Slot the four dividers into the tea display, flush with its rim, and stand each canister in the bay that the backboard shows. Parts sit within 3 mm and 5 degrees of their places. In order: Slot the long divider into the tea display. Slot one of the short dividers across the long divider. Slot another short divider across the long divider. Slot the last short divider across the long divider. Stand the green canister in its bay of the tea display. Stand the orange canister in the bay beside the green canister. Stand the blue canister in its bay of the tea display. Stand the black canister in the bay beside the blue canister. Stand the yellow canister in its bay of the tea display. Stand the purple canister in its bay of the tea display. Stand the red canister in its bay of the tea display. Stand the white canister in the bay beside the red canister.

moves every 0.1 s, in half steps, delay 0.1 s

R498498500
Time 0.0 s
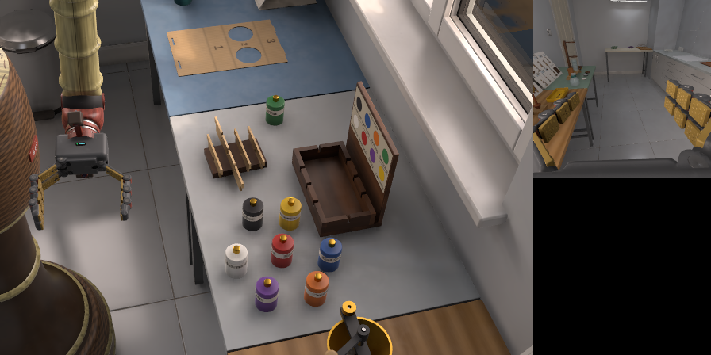C548 R427747447515510402401496485132e412636516

B502498500
B506493500
B511485500
B517478500
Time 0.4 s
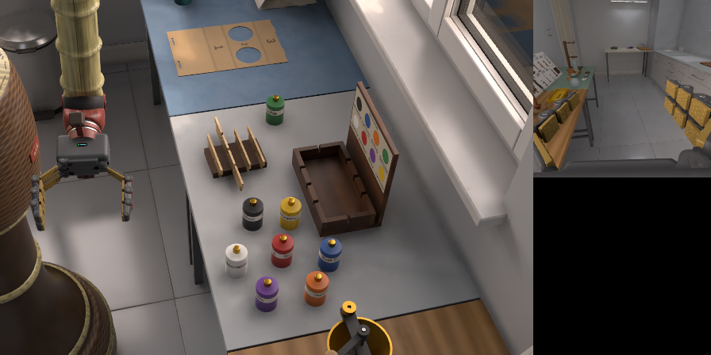C548 R429747445515510402401496485132e415637512

B523471499
B527465499
B531460500
B535456500
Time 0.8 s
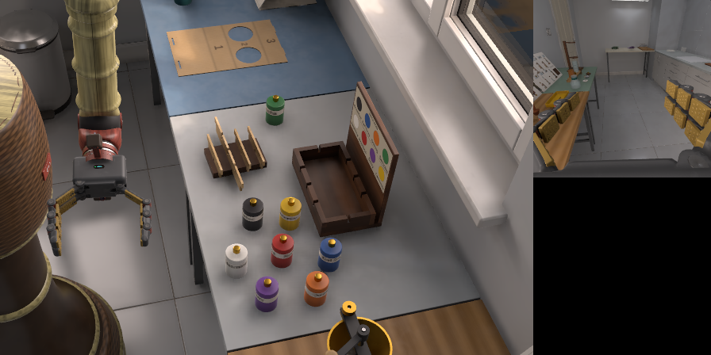C548 R440747429515510402401496485132e426637497

B538452499
B540450499
B541449499
B541448499
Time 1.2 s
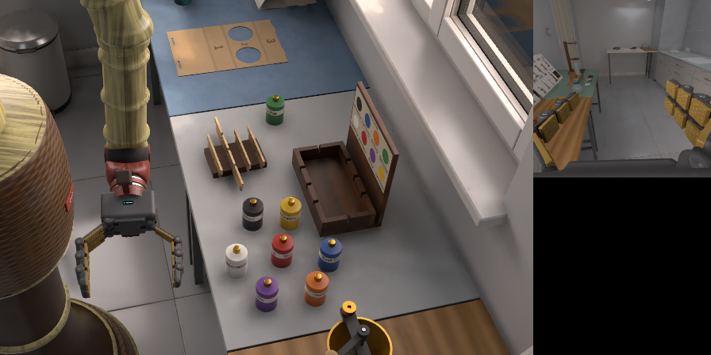C548 R457747408515510402401496485132e442637476

R496496499 B540449499
B538452500
B535455500
B532459499
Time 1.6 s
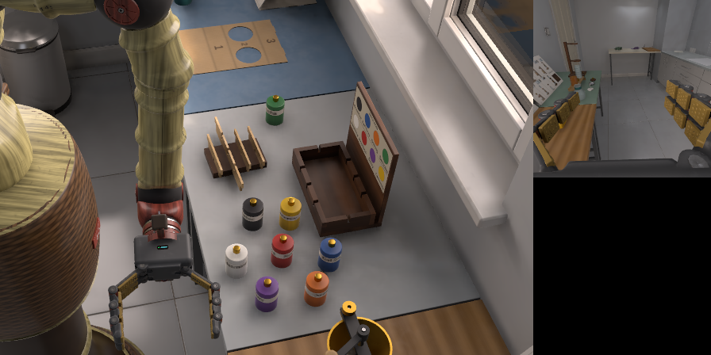C548 R471747388514510402401496485132e455636460

B528464499
B524470500
B518477500
B512484500
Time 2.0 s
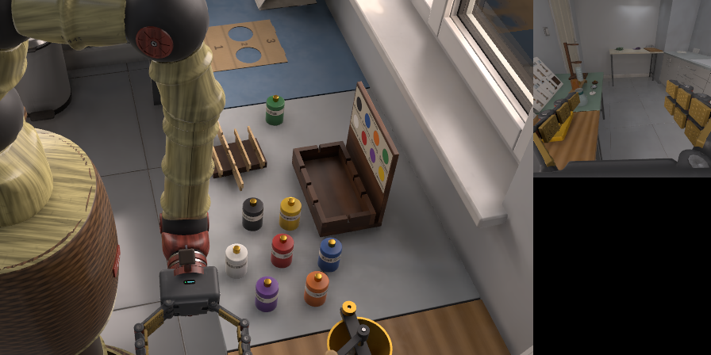C548 R482747373514510402401496485132e467636443

B507491500
hold
hold
hold
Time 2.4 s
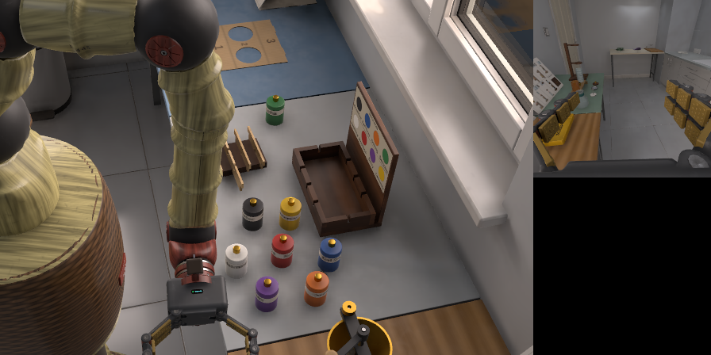C548 R484747370514510402401496485132e470636439

hold
hold
R498498512500500500460
R497496528500500500460
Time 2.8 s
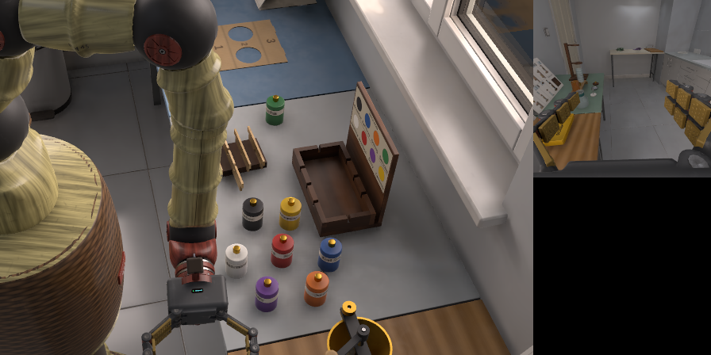C548 R484747370514510402401496485132e470636439

R497496554502500500460
R495498574
R496500593504498501460
R496502603508498501460
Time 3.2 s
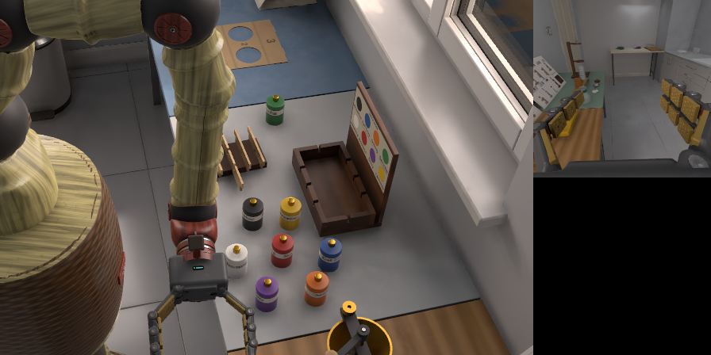C548 R484748386515512402401496485113e470636454

R496502605510498500460
R494504603510498500460
R494504603512498502460
R496504603512498502460
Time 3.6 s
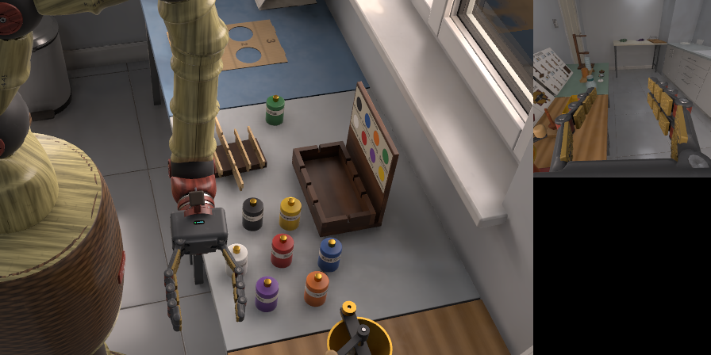C548 R483749407517518403402497483081e467633470

R498504603512498502460
R496504603512498502460
R496504603512500500460
R496506603512500502468
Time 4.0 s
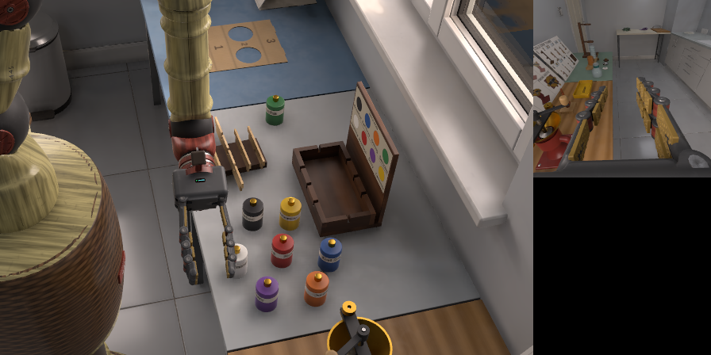C548 R483750433518527405402497480040e457628490

R498506603512498502500
R498506603512498502500
R496506603512498502500
R496506603512498502500
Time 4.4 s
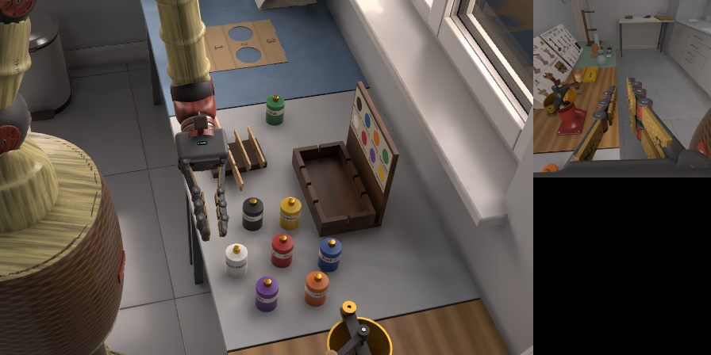C548 R483752456520534408403498478017e450627502

R496506603512500502500
R498506603512500502500
R498508603512498502500
R496508605512498502500
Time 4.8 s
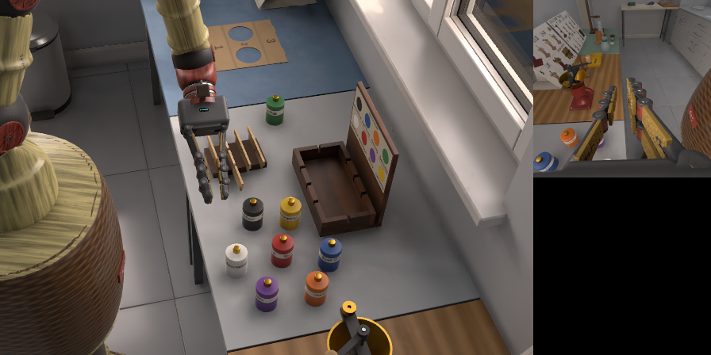C548 R483754479521542412403498476017e444627511

R496506605512498502500
R498506605512498502500
R498508603512498502500
R496508603512498502500
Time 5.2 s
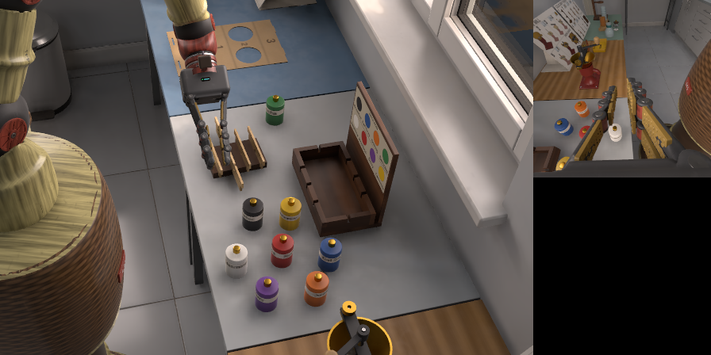C548 R482755499522548415403499475017e441629517

R496508605512498502500
R498510605512498502500
R498510605512498502500
R498510605511496504500
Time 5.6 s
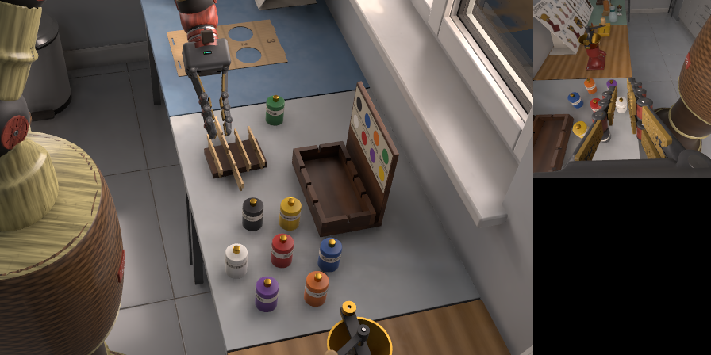C548 R482758523522555419404499473017e437633525

R498510603514496502500
R498512603514498502500
R496512603512498502500
R498514603512496502500
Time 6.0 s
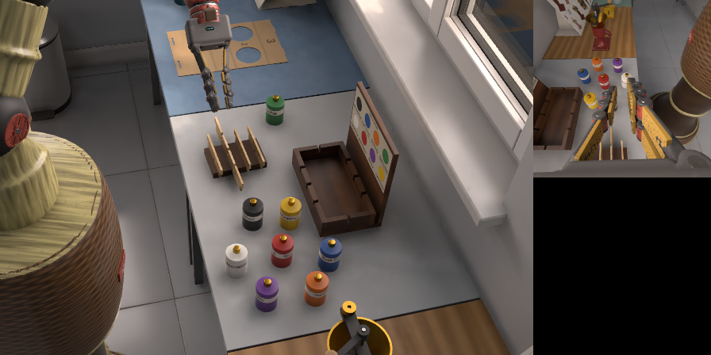C548 R482761548522562425404499471017e435641535

R498516605512498502500
R499518601510498502500
R498522591508498501500
R499524575506498501500
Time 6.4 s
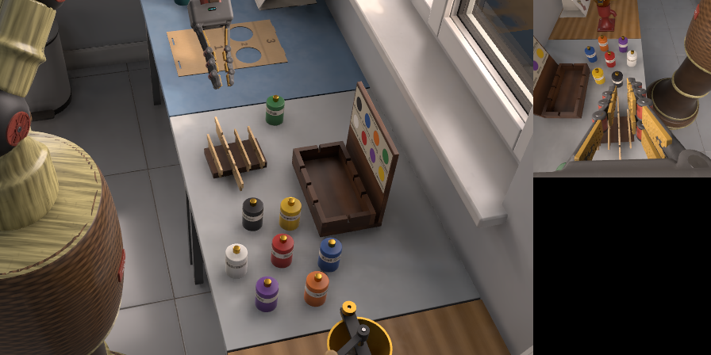C548 R482765571522567429405500470017e434652543

R500524547
R501520518
R502510502
hold
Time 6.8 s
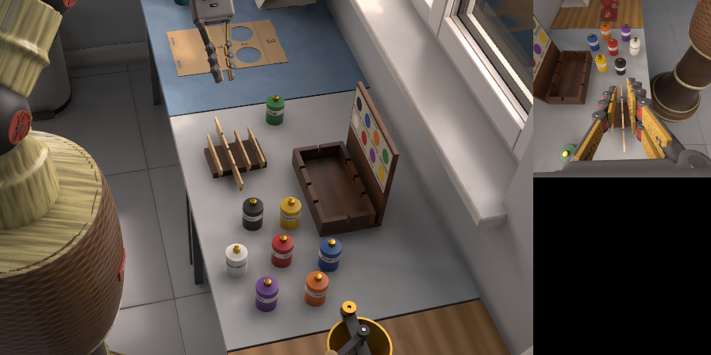C548 R482770577522568430405500469017e434659547

hold
hold
hold
hold
R499494496
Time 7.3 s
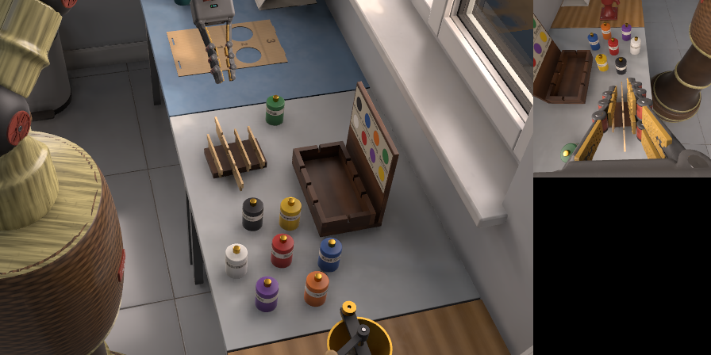C548 R482770577523568430405500469017e434660547

R497492495
hold
hold
hold
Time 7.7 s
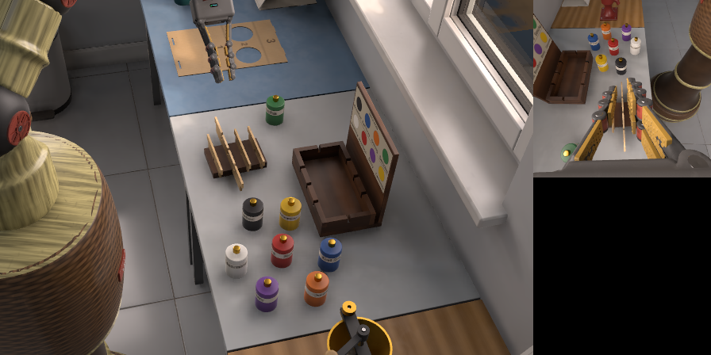C548 R482769577523568430405500469017e434659547

hold
R499504496e503524507
R499518496e503538507
R499534496e503554507
R498544498e503564509
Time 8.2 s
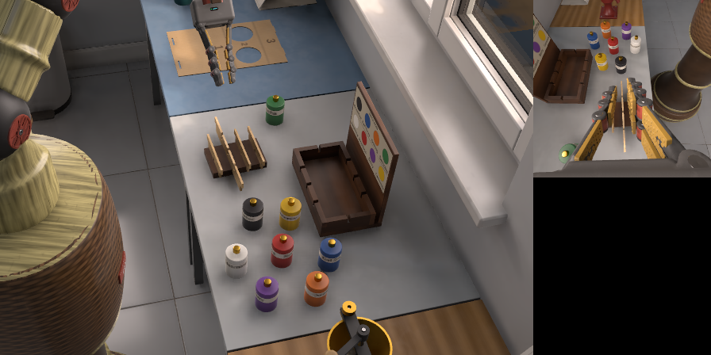C548 R482774577523568430405500469017e434664547

R496546497e503566509
R496542497e501562506
R496542497e503562507
R498538498e503558507
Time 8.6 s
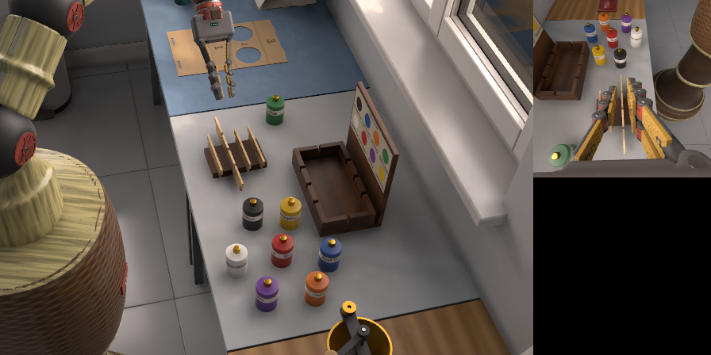C548 R482784577523568430405500469017e434671547

R498534498e503554507
R498530498e503552507
R498530498e503552507
R498524498e501546504
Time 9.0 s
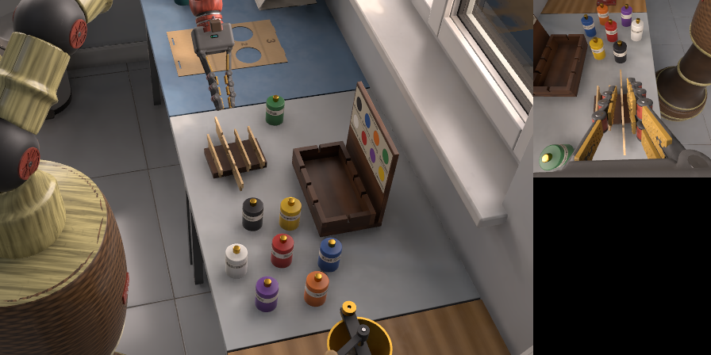C548 R482793577523568430405500469017e434682547

R498510498e501534504
hold
hold
hold
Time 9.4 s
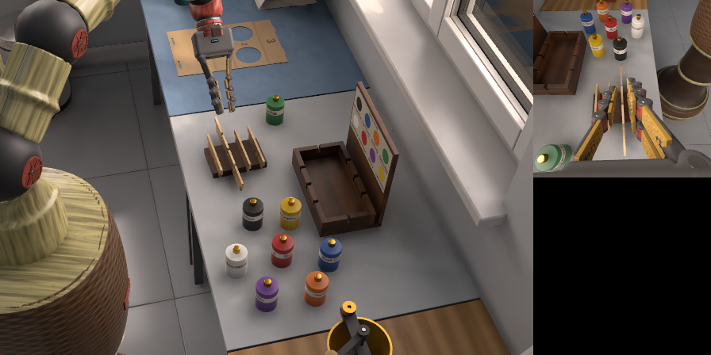C548 R482794577523568430405500469017e434684546

hold
R501510496
R503524494
R504544490
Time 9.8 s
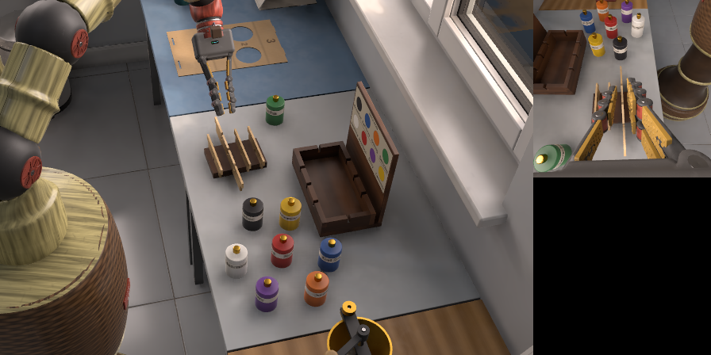C548 R483797577523568430405500469017e435686547

R506556489502500500500
R505560483
R505552483502500498500
R503540484
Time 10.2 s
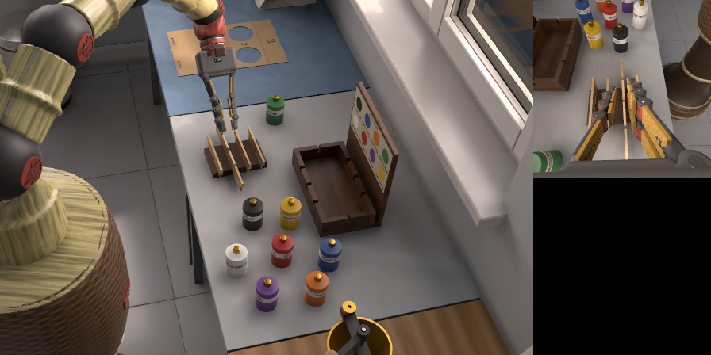C548 R484809575522568431405500469017e437692548

R500528488
R499514492502500500500
hold
hold
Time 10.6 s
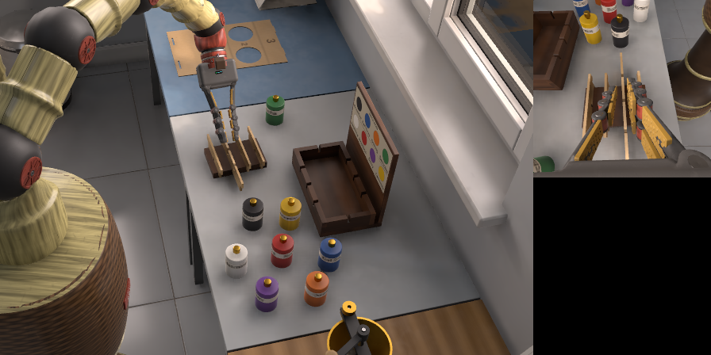C548 R485814573522569431405500469017e438696548

hold
R497504495
R495512491500498500500
R498524486500496500500
R501530484
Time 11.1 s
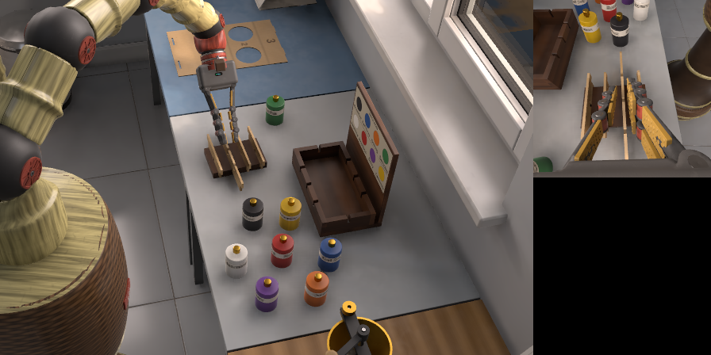C548 R485817572523569431405500469017e438698548

R500530486
R502522490502498498500
R501514492
R499508494
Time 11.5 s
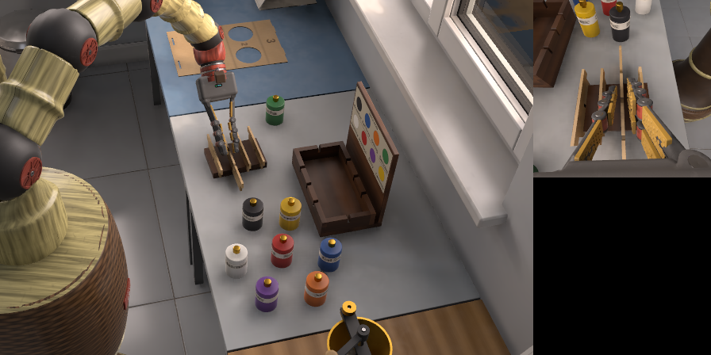C548 R485823570524569432406501467017e438701548

R499504496
hold
R498496498
R496496497500500500483
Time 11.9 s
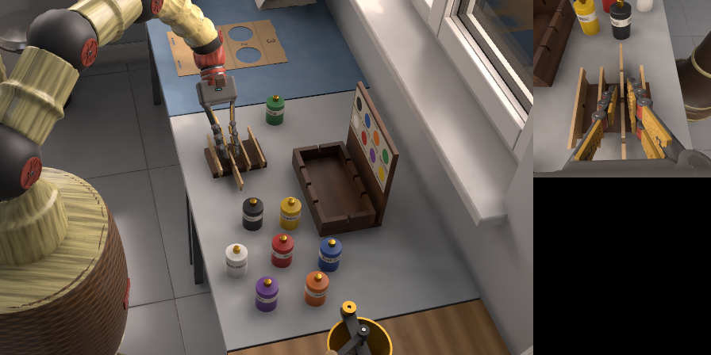C548 R485825569524569432406501467017e438701548

hold
R498496498
hold
hold
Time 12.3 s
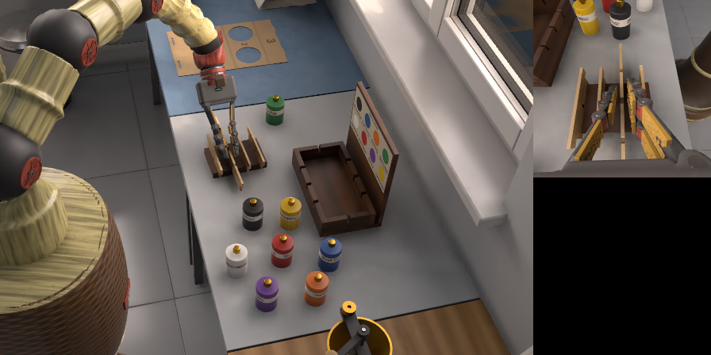C548 R485824569524569432406501467016e438701548

hold
hold
hold
hold
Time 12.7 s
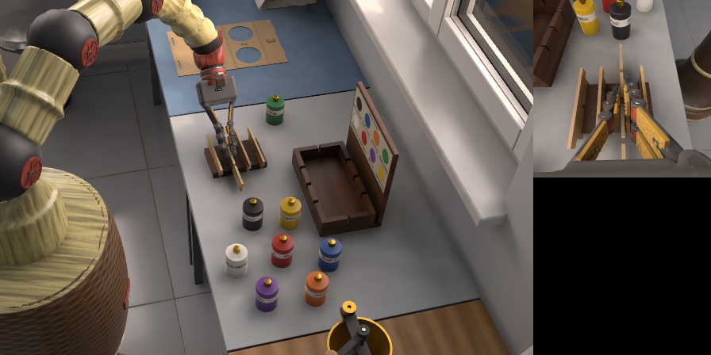C548 R485825569524569432406501467004e438701548

hold
hold
hold
R498484498
R500468498
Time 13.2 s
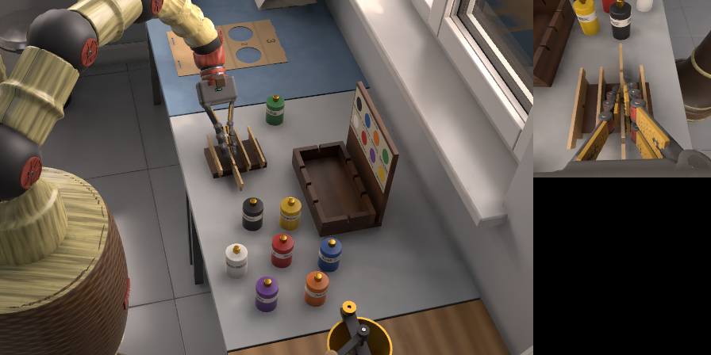C548 R485824569524569432406501467004e438701548

R507452495
R520442487500502500500
R549440478
R574446470500504502500
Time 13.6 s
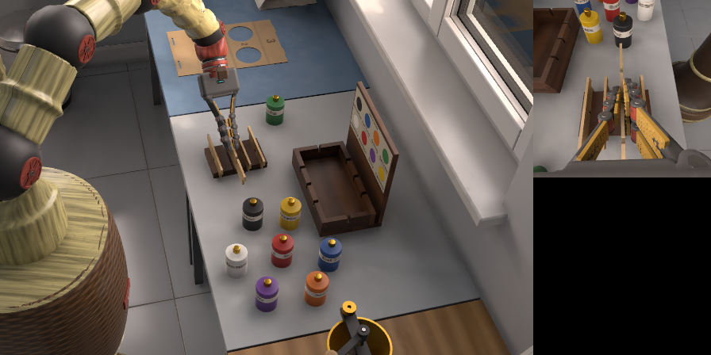C548 R489814568524570432405501467004e441692545

R590458463500504502500
R594464462502502500500
R594470462502502498500
R594474460502502498500
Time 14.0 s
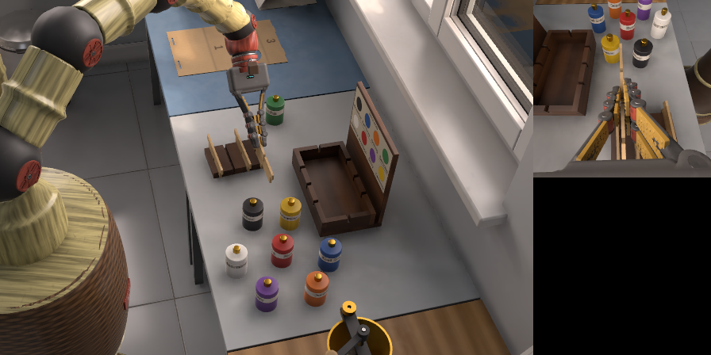C548 R509806560521571432405500470004e452688538

R596480460500502500500
R598484460500502500500
R598492460502502500500
R594500460
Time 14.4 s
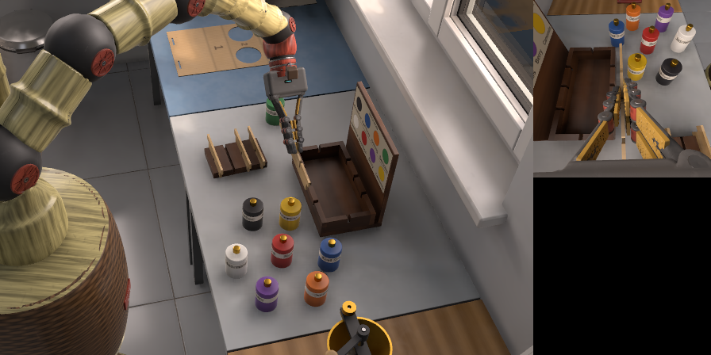C548 R528803553519571432404499472004e461691533

R585510464502502498500
R572520470
R542526481
R516524491
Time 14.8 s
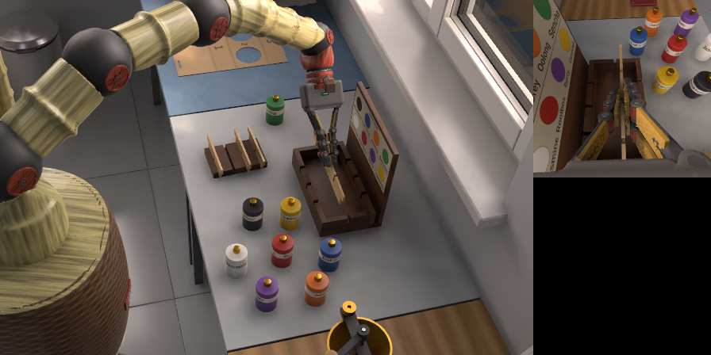C548 R547806545517572433403499474004e471699528

R501512496
hold
hold
hold
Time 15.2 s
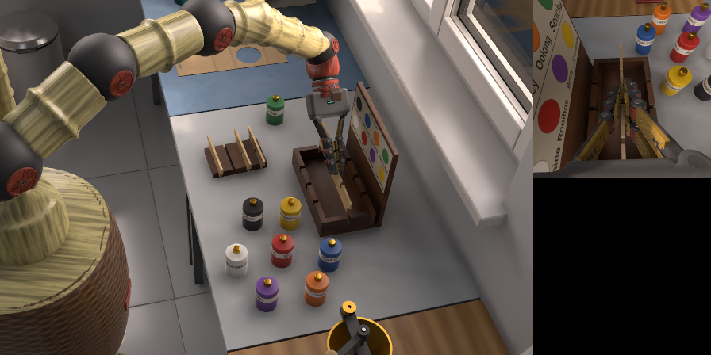C548 R549809544519572433404500473004e473703527

hold
R498500498
R499504496
R499508496
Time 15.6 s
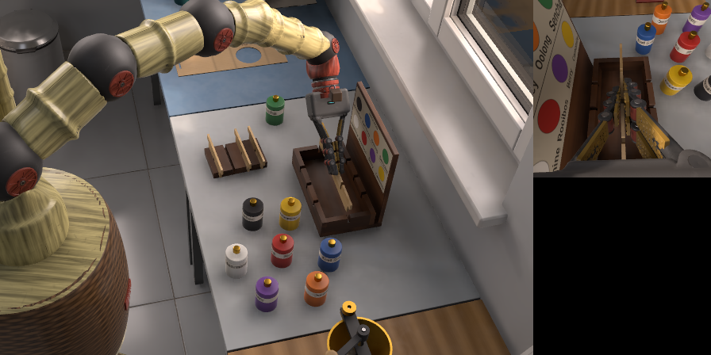C548 R549810544518572433404500474004e473703527

R498508498
R496508497
R496508497
R496506497
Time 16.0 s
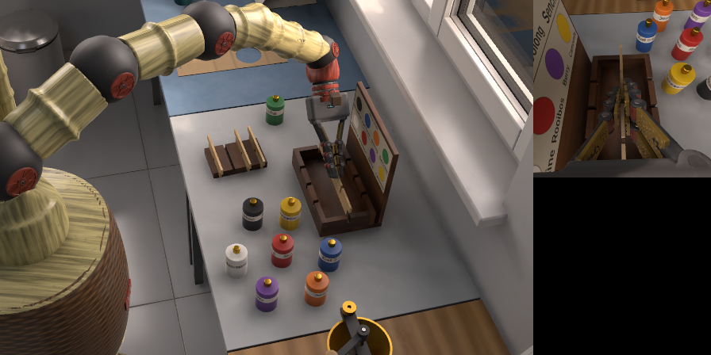C548 R549813543518572433404500474004e473705528

R498506498
R498506498
R496508497
R497504495
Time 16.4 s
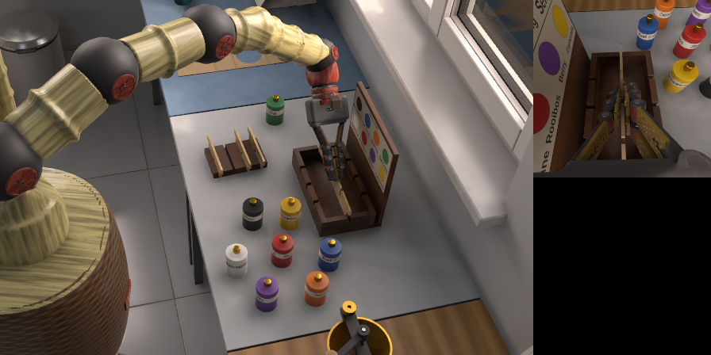C548 R549815544518572433404500474004e473707528

R497500493
R499498494500500498500
R499500496498500498500
R496502497496498499500
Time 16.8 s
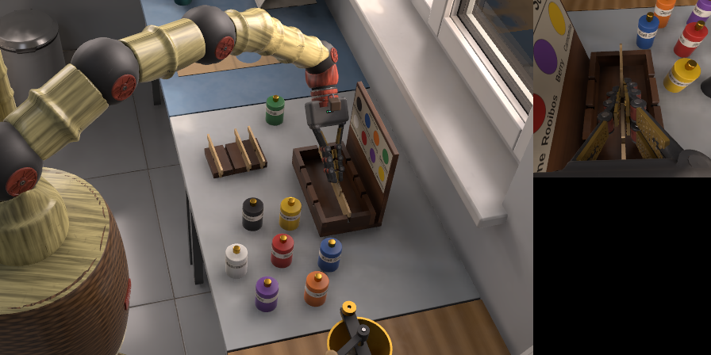C548 R549816543519571433404501474004e473709528

R496504499494498499500
R498502500
R498502500
R498502498
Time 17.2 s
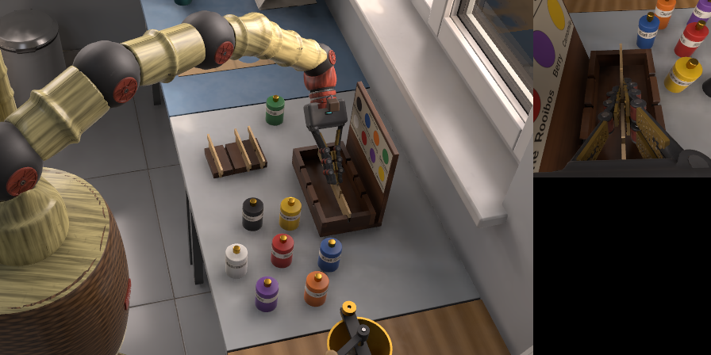C548 R549818544520569431404500473004e473712529

R496504497
R496506497
R496508497
R496508497
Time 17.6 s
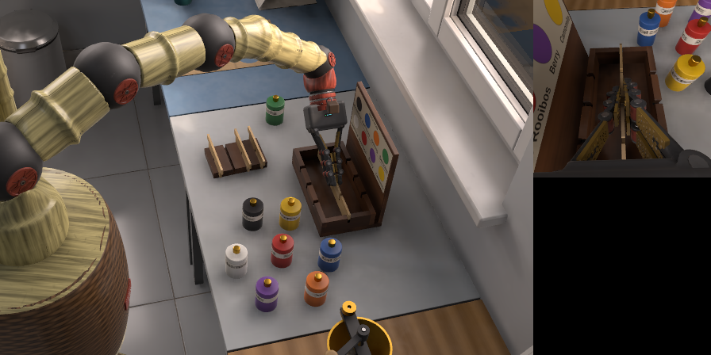C548 R549820544520569431404500473004e473713529

R498506498
R498506498
hold
R496498497
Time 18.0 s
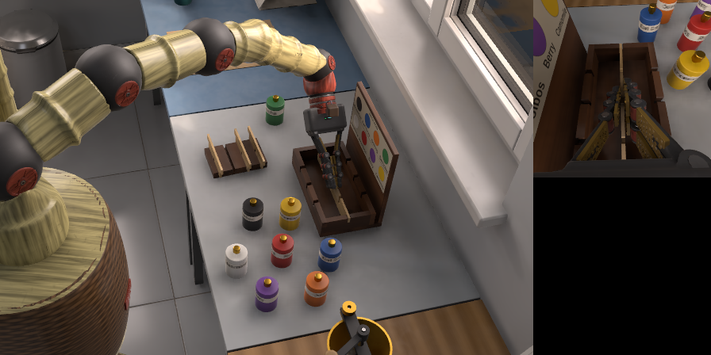C548 R550822544520569431404500473004e473716529

hold
hold
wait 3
R495496495
hold
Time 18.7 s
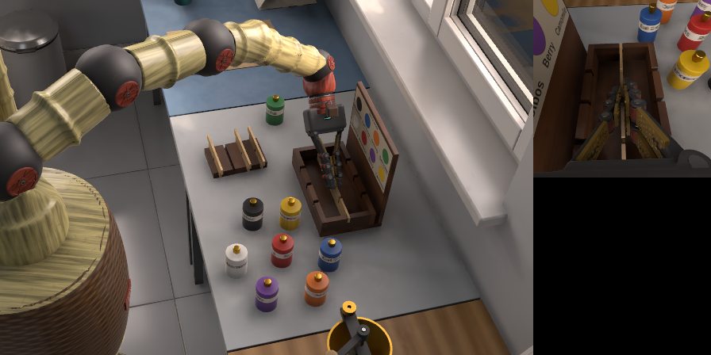C548 R549822544520569431404500473004e473716529

hold
R496496497502500500511
hold
hold
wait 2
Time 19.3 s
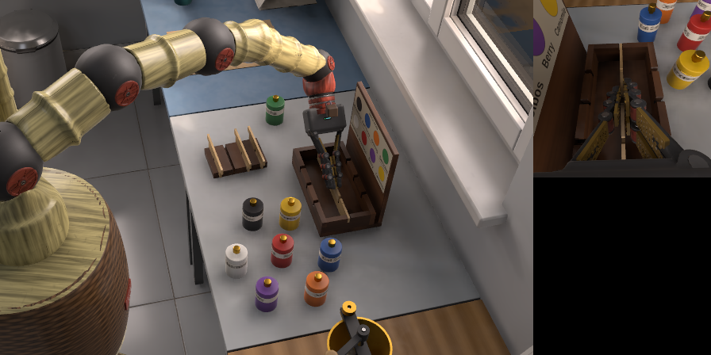C548 R549822544520569431404501473005e473716529

hold
R498496498
hold
hold
hold
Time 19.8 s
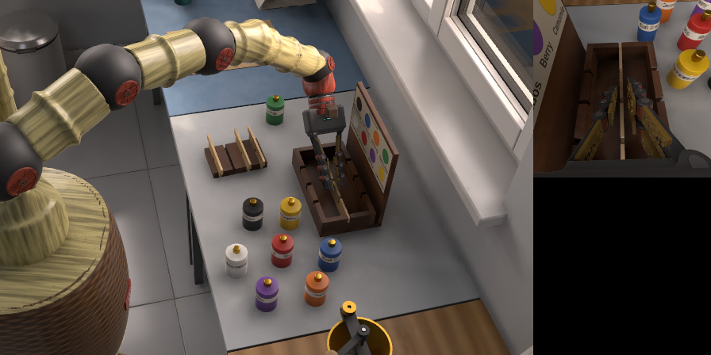C548 R549822544520570431404500473017e473715529

hold
R496484499
R495472503
R492458511
R485454518
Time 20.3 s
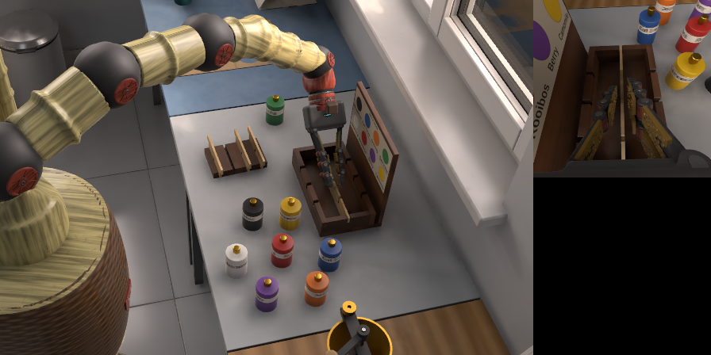C548 R549819544520570431404501473017e473713529

R466458531
R445468545
R430476555498498500500
R422482562
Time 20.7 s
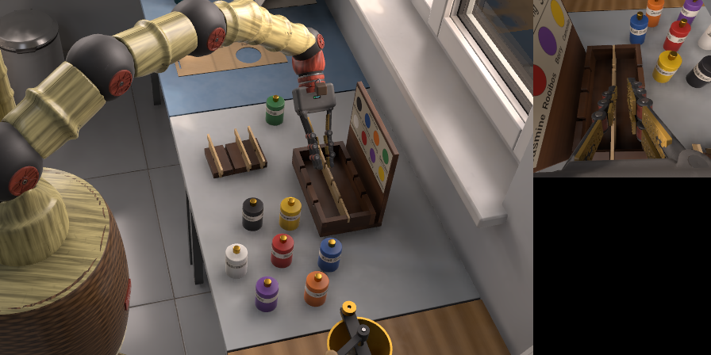C548 R539811555520570431404501472017e466706534

R418486561500498500500
R420486561500496500500
R419488559
R419494559500498500500
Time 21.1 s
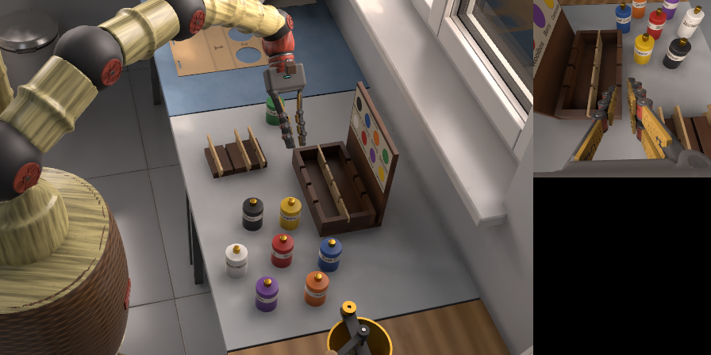C548 R523809567522569431405501470017e459704540

R418496561500498500500
R419498559500498500500
R426504552
R436510540
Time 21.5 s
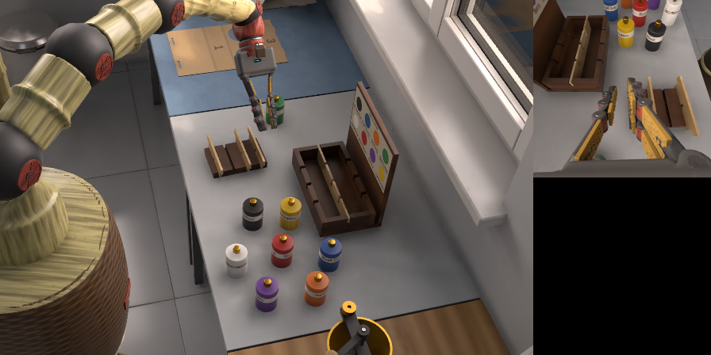C548 R506810581524569432405501468017e448706547

R459512523
R481514507
R492508499
R497500495
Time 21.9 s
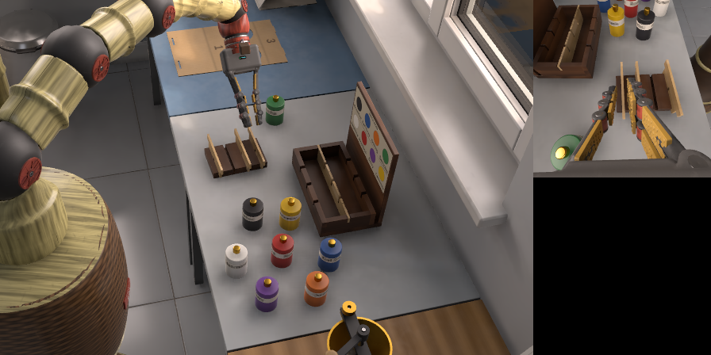C548 R499813586523569432405501468017e443711551

R499496496500498500500
hold
R496496497
hold
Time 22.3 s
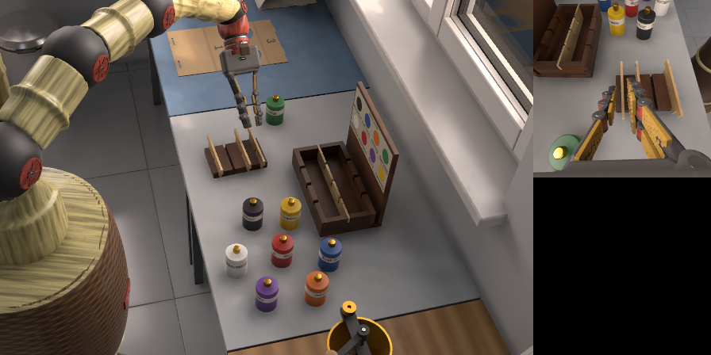C548 R499813586524569432405501467017e443712551

R499502494
R500512490
R500524486
R502530486
R502528486
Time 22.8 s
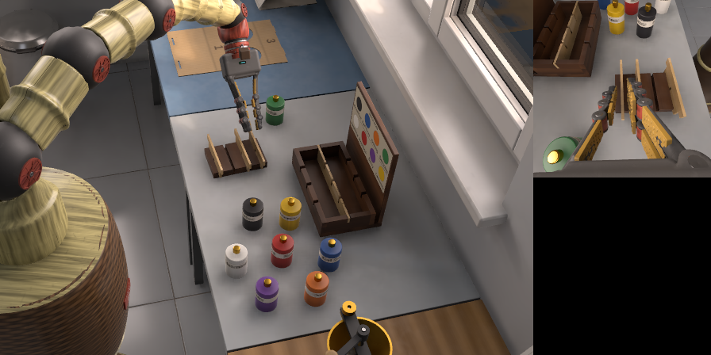C548 R499818584524569432405500468017e444715550

R500522488
R500514490
R499508494
R499502496
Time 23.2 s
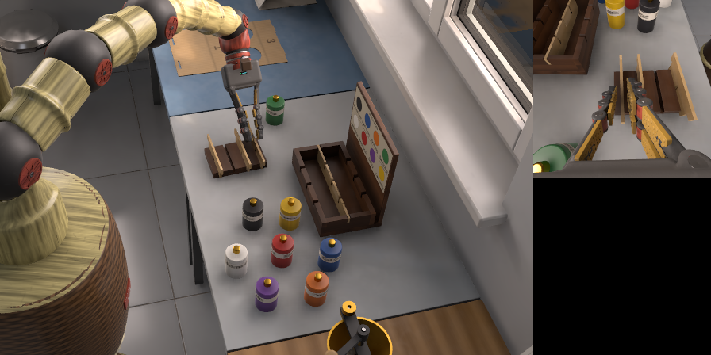C548 R500823583524569432405500468017e444717550

hold
R496494497502500500483
hold
hold
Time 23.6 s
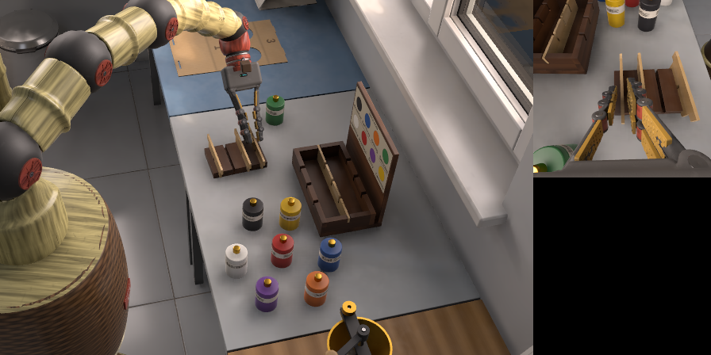C548 R500824582524569432405500468017e444717550

hold
hold
hold
R499496496
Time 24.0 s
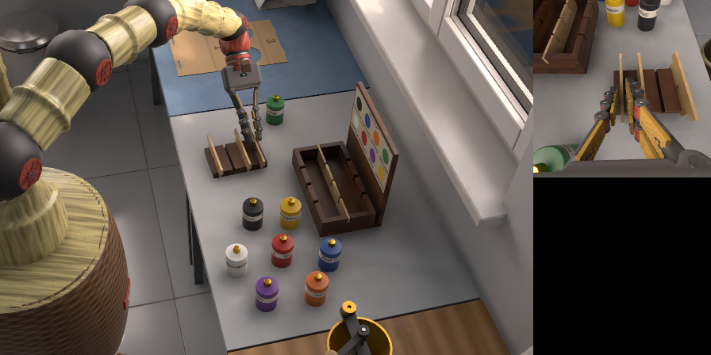C548 R500823582524570432405500468005e444717550

hold
hold
hold
hold
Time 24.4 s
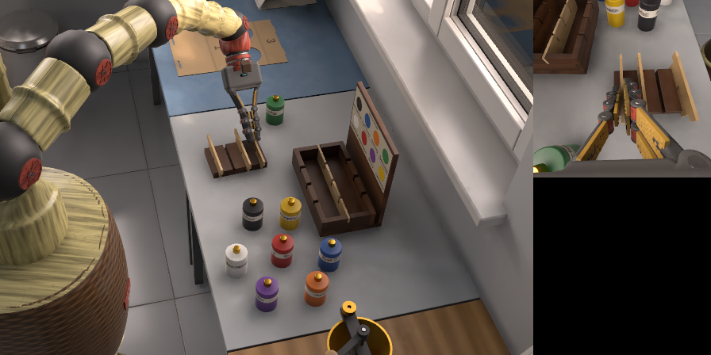C548 R500823582524570432405500468004e444717550

hold
R496484497
R498468498
R503450494500492500500
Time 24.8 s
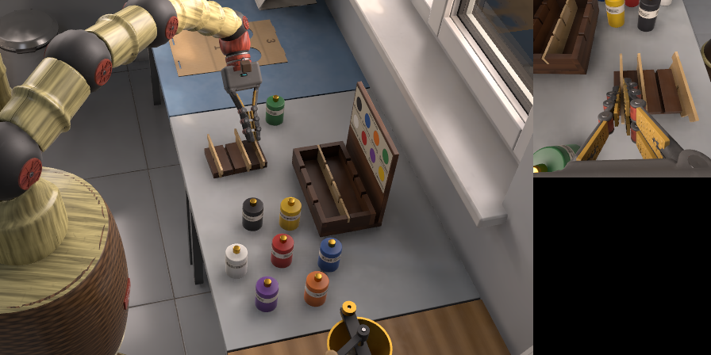C548 R500822582524570432405501467004e444714550

R510444488500484500500
R519452485500476500500
R525464482500468500500
R528474479502462500500
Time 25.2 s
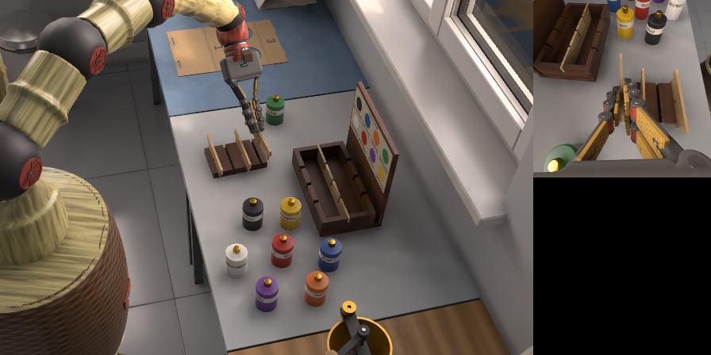C548 R503812580533570436411501455004e443699548

R530476479502462500500
R532478477502462500500
R532482477502462500500
R532484477500462500500
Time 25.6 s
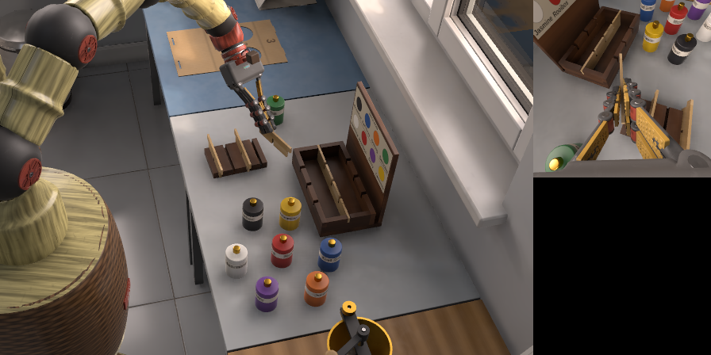C548 R510808576549571449428501431004e442685542

R532484477500462500500
R534486478502462500500
R532486477502462500500
R533488475500462500500
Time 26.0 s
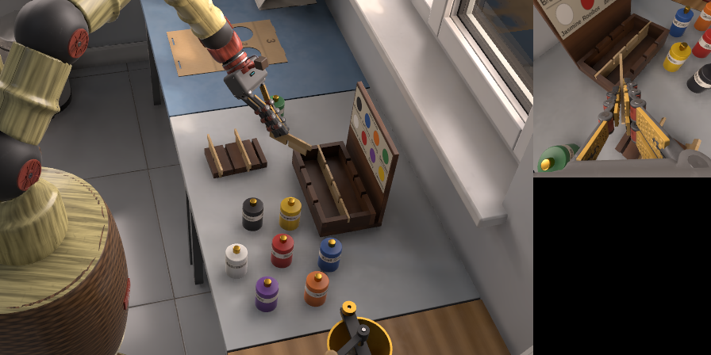C548 R518806571562571466450501413004e443675535

R533488475500462500500
R532490477502462500500
R534492478502462500500
R532494477500462500500
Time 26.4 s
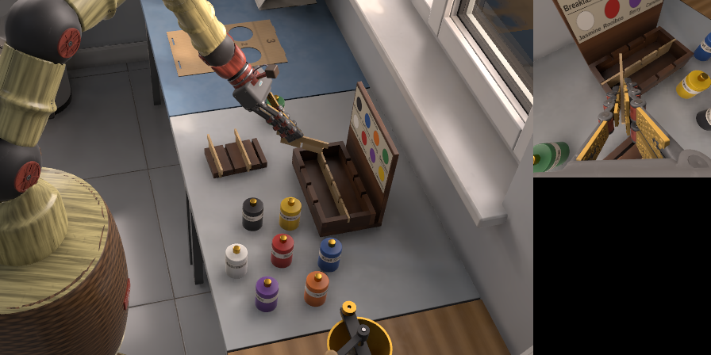C548 R525805567569571485477501403004e446668526

R532494477500462502500
R532494477500462502500
R534496478502462500500
R535500476502464500500
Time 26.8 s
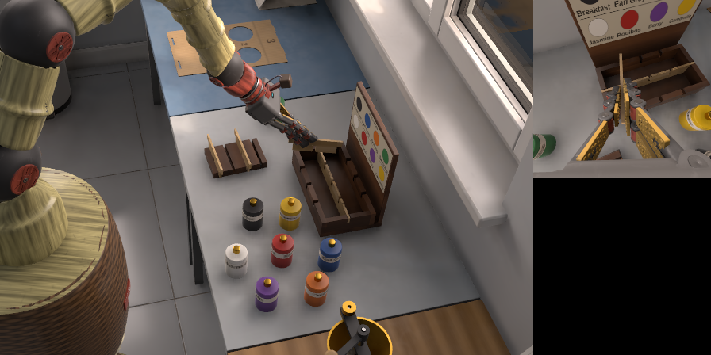C548 R533804562570572504505500400004e450665515

R533506475500466500500
R524512480500476500500
R515516486500488500500
R507508495
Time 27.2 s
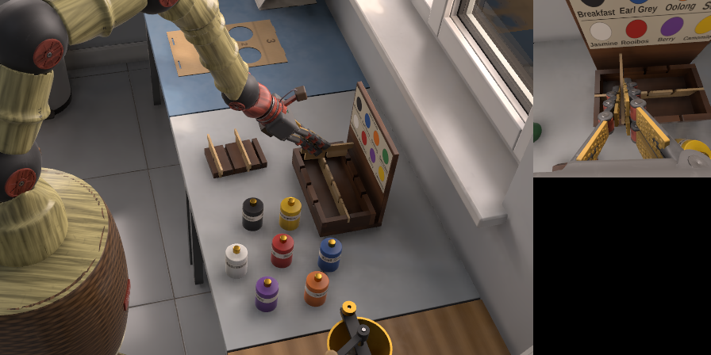C548 R539807557567572518526500403004e454668507

hold
hold
hold
hold
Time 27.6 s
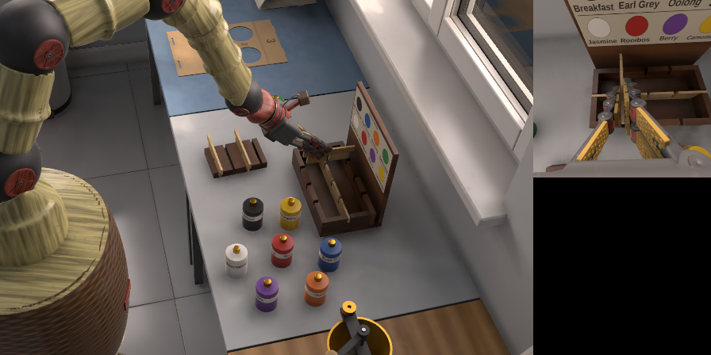C548 R540808557567572519527500404004e454668507

hold
hold
R500496500
hold
hold
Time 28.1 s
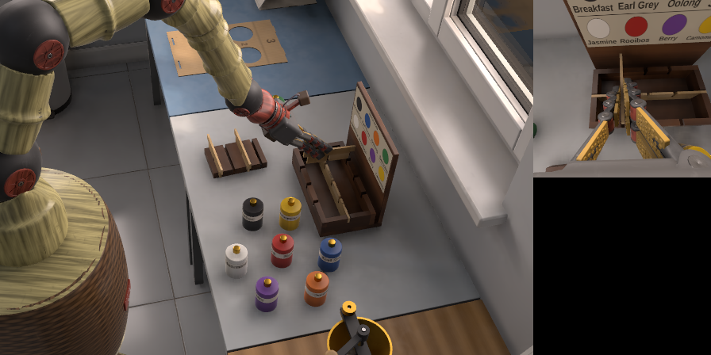C548 R540808558567572519527500404004e454669507

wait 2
R496500497
R492504497500500502500
R492506497
R496506497500500502500
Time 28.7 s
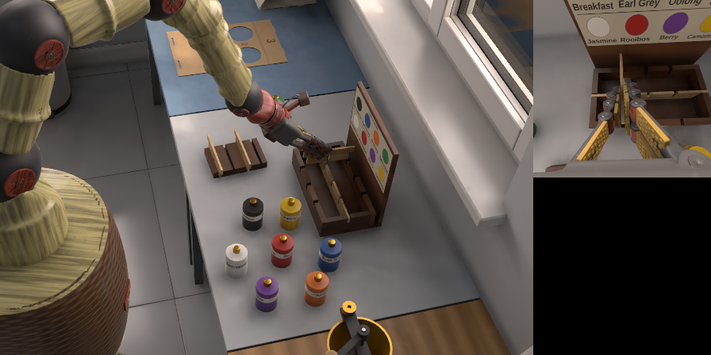C548 R539809557566573518527500404004e454669507

R496508497
R498508498
R496508497
R498506498
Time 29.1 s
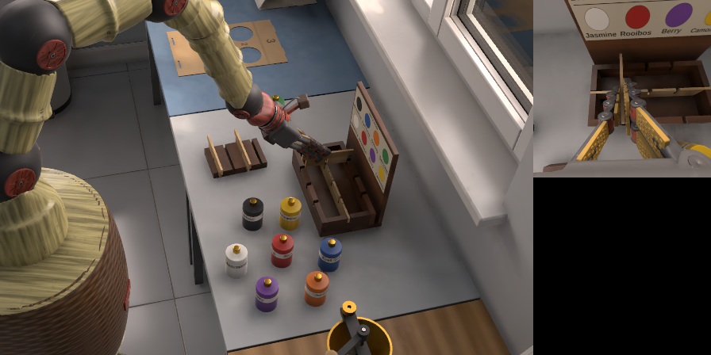C548 R539812557566573518526500404004e455671508

R498506498
R498506498
R498506498
R500502498
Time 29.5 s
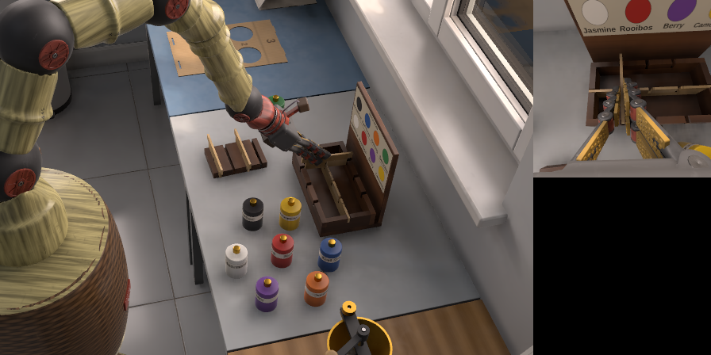C548 R539814557566573518526500404004e455672508

R500500498500500498500
R498500498501500494500
R496502497503500492500
R496502499504500490500
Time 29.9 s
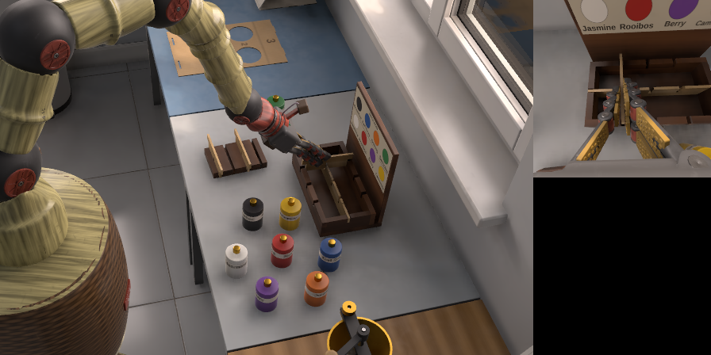C548 R539815557568571519526500404004e455675509

R496502497
R496502497
R496504497
R496508497
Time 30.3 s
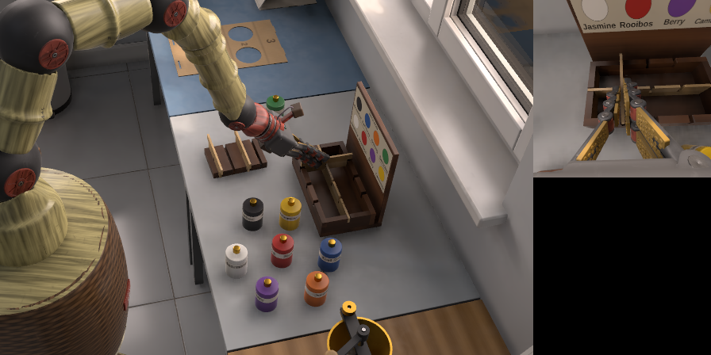C548 R539816557570569519526500404004e455677509

R498508498
R498508498
R498506498
R498506498
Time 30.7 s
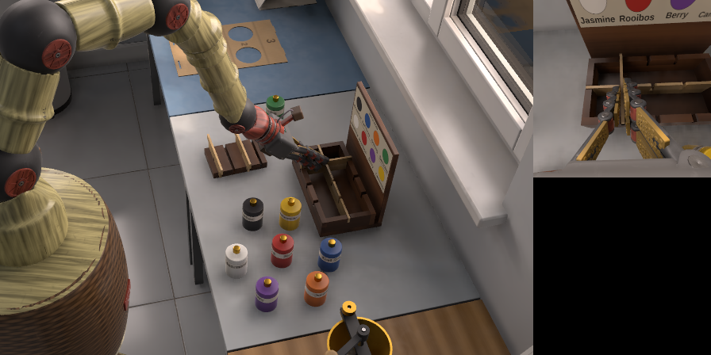C548 R539819557570569519526500404004e455679509

R498508498
R496506497
hold
R498496498
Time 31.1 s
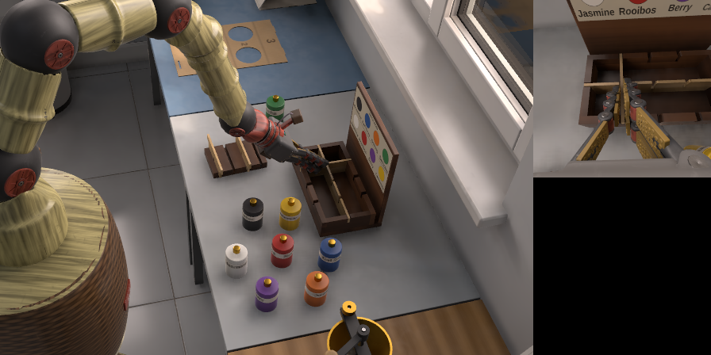C548 R539821557570569519526500404004e455681510

hold
hold
R498496498500500500511
hold
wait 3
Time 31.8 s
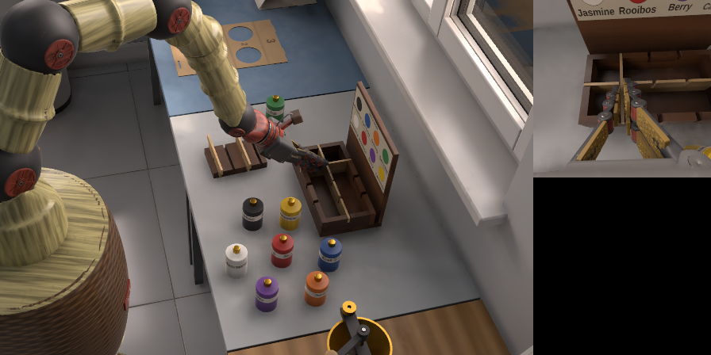C548 R539821557570569519526500404011e456681510

hold
hold
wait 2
R494484497
R490472496
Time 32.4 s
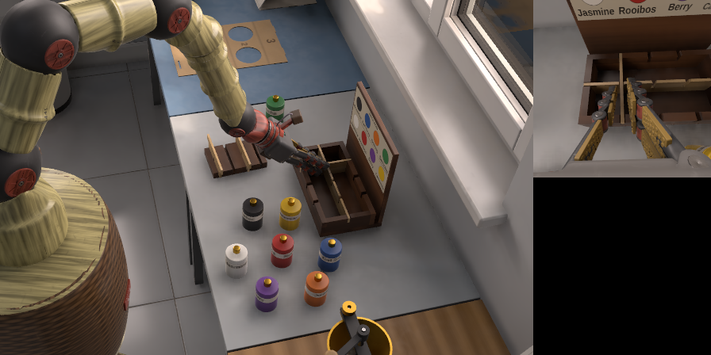C548 R539821557570569519526500404017e455680510

R484458497
R478454500500504500500
R470462509500518498500
R465476516500530498500
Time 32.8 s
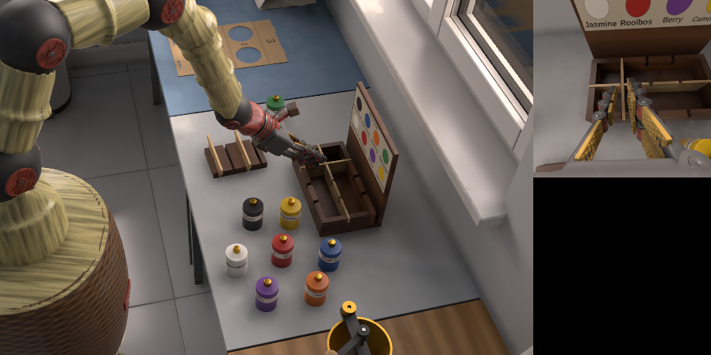C548 R536814557570569519526500403017e452674509

R462486520498534500500
R462488518498536500500
R463490516500538500500
R461492515500538500500
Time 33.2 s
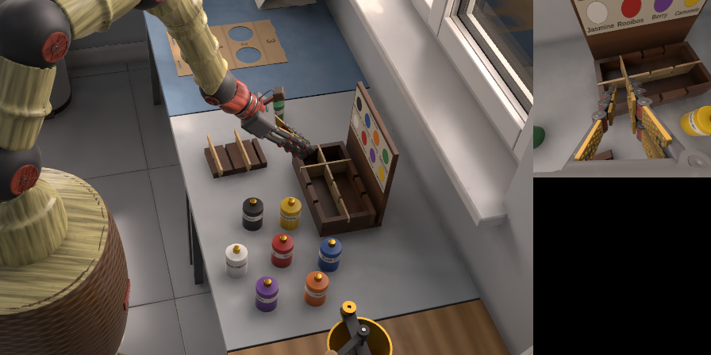C548 R527810562573568500499501400017e446672522

R462492518500538500500
R462494518500538500500
R462494520500536500500
R460496517498536500500
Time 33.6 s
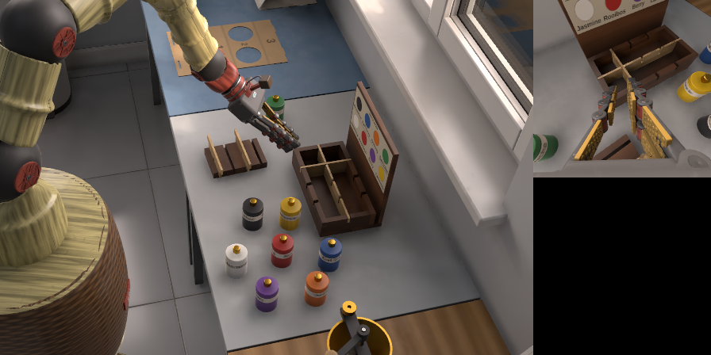C548 R521809566571568483475501403017e442674529

R462494518500536500500
R462496520500536500500
R462494520500536500500
R462496518500538500500
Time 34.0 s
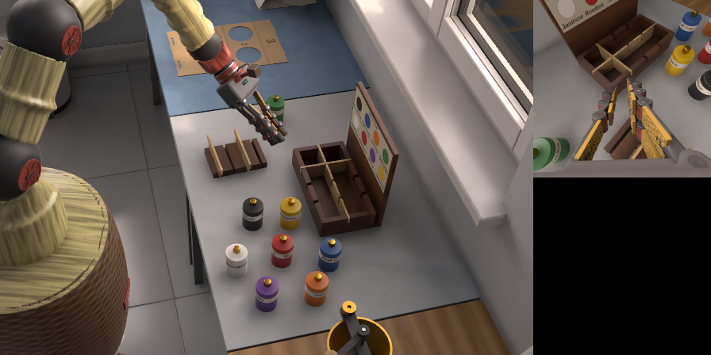C548 R512809571562569462447501415017e439680539

R462496520500538500500
R462498520500536500500
R462498520500536500500
R462498518500536500500
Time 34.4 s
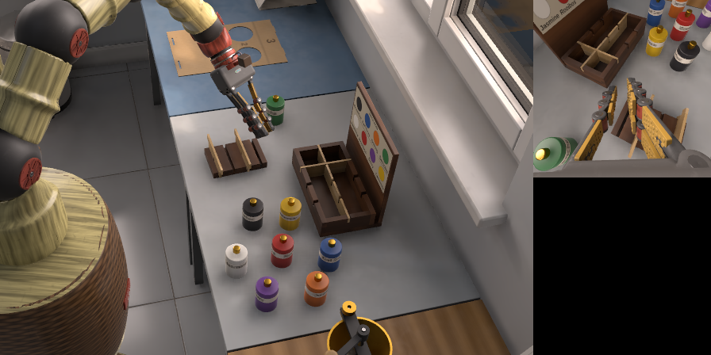C548 R504809576550569447426501433017e438689544

R462498518500536500500
R462500518500536500500
R460504519500534500500
R460508519500532500500
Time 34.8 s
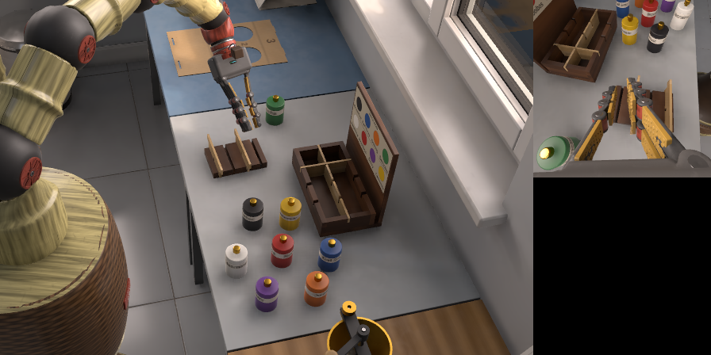C548 R497809580535569437412501452017e439696548

R470512511500522500500
R484514501500510500500
R492508497
hold
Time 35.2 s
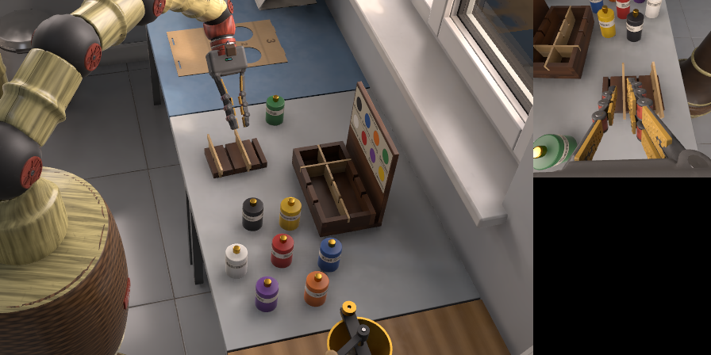C548 R491813583524569432406501467017e439705550

hold
hold
R499504494
R500514490
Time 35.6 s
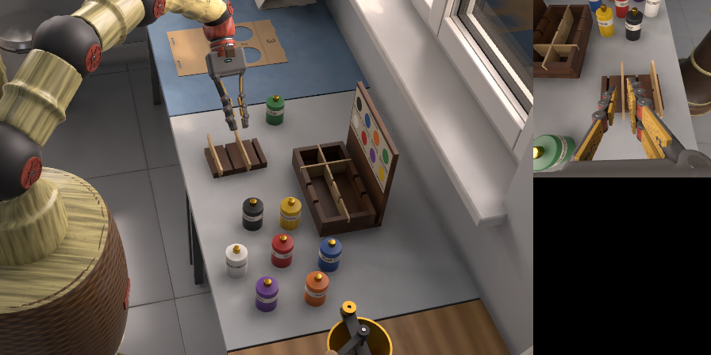C548 R491813583524569432406501467017e439705550

R500524486502500500500
R502530486
R502528486
R500524488
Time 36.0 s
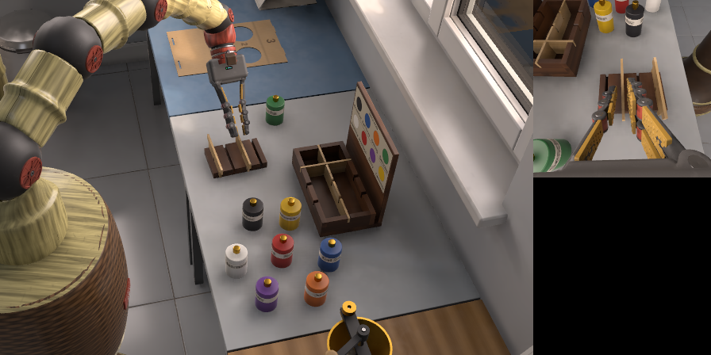C548 R491820581524569432406500467017e440709550

R499514492
R499508494
R499502496
hold
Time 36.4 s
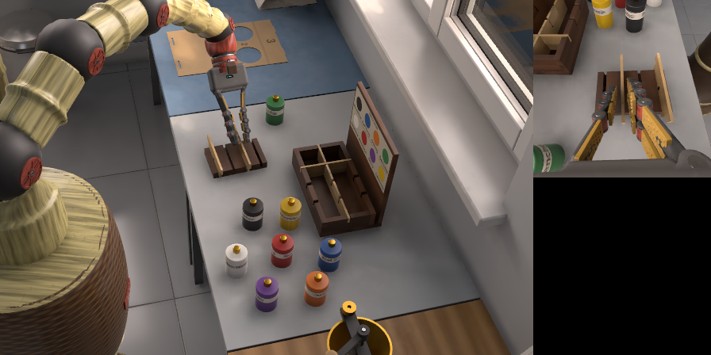C548 R492823580524570432406501467017e440711550

R498496498500500498483
hold
hold
hold
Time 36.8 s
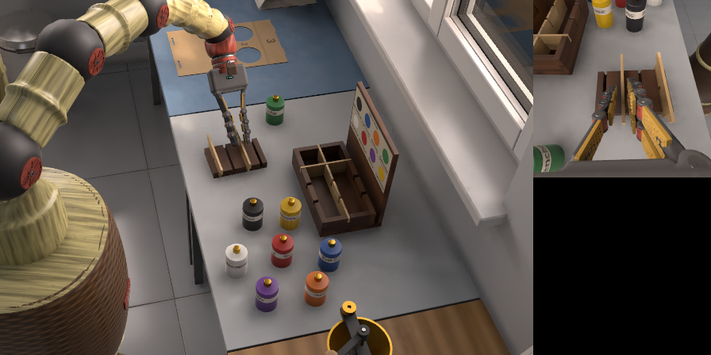C548 R492823580525569432406501467017e440711550

hold
hold
hold
hold
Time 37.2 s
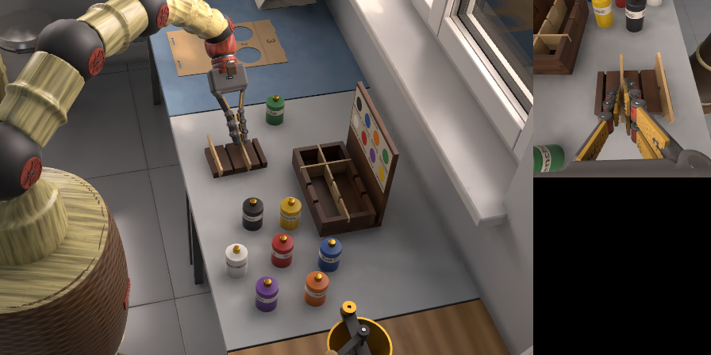C548 R492823580525569432406501467005e440711550

hold
hold
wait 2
R497496495
hold
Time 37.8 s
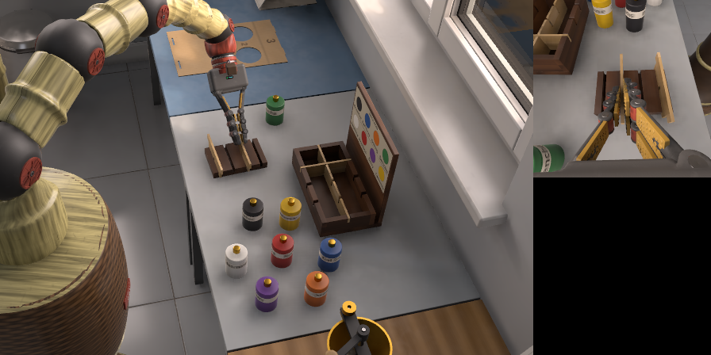C548 R492823580524569432406501467004e440711550

R496494497
hold
hold
R498484498
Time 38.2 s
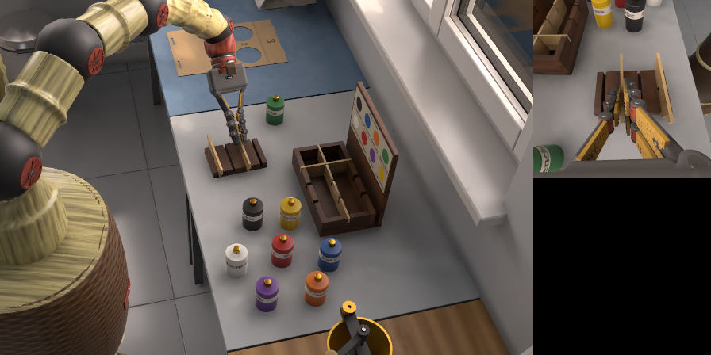C548 R491823579525569432406501467004e440710550

R499470496
R505454493502496500500
R512446488500492500500
R523450482500482500500
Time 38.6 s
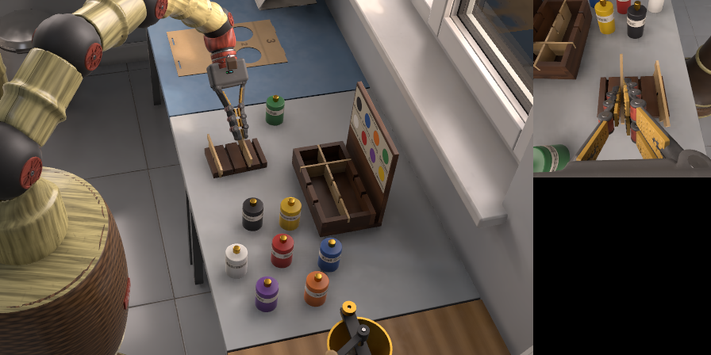C548 R493817579526570433406501465004e440705549

R533464473500470500500
R538474470500464500500
R538476470500464500500
R537480472500464500500
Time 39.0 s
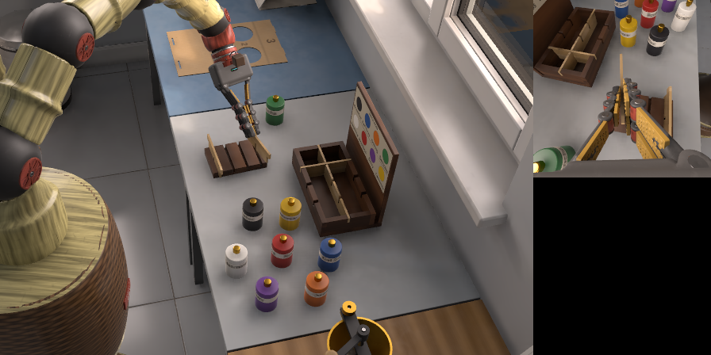C548 R501810573542570442418501443004e439688544

R537482472502464500500
R538484470502464502500
R540484470500464500500
R540486470500464500500
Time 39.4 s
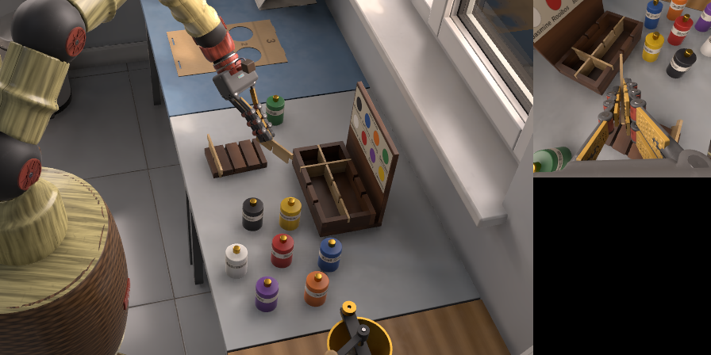C548 R510807567555571455436501423004e440678537

R540490470500464500500
R538490470502464500500
R538490470502464500500
R538488470500464502500
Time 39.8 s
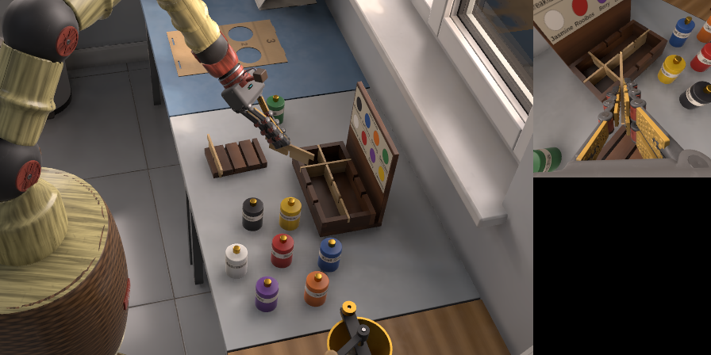C548 R518805561565571472459501409004e442670528

R540490470500464502500
R540492470500464500500
R538494470500464500500
R537494472502464500500
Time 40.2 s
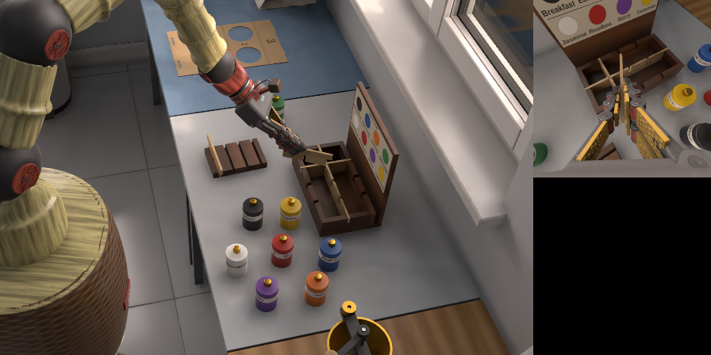C548 R526805555569571488482500402004e445666521

R537496472502464502500
R540496470500464502500
R540498470500464500500
R540502470502466500500
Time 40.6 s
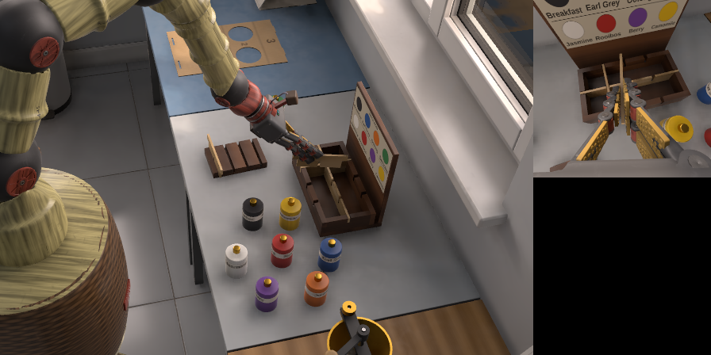C548 R535805549569572506509500400004e450664509

R540506470502470500500
R530510477500480500500
R515514486
R505508495
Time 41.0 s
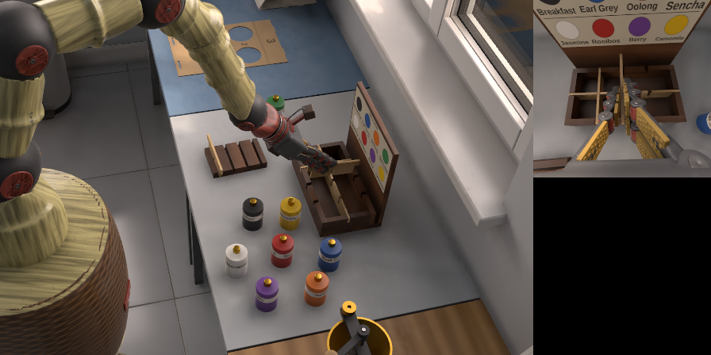C548 R542808544566573519527500404004e455667498

Re499514494
hold
R497494495502500500500
hold
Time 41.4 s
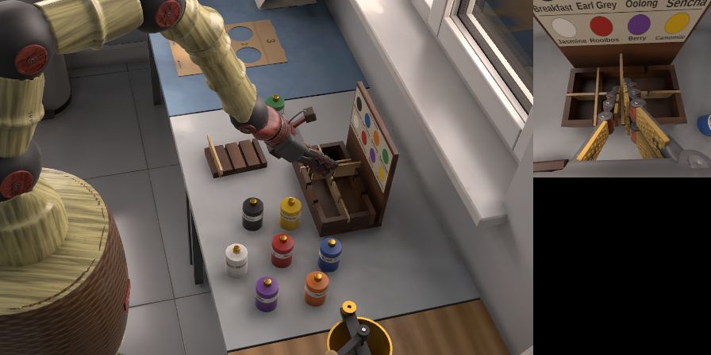C548 R542808544566573519527500404004e454668497

hold
R500496500
hold
R498498498
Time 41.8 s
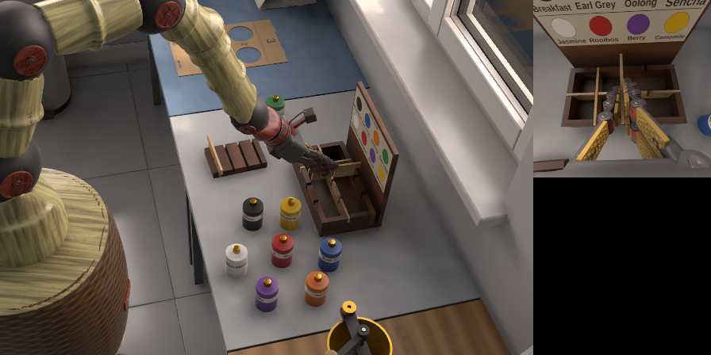C548 R543808544566573519527500404004e454668497

R498504498
R500506498498502500500
R500508498
R498508498
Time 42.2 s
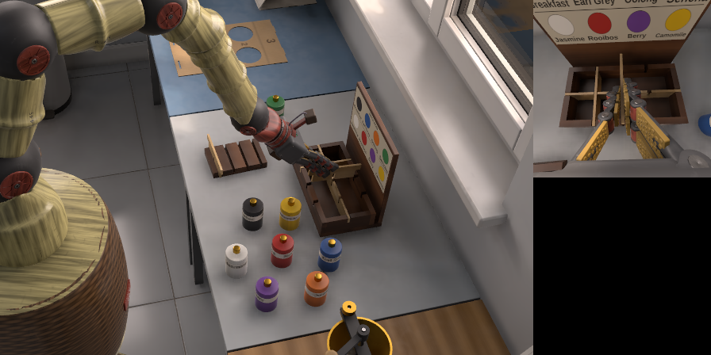C548 R543810544566573518526500404004e455669498

R496508497
R496506497
R498506498
R498508500
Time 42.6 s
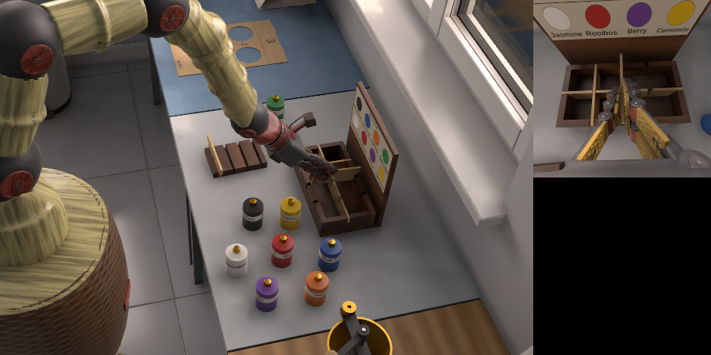C548 R543813544566573518526499404004e456671499

R498508500
R500506498
R500502498
R500500498500500498500
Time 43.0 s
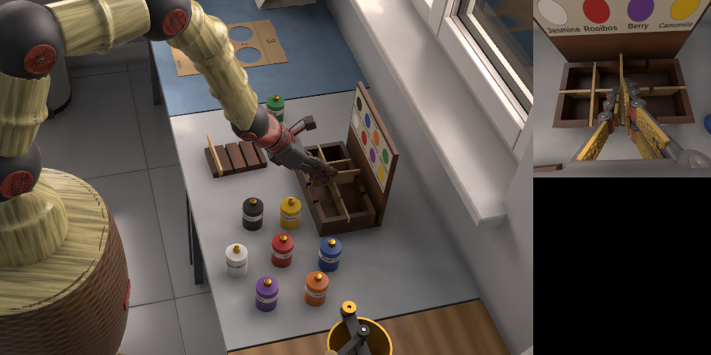C548 R543815544566573518526499404004e456673499

R498500500503500494500
R496502497503498492500
R496502497503498492500
R496502497503500494500
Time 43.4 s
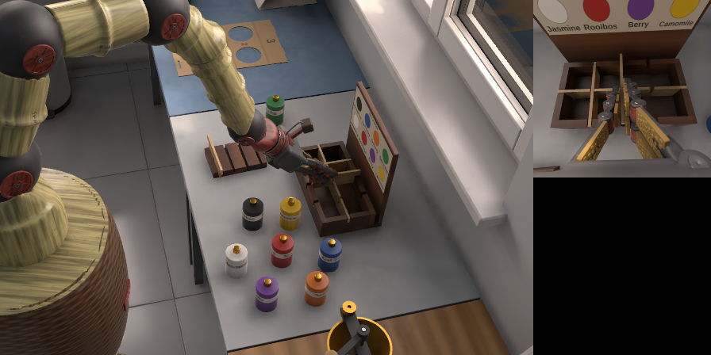C548 R543816544569570519527500404004e455676499

R496502497501500496500
R496504497
R496506497
R496506497
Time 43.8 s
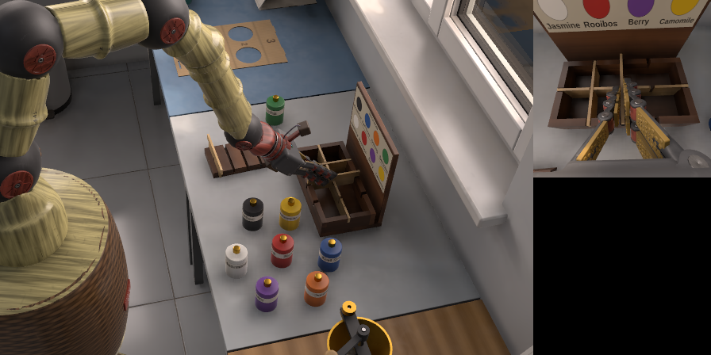C548 R543818544570568520527500404004e455678499

R496508497
R498508498
R498508498
R498506498
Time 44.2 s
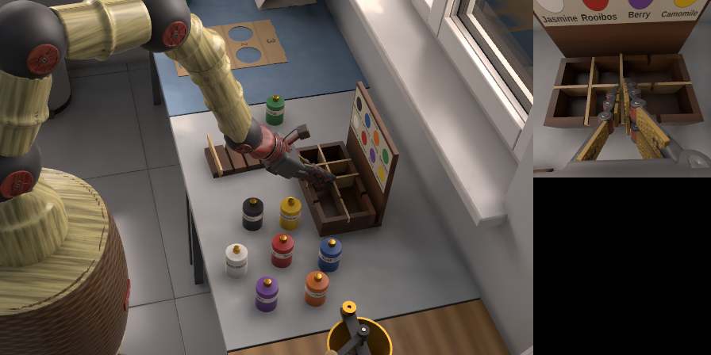C548 R543820544570568519527500404004e456679500

R498504498
R498502498
hold
hold
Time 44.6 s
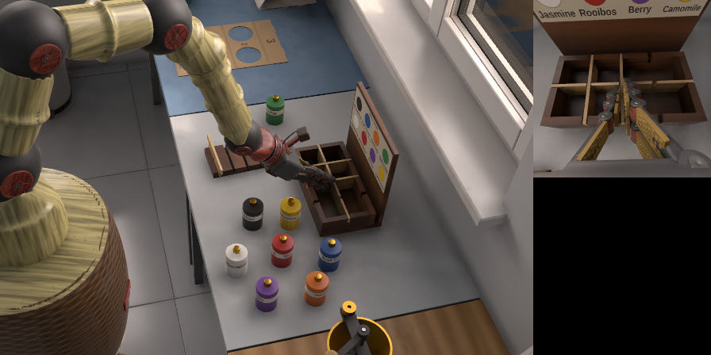C548 R543821544570568520527500404004e456681500

hold
R498496498500500500511
hold
hold
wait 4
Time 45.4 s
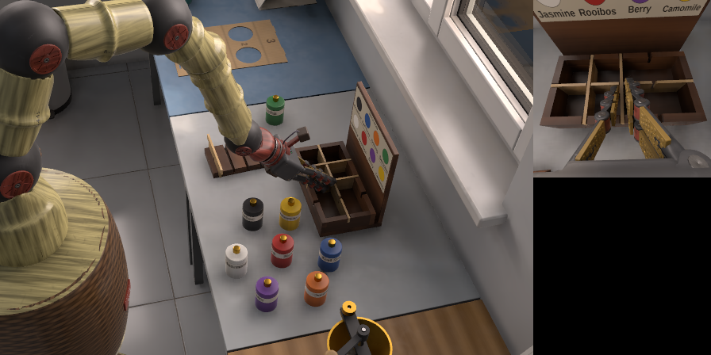C548 R543821544570568519527500404017e456681500

hold
R494484497
R489472496
R482458499500502500500
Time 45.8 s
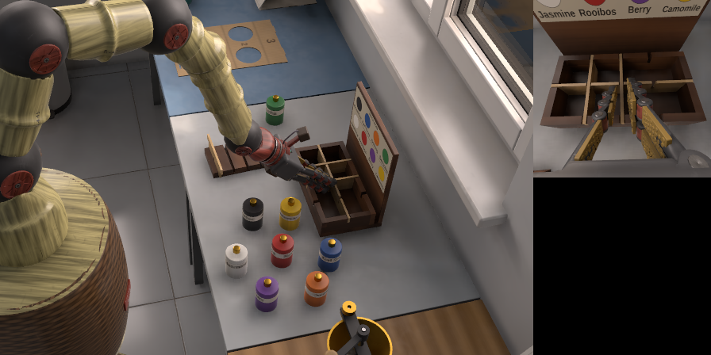C548 R542821543570568519527500404017e456680500

R475454502500504500500
R463462514500514500500
R448476521500526500500
R445484527498534500500
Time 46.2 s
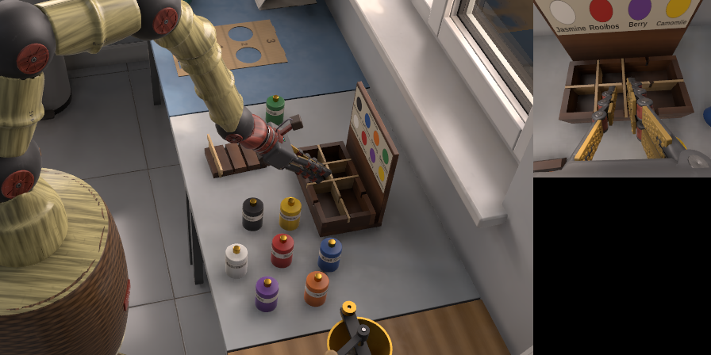C548 R535812545571569515520500402017e450671504

R445488525498538500500
R445492523500540500500
R446492521500540500500
R447492523500538500500
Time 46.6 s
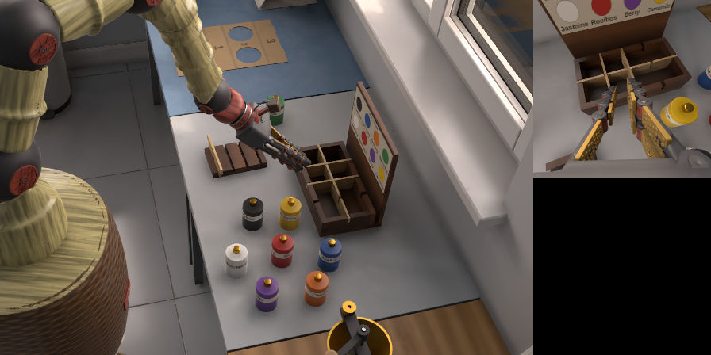C548 R524810552573568495493501400017e443670517

R445492523500538500500
R445494525498538500500
R445496525498538500500
R445496525500538500500
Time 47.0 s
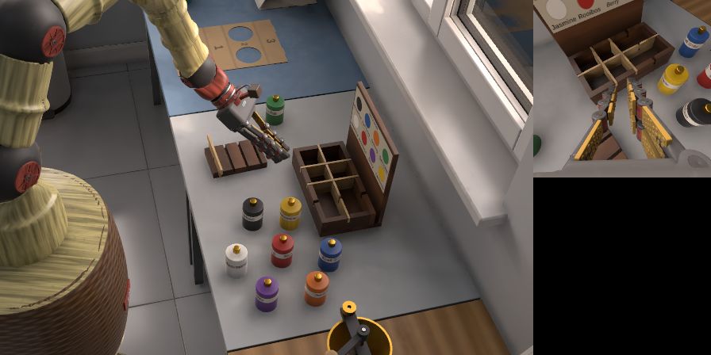C548 R513809557569568475466500406017e438673528

R445496525500540500500
R445496525500540500500
R445496527500538500500
R445496527500538500500
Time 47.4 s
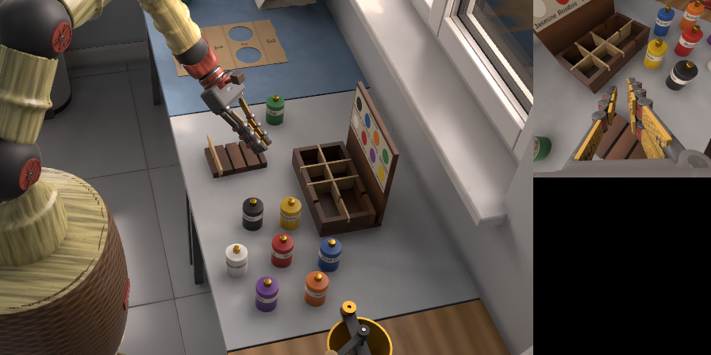C548 R503809563561568459444501417017e434677535

R443498526500538500500
R445500525500538500500
R445500525502538500500
R445500525502538500500
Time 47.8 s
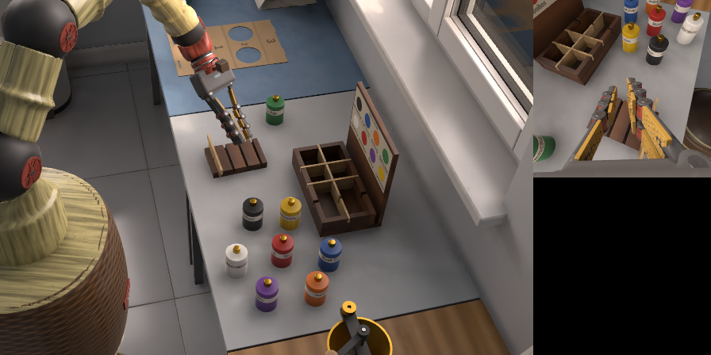C548 R491809569547568444423501436017e432683542

R443502525500538500500
R441506526500536502500
R443508526500532502500
R458512517500520500500
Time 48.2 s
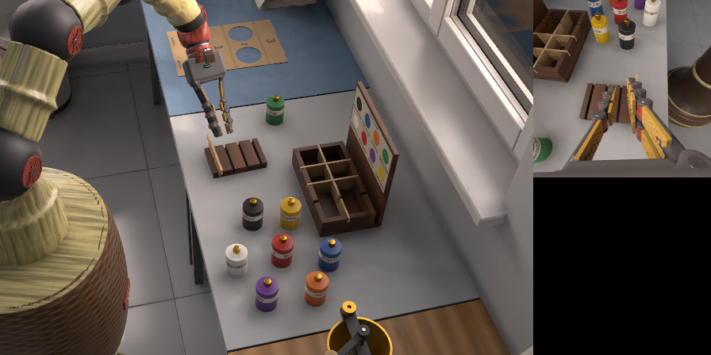C548 R479810575530569434409501459017e431691547

R477516504
R490510496
R496500497502502500500
hold
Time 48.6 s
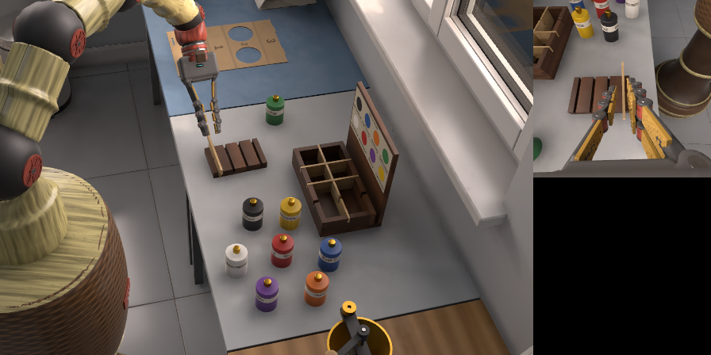C548 R473813577524569432406501467017e430696549

hold
hold
hold
R497504495
R497514491
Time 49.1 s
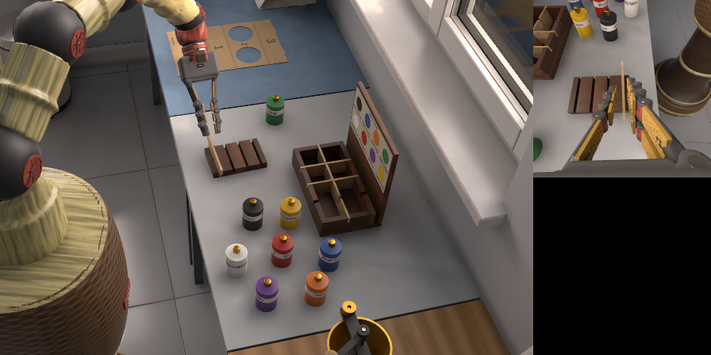C548 R474813578524569432405501468017e430696549

R500526488
R502532486
R502528486
R500522488
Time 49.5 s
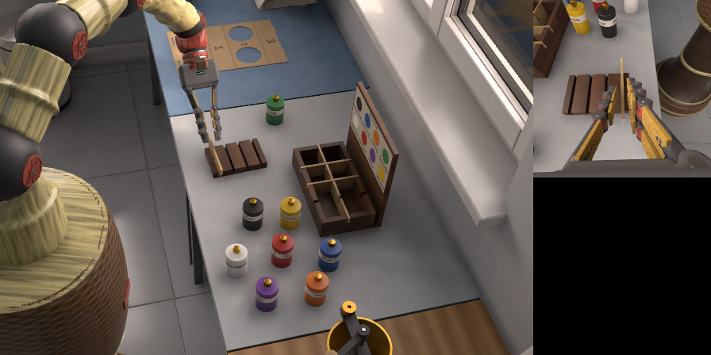C548 R474819576524569432405501468017e431700550

R499514492
R499510494
hold
R499498496
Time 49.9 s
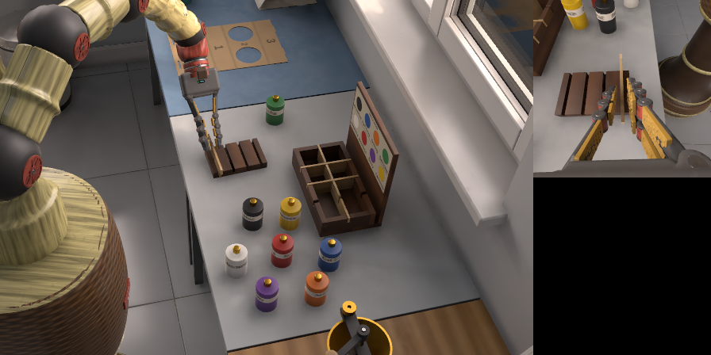C548 R474824574524569432405501468017e431703550

R498496498500500500483
R498496498
hold
hold
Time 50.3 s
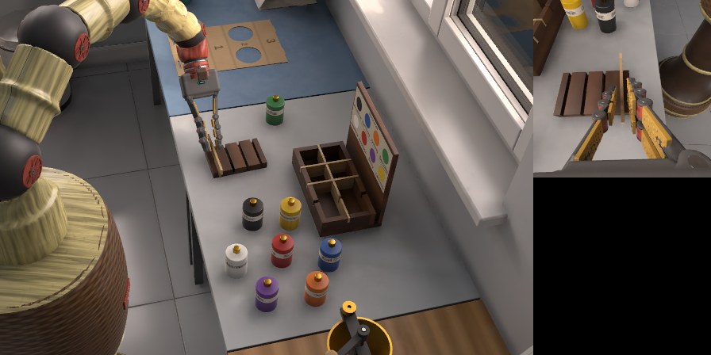C548 R474824574524569432405501468016e431703550

hold
hold
hold
hold
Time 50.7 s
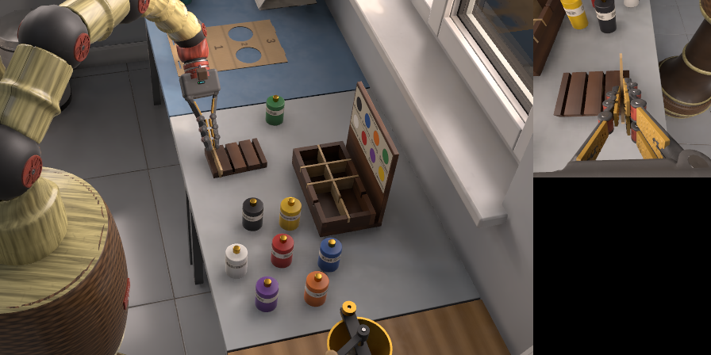C548 R474824574524569432405501468005e431703550

hold
hold
R498484498
R501470496
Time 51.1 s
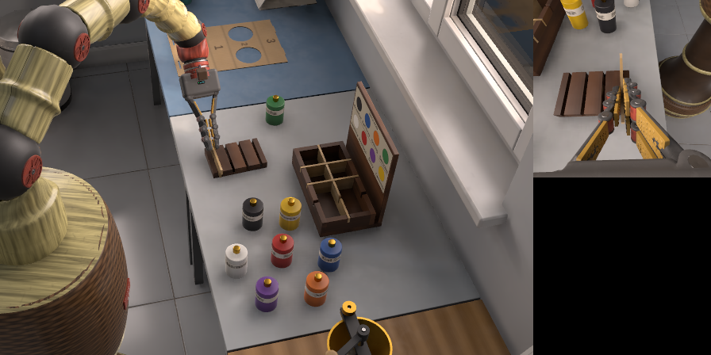C548 R474824574524569432405501468004e431702550

R507452493502498500500
R517444487500492500500
R535448476500482500500
R549460466500472500500
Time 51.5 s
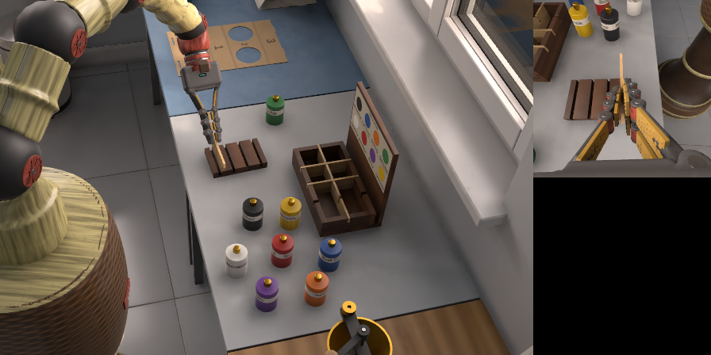C548 R477814572527570434407501464004e432691546

R555468463500466500500
R555472465500462500500
R555476465500462500500
R557478465502462500500
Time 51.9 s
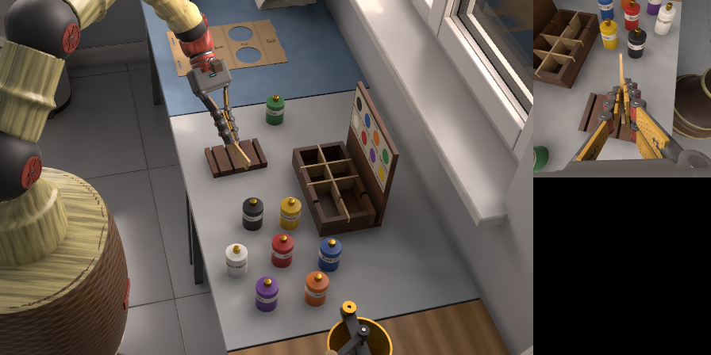C548 R489808565542570443419500441004e433679539

R557482463500462500500
R557484463500462500500
R557484465500462500500
R557484465502462500500
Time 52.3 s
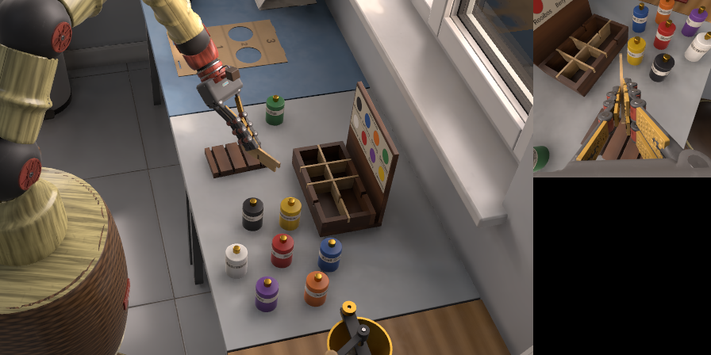C548 R502805557556570456438500421004e436670531

R557486463502464500500
R557488463500464500500
R557490463500462500500
R555490463500462500500
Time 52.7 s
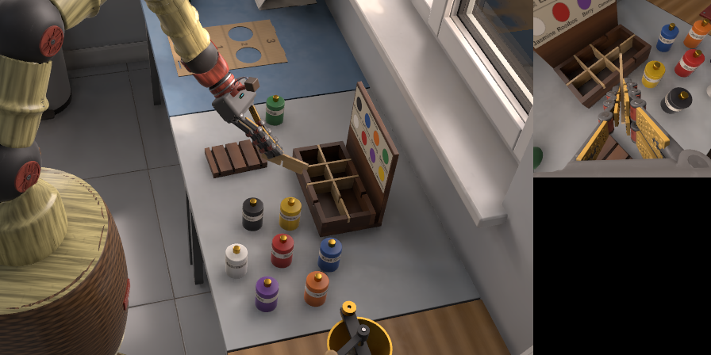C548 R515803550565571473462500408004e441664520

R555492463502462500500
R557492465502462500500
R557494465500462502500
R557496465500464502500
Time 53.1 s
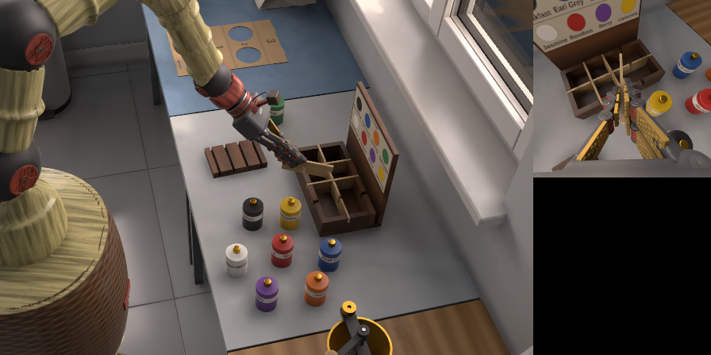C548 R527802542570571493489500401004e446661507

R557500465502462500500
R555504465502462500500
R553510463500466502500
R551518466500472500500
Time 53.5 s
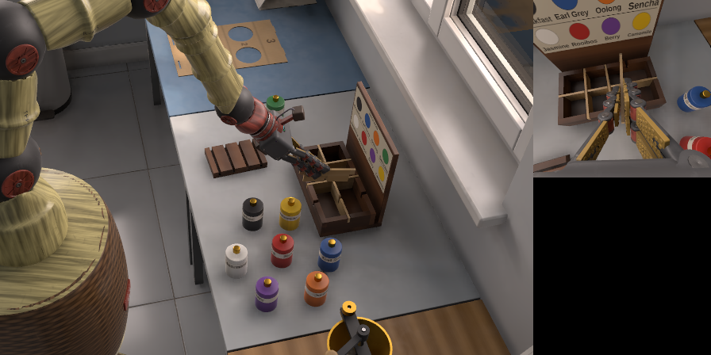C548 R538803535569572509513500401004e450662496

R534522478502484500500
R514522488502494500500
R503510496
hold
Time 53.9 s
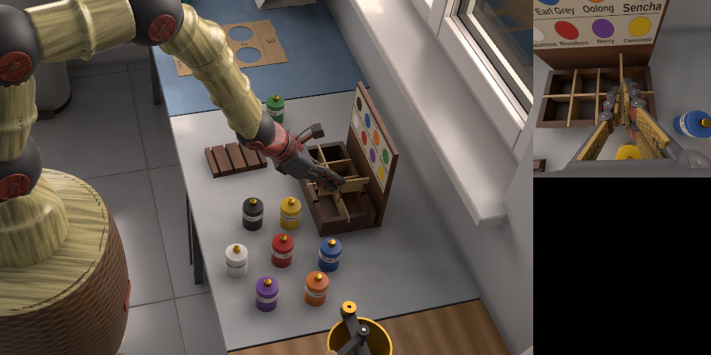C548 R546808530566573518526500404004e454668488

R498496498
hold
hold
hold
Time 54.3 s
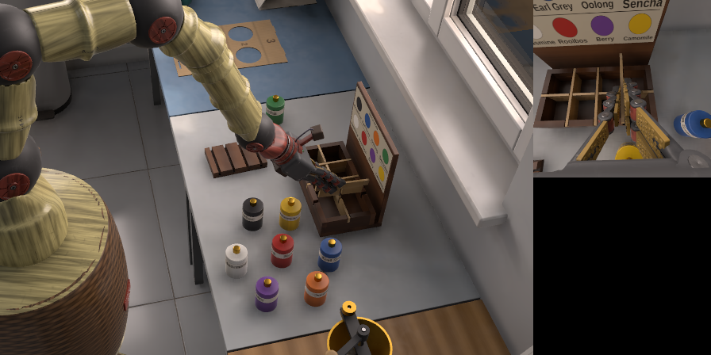C548 R546808530566573518526500404004e454668488

hold
R500498498
hold
hold
hold
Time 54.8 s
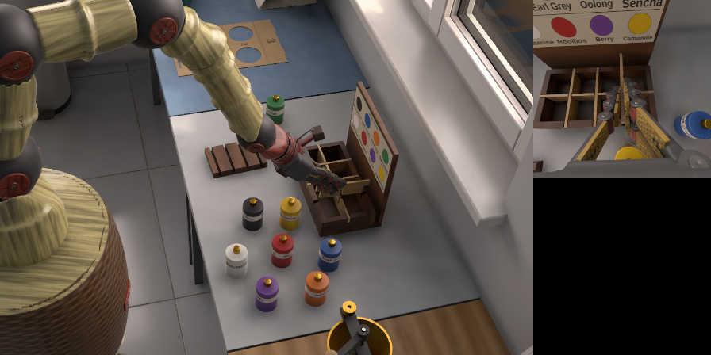C548 R546809530566573518526500404004e454669488

hold
R496500497
R498504498
R498508498
R498506498
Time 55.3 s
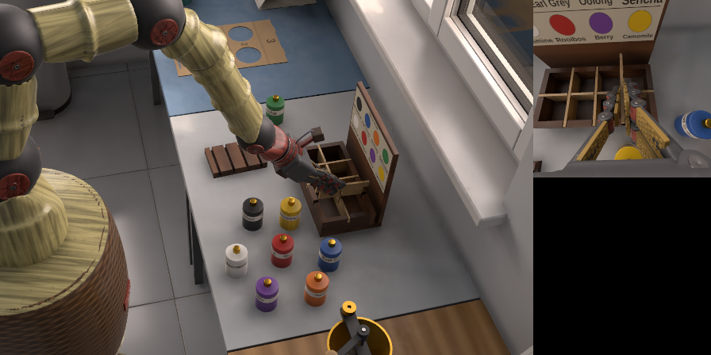C548 R546810530566573518526500404004e455669489

R498506498
R498506500
R496508497
R496508497
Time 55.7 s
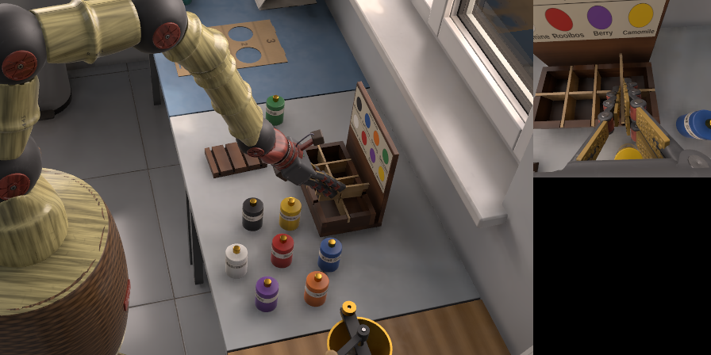C548 R546812530566573518526500404004e455672489

R496510497
R498508500
R500504500
R502500500
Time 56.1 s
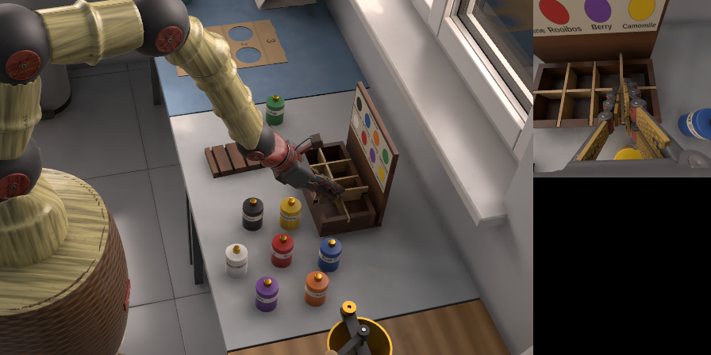C548 R546815530566573518526500404004e456674490

R500500498501500496500
R498502498501500492500
R496504497501500492500
R496502499503500492500
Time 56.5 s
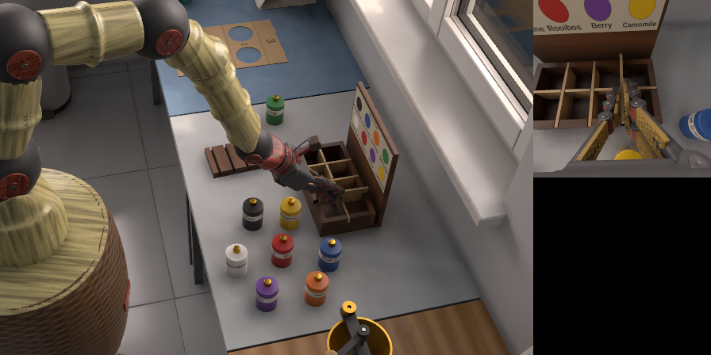C548 R546816530569570518526499404004e456675490

R496502497
R496502497
R496504497
R496508497
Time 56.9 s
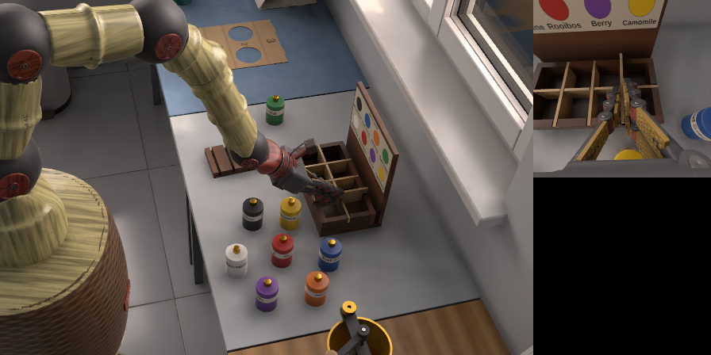C548 R546817530570568519526500404004e456677490

R496508497
R498508498
R498506498
R498506498
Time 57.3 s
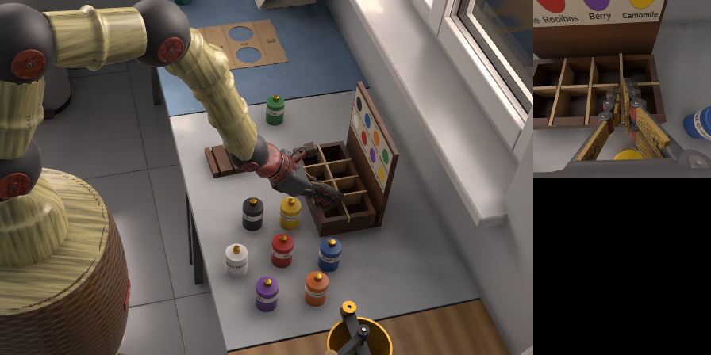C548 R546820530570569519526500404004e456679490

R498506498
R498504498
hold
hold
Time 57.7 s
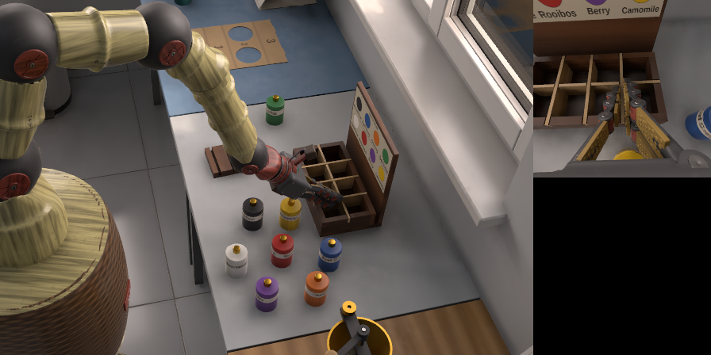C548 R546821530571568519526500404004e457681491

R496498499500500500511
hold
hold
R498496498
hold
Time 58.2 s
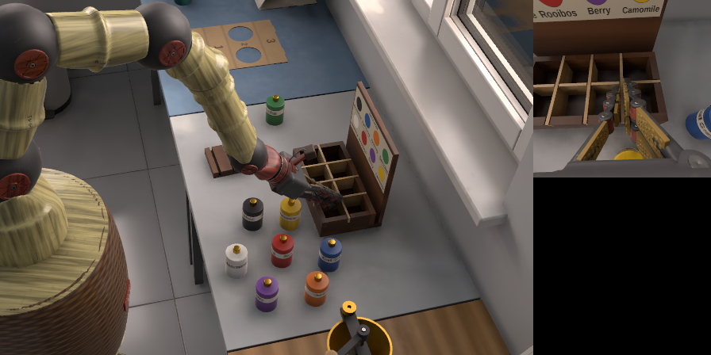C548 R546821530571568519526500404006e457681491

hold
hold
R498496498
hold
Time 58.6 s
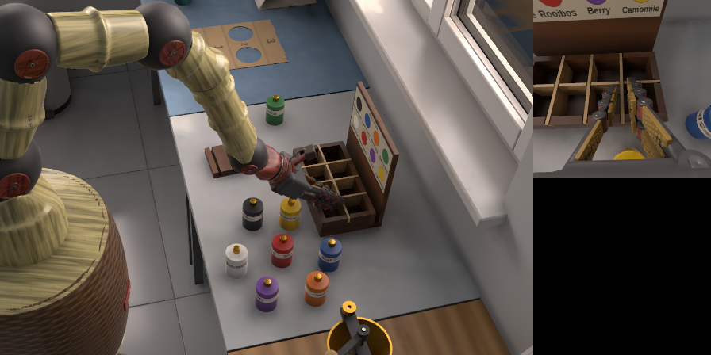C548 R546822530571568519526500404017e457681491

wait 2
R494484497
R490472496500500500540
R486456500500500500540e475476490
R479446506500500500540e467472490
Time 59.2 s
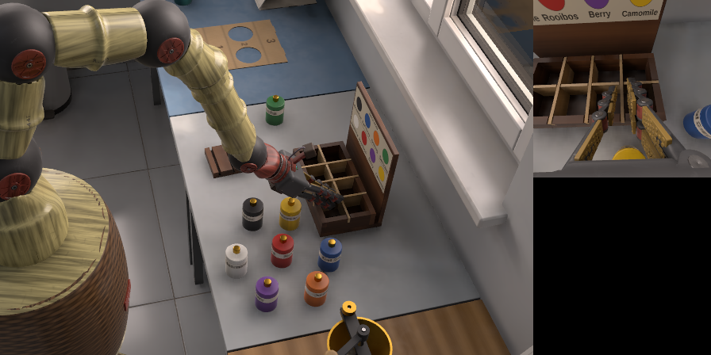C548 R545818530571568519526500404017e454677489

R467446529500498498540
R460448556500494498540
R450464575500492498540
R451468585501492496500
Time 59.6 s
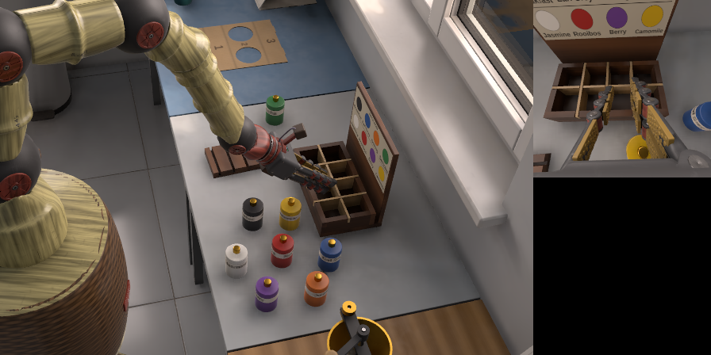C548 R539809536571568521528500404032e448671490

R448474586501492496500
R448474586503490496500
R448480586502490498500
R450482589502490498500
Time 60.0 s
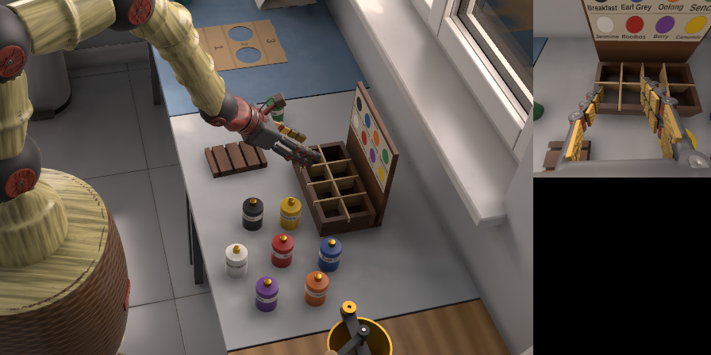C548 R528803555571566525534499406065e441668499

R452486591503490496500
R454486591503490496500
R454490591503492496500
R454490591503490496500
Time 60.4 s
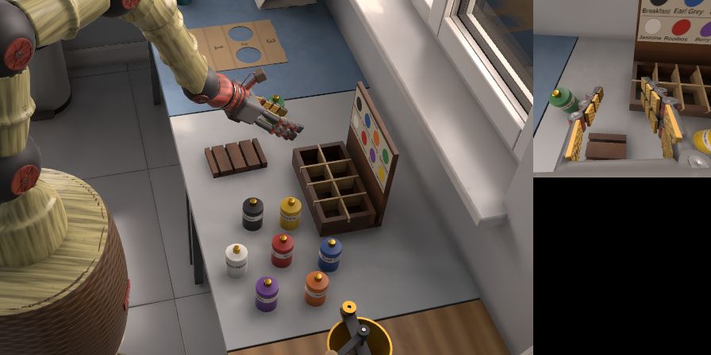C548 R517800578571563531541500409064e435669511

R456498592503490496500
R460502590502490498500
R467510584504492499500
R475514571504494499500
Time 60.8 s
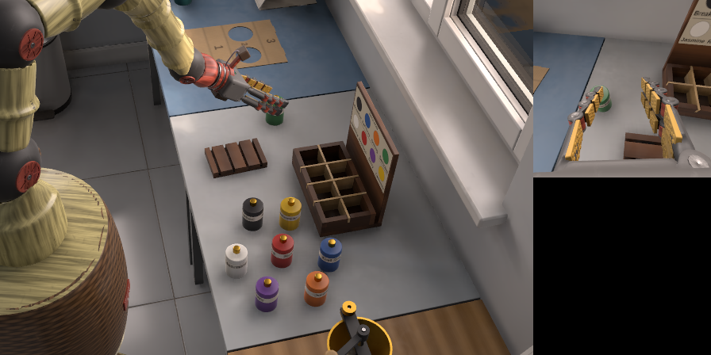C548 R508801598570562536546500411064e431674520

R488520545
R500516520
R502508502
R500498498
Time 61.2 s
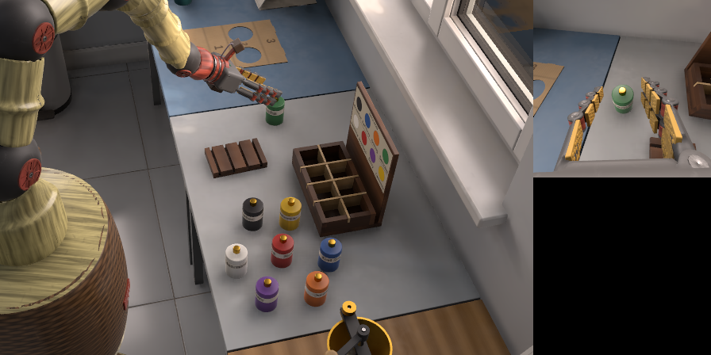C548 R506806607569561538548501412064e431678525

R498494498
hold
R498498498
R502506500
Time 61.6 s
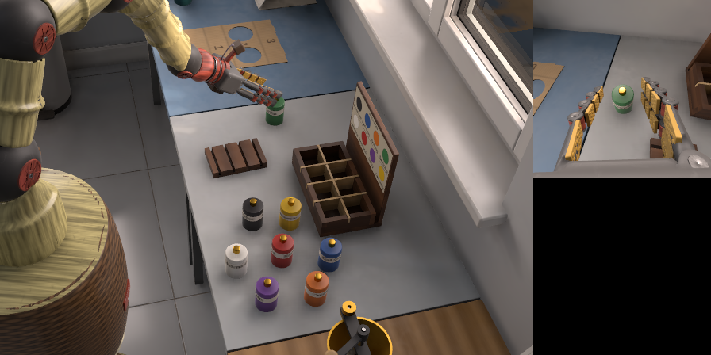C548 R506806607569561539548501412064e431679525

R506516503
R511530506
R515538507
R515534507500498500500
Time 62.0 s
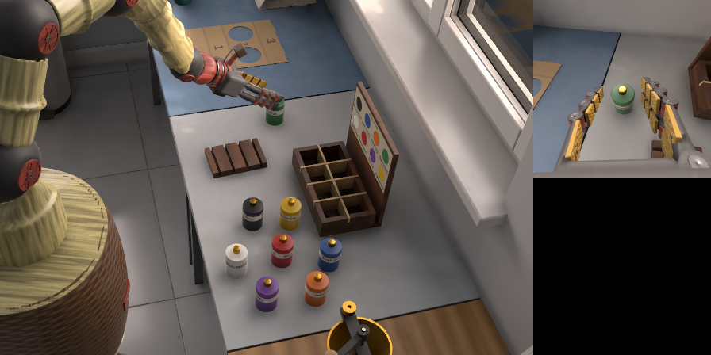C548 R508810608569561539548501412064e432683526

R511526506
R508516503
R504510499
R500504498
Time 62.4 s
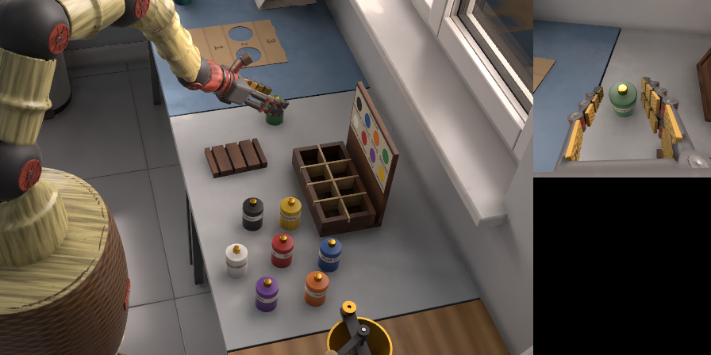C548 R511817610569561539549501413064e435690528

hold
hold
R498494498500500500473
hold
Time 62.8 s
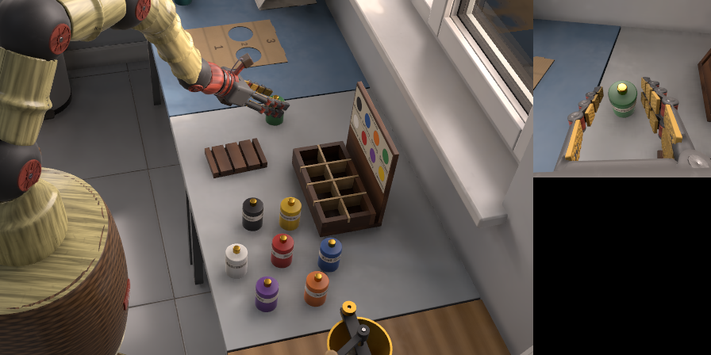C548 R511818610569561539549501413064e435690528

hold
hold
hold
R498496498
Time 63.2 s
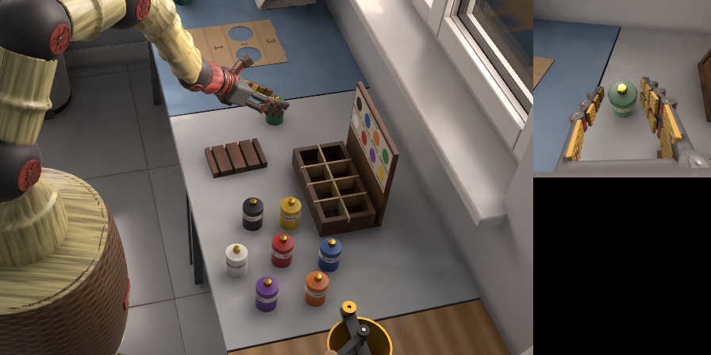C548 R511818610569561539549501413055e435690528

hold
hold
hold
hold
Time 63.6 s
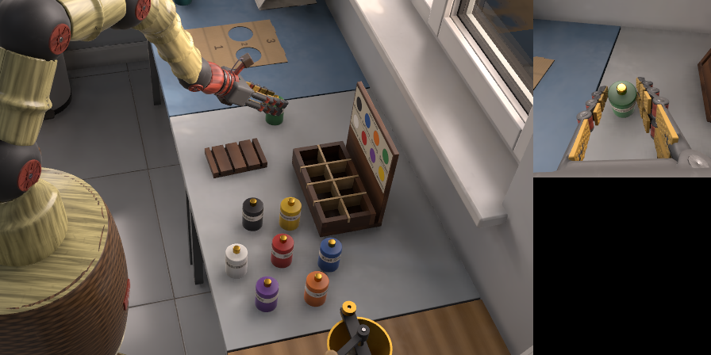C548 R511818610569561539549501413047e435690528

hold
hold
R498484498
R501470494
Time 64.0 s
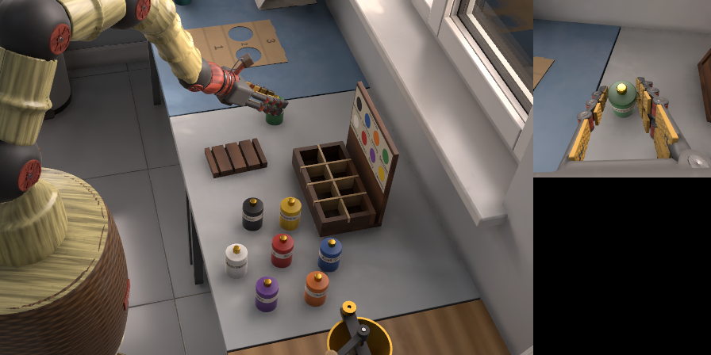C548 R511818610569561539549501413047e435690528

R510454479500506498500
R520448457500512500500
R534448435500522500500
R545454418498530500500
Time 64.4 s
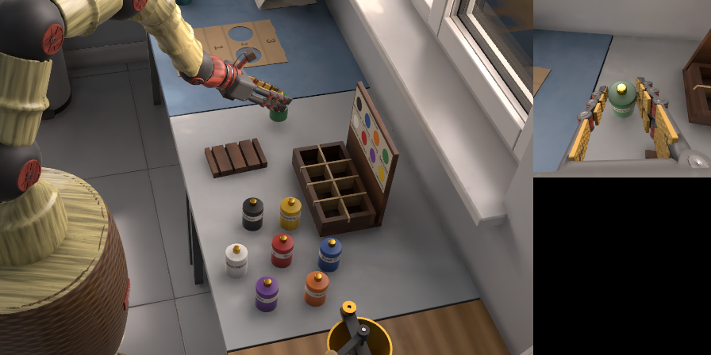C548 R515809604571561535544501410047e435683525

R548462411498536500500
R548466409498536498500
R549472407498536498500
R549474405498538498500
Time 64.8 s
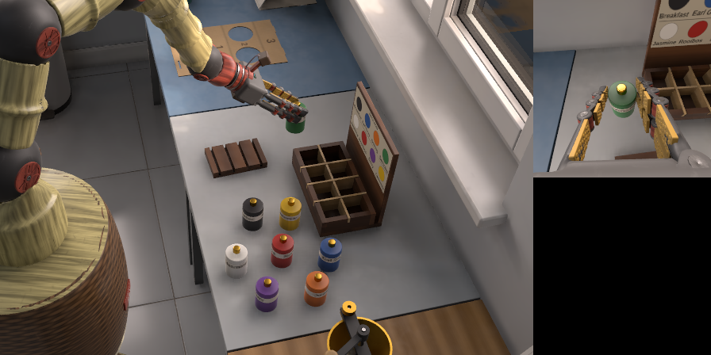C548 R526801583578561514517500402047e439674521

R551474405500538500500
R551478405500536500500
R551480405498536500500
R549484405498538498500
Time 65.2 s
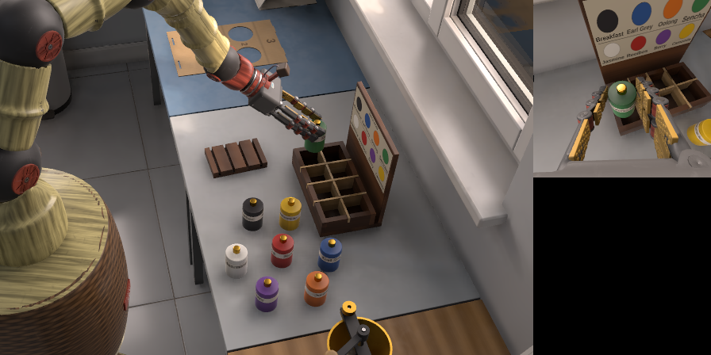C548 R536798565579562496494501400047e443671518

R549486407498536498500
R549490405498536500500
R551492405500536500500
R551498407500536498500
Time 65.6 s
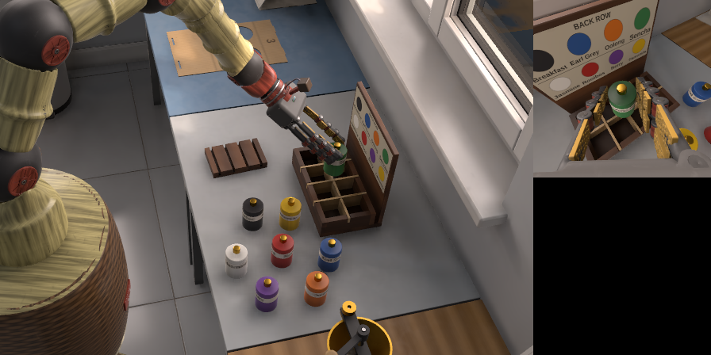C548 R549796543574562473465500406047e453671513

R545508417498528498500
R538516434498520498500
R526518458500512498500
R512518478
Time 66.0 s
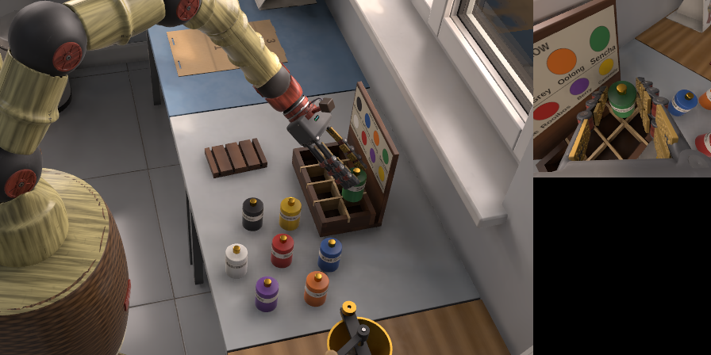C548 R557799529569561461451500413047e459675511

R503508492
hold
hold
R496496497
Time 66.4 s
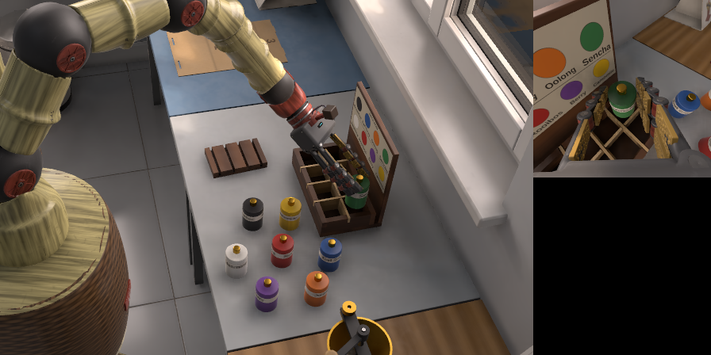C548 R558801528569561461450500413047e461677511

hold
hold
R500500498502500500500
R502506498
R502510498502500500500
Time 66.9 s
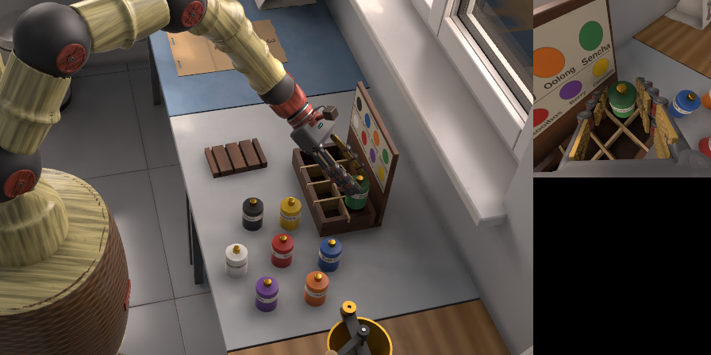C548 R559802528569561461450501413047e461677511

R500512500
R498514500
R496520497
R496526497
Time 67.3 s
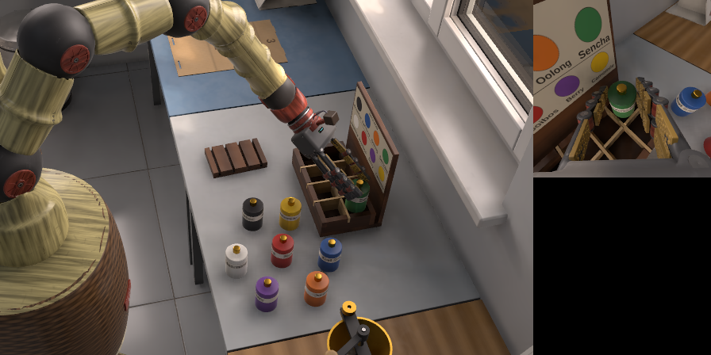C548 R559806528569562462450501413047e463680511

R498526498
R498524498
R498518498
R498510498
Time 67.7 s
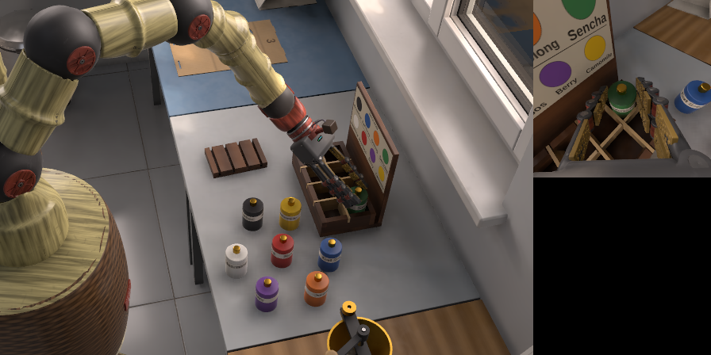C548 R559812528569562461450501413047e464685512

R496506497500500500510
R496500497500500500508
R498496500
hold
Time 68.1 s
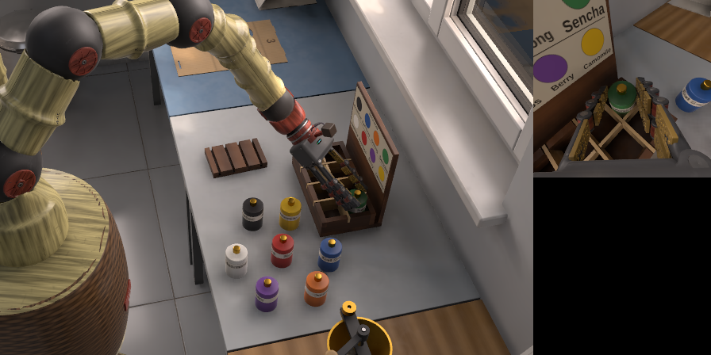C548 R559814528569562461450501413051e464687513

hold
R498496498
hold
hold
hold
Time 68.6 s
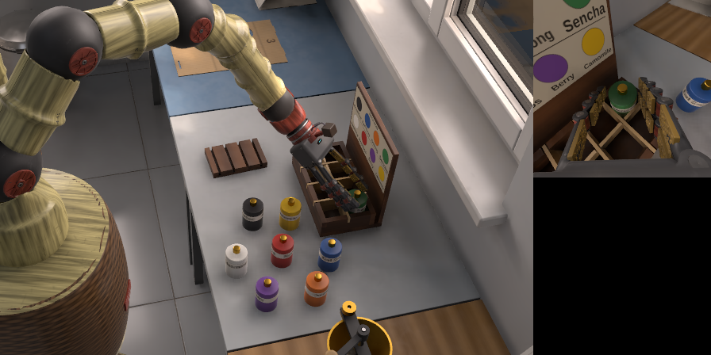C548 R559814528569562461450501413055e464687513

hold
hold
R496494497
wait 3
R491486503
R485474505
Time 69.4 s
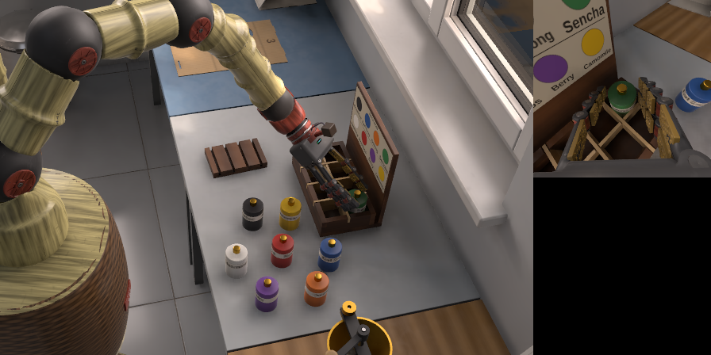C548 R559814528569562461450501413055e464686513

R478462510
R472456509500500500509
R467456492500498500500
R463466465
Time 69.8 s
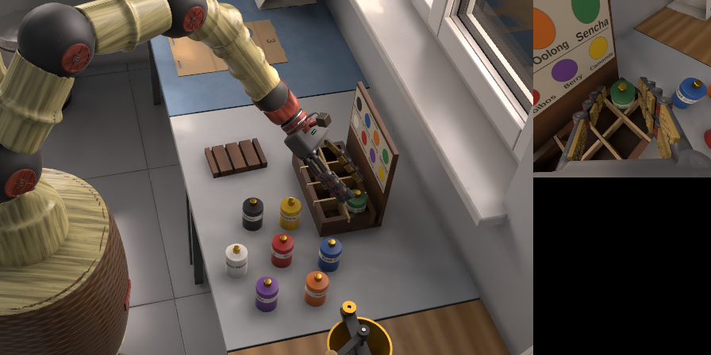C548 R555807530569562462451501413055e461681513

R458476436502494502500
R454480415502490502500
R452484402502490502500
R452488400501490504500
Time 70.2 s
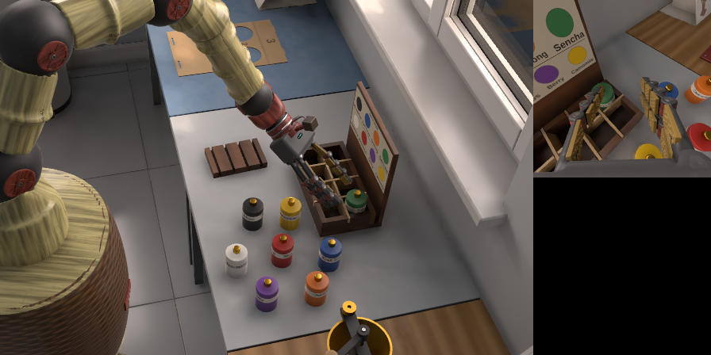C548 R546802518570563466455502411064e455670505

R454492401501490504500
R456496401501490504500
R457498399499490504500
R459500399499490504500
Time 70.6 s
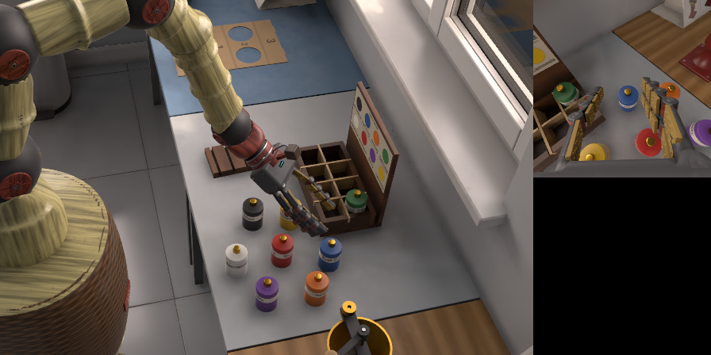C548 R535801495571565474464502407064e449660486

R464504406502492502500
R471510420502494502500
R483514444
R497514471
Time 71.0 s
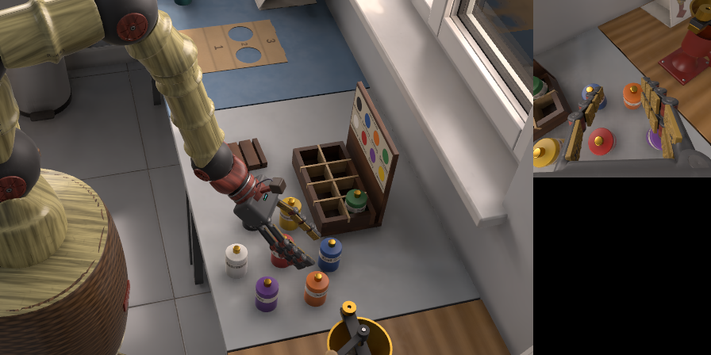C548 R528803477571567479470502405064e446659476

R502508488
Re500506498
R496496497500500500500
hold
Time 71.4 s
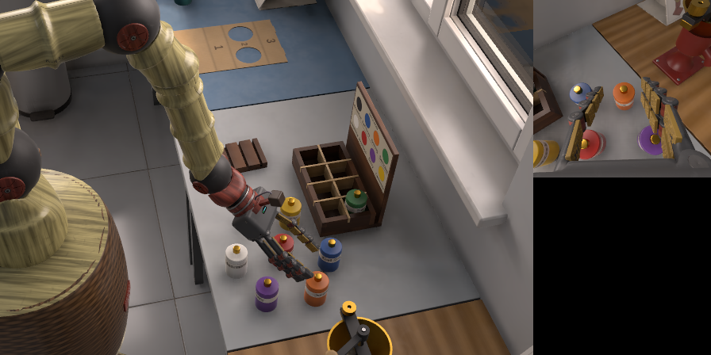C548 R528805474571567478470501405064e446661474

R498496498
R505506497
R509518493
R514532490
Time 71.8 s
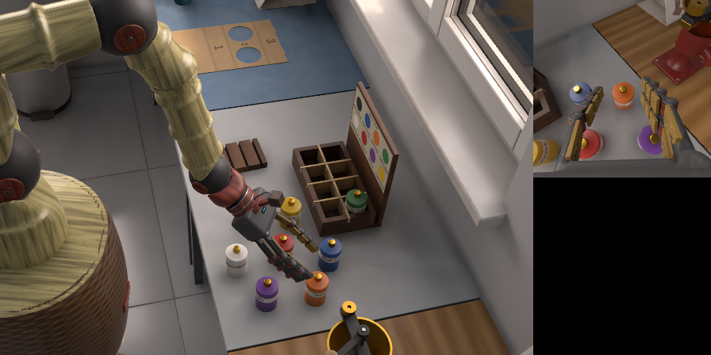C548 R529806473571567478470501405064e448663474

R518540489
R516538489
R512530492
R507520495
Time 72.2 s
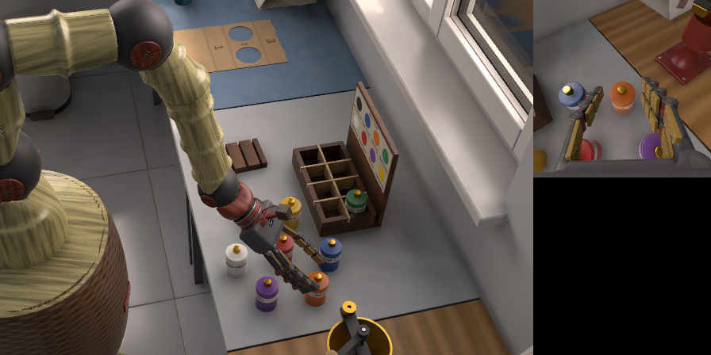C548 R533815471571567478469501405064e453670474

R505512497
hold
hold
hold
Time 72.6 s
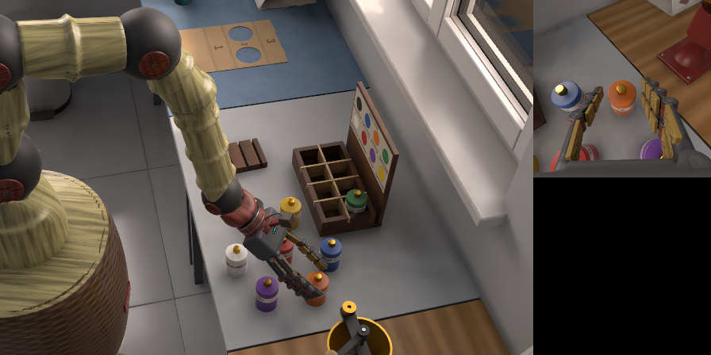C548 R534818471571567478470501405064e454672474

R498498498500500500473
hold
hold
hold
hold
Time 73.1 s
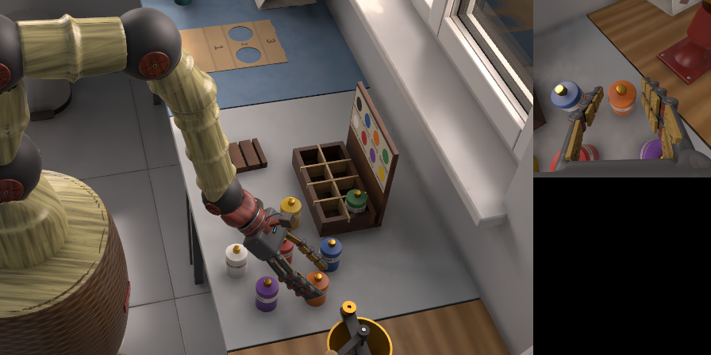C548 R534818471571567478470501405064e455672474

hold
hold
hold
hold
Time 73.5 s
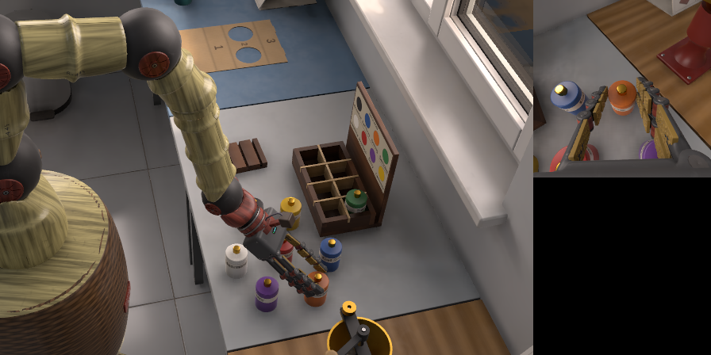C548 R534818471571567478470501405048e455672474

hold
hold
hold
R498484498
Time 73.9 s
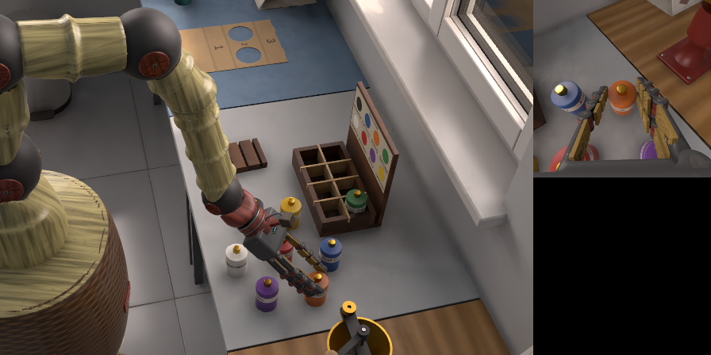C548 R534818471571567478470501405047e455672474

R498470500
R501448506
R502430514500502500500
R506418536500504500500
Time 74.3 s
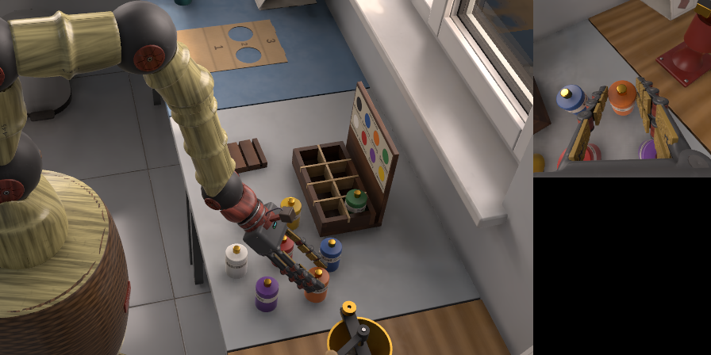C548 R534810472571567478470501405047e451664474

R511418555500506500500
R514428571498508500500
R516438582500508500500
R517448588500508500500
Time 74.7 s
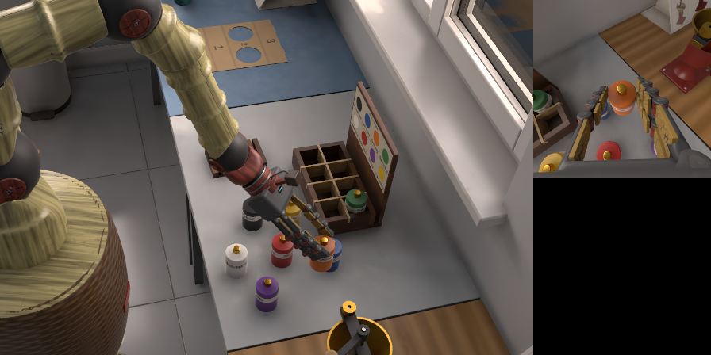C548 R536796482570567475466501406047e448656479

R519454591500506500500
R518464595500506500500
R520470595500506500500
R522478597500506500500
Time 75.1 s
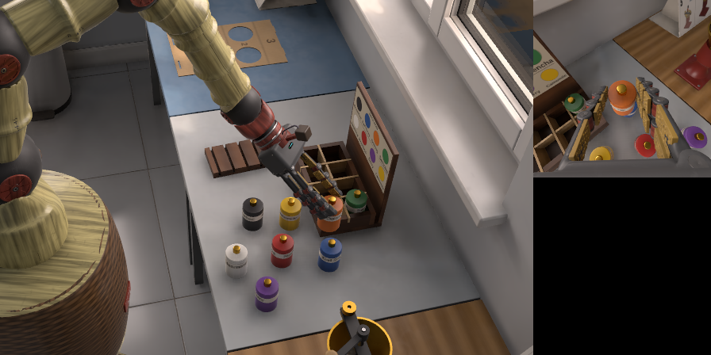C548 R541786505568567471460501408047e449652493

R524486598502508500500
R524498598502508498500
R526508594500506498500
R527524588500504498500
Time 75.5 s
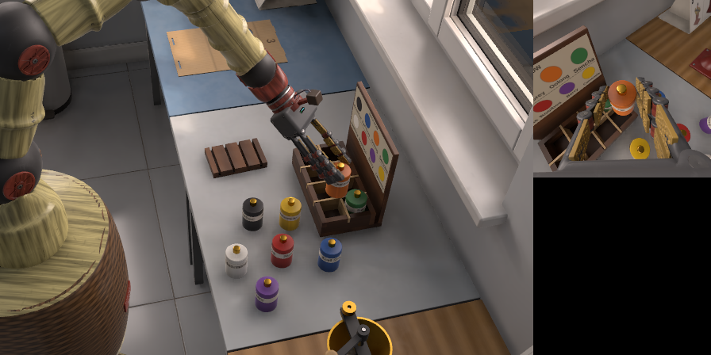C548 R547785527566567467454501411047e453659506

R529538578502504498500
R527552553502504498500
R524556526
R515546507
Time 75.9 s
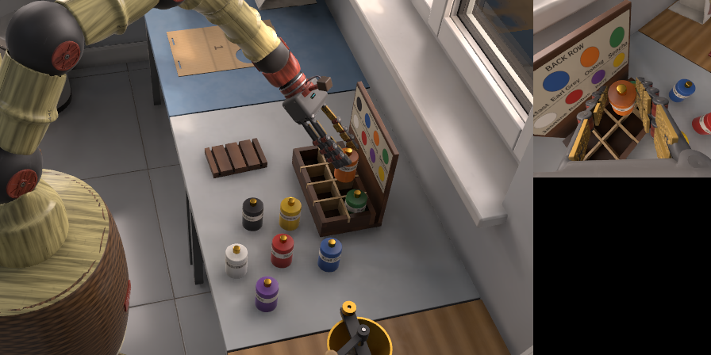C548 R553795542564567464451500413047e459673516

R507526497
R501508494502500500500
hold
hold
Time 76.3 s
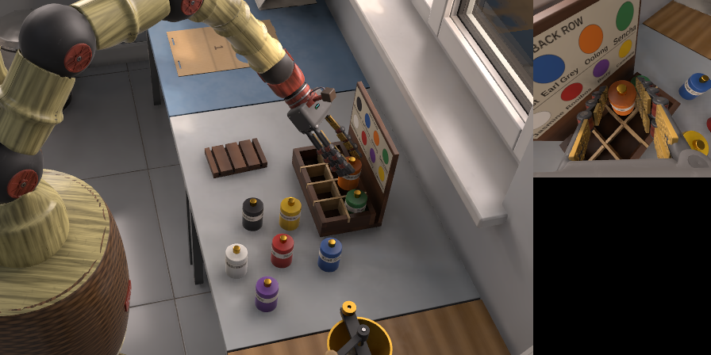C548 R555801542565567464451501413047e460676516

hold
hold
R498500498
R498504498
R498508498
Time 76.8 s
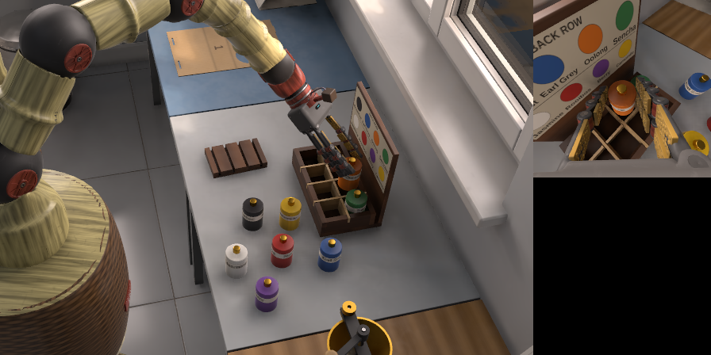C548 R555802542565568464451501413047e461677517

R498510498
R496516497
R496522497
R498526498
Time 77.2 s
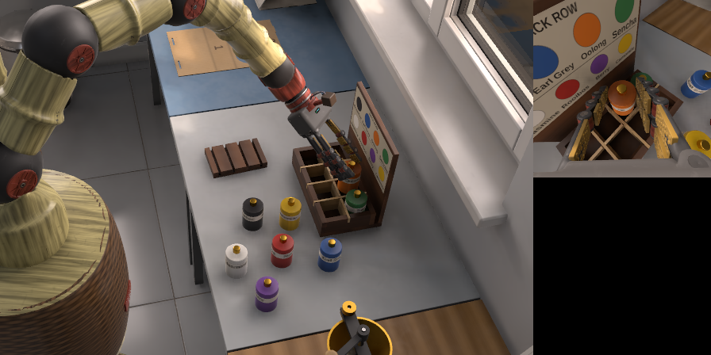C548 R555806542564568464451501413047e462680518

R498526498
R498522498
R496520497
R496512497
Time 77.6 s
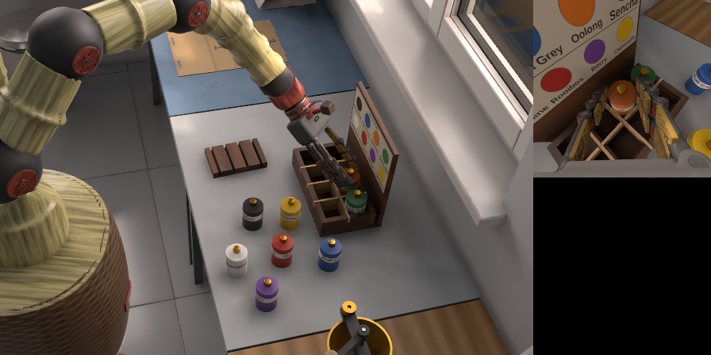C548 R555812542565567464451501413047e463685519

R496506497500500500510
R498498498500500500508
hold
R498496498
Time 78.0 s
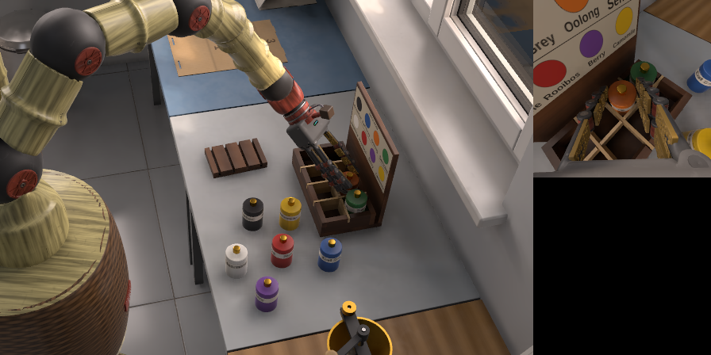C548 R555814542564567464451501413047e463686519

hold
hold
hold
hold
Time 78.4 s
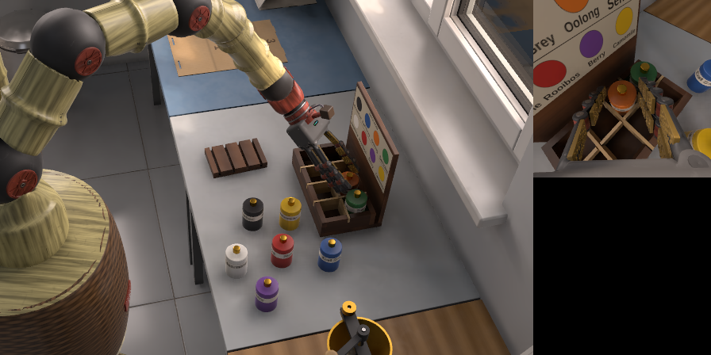C548 R555814542564568464451501413055e463686519

R491486503
R484474507
R476460510
R470454507500500500509
R470456489498498500500
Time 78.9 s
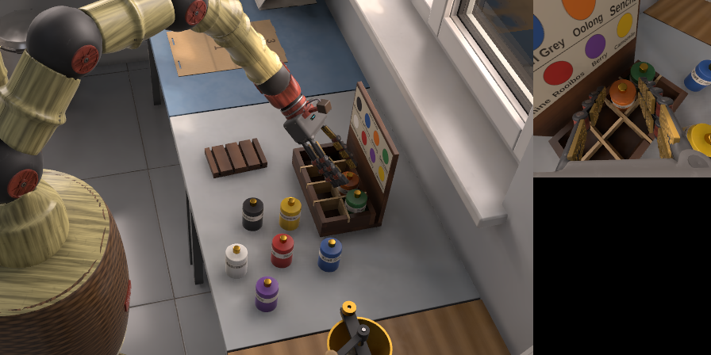C548 R552809543565568464451501413055e461682519

R470466462498494500500
R470474430500486498500
R468480405500480498500
R466486395500478498500
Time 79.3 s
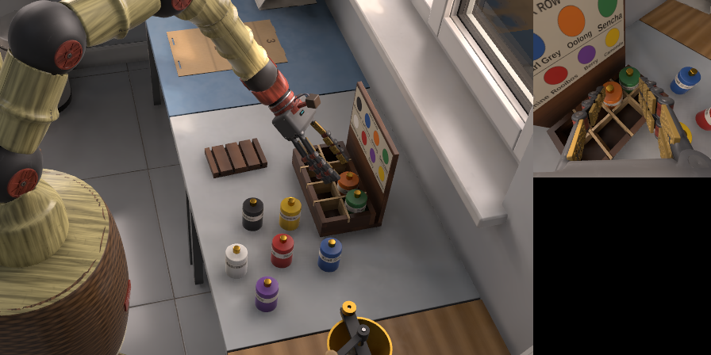C548 R546802536567567468456501410060e456671513

R468492393500478498500
R472498394498478500500
R474502396498480500500
R476506404500482500500
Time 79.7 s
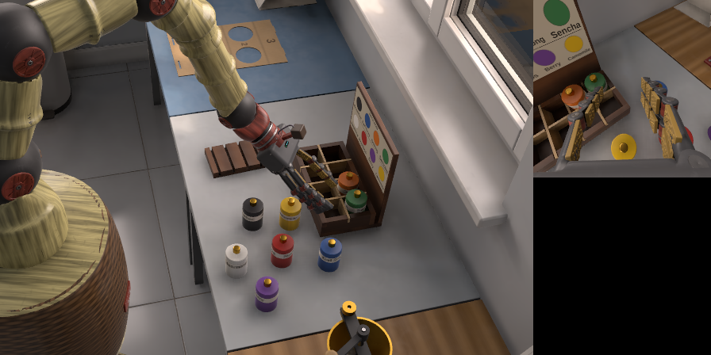C548 R539801511573566481474501403064e451662493

R482510416500484498500
R492514442500490498500
R499516469
R502508490498500500500
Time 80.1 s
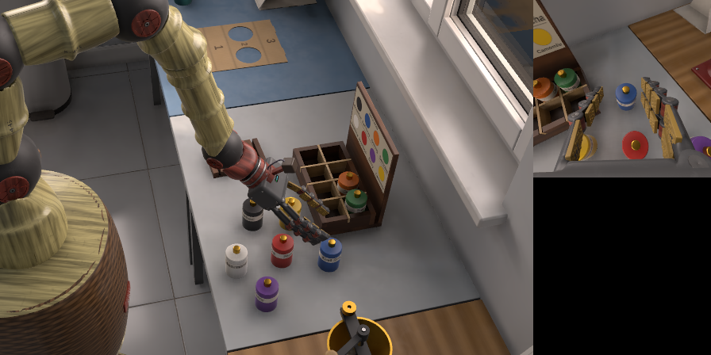C548 R536804495575565489484502401064e450663483

R499502496
R498496498500500500500
hold
hold
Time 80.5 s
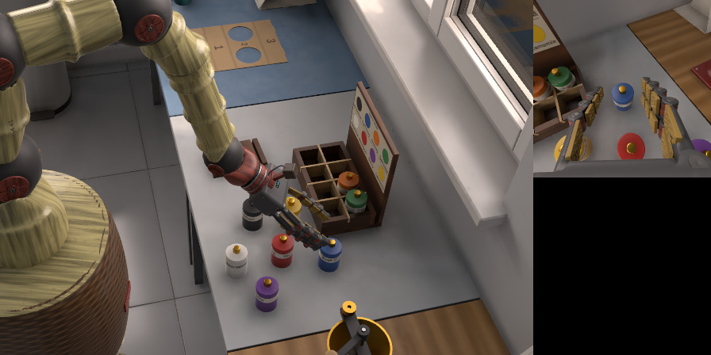C548 R536806495575565488484501401064e450664483

R503506496
R509516497
R515530497
R519540495
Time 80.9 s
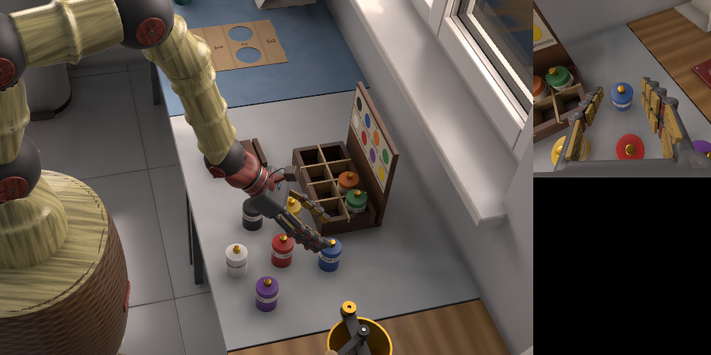C548 R538808494575566488484501401064e453667484

R517538495
R513528496
R509516495
R505510497
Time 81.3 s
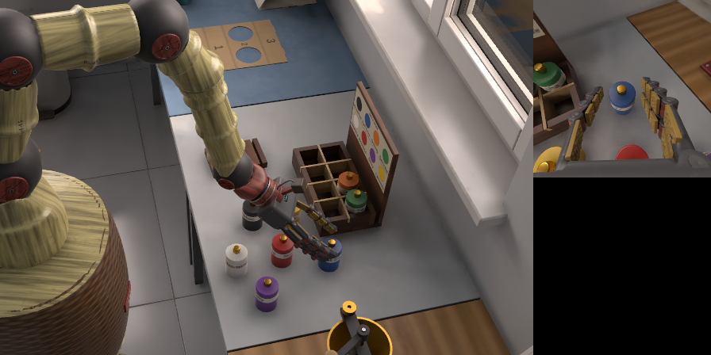C548 R542817494575566488484501401064e457674484

R502504498
R498500498
hold
R496496497500500500473
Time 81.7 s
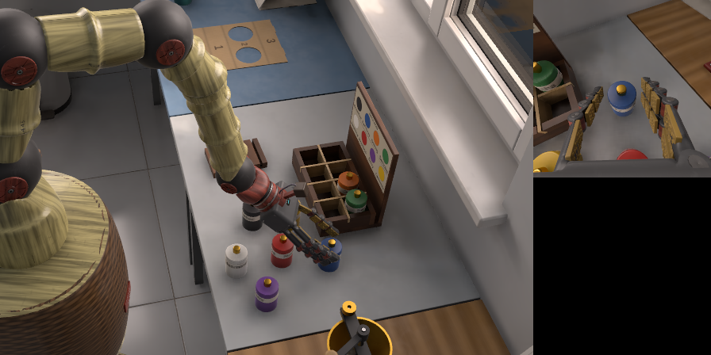C548 R543818494575565488484501401064e458675484

hold
R498496500
hold
hold
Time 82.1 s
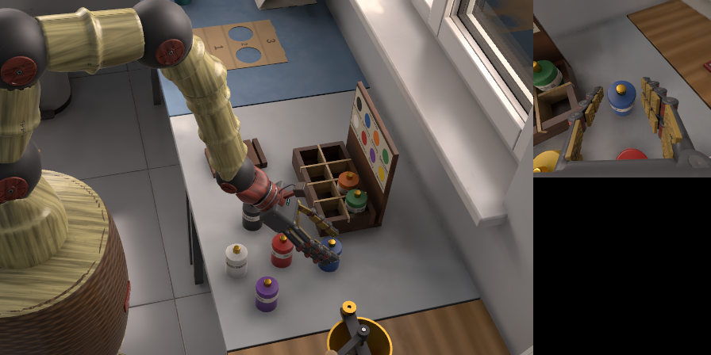C548 R542818494575566488484501401062e458675484

hold
hold
hold
hold
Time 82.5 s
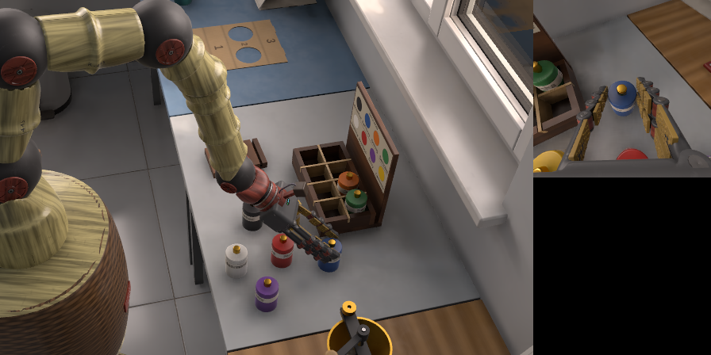C548 R542818494575566488484501401048e458675484

hold
hold
hold
R498484498
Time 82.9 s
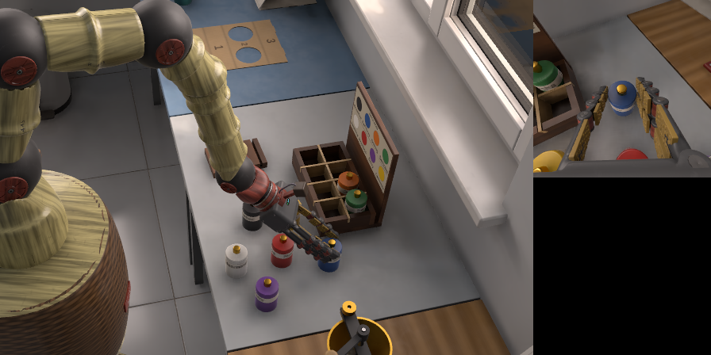C548 R542818494575566488484501401047e458675484

R498466500e487482494
R500442514500504500500
R500424533500508500500
R502418557500512500500
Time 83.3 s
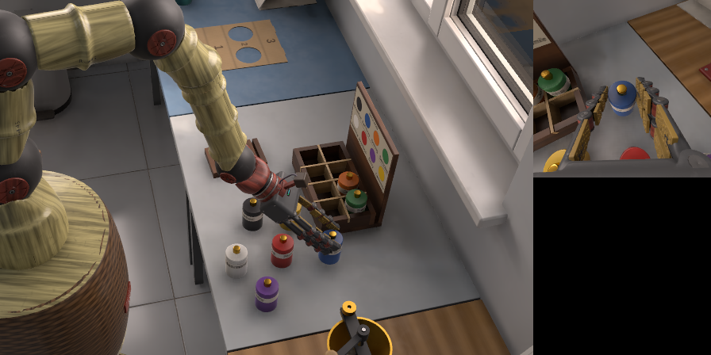C548 R542810496574566487482501402047e455670484

R503424576500514500500
R505432590498516500500
R505442596498516500500
R506450603500516500500
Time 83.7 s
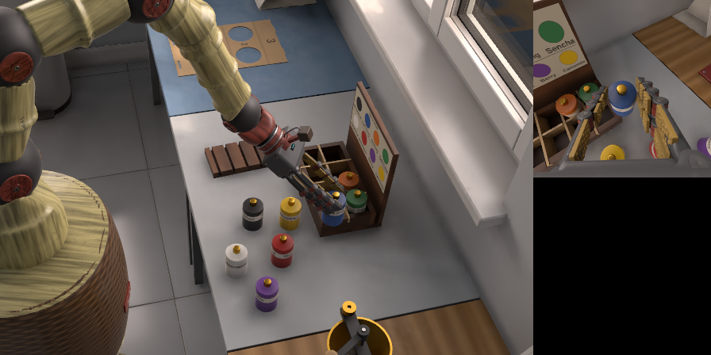C548 R543793516572566478470500404047e451659496

R506458605500514498500
R508468607500514500500
R510480605500514500500
R514498604502514500500
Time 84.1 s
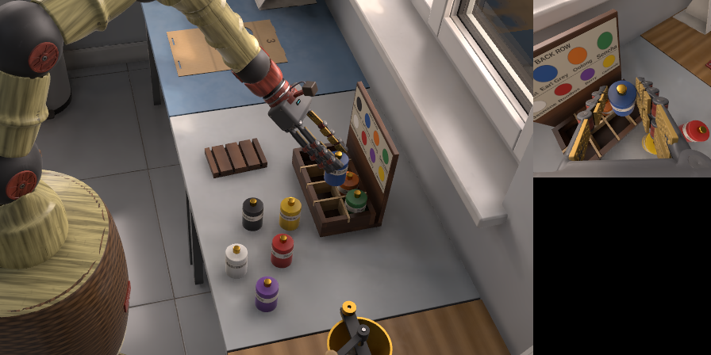C548 R545787536570566471461500408047e451660507

R518520596502514498500
R520542571500512498500
R519558542500508498500
R514550515502504498500
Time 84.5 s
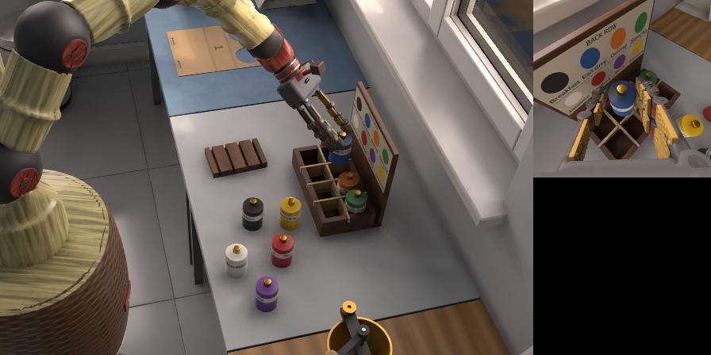C548 R550796555565566463451500413047e456677523

R509530497
R503510492
hold
hold
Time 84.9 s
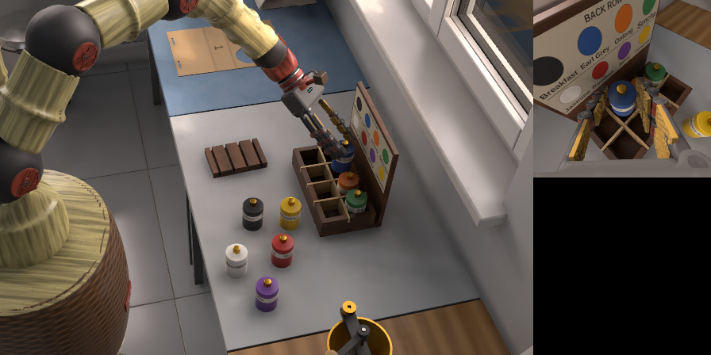C548 R552801555566566463450501413047e457681524

hold
hold
hold
R498500498
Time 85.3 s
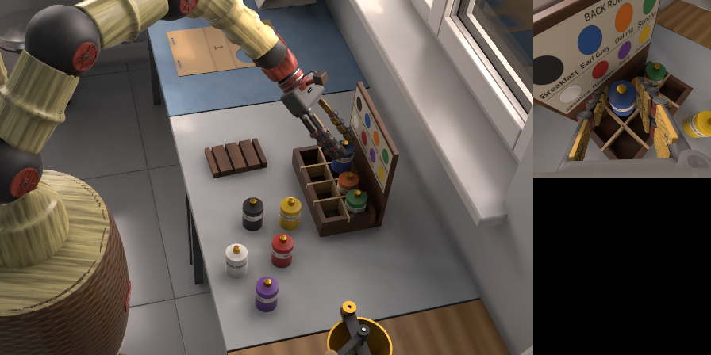C548 R552801555566566463450501413047e458681524

R496504497
R496508497
R498510498
R498516498
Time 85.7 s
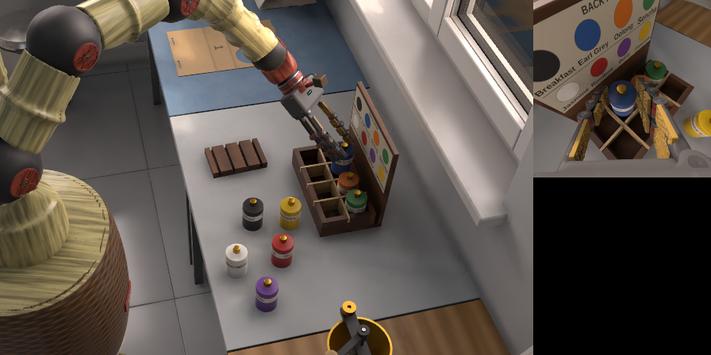C548 R552804555566566463450501413047e458683525

R498520498
R496526497
R496526497502498498500
R498524498
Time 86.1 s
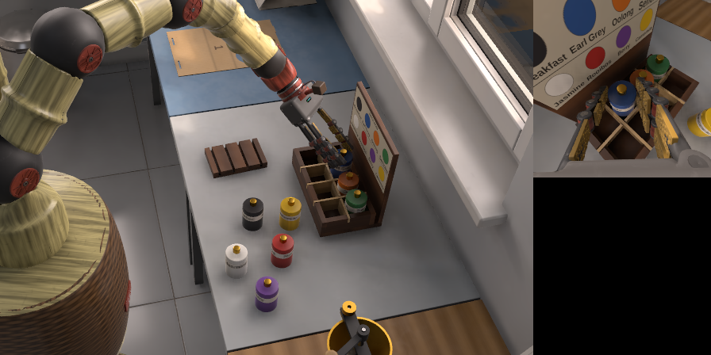C548 R552809555566566463450501413047e459686525

R498518498
R496512497
R498504498500500500510
R498500498500500500508
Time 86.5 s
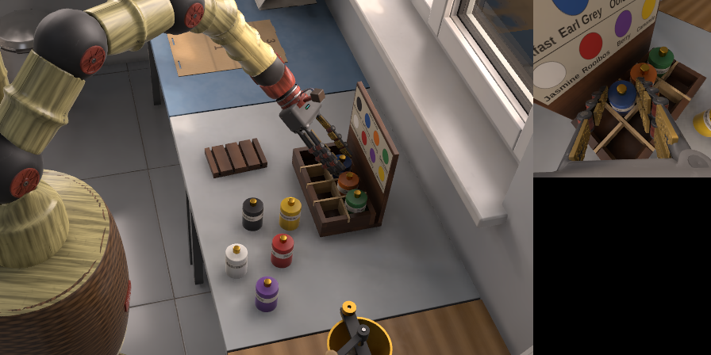C548 R552813555566566464451502413047e459690526

hold
hold
hold
hold
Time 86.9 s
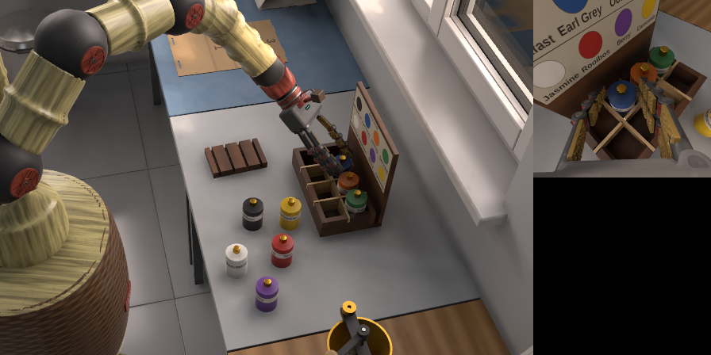C548 R552814555566566464451502413055e460690526

hold
hold
R491484503
R483472507
R476458512
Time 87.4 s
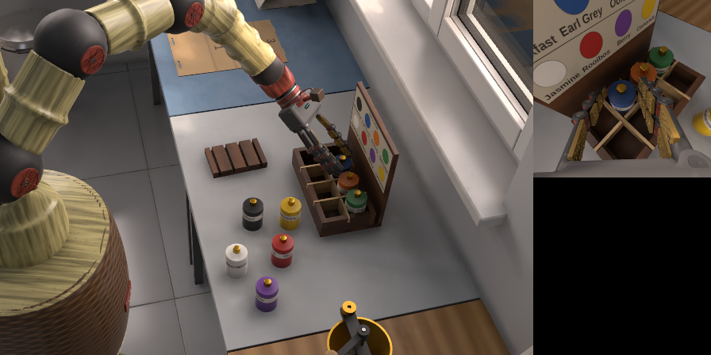C548 R550811556566566464451502413055e458688526

R470454509500500500509
R456458494500496500500
R441466476500490500500
R427474455500478502500
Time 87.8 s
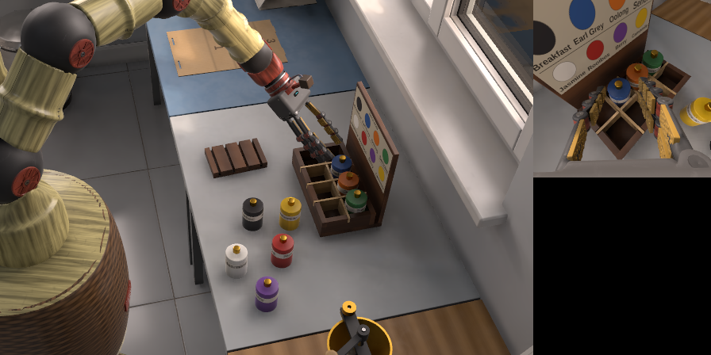C548 R541804556568566467455502411060e452678524

R417480443500470502500
R410486435500468502500
R410490435500468502500
R412494434500466502500
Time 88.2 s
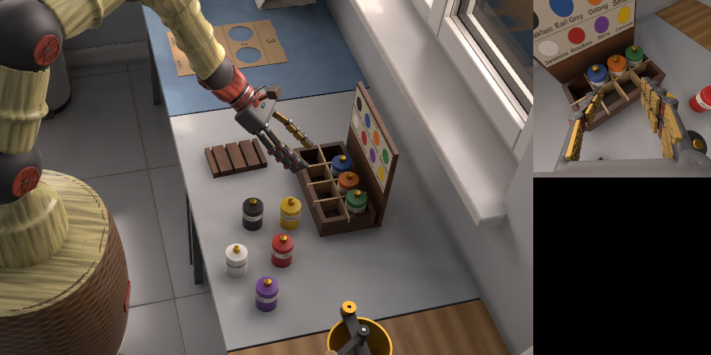C548 R522801543573566484477502403064e441664513

R412498432499466504500
R412500432499468504500
R414502432500468502500
R420506435500470502500
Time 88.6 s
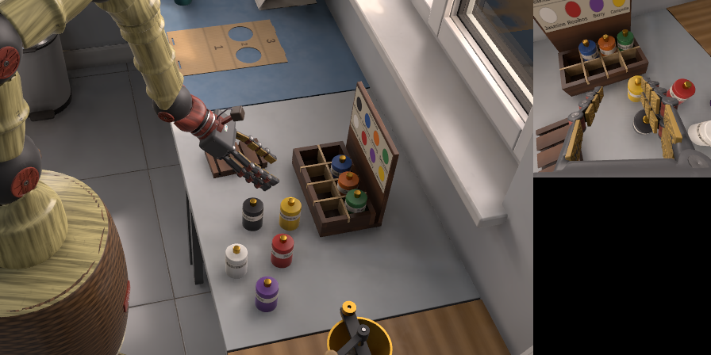C548 R503801529574567503502501400064e431657499

R431510443500476502500
R456514462500486502500
R481516480
R497510493
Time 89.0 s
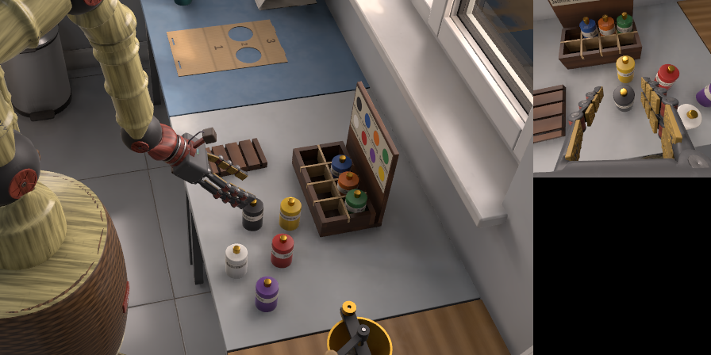C548 R493804520572568511515501401064e427656492

hold
hold
hold
R501506496
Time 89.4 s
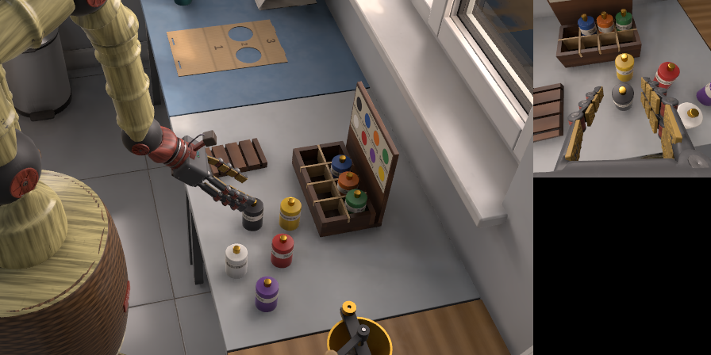C548 R493805520572568511514501401064e427657492

R506518499
R512534502
R518540503500500502500
R516538501
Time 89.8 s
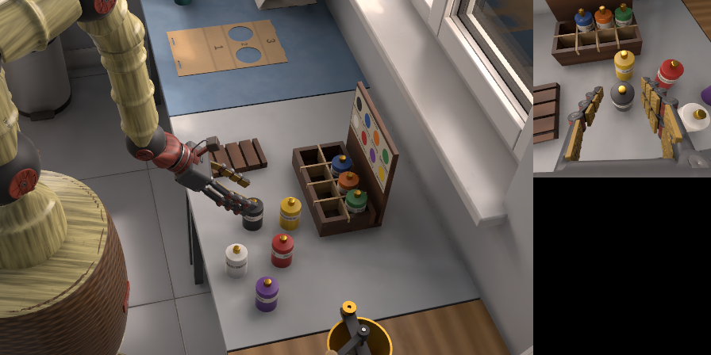C548 R496812521572569511514501401064e431663495

R512528500
R507518497
R504510499
hold
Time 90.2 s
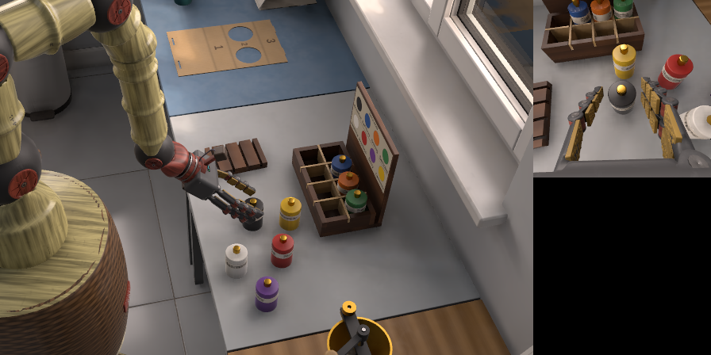C548 R498817521572569511514501401064e434668496

hold
R498496498500500500473
R498498498
hold
hold
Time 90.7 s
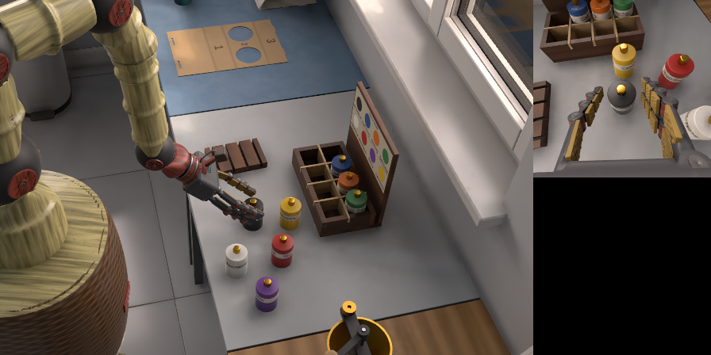C548 R498818521571569511514501401064e434668496

hold
hold
hold
hold
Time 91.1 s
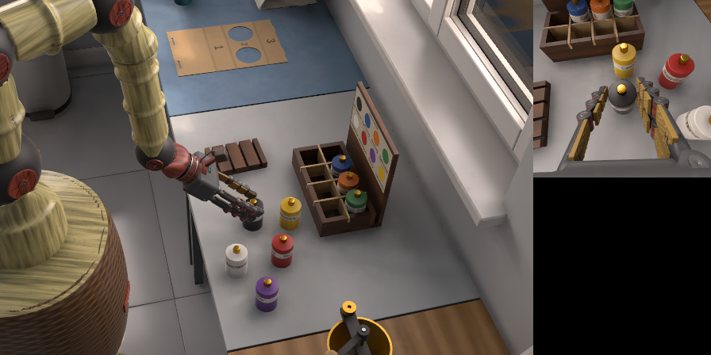C548 R498818521571569511514501401047e434669497

hold
hold
hold
hold
R498482500
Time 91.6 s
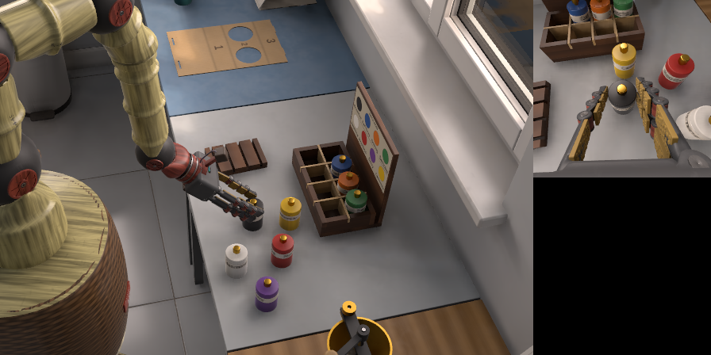C548 R498818521571569511514501401047e434669497

R502468502
R515452519500506500500e492472501
R532444538500512498500e492470509
R550438560500520498500
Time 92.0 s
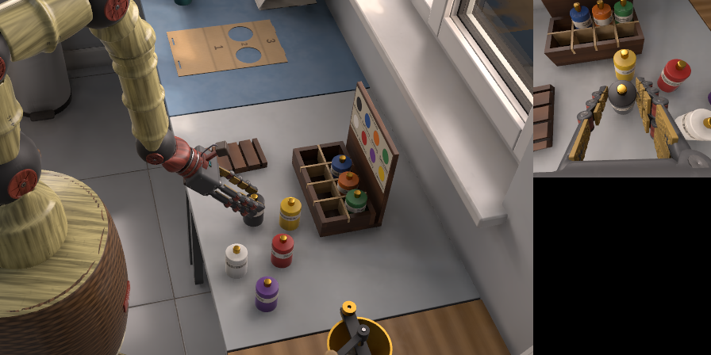C548 R501811524572569509511501401047e432662496

R557442569498526500500
R562442576500528500500
R562446576500528500500
R564450574500528498500
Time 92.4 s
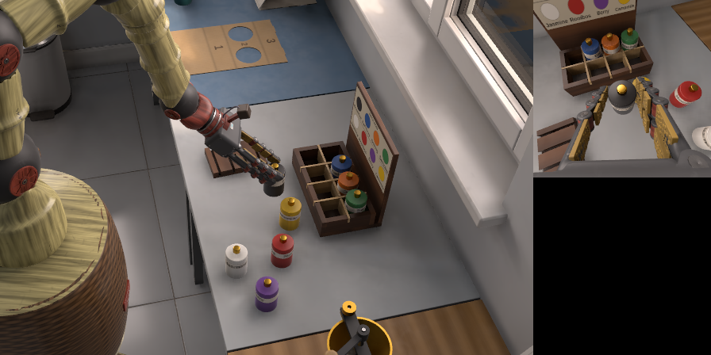C548 R512801537572569497495500400047e435658504

R566454575500530498500
R568462575502530498500
R572470576502528500500
R574486574502526498500
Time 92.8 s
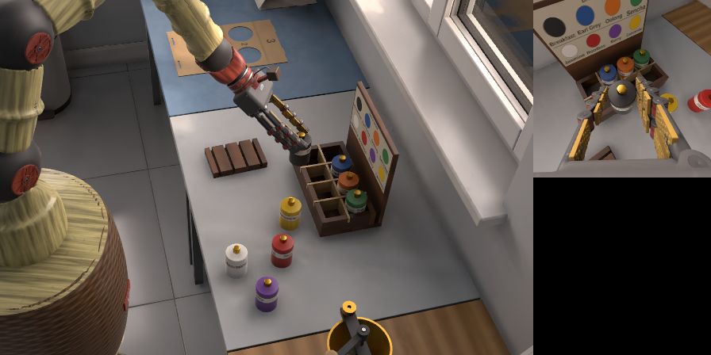C548 R529791556569569479471501404047e444662518

R575502568502526498500
R565528546500522498500
R550546525502516498500
R529546507503508496500
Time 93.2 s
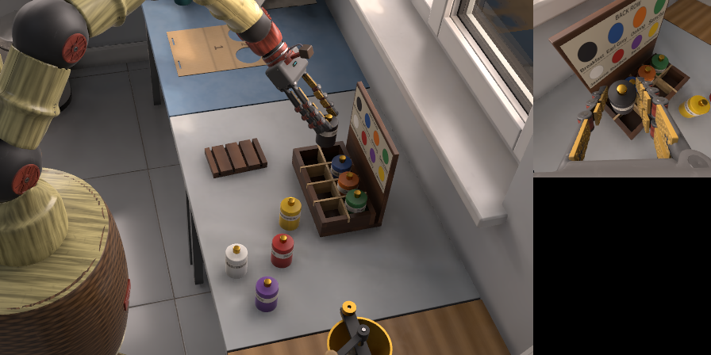C548 R543793568564570467454500411047e452675527

R513528498
R501510494
hold
R498496498500500500500
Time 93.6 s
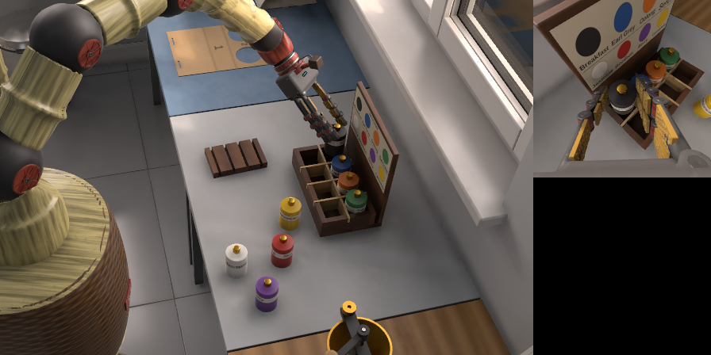C548 R548801569564569466451502413047e455683529

hold
hold
R498498498
R499502496500502500500
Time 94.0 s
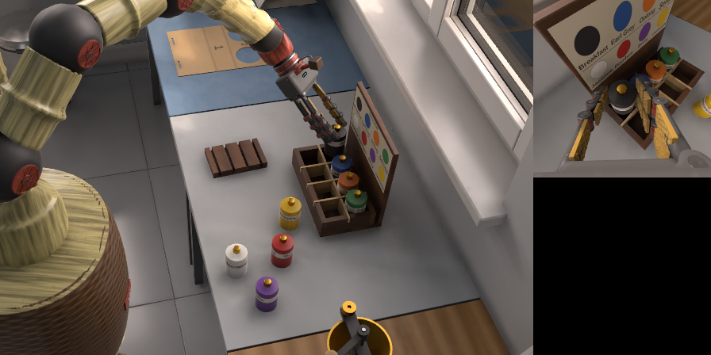C548 R548801569563569465451501413047e455684530

R499508496
R498512498
R496518497
R496522497
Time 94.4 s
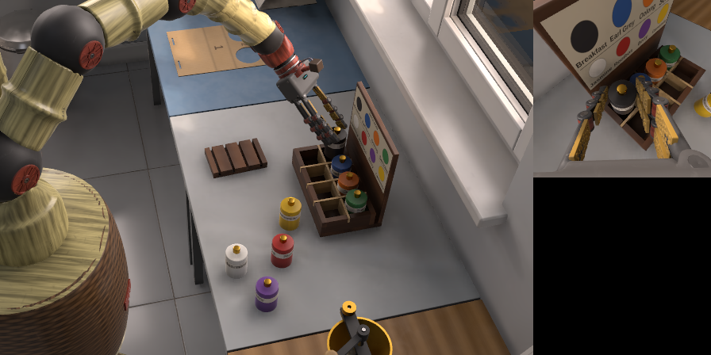C548 R548804569563569465450501413047e456687530

R498524498
R498526498
R498524498
R496518497
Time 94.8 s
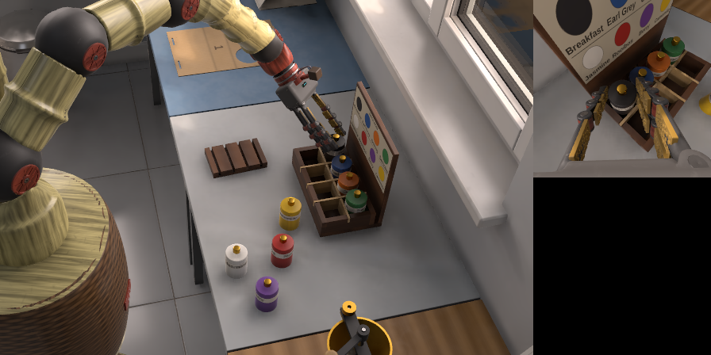C548 R548811569563569465450501413047e457692532

R496510497
R498504498500500500510
R498498498500500500508
hold
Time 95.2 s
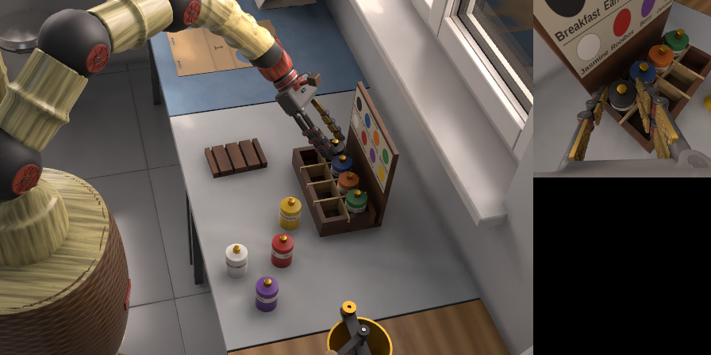C548 R548814569563569465450501413047e457693532

hold
hold
hold
hold
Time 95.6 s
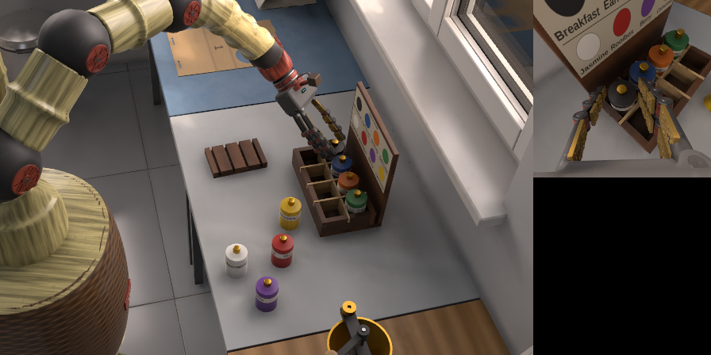C548 R548813569563569465450501413055e457693532

hold
R492486501
R485476505
R478462510
R472458509500498500509
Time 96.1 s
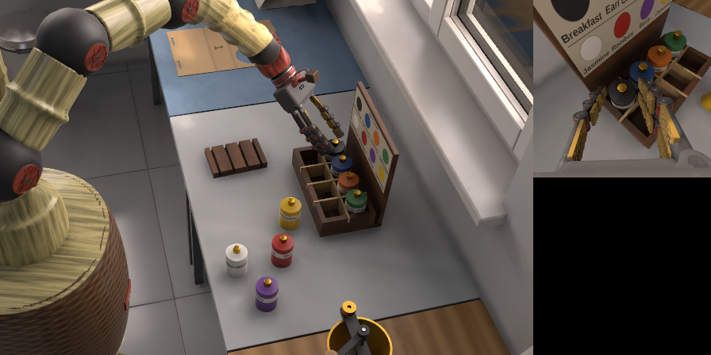C548 R546810570563569465450501413055e455690532

R468458496
R464464475500494500500
R458472450498484500500
R450480426498476500500
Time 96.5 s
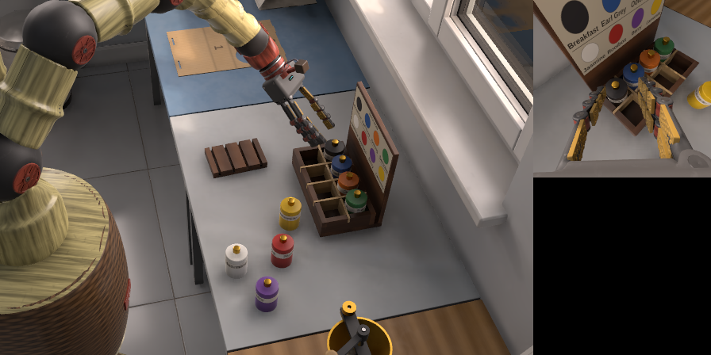C548 R538803566566569469456501410056e450678528

R446486413498470498500
R447488409500468498500
R447492409500470500500
R449496410498470500500
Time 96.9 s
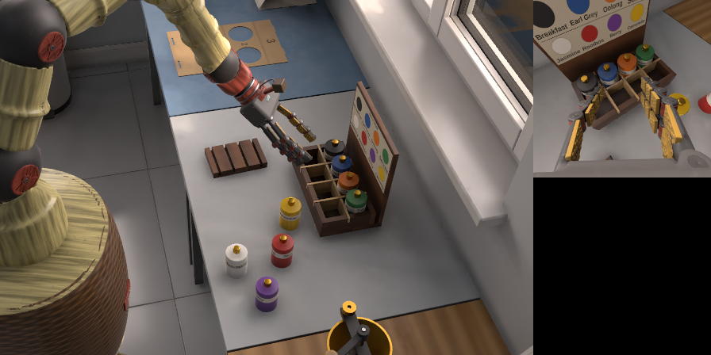C548 R528801550572568483476502403064e445667518

R451500410498470500500
R453502411498470498500
R458506417500474498500
R466512429500478500500
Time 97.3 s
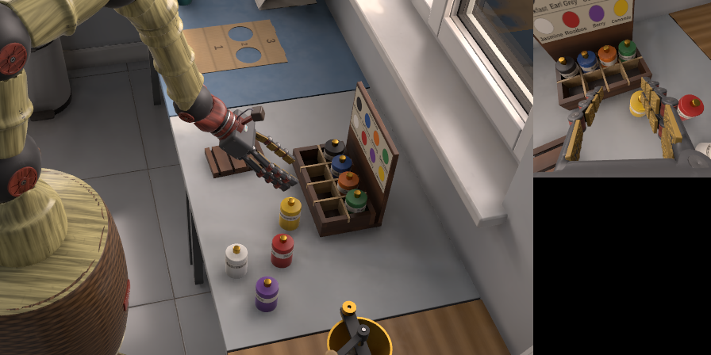C548 R516802529574567501501501400064e438659498

R482514454
R494516477500496500500
R501508494
R499502496
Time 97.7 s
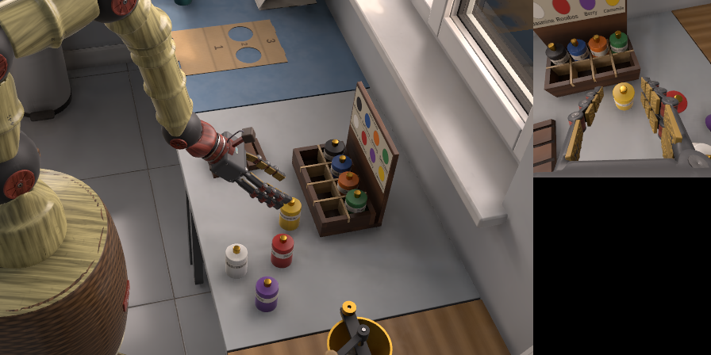C548 R514806522574567506507501400064e438661494

hold
hold
hold
R504504499
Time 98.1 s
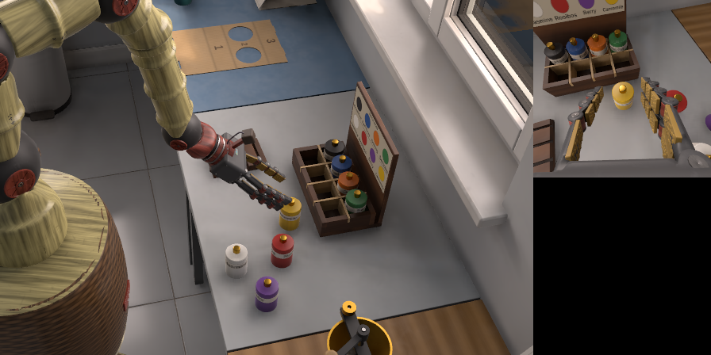C548 R514806522574567505506501400064e438661494

R511516498
R515532497
R518540499
R516536499
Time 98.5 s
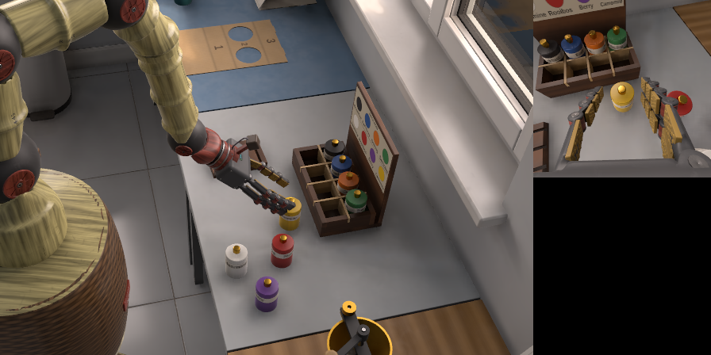C548 R517811522574567505506501400064e441665495

R513528498
R508518499
R504510499
R502502498
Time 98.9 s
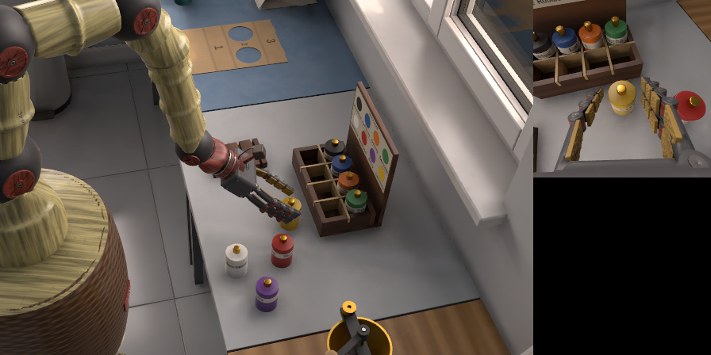C548 R520817522574567505506501400064e445672497

hold
hold
R496498497500498500473
hold
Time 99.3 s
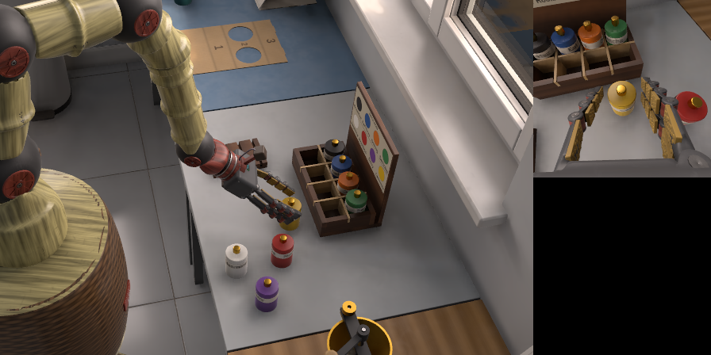C548 R520818522574567506507501400064e445672496

hold
hold
R498496500
hold
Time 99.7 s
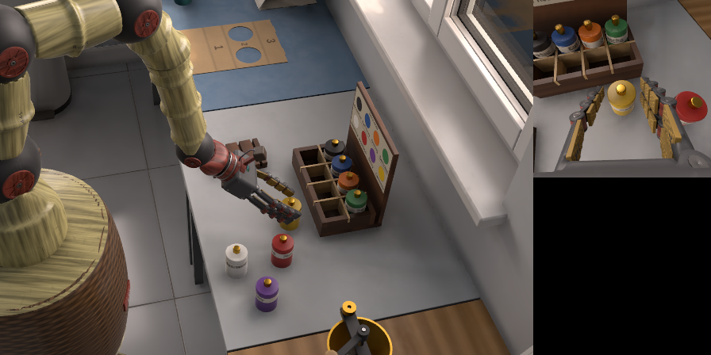C548 R520818522574567506507501400058e445672496

hold
R498496498
hold
hold
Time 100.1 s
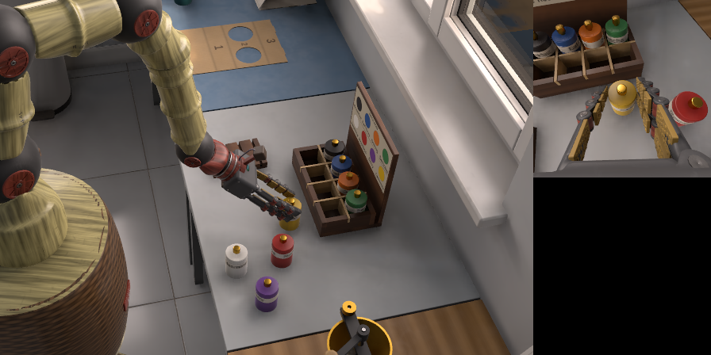C548 R520818522574567506507501400048e445672496

hold
hold
R498486498
R498472498500502498500
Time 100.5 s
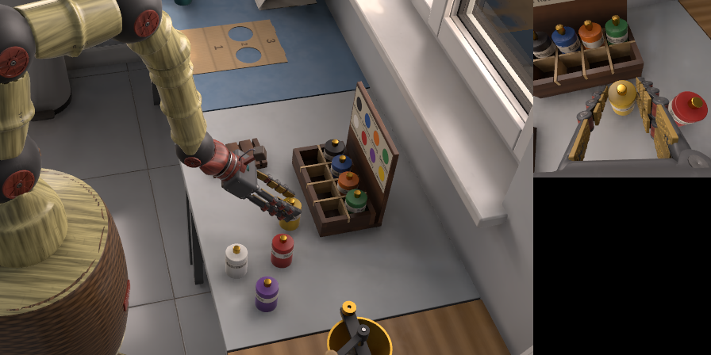C548 R520817522574567506507501400047e445672496

R502452500500510498500
R508440499500520500500
R520436501498528500500
R530440503498532500500
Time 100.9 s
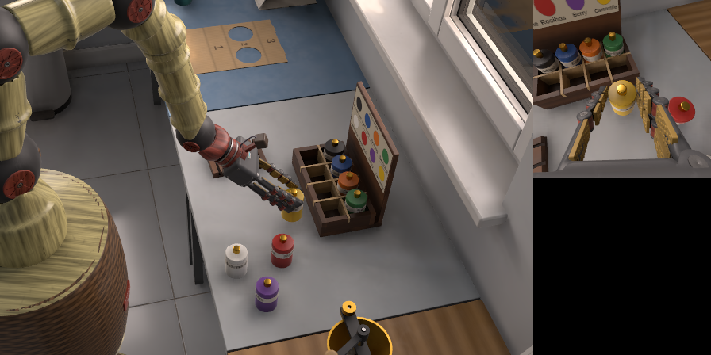C548 R522806522575567497495501400047e443663497

R542448505500536500500
R550458505500536500500
R556470506500536500500
R560480506500534500500
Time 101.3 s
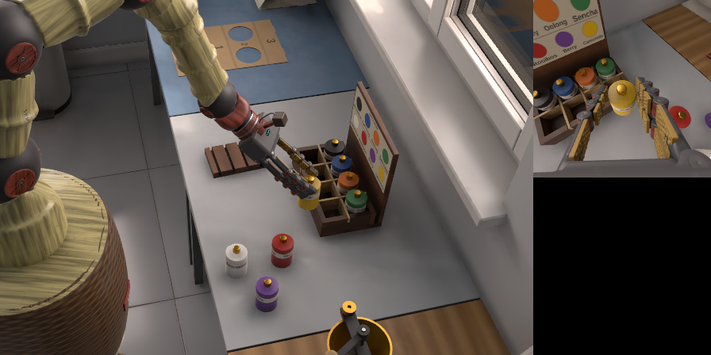C548 R533798524571567478469501405047e448660503

R558496504500532500500
R552508503500528500500
R535514500500518498500
R517514497
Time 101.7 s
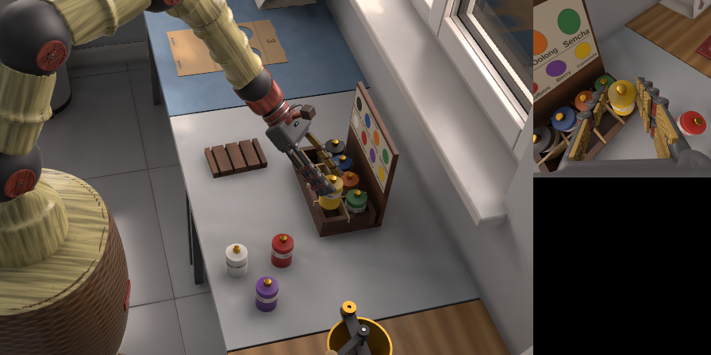C548 R545800525564567464451500413047e456667509

hold
hold
R498494500
hold
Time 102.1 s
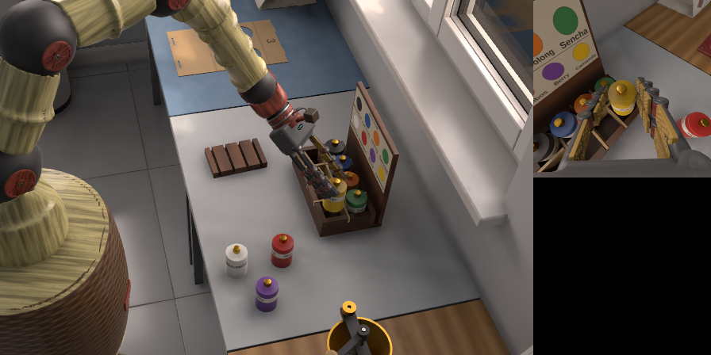C548 R545801525565567464451501413047e457668509

hold
hold
R498502498
R496506497
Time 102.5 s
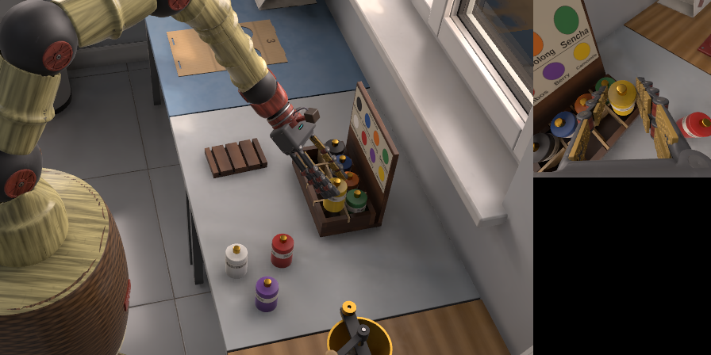C548 R545801525565567464451501413047e457668509

R496510497
R498512498
R498518498
R498522498
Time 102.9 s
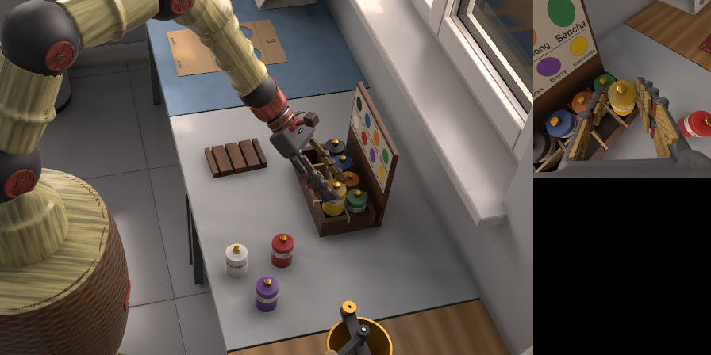C548 R545805525565567464451501413047e458671510

R498524498
R498526498
R498522498
R496518497
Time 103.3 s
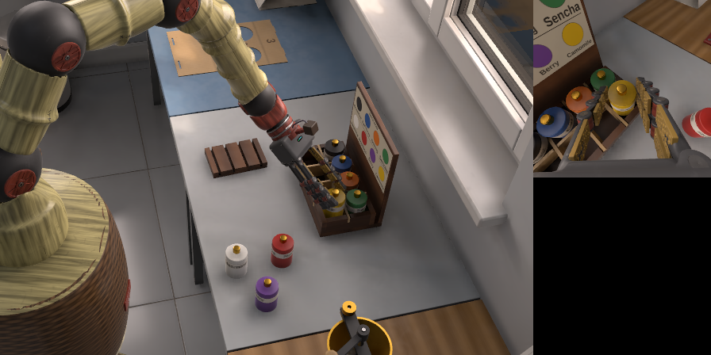C548 R546811525565567464451501413047e459675511

R496512497
R498506500500500500510
R498500500500500500508
hold
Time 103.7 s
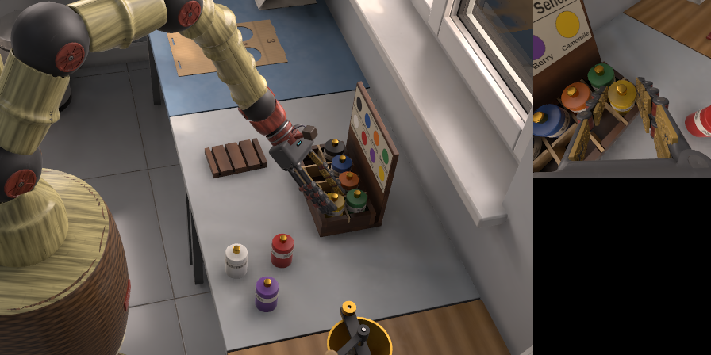C548 R546814525565567464451501413047e460678512

hold
hold
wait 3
R492486501
R485476503
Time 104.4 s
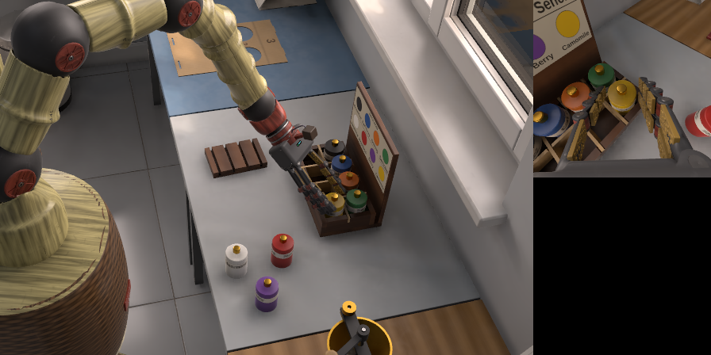C548 R545814525565567464451501413056e460678512

R478462508
R472456509500500500509
R468460498
R461468477500500500500
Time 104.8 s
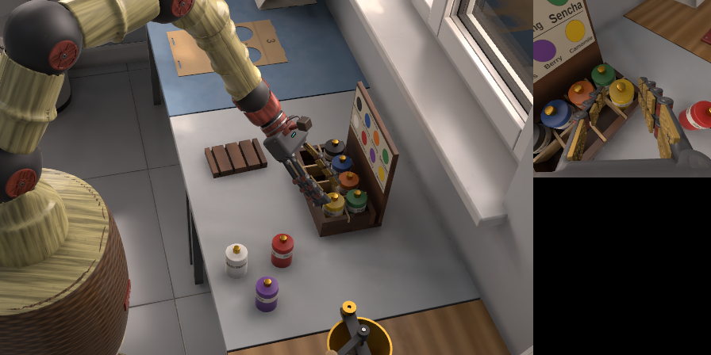C548 R540806527565567464451501413056e455670511

R452474449500496500500
R446478428502492500500
R440486416502492502500
R440488412500492502500
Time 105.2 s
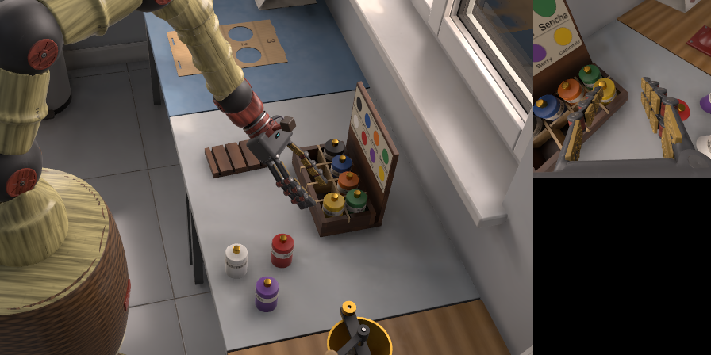C548 R530802515566568468455502411065e448661502

R442492413500492502500
R442494413500492502500
R443496411500492502500
R443498411500492502500
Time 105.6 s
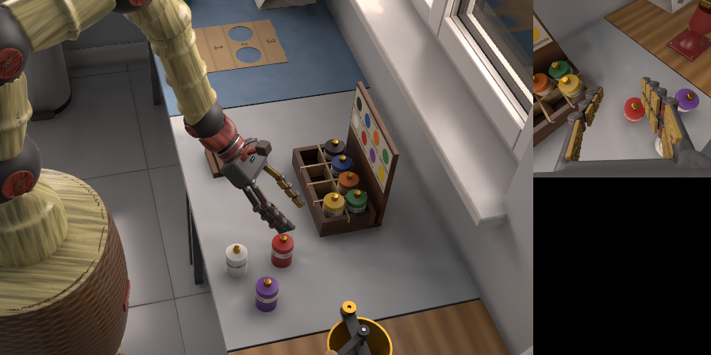C548 R517801497567569472461501408065e442655490

R443500411500492502500
R446502411500492502500
R453506419500494502500
R462510428500496500500
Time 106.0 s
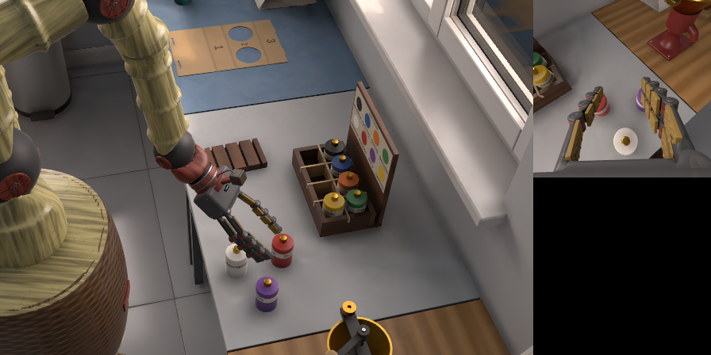C548 R505802478568570477467501406065e437653478

R476514451500498500500
R490514474
R498508489e501510494
hold
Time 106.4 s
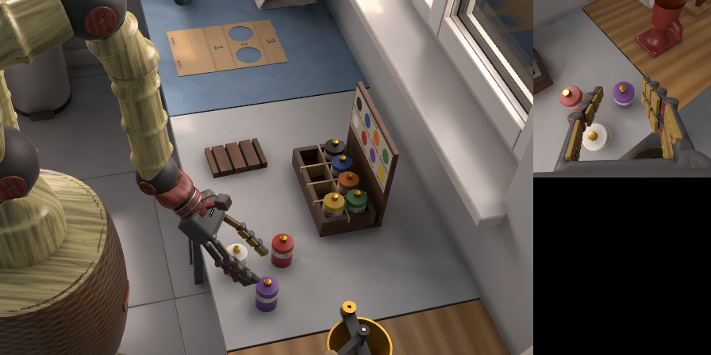C548 R501805469568570478469501405065e436655474

hold
hold
R505506497
R511518496
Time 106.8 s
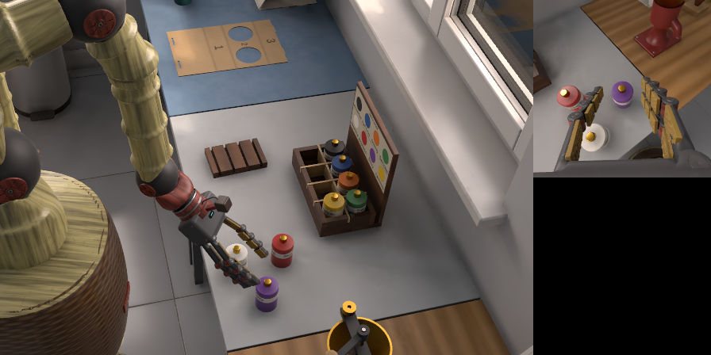C548 R501805469568570478469501405065e436656474

R516532493
R516542491
R516538493e539536507
R511528494e543526512
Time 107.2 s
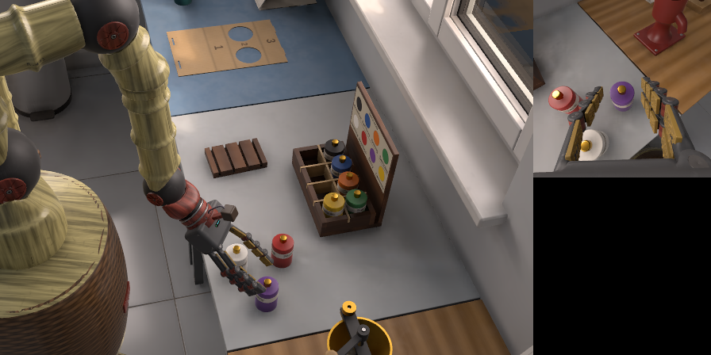C548 R505812468568570478468501405065e441662474

R509518497
R505514497
hold
hold
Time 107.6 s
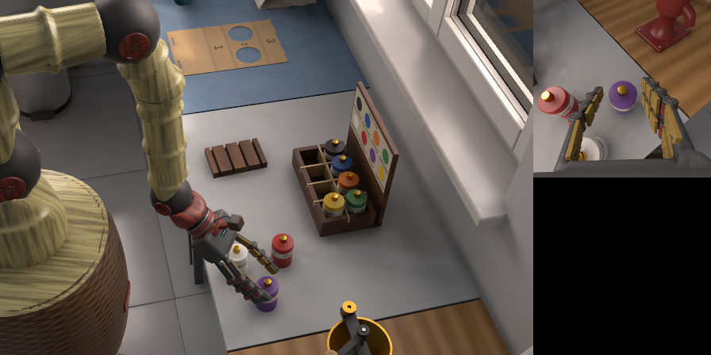C548 R508818467568570478468501405065e447667476

hold
R498498500500500500473
hold
hold
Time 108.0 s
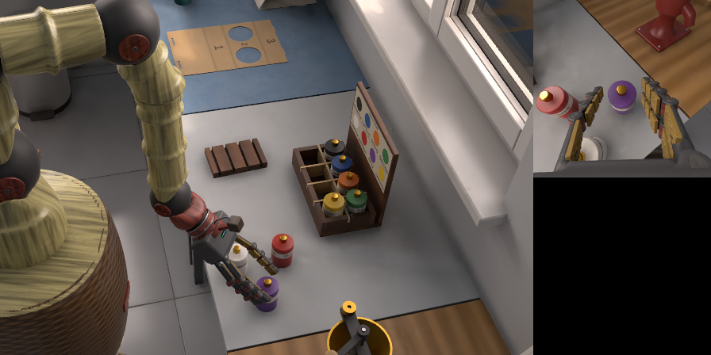C548 R507818467568570478468501405065e447667476

hold
hold
hold
hold
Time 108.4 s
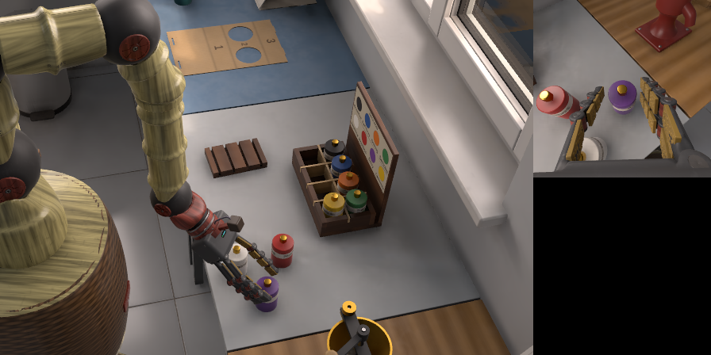C548 R507818467568570478468501405054e447667476

hold
hold
hold
hold
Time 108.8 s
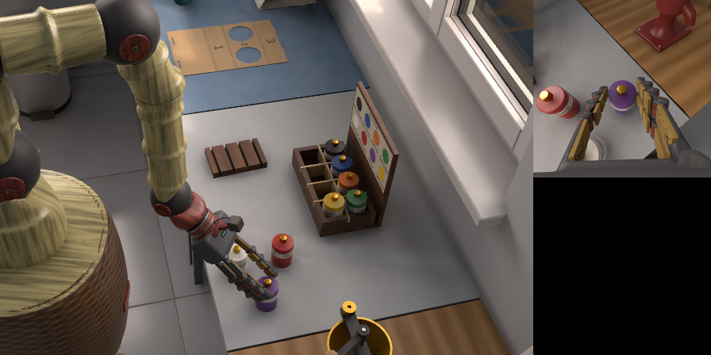C548 R507818467568570478468501405048e447667476

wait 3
R498498498
hold
hold
R500486498
R500470500
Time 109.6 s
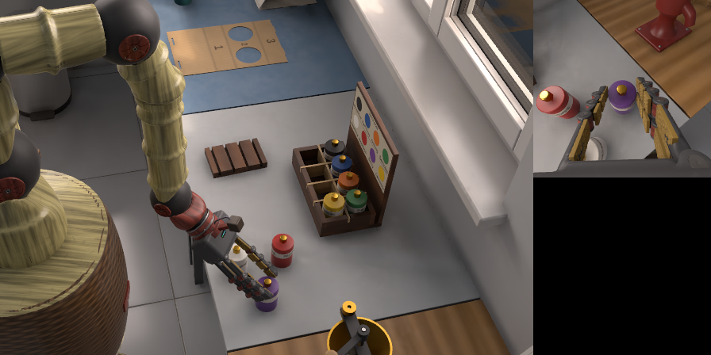C548 R507818467568570478468501405047e447667476

R503446507
R505426517500502500500
R513418539500504500500
R522420559500506500500
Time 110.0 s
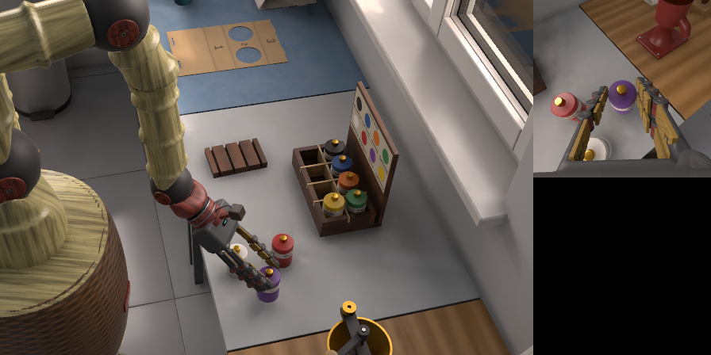C548 R508806470568570478468501405047e441654476

R528430574500508500500
R530440582500508500500
R533448587500506500500
R535456591500506500500
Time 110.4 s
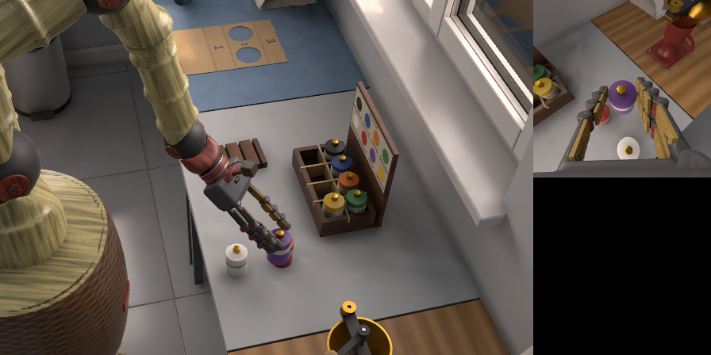C548 R514793484567570474463501407047e439647482

R535466591500506498500
R536472594500506498500
R538480596500506500500
R540486596502506500500
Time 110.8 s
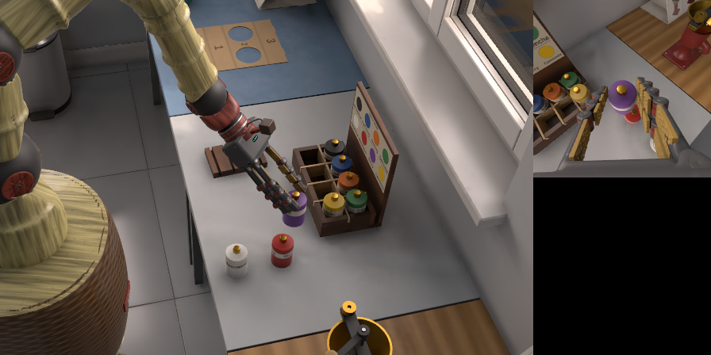C548 R523785507565570470458501409047e442646495

R542496595502506498500
R543506591500506498500
R544522587500504500500
R543536579502504498500
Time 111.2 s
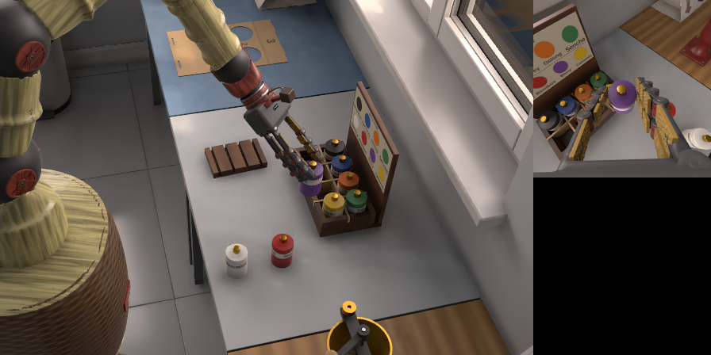C548 R533786528563570466453500412047e448654508

R539552556502504498500
R531558530502502498500
R519546509
R509528497
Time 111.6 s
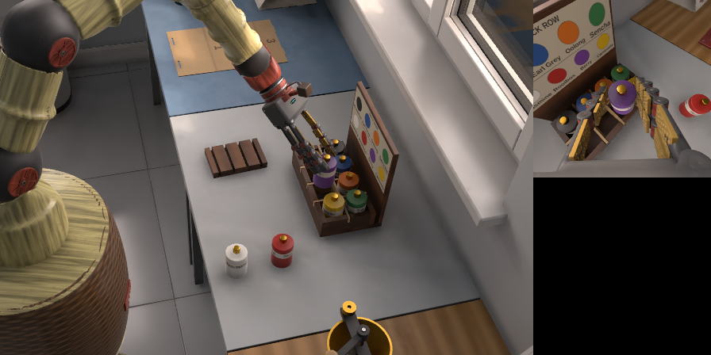C548 R541797538562570464450500413047e454665515

R501512494
hold
hold
hold
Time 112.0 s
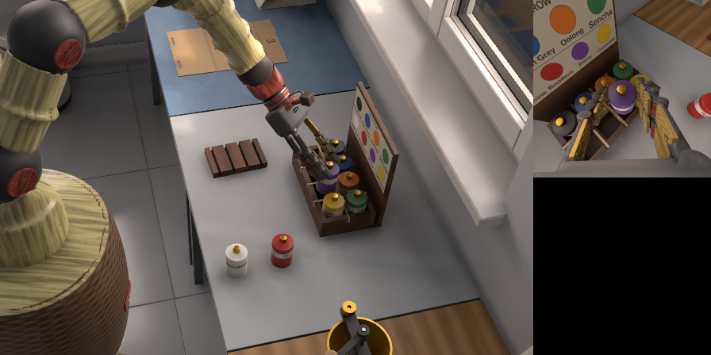C548 R542801538563570466451501413047e456668516

R498500498
R497504495
R497508495
R496510497
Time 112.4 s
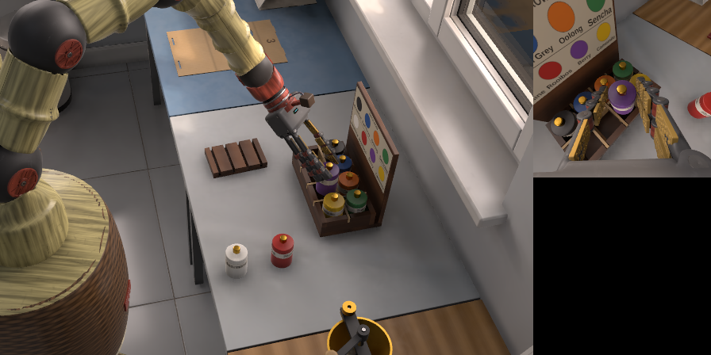C548 R542802538563570466451501413047e456669516

R496516497
R496522497
R498524498
R498526500
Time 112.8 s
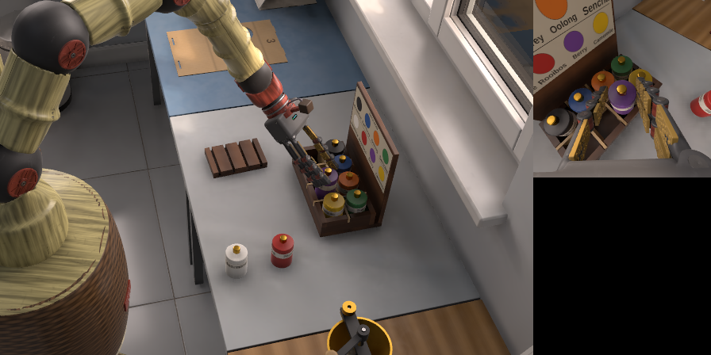C548 R542807538563570465451501413047e457672517

R498524498
R496520497
R496512497
R498506498500500500510
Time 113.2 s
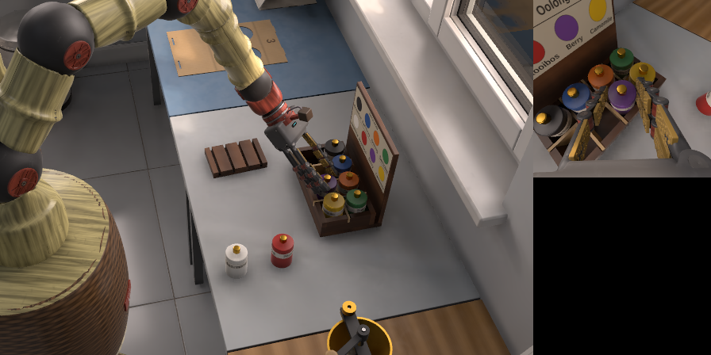C548 R542813538563570465451501413047e458678519

R500498500500500500508
hold
hold
hold
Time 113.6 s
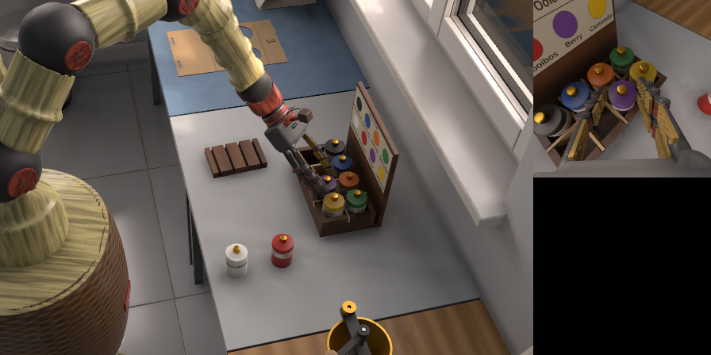C548 R542814538563570465451501413056e458678519

hold
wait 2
R492486501
R483474505
R476460512
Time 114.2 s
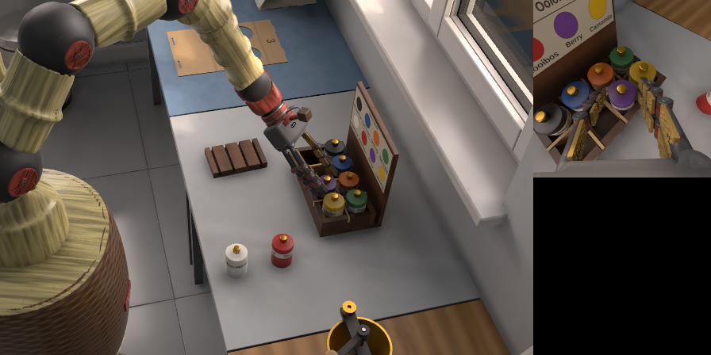C548 R540811539563570466451501413055e457676519

R470454509500500500509
R465456490500496500500
R458466464500492500500
R450474436500484500500
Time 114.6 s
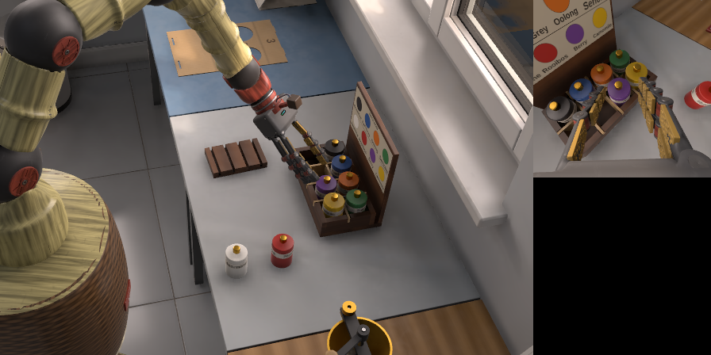C548 R533803537564570468454501411059e451667516

R445480417500478498500
R441486406498474498500
R442492405498474500500
R444498405500474500500
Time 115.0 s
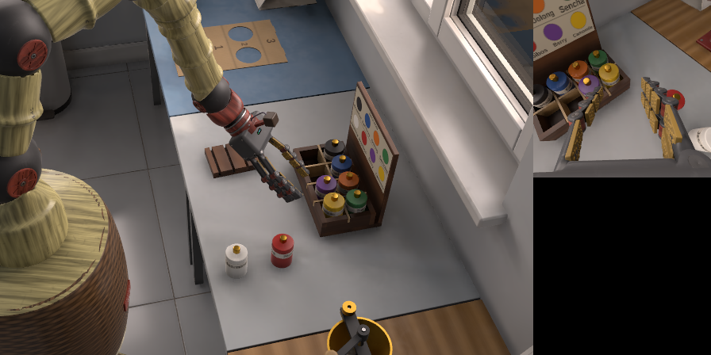C548 R521801519570569480471501404064e444657502

R447502406500474498500
R453506411500476498500
R461510422498482500500
R477514447498490500500
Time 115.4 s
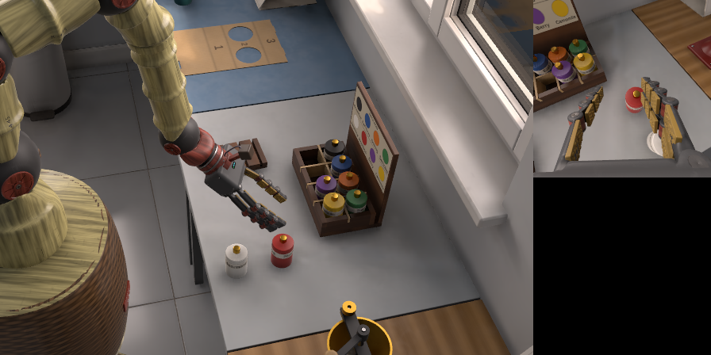C548 R510802500573568493488502401064e439655487

R493516472500496500500
R500510490500498500500
hold
hold
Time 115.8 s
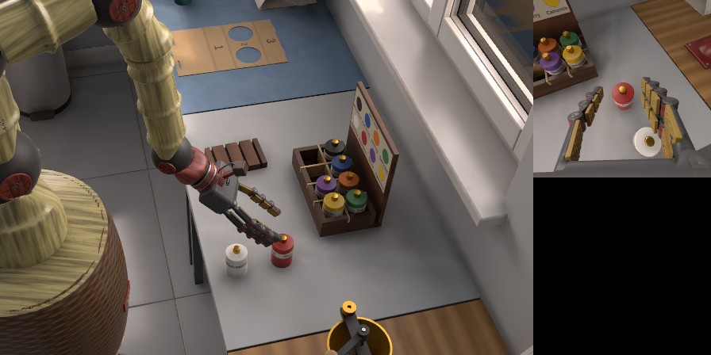C548 R510805496573568494491501400064e440657485

hold
hold
hold
R504508499
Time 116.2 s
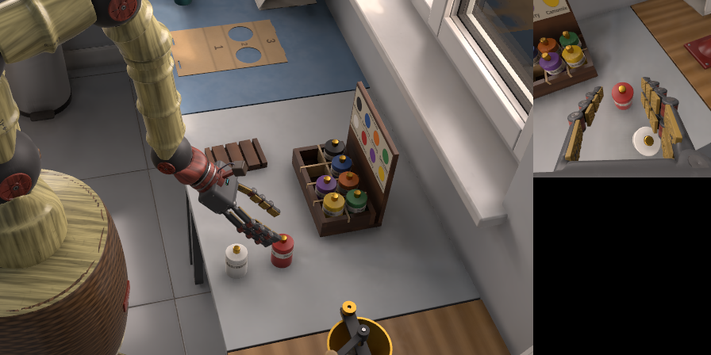C548 R510805496573568494491501400064e440657485

R509518497
R515532497
R519542497
R517538497
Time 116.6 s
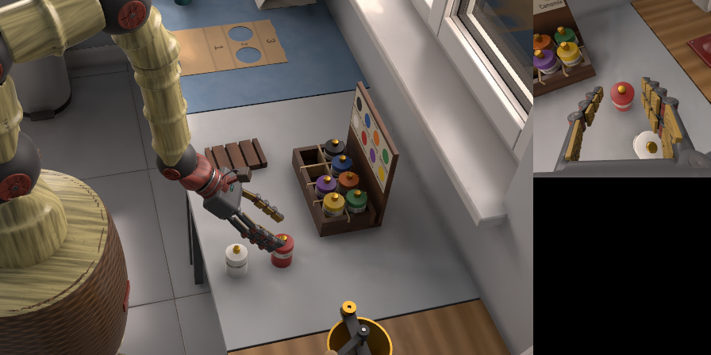C548 R513811496573568494490501400064e443661486

R513528496
R507518497
R503512496
R502504498
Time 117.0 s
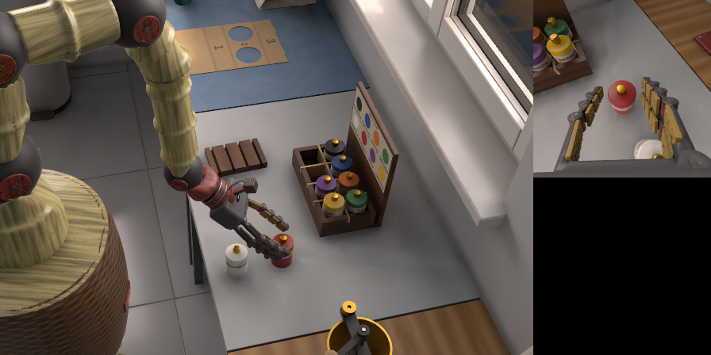C548 R515818496573568494490501400064e448668488

hold
hold
R498496500500500500473
hold
hold
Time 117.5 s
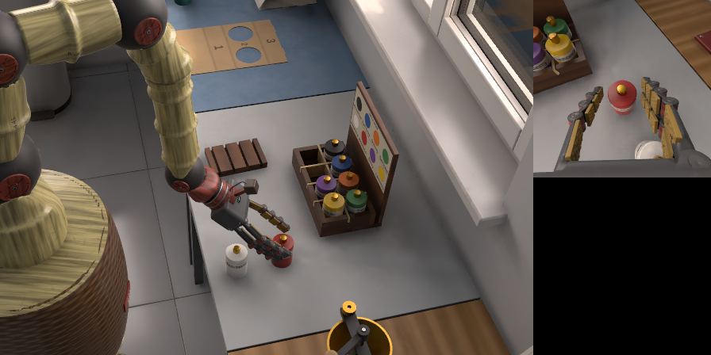C548 R516818496573568494491501400064e448669488

hold
R498496498
hold
hold
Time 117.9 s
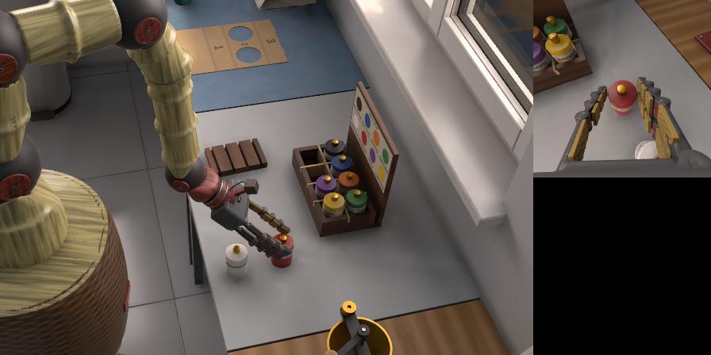C548 R516818496573568494491501400048e448669488

hold
hold
hold
hold
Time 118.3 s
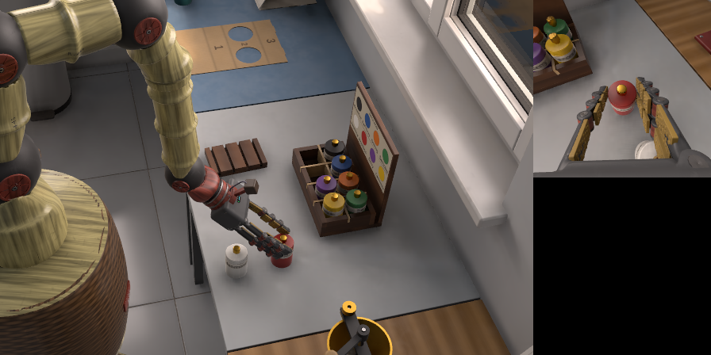C548 R516818496573568494491501400047e448669488

hold
R498484498
R500472502500502500500
R505456519500504500500
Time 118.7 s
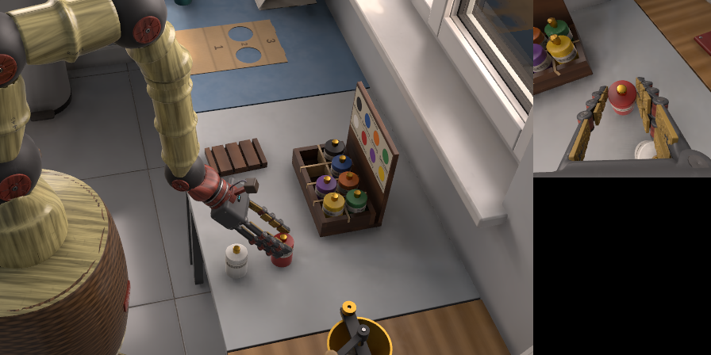C548 R516816496573569494490501400047e447666487

R511446541500508500500
R516440562498512500500
R521440577498516500500
R524442585500518500500
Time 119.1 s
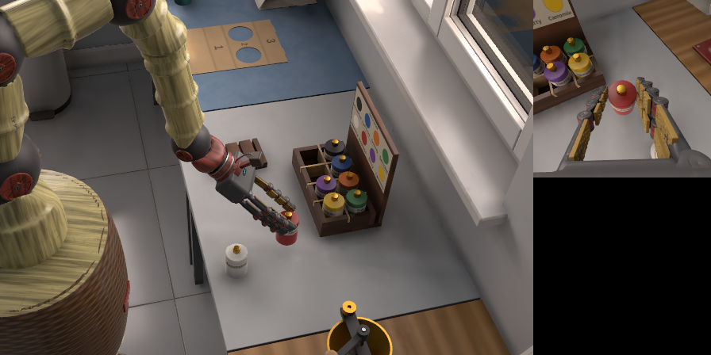C548 R519804508572568487482500402047e444658494

R523446589502520500500
R523450589500520498500
R527454590500518498500
R531460591500518500500
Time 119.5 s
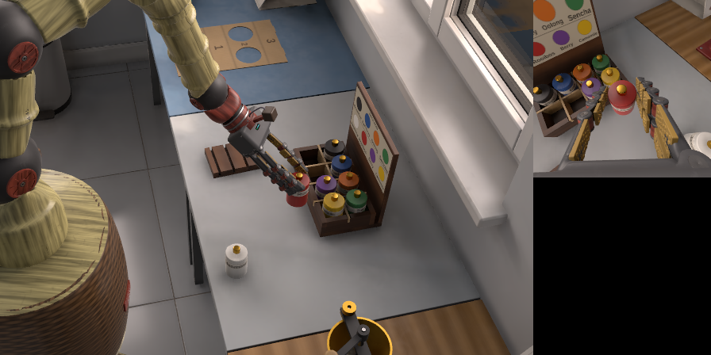C548 R525794528569568477468501405047e444655506

R533468591502518500500
R535488591502518500500
R536506582500516498500
R534530559500514498500
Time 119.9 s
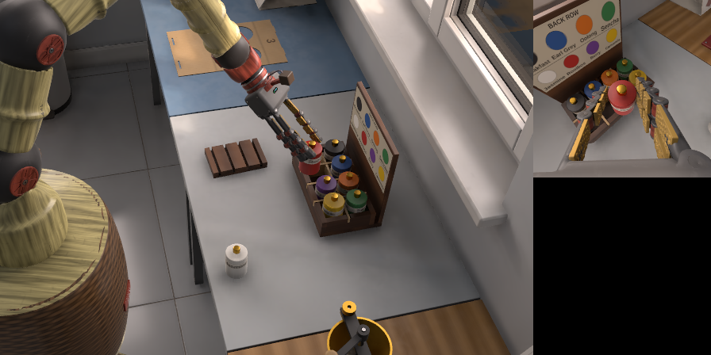C548 R532791546565569469456501410047e446659515

R529546531502510498500
R519544507
R509528495
R501510494
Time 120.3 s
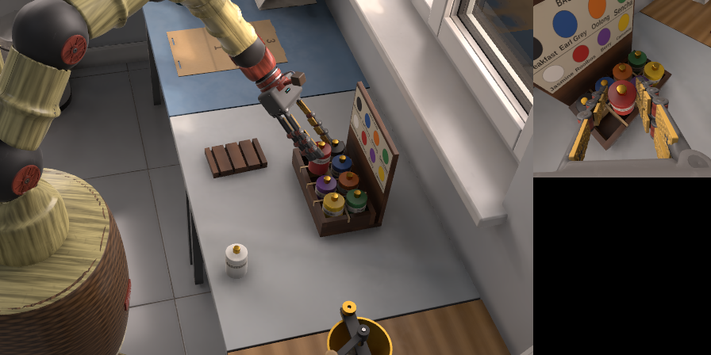C548 R538801552564569465451501413047e452672523

R499500496
hold
hold
R498500498
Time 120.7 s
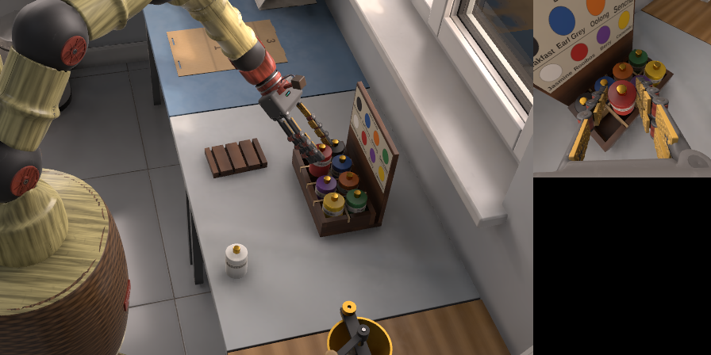C548 R538801552564569465451502413047e453672523

R497504495
R497508495
R498510498
R498516498
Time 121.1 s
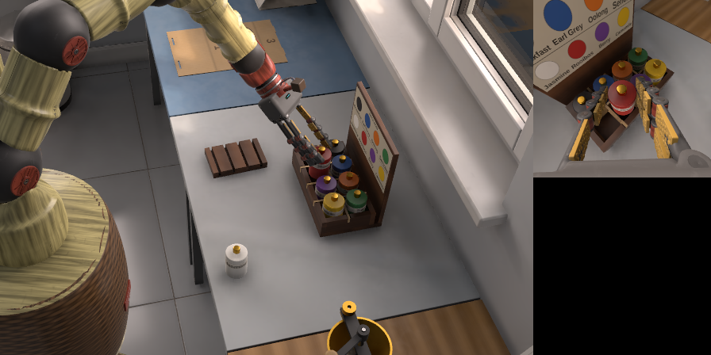C548 R538803552564569465451502413047e453674524

R498522498
R498526498
R496526497
R496522497
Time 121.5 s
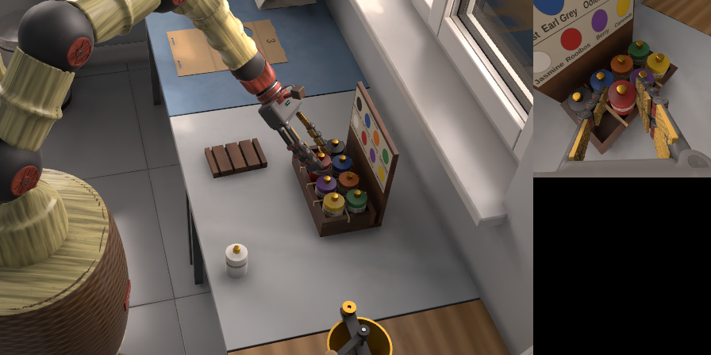C548 R538810552564569465451501413047e454679525

R496520497
R498512500
R498504500500500500510
R498498498500500500508
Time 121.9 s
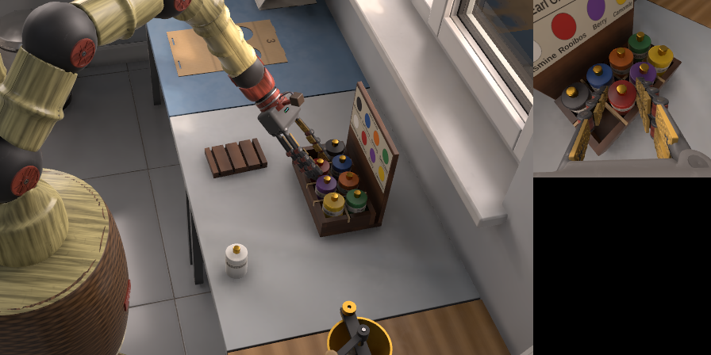C548 R538814552564569465451502413047e455682526

hold
R498496498
hold
hold
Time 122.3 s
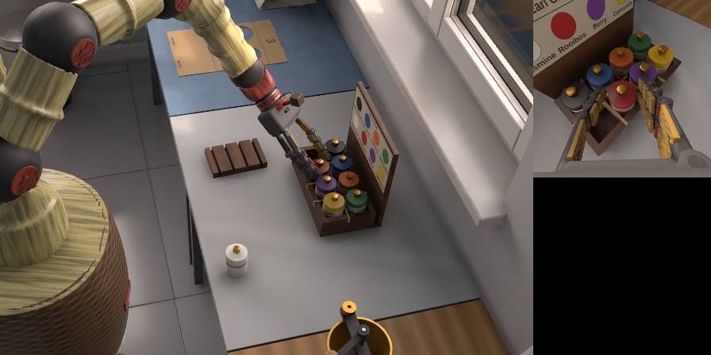C548 R538814552564569465451501413055e455682526

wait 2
R492486501
R485476505
R478462510
R472456509500500500509
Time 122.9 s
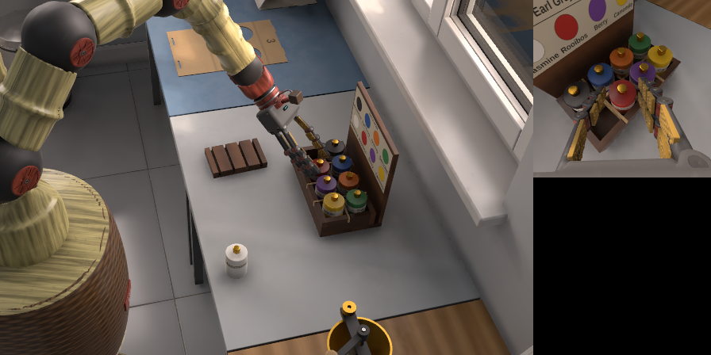C548 R536811553564569465451501413055e453679526

R466458496
R460468475500498500500
R452476449500492500500
R441482429500488500500
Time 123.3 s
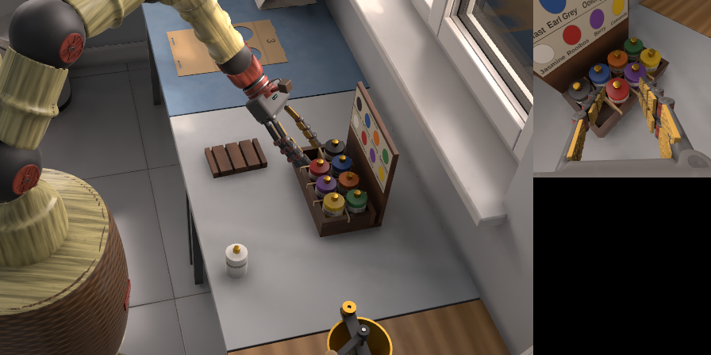C548 R529804551565569467452502412064e447669523

R435486420500486500500
R435488418500484502500
R436492416500484502500
R438494414500484502500
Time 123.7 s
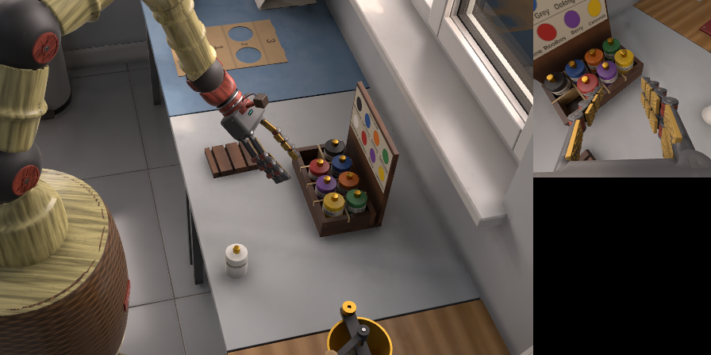C548 R515801534568569475463502407064e440659512

R438494414498484502500
R438494414498486500500
R438496412500486500500
R440498412500484502500
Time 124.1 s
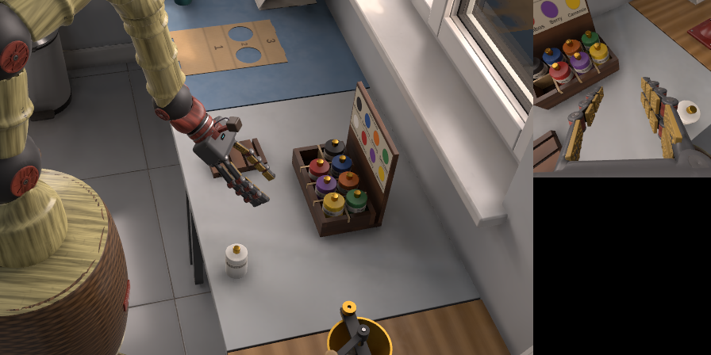C548 R503801518570569482474501404064e435654504

R440500412500484502500
R442504415500484500500
R447508422500486500500
R455510431500492502500
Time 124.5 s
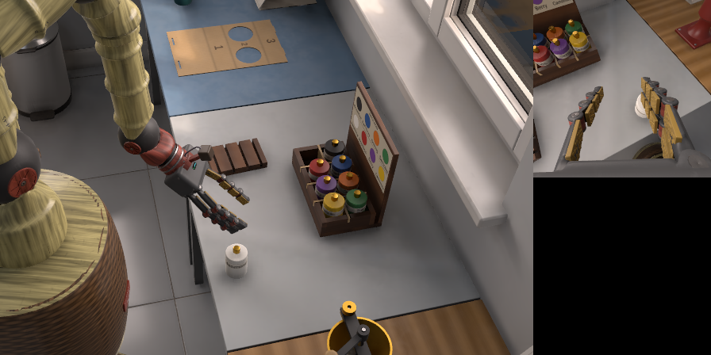C548 R489802497571570492487502401064e428652488

R474512453498496500500
R490514474498498500500
R498508489
hold
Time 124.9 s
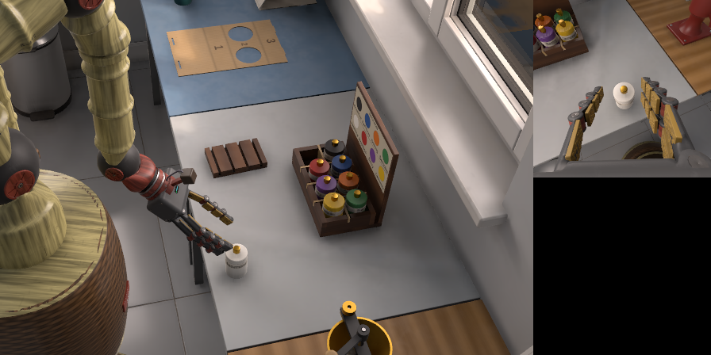C548 R484805489571570494491501400064e428654486

hold
hold
hold
R503508496
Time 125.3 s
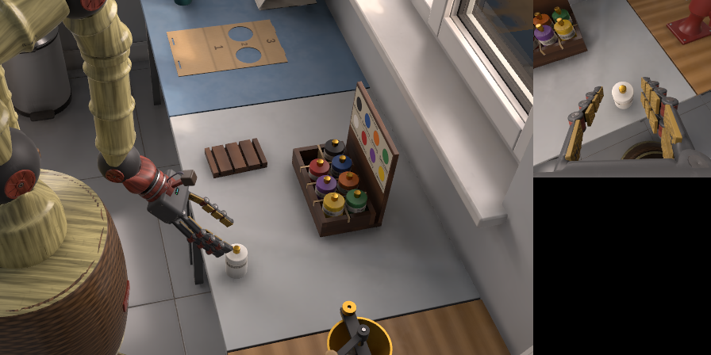C548 R484805488571570494491501400064e428654486

R509520497
R515534497
R517540497
R515538495
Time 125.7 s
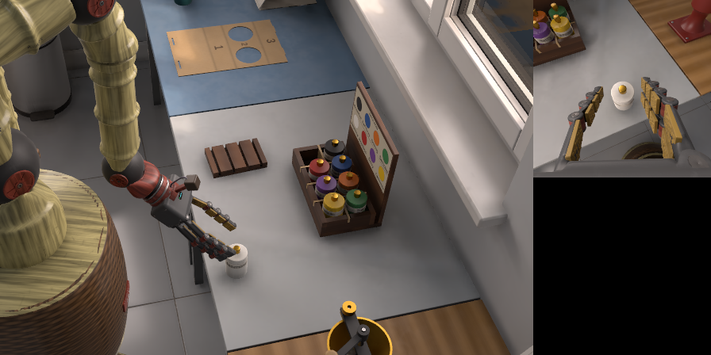C548 R487811488571570494491501400064e433661488

R513530496
R509520497
R503512496
R500502498
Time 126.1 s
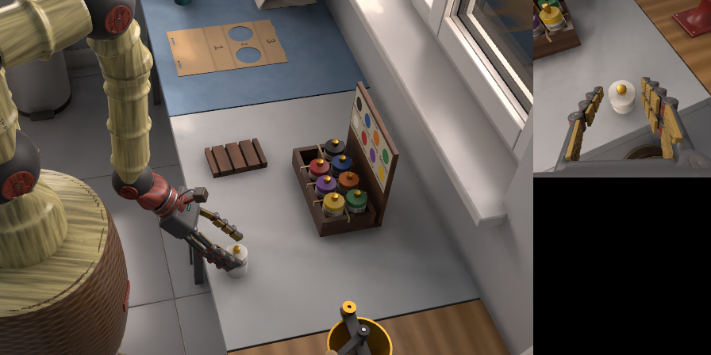C548 R490818488571570494491501400064e437666488

hold
R500498500500500500473
hold
hold
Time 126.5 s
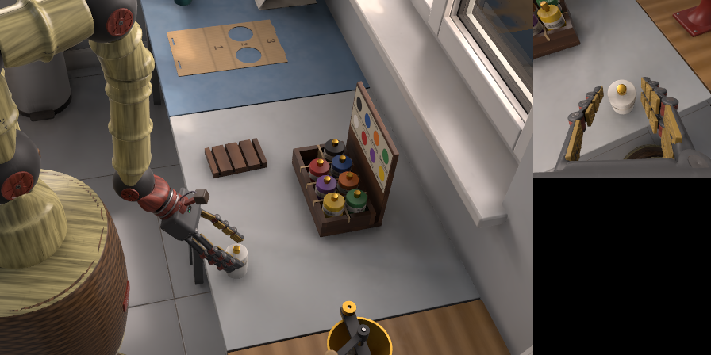C548 R490819488571570494491501400064e437666489

R498496498
hold
hold
hold
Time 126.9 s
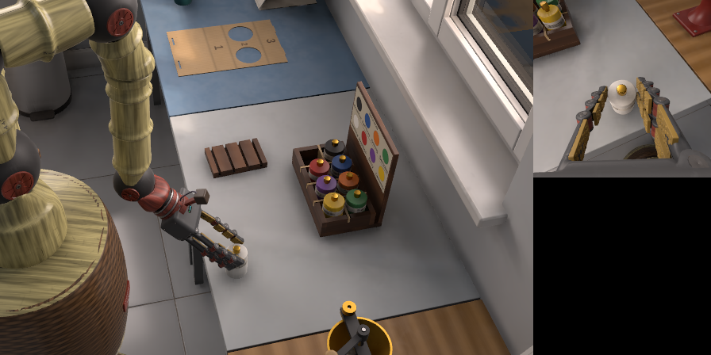C548 R490818488571570494491501400048e437666488

hold
hold
hold
hold
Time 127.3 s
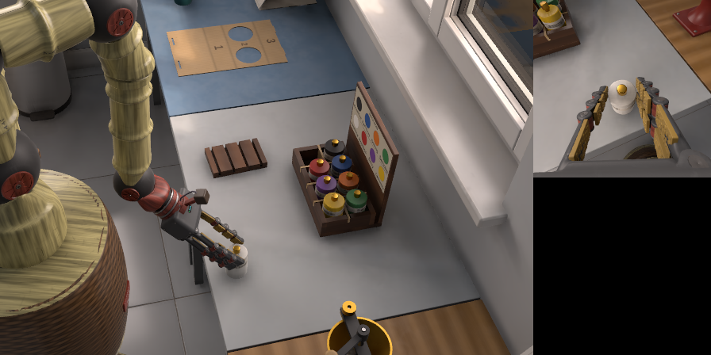C548 R490818488571570494491501400047e437666489

hold
R498484498
R500470502
R509452520502502500500
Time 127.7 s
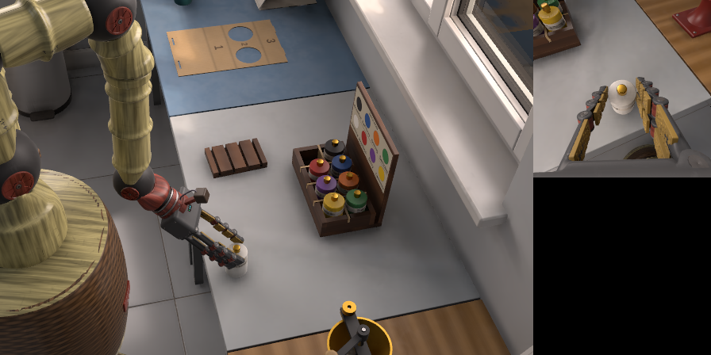C548 R490816488571570494491501400047e436664488

R519440542500506500500
R529438564500510500500
R537444580500514500500
R539450588500514500500
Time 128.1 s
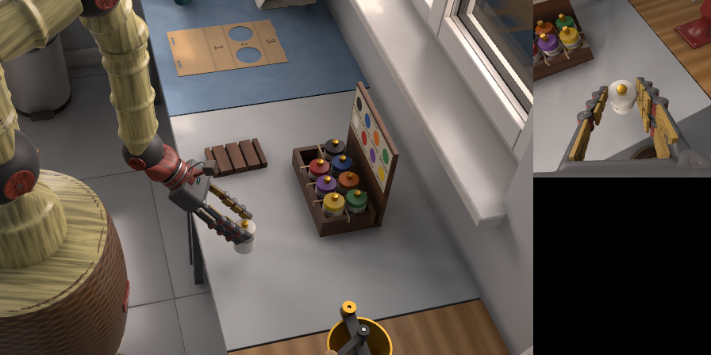C548 R496804501570570489484501401047e433653492

R541454590500514500500
R541458590500514500500
R543460591500514498500
R543464591500514498500
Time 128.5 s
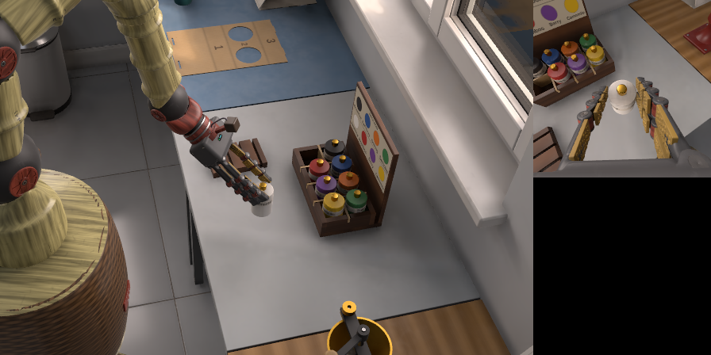C548 R505796518569570482475501403047e433650499

R545468591500514498500
R547472591502512498500
R547476593502512500500
R549482592502512500500
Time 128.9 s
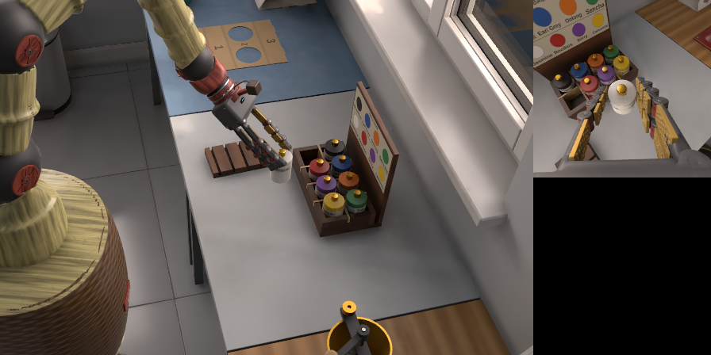C548 R515790538567570475465501406047e437651510

R551490592502512498500
R552504588500512498500
R553518580500512498500
R547536559502510498500
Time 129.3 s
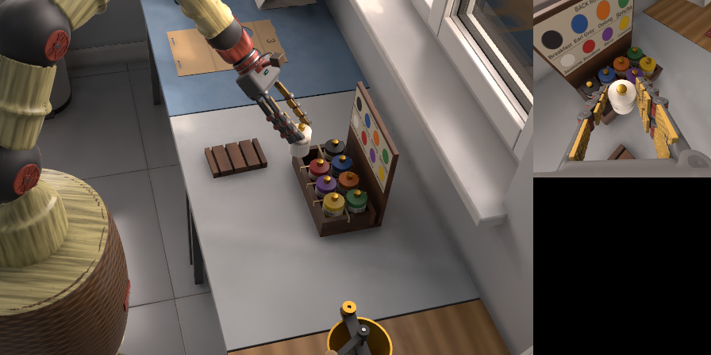C548 R528791561563570467454500411047e445664525

R539548535502506498500
R524542512502502498500
R511528498
R501510494
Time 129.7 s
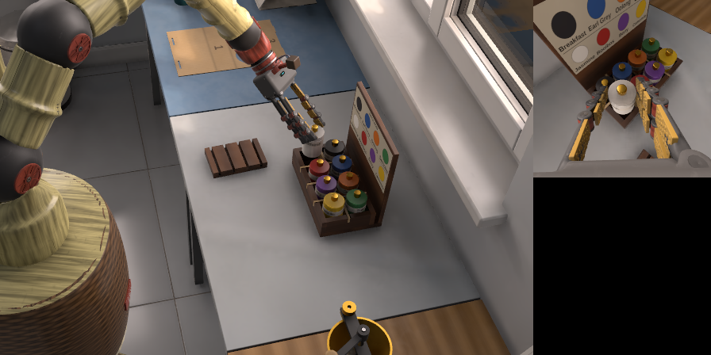C548 R535801566562570466451501413047e450675530

R499500496
hold
hold
R498500498
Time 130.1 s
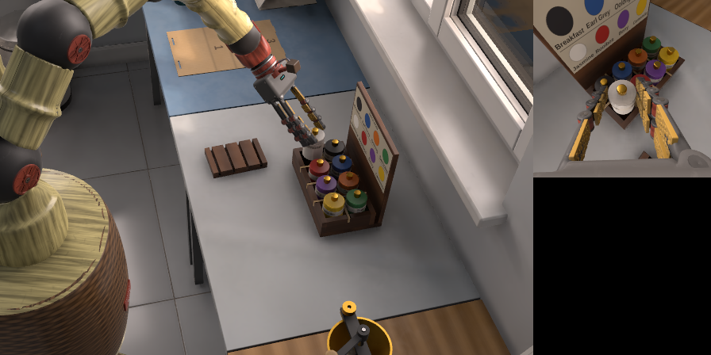C548 R535801565563570466451502413047e450676530

R496504497498502498500
R497510495
R496512497
R498516498
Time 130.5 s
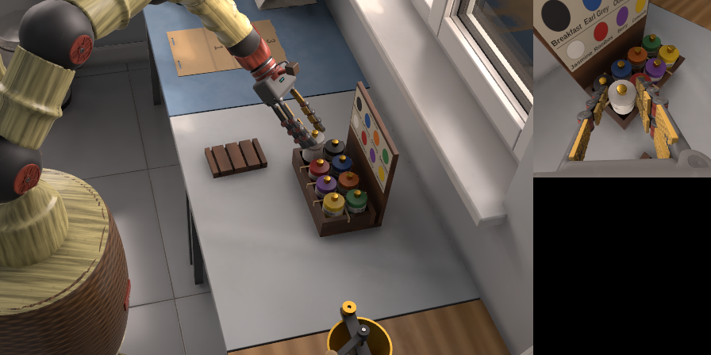C548 R535804565563569465450501413047e450678531

R498520498
R499526496
R498526498
R498522500
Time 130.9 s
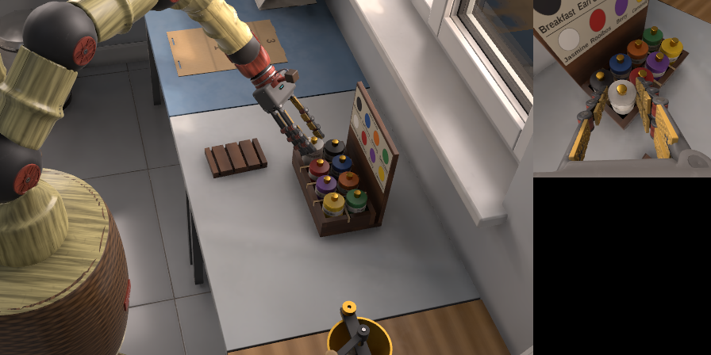C548 R535810565563569465450501413047e451683532

R496520497
R496512497
R498504498500500500510
R498498498500500500508
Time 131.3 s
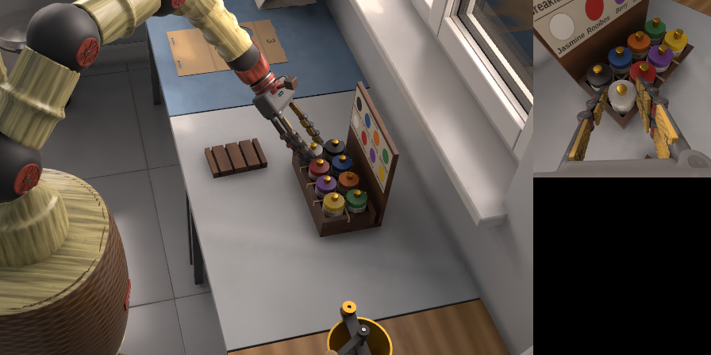C548 R535814565563569465450501413047e452685533

R498498498
hold
hold
hold
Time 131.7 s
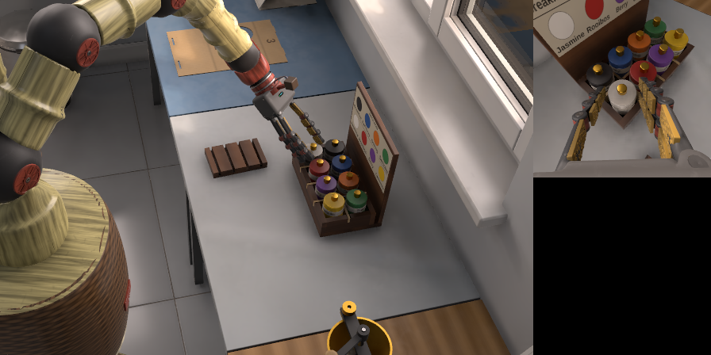C548 R535814565563569465450501413055e452686533

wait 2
R492486501
R485474505
R476460510
R469450513500498500540
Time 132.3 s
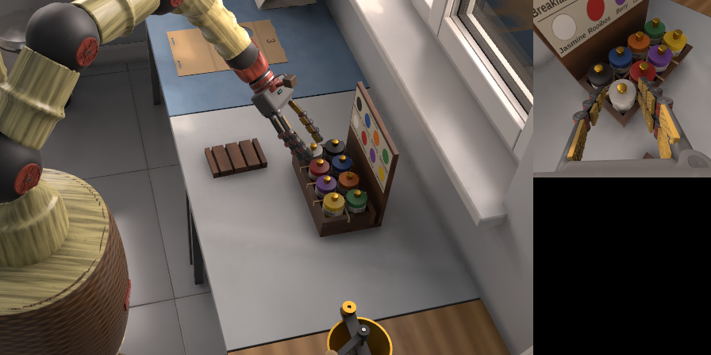C548 R533811566563569465450501413055e450682533

R458438517500492498540
R446428519498484498540
R430428516497478495540
R419434512497476493540
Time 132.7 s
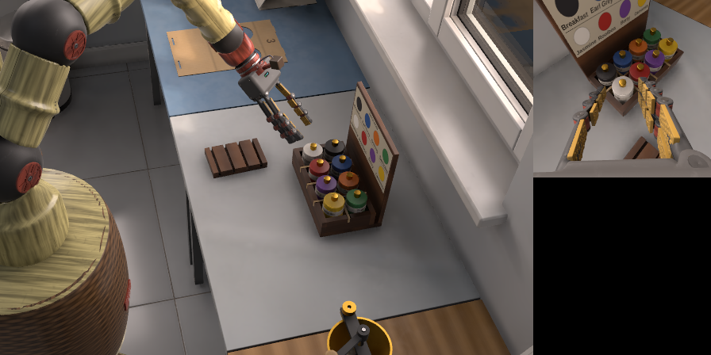C548 R523798571567568470458501409057e440669531

R419446512499478494540
R427456512499480496540
R448472509498488498540
R469482505498496498540
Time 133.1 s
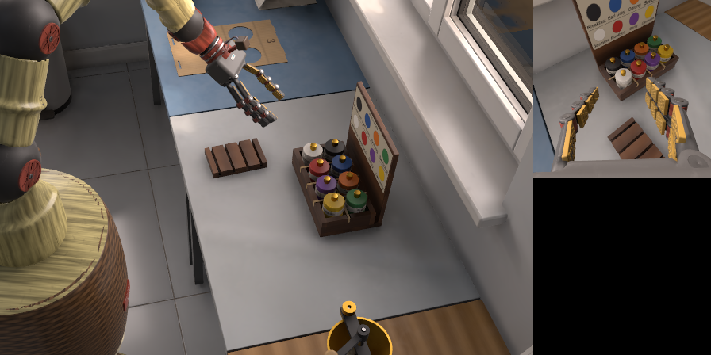C548 R508788573573565481473502404084e430660528

R486490502498500500540
hold
hold
hold
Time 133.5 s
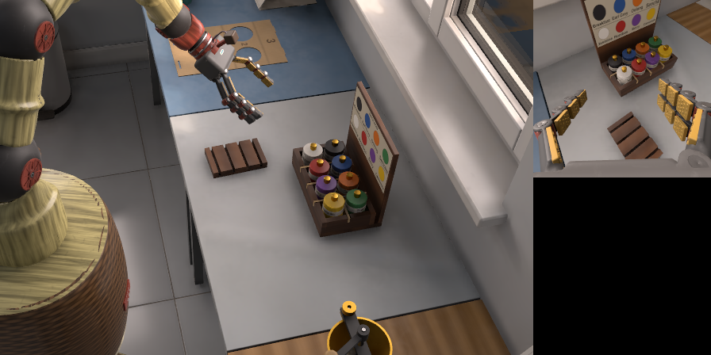C548 R504786574574565481475501403119e427658528

hold
hold
hold
hold
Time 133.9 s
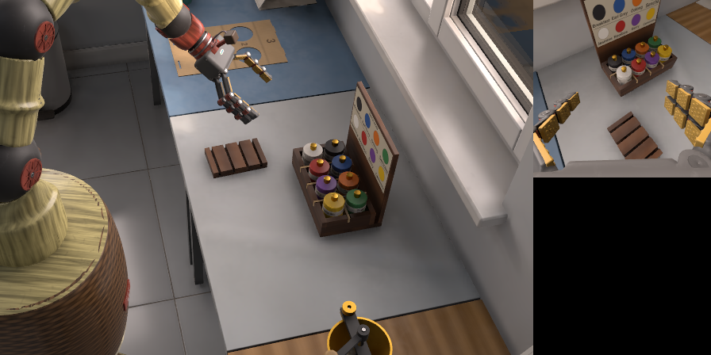C548 R504786574574565481474501403132e427658528

hold
hold
hold
hold
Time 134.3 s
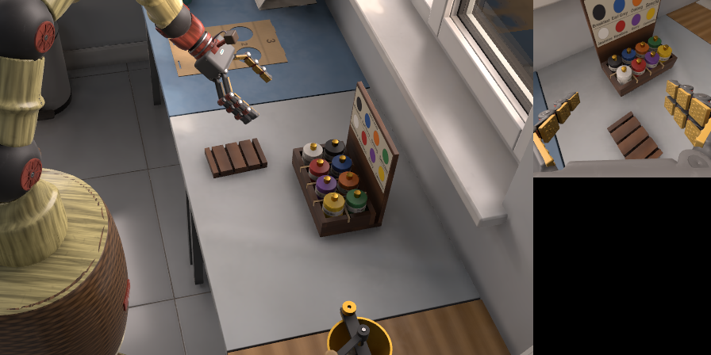C548 R504786574574565481474501403132e427658528

hold
hold
hold
hold
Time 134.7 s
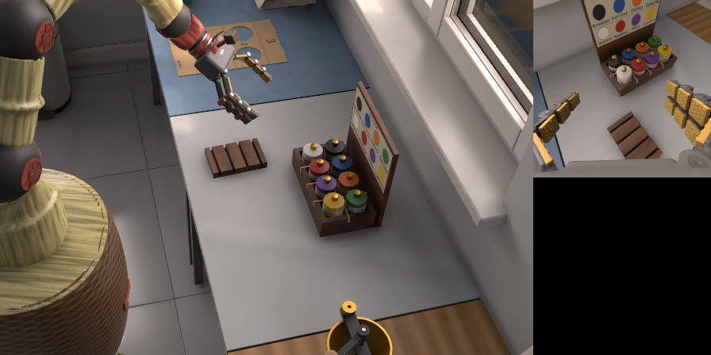C548 R504786574574565481474501403132e427658528

done
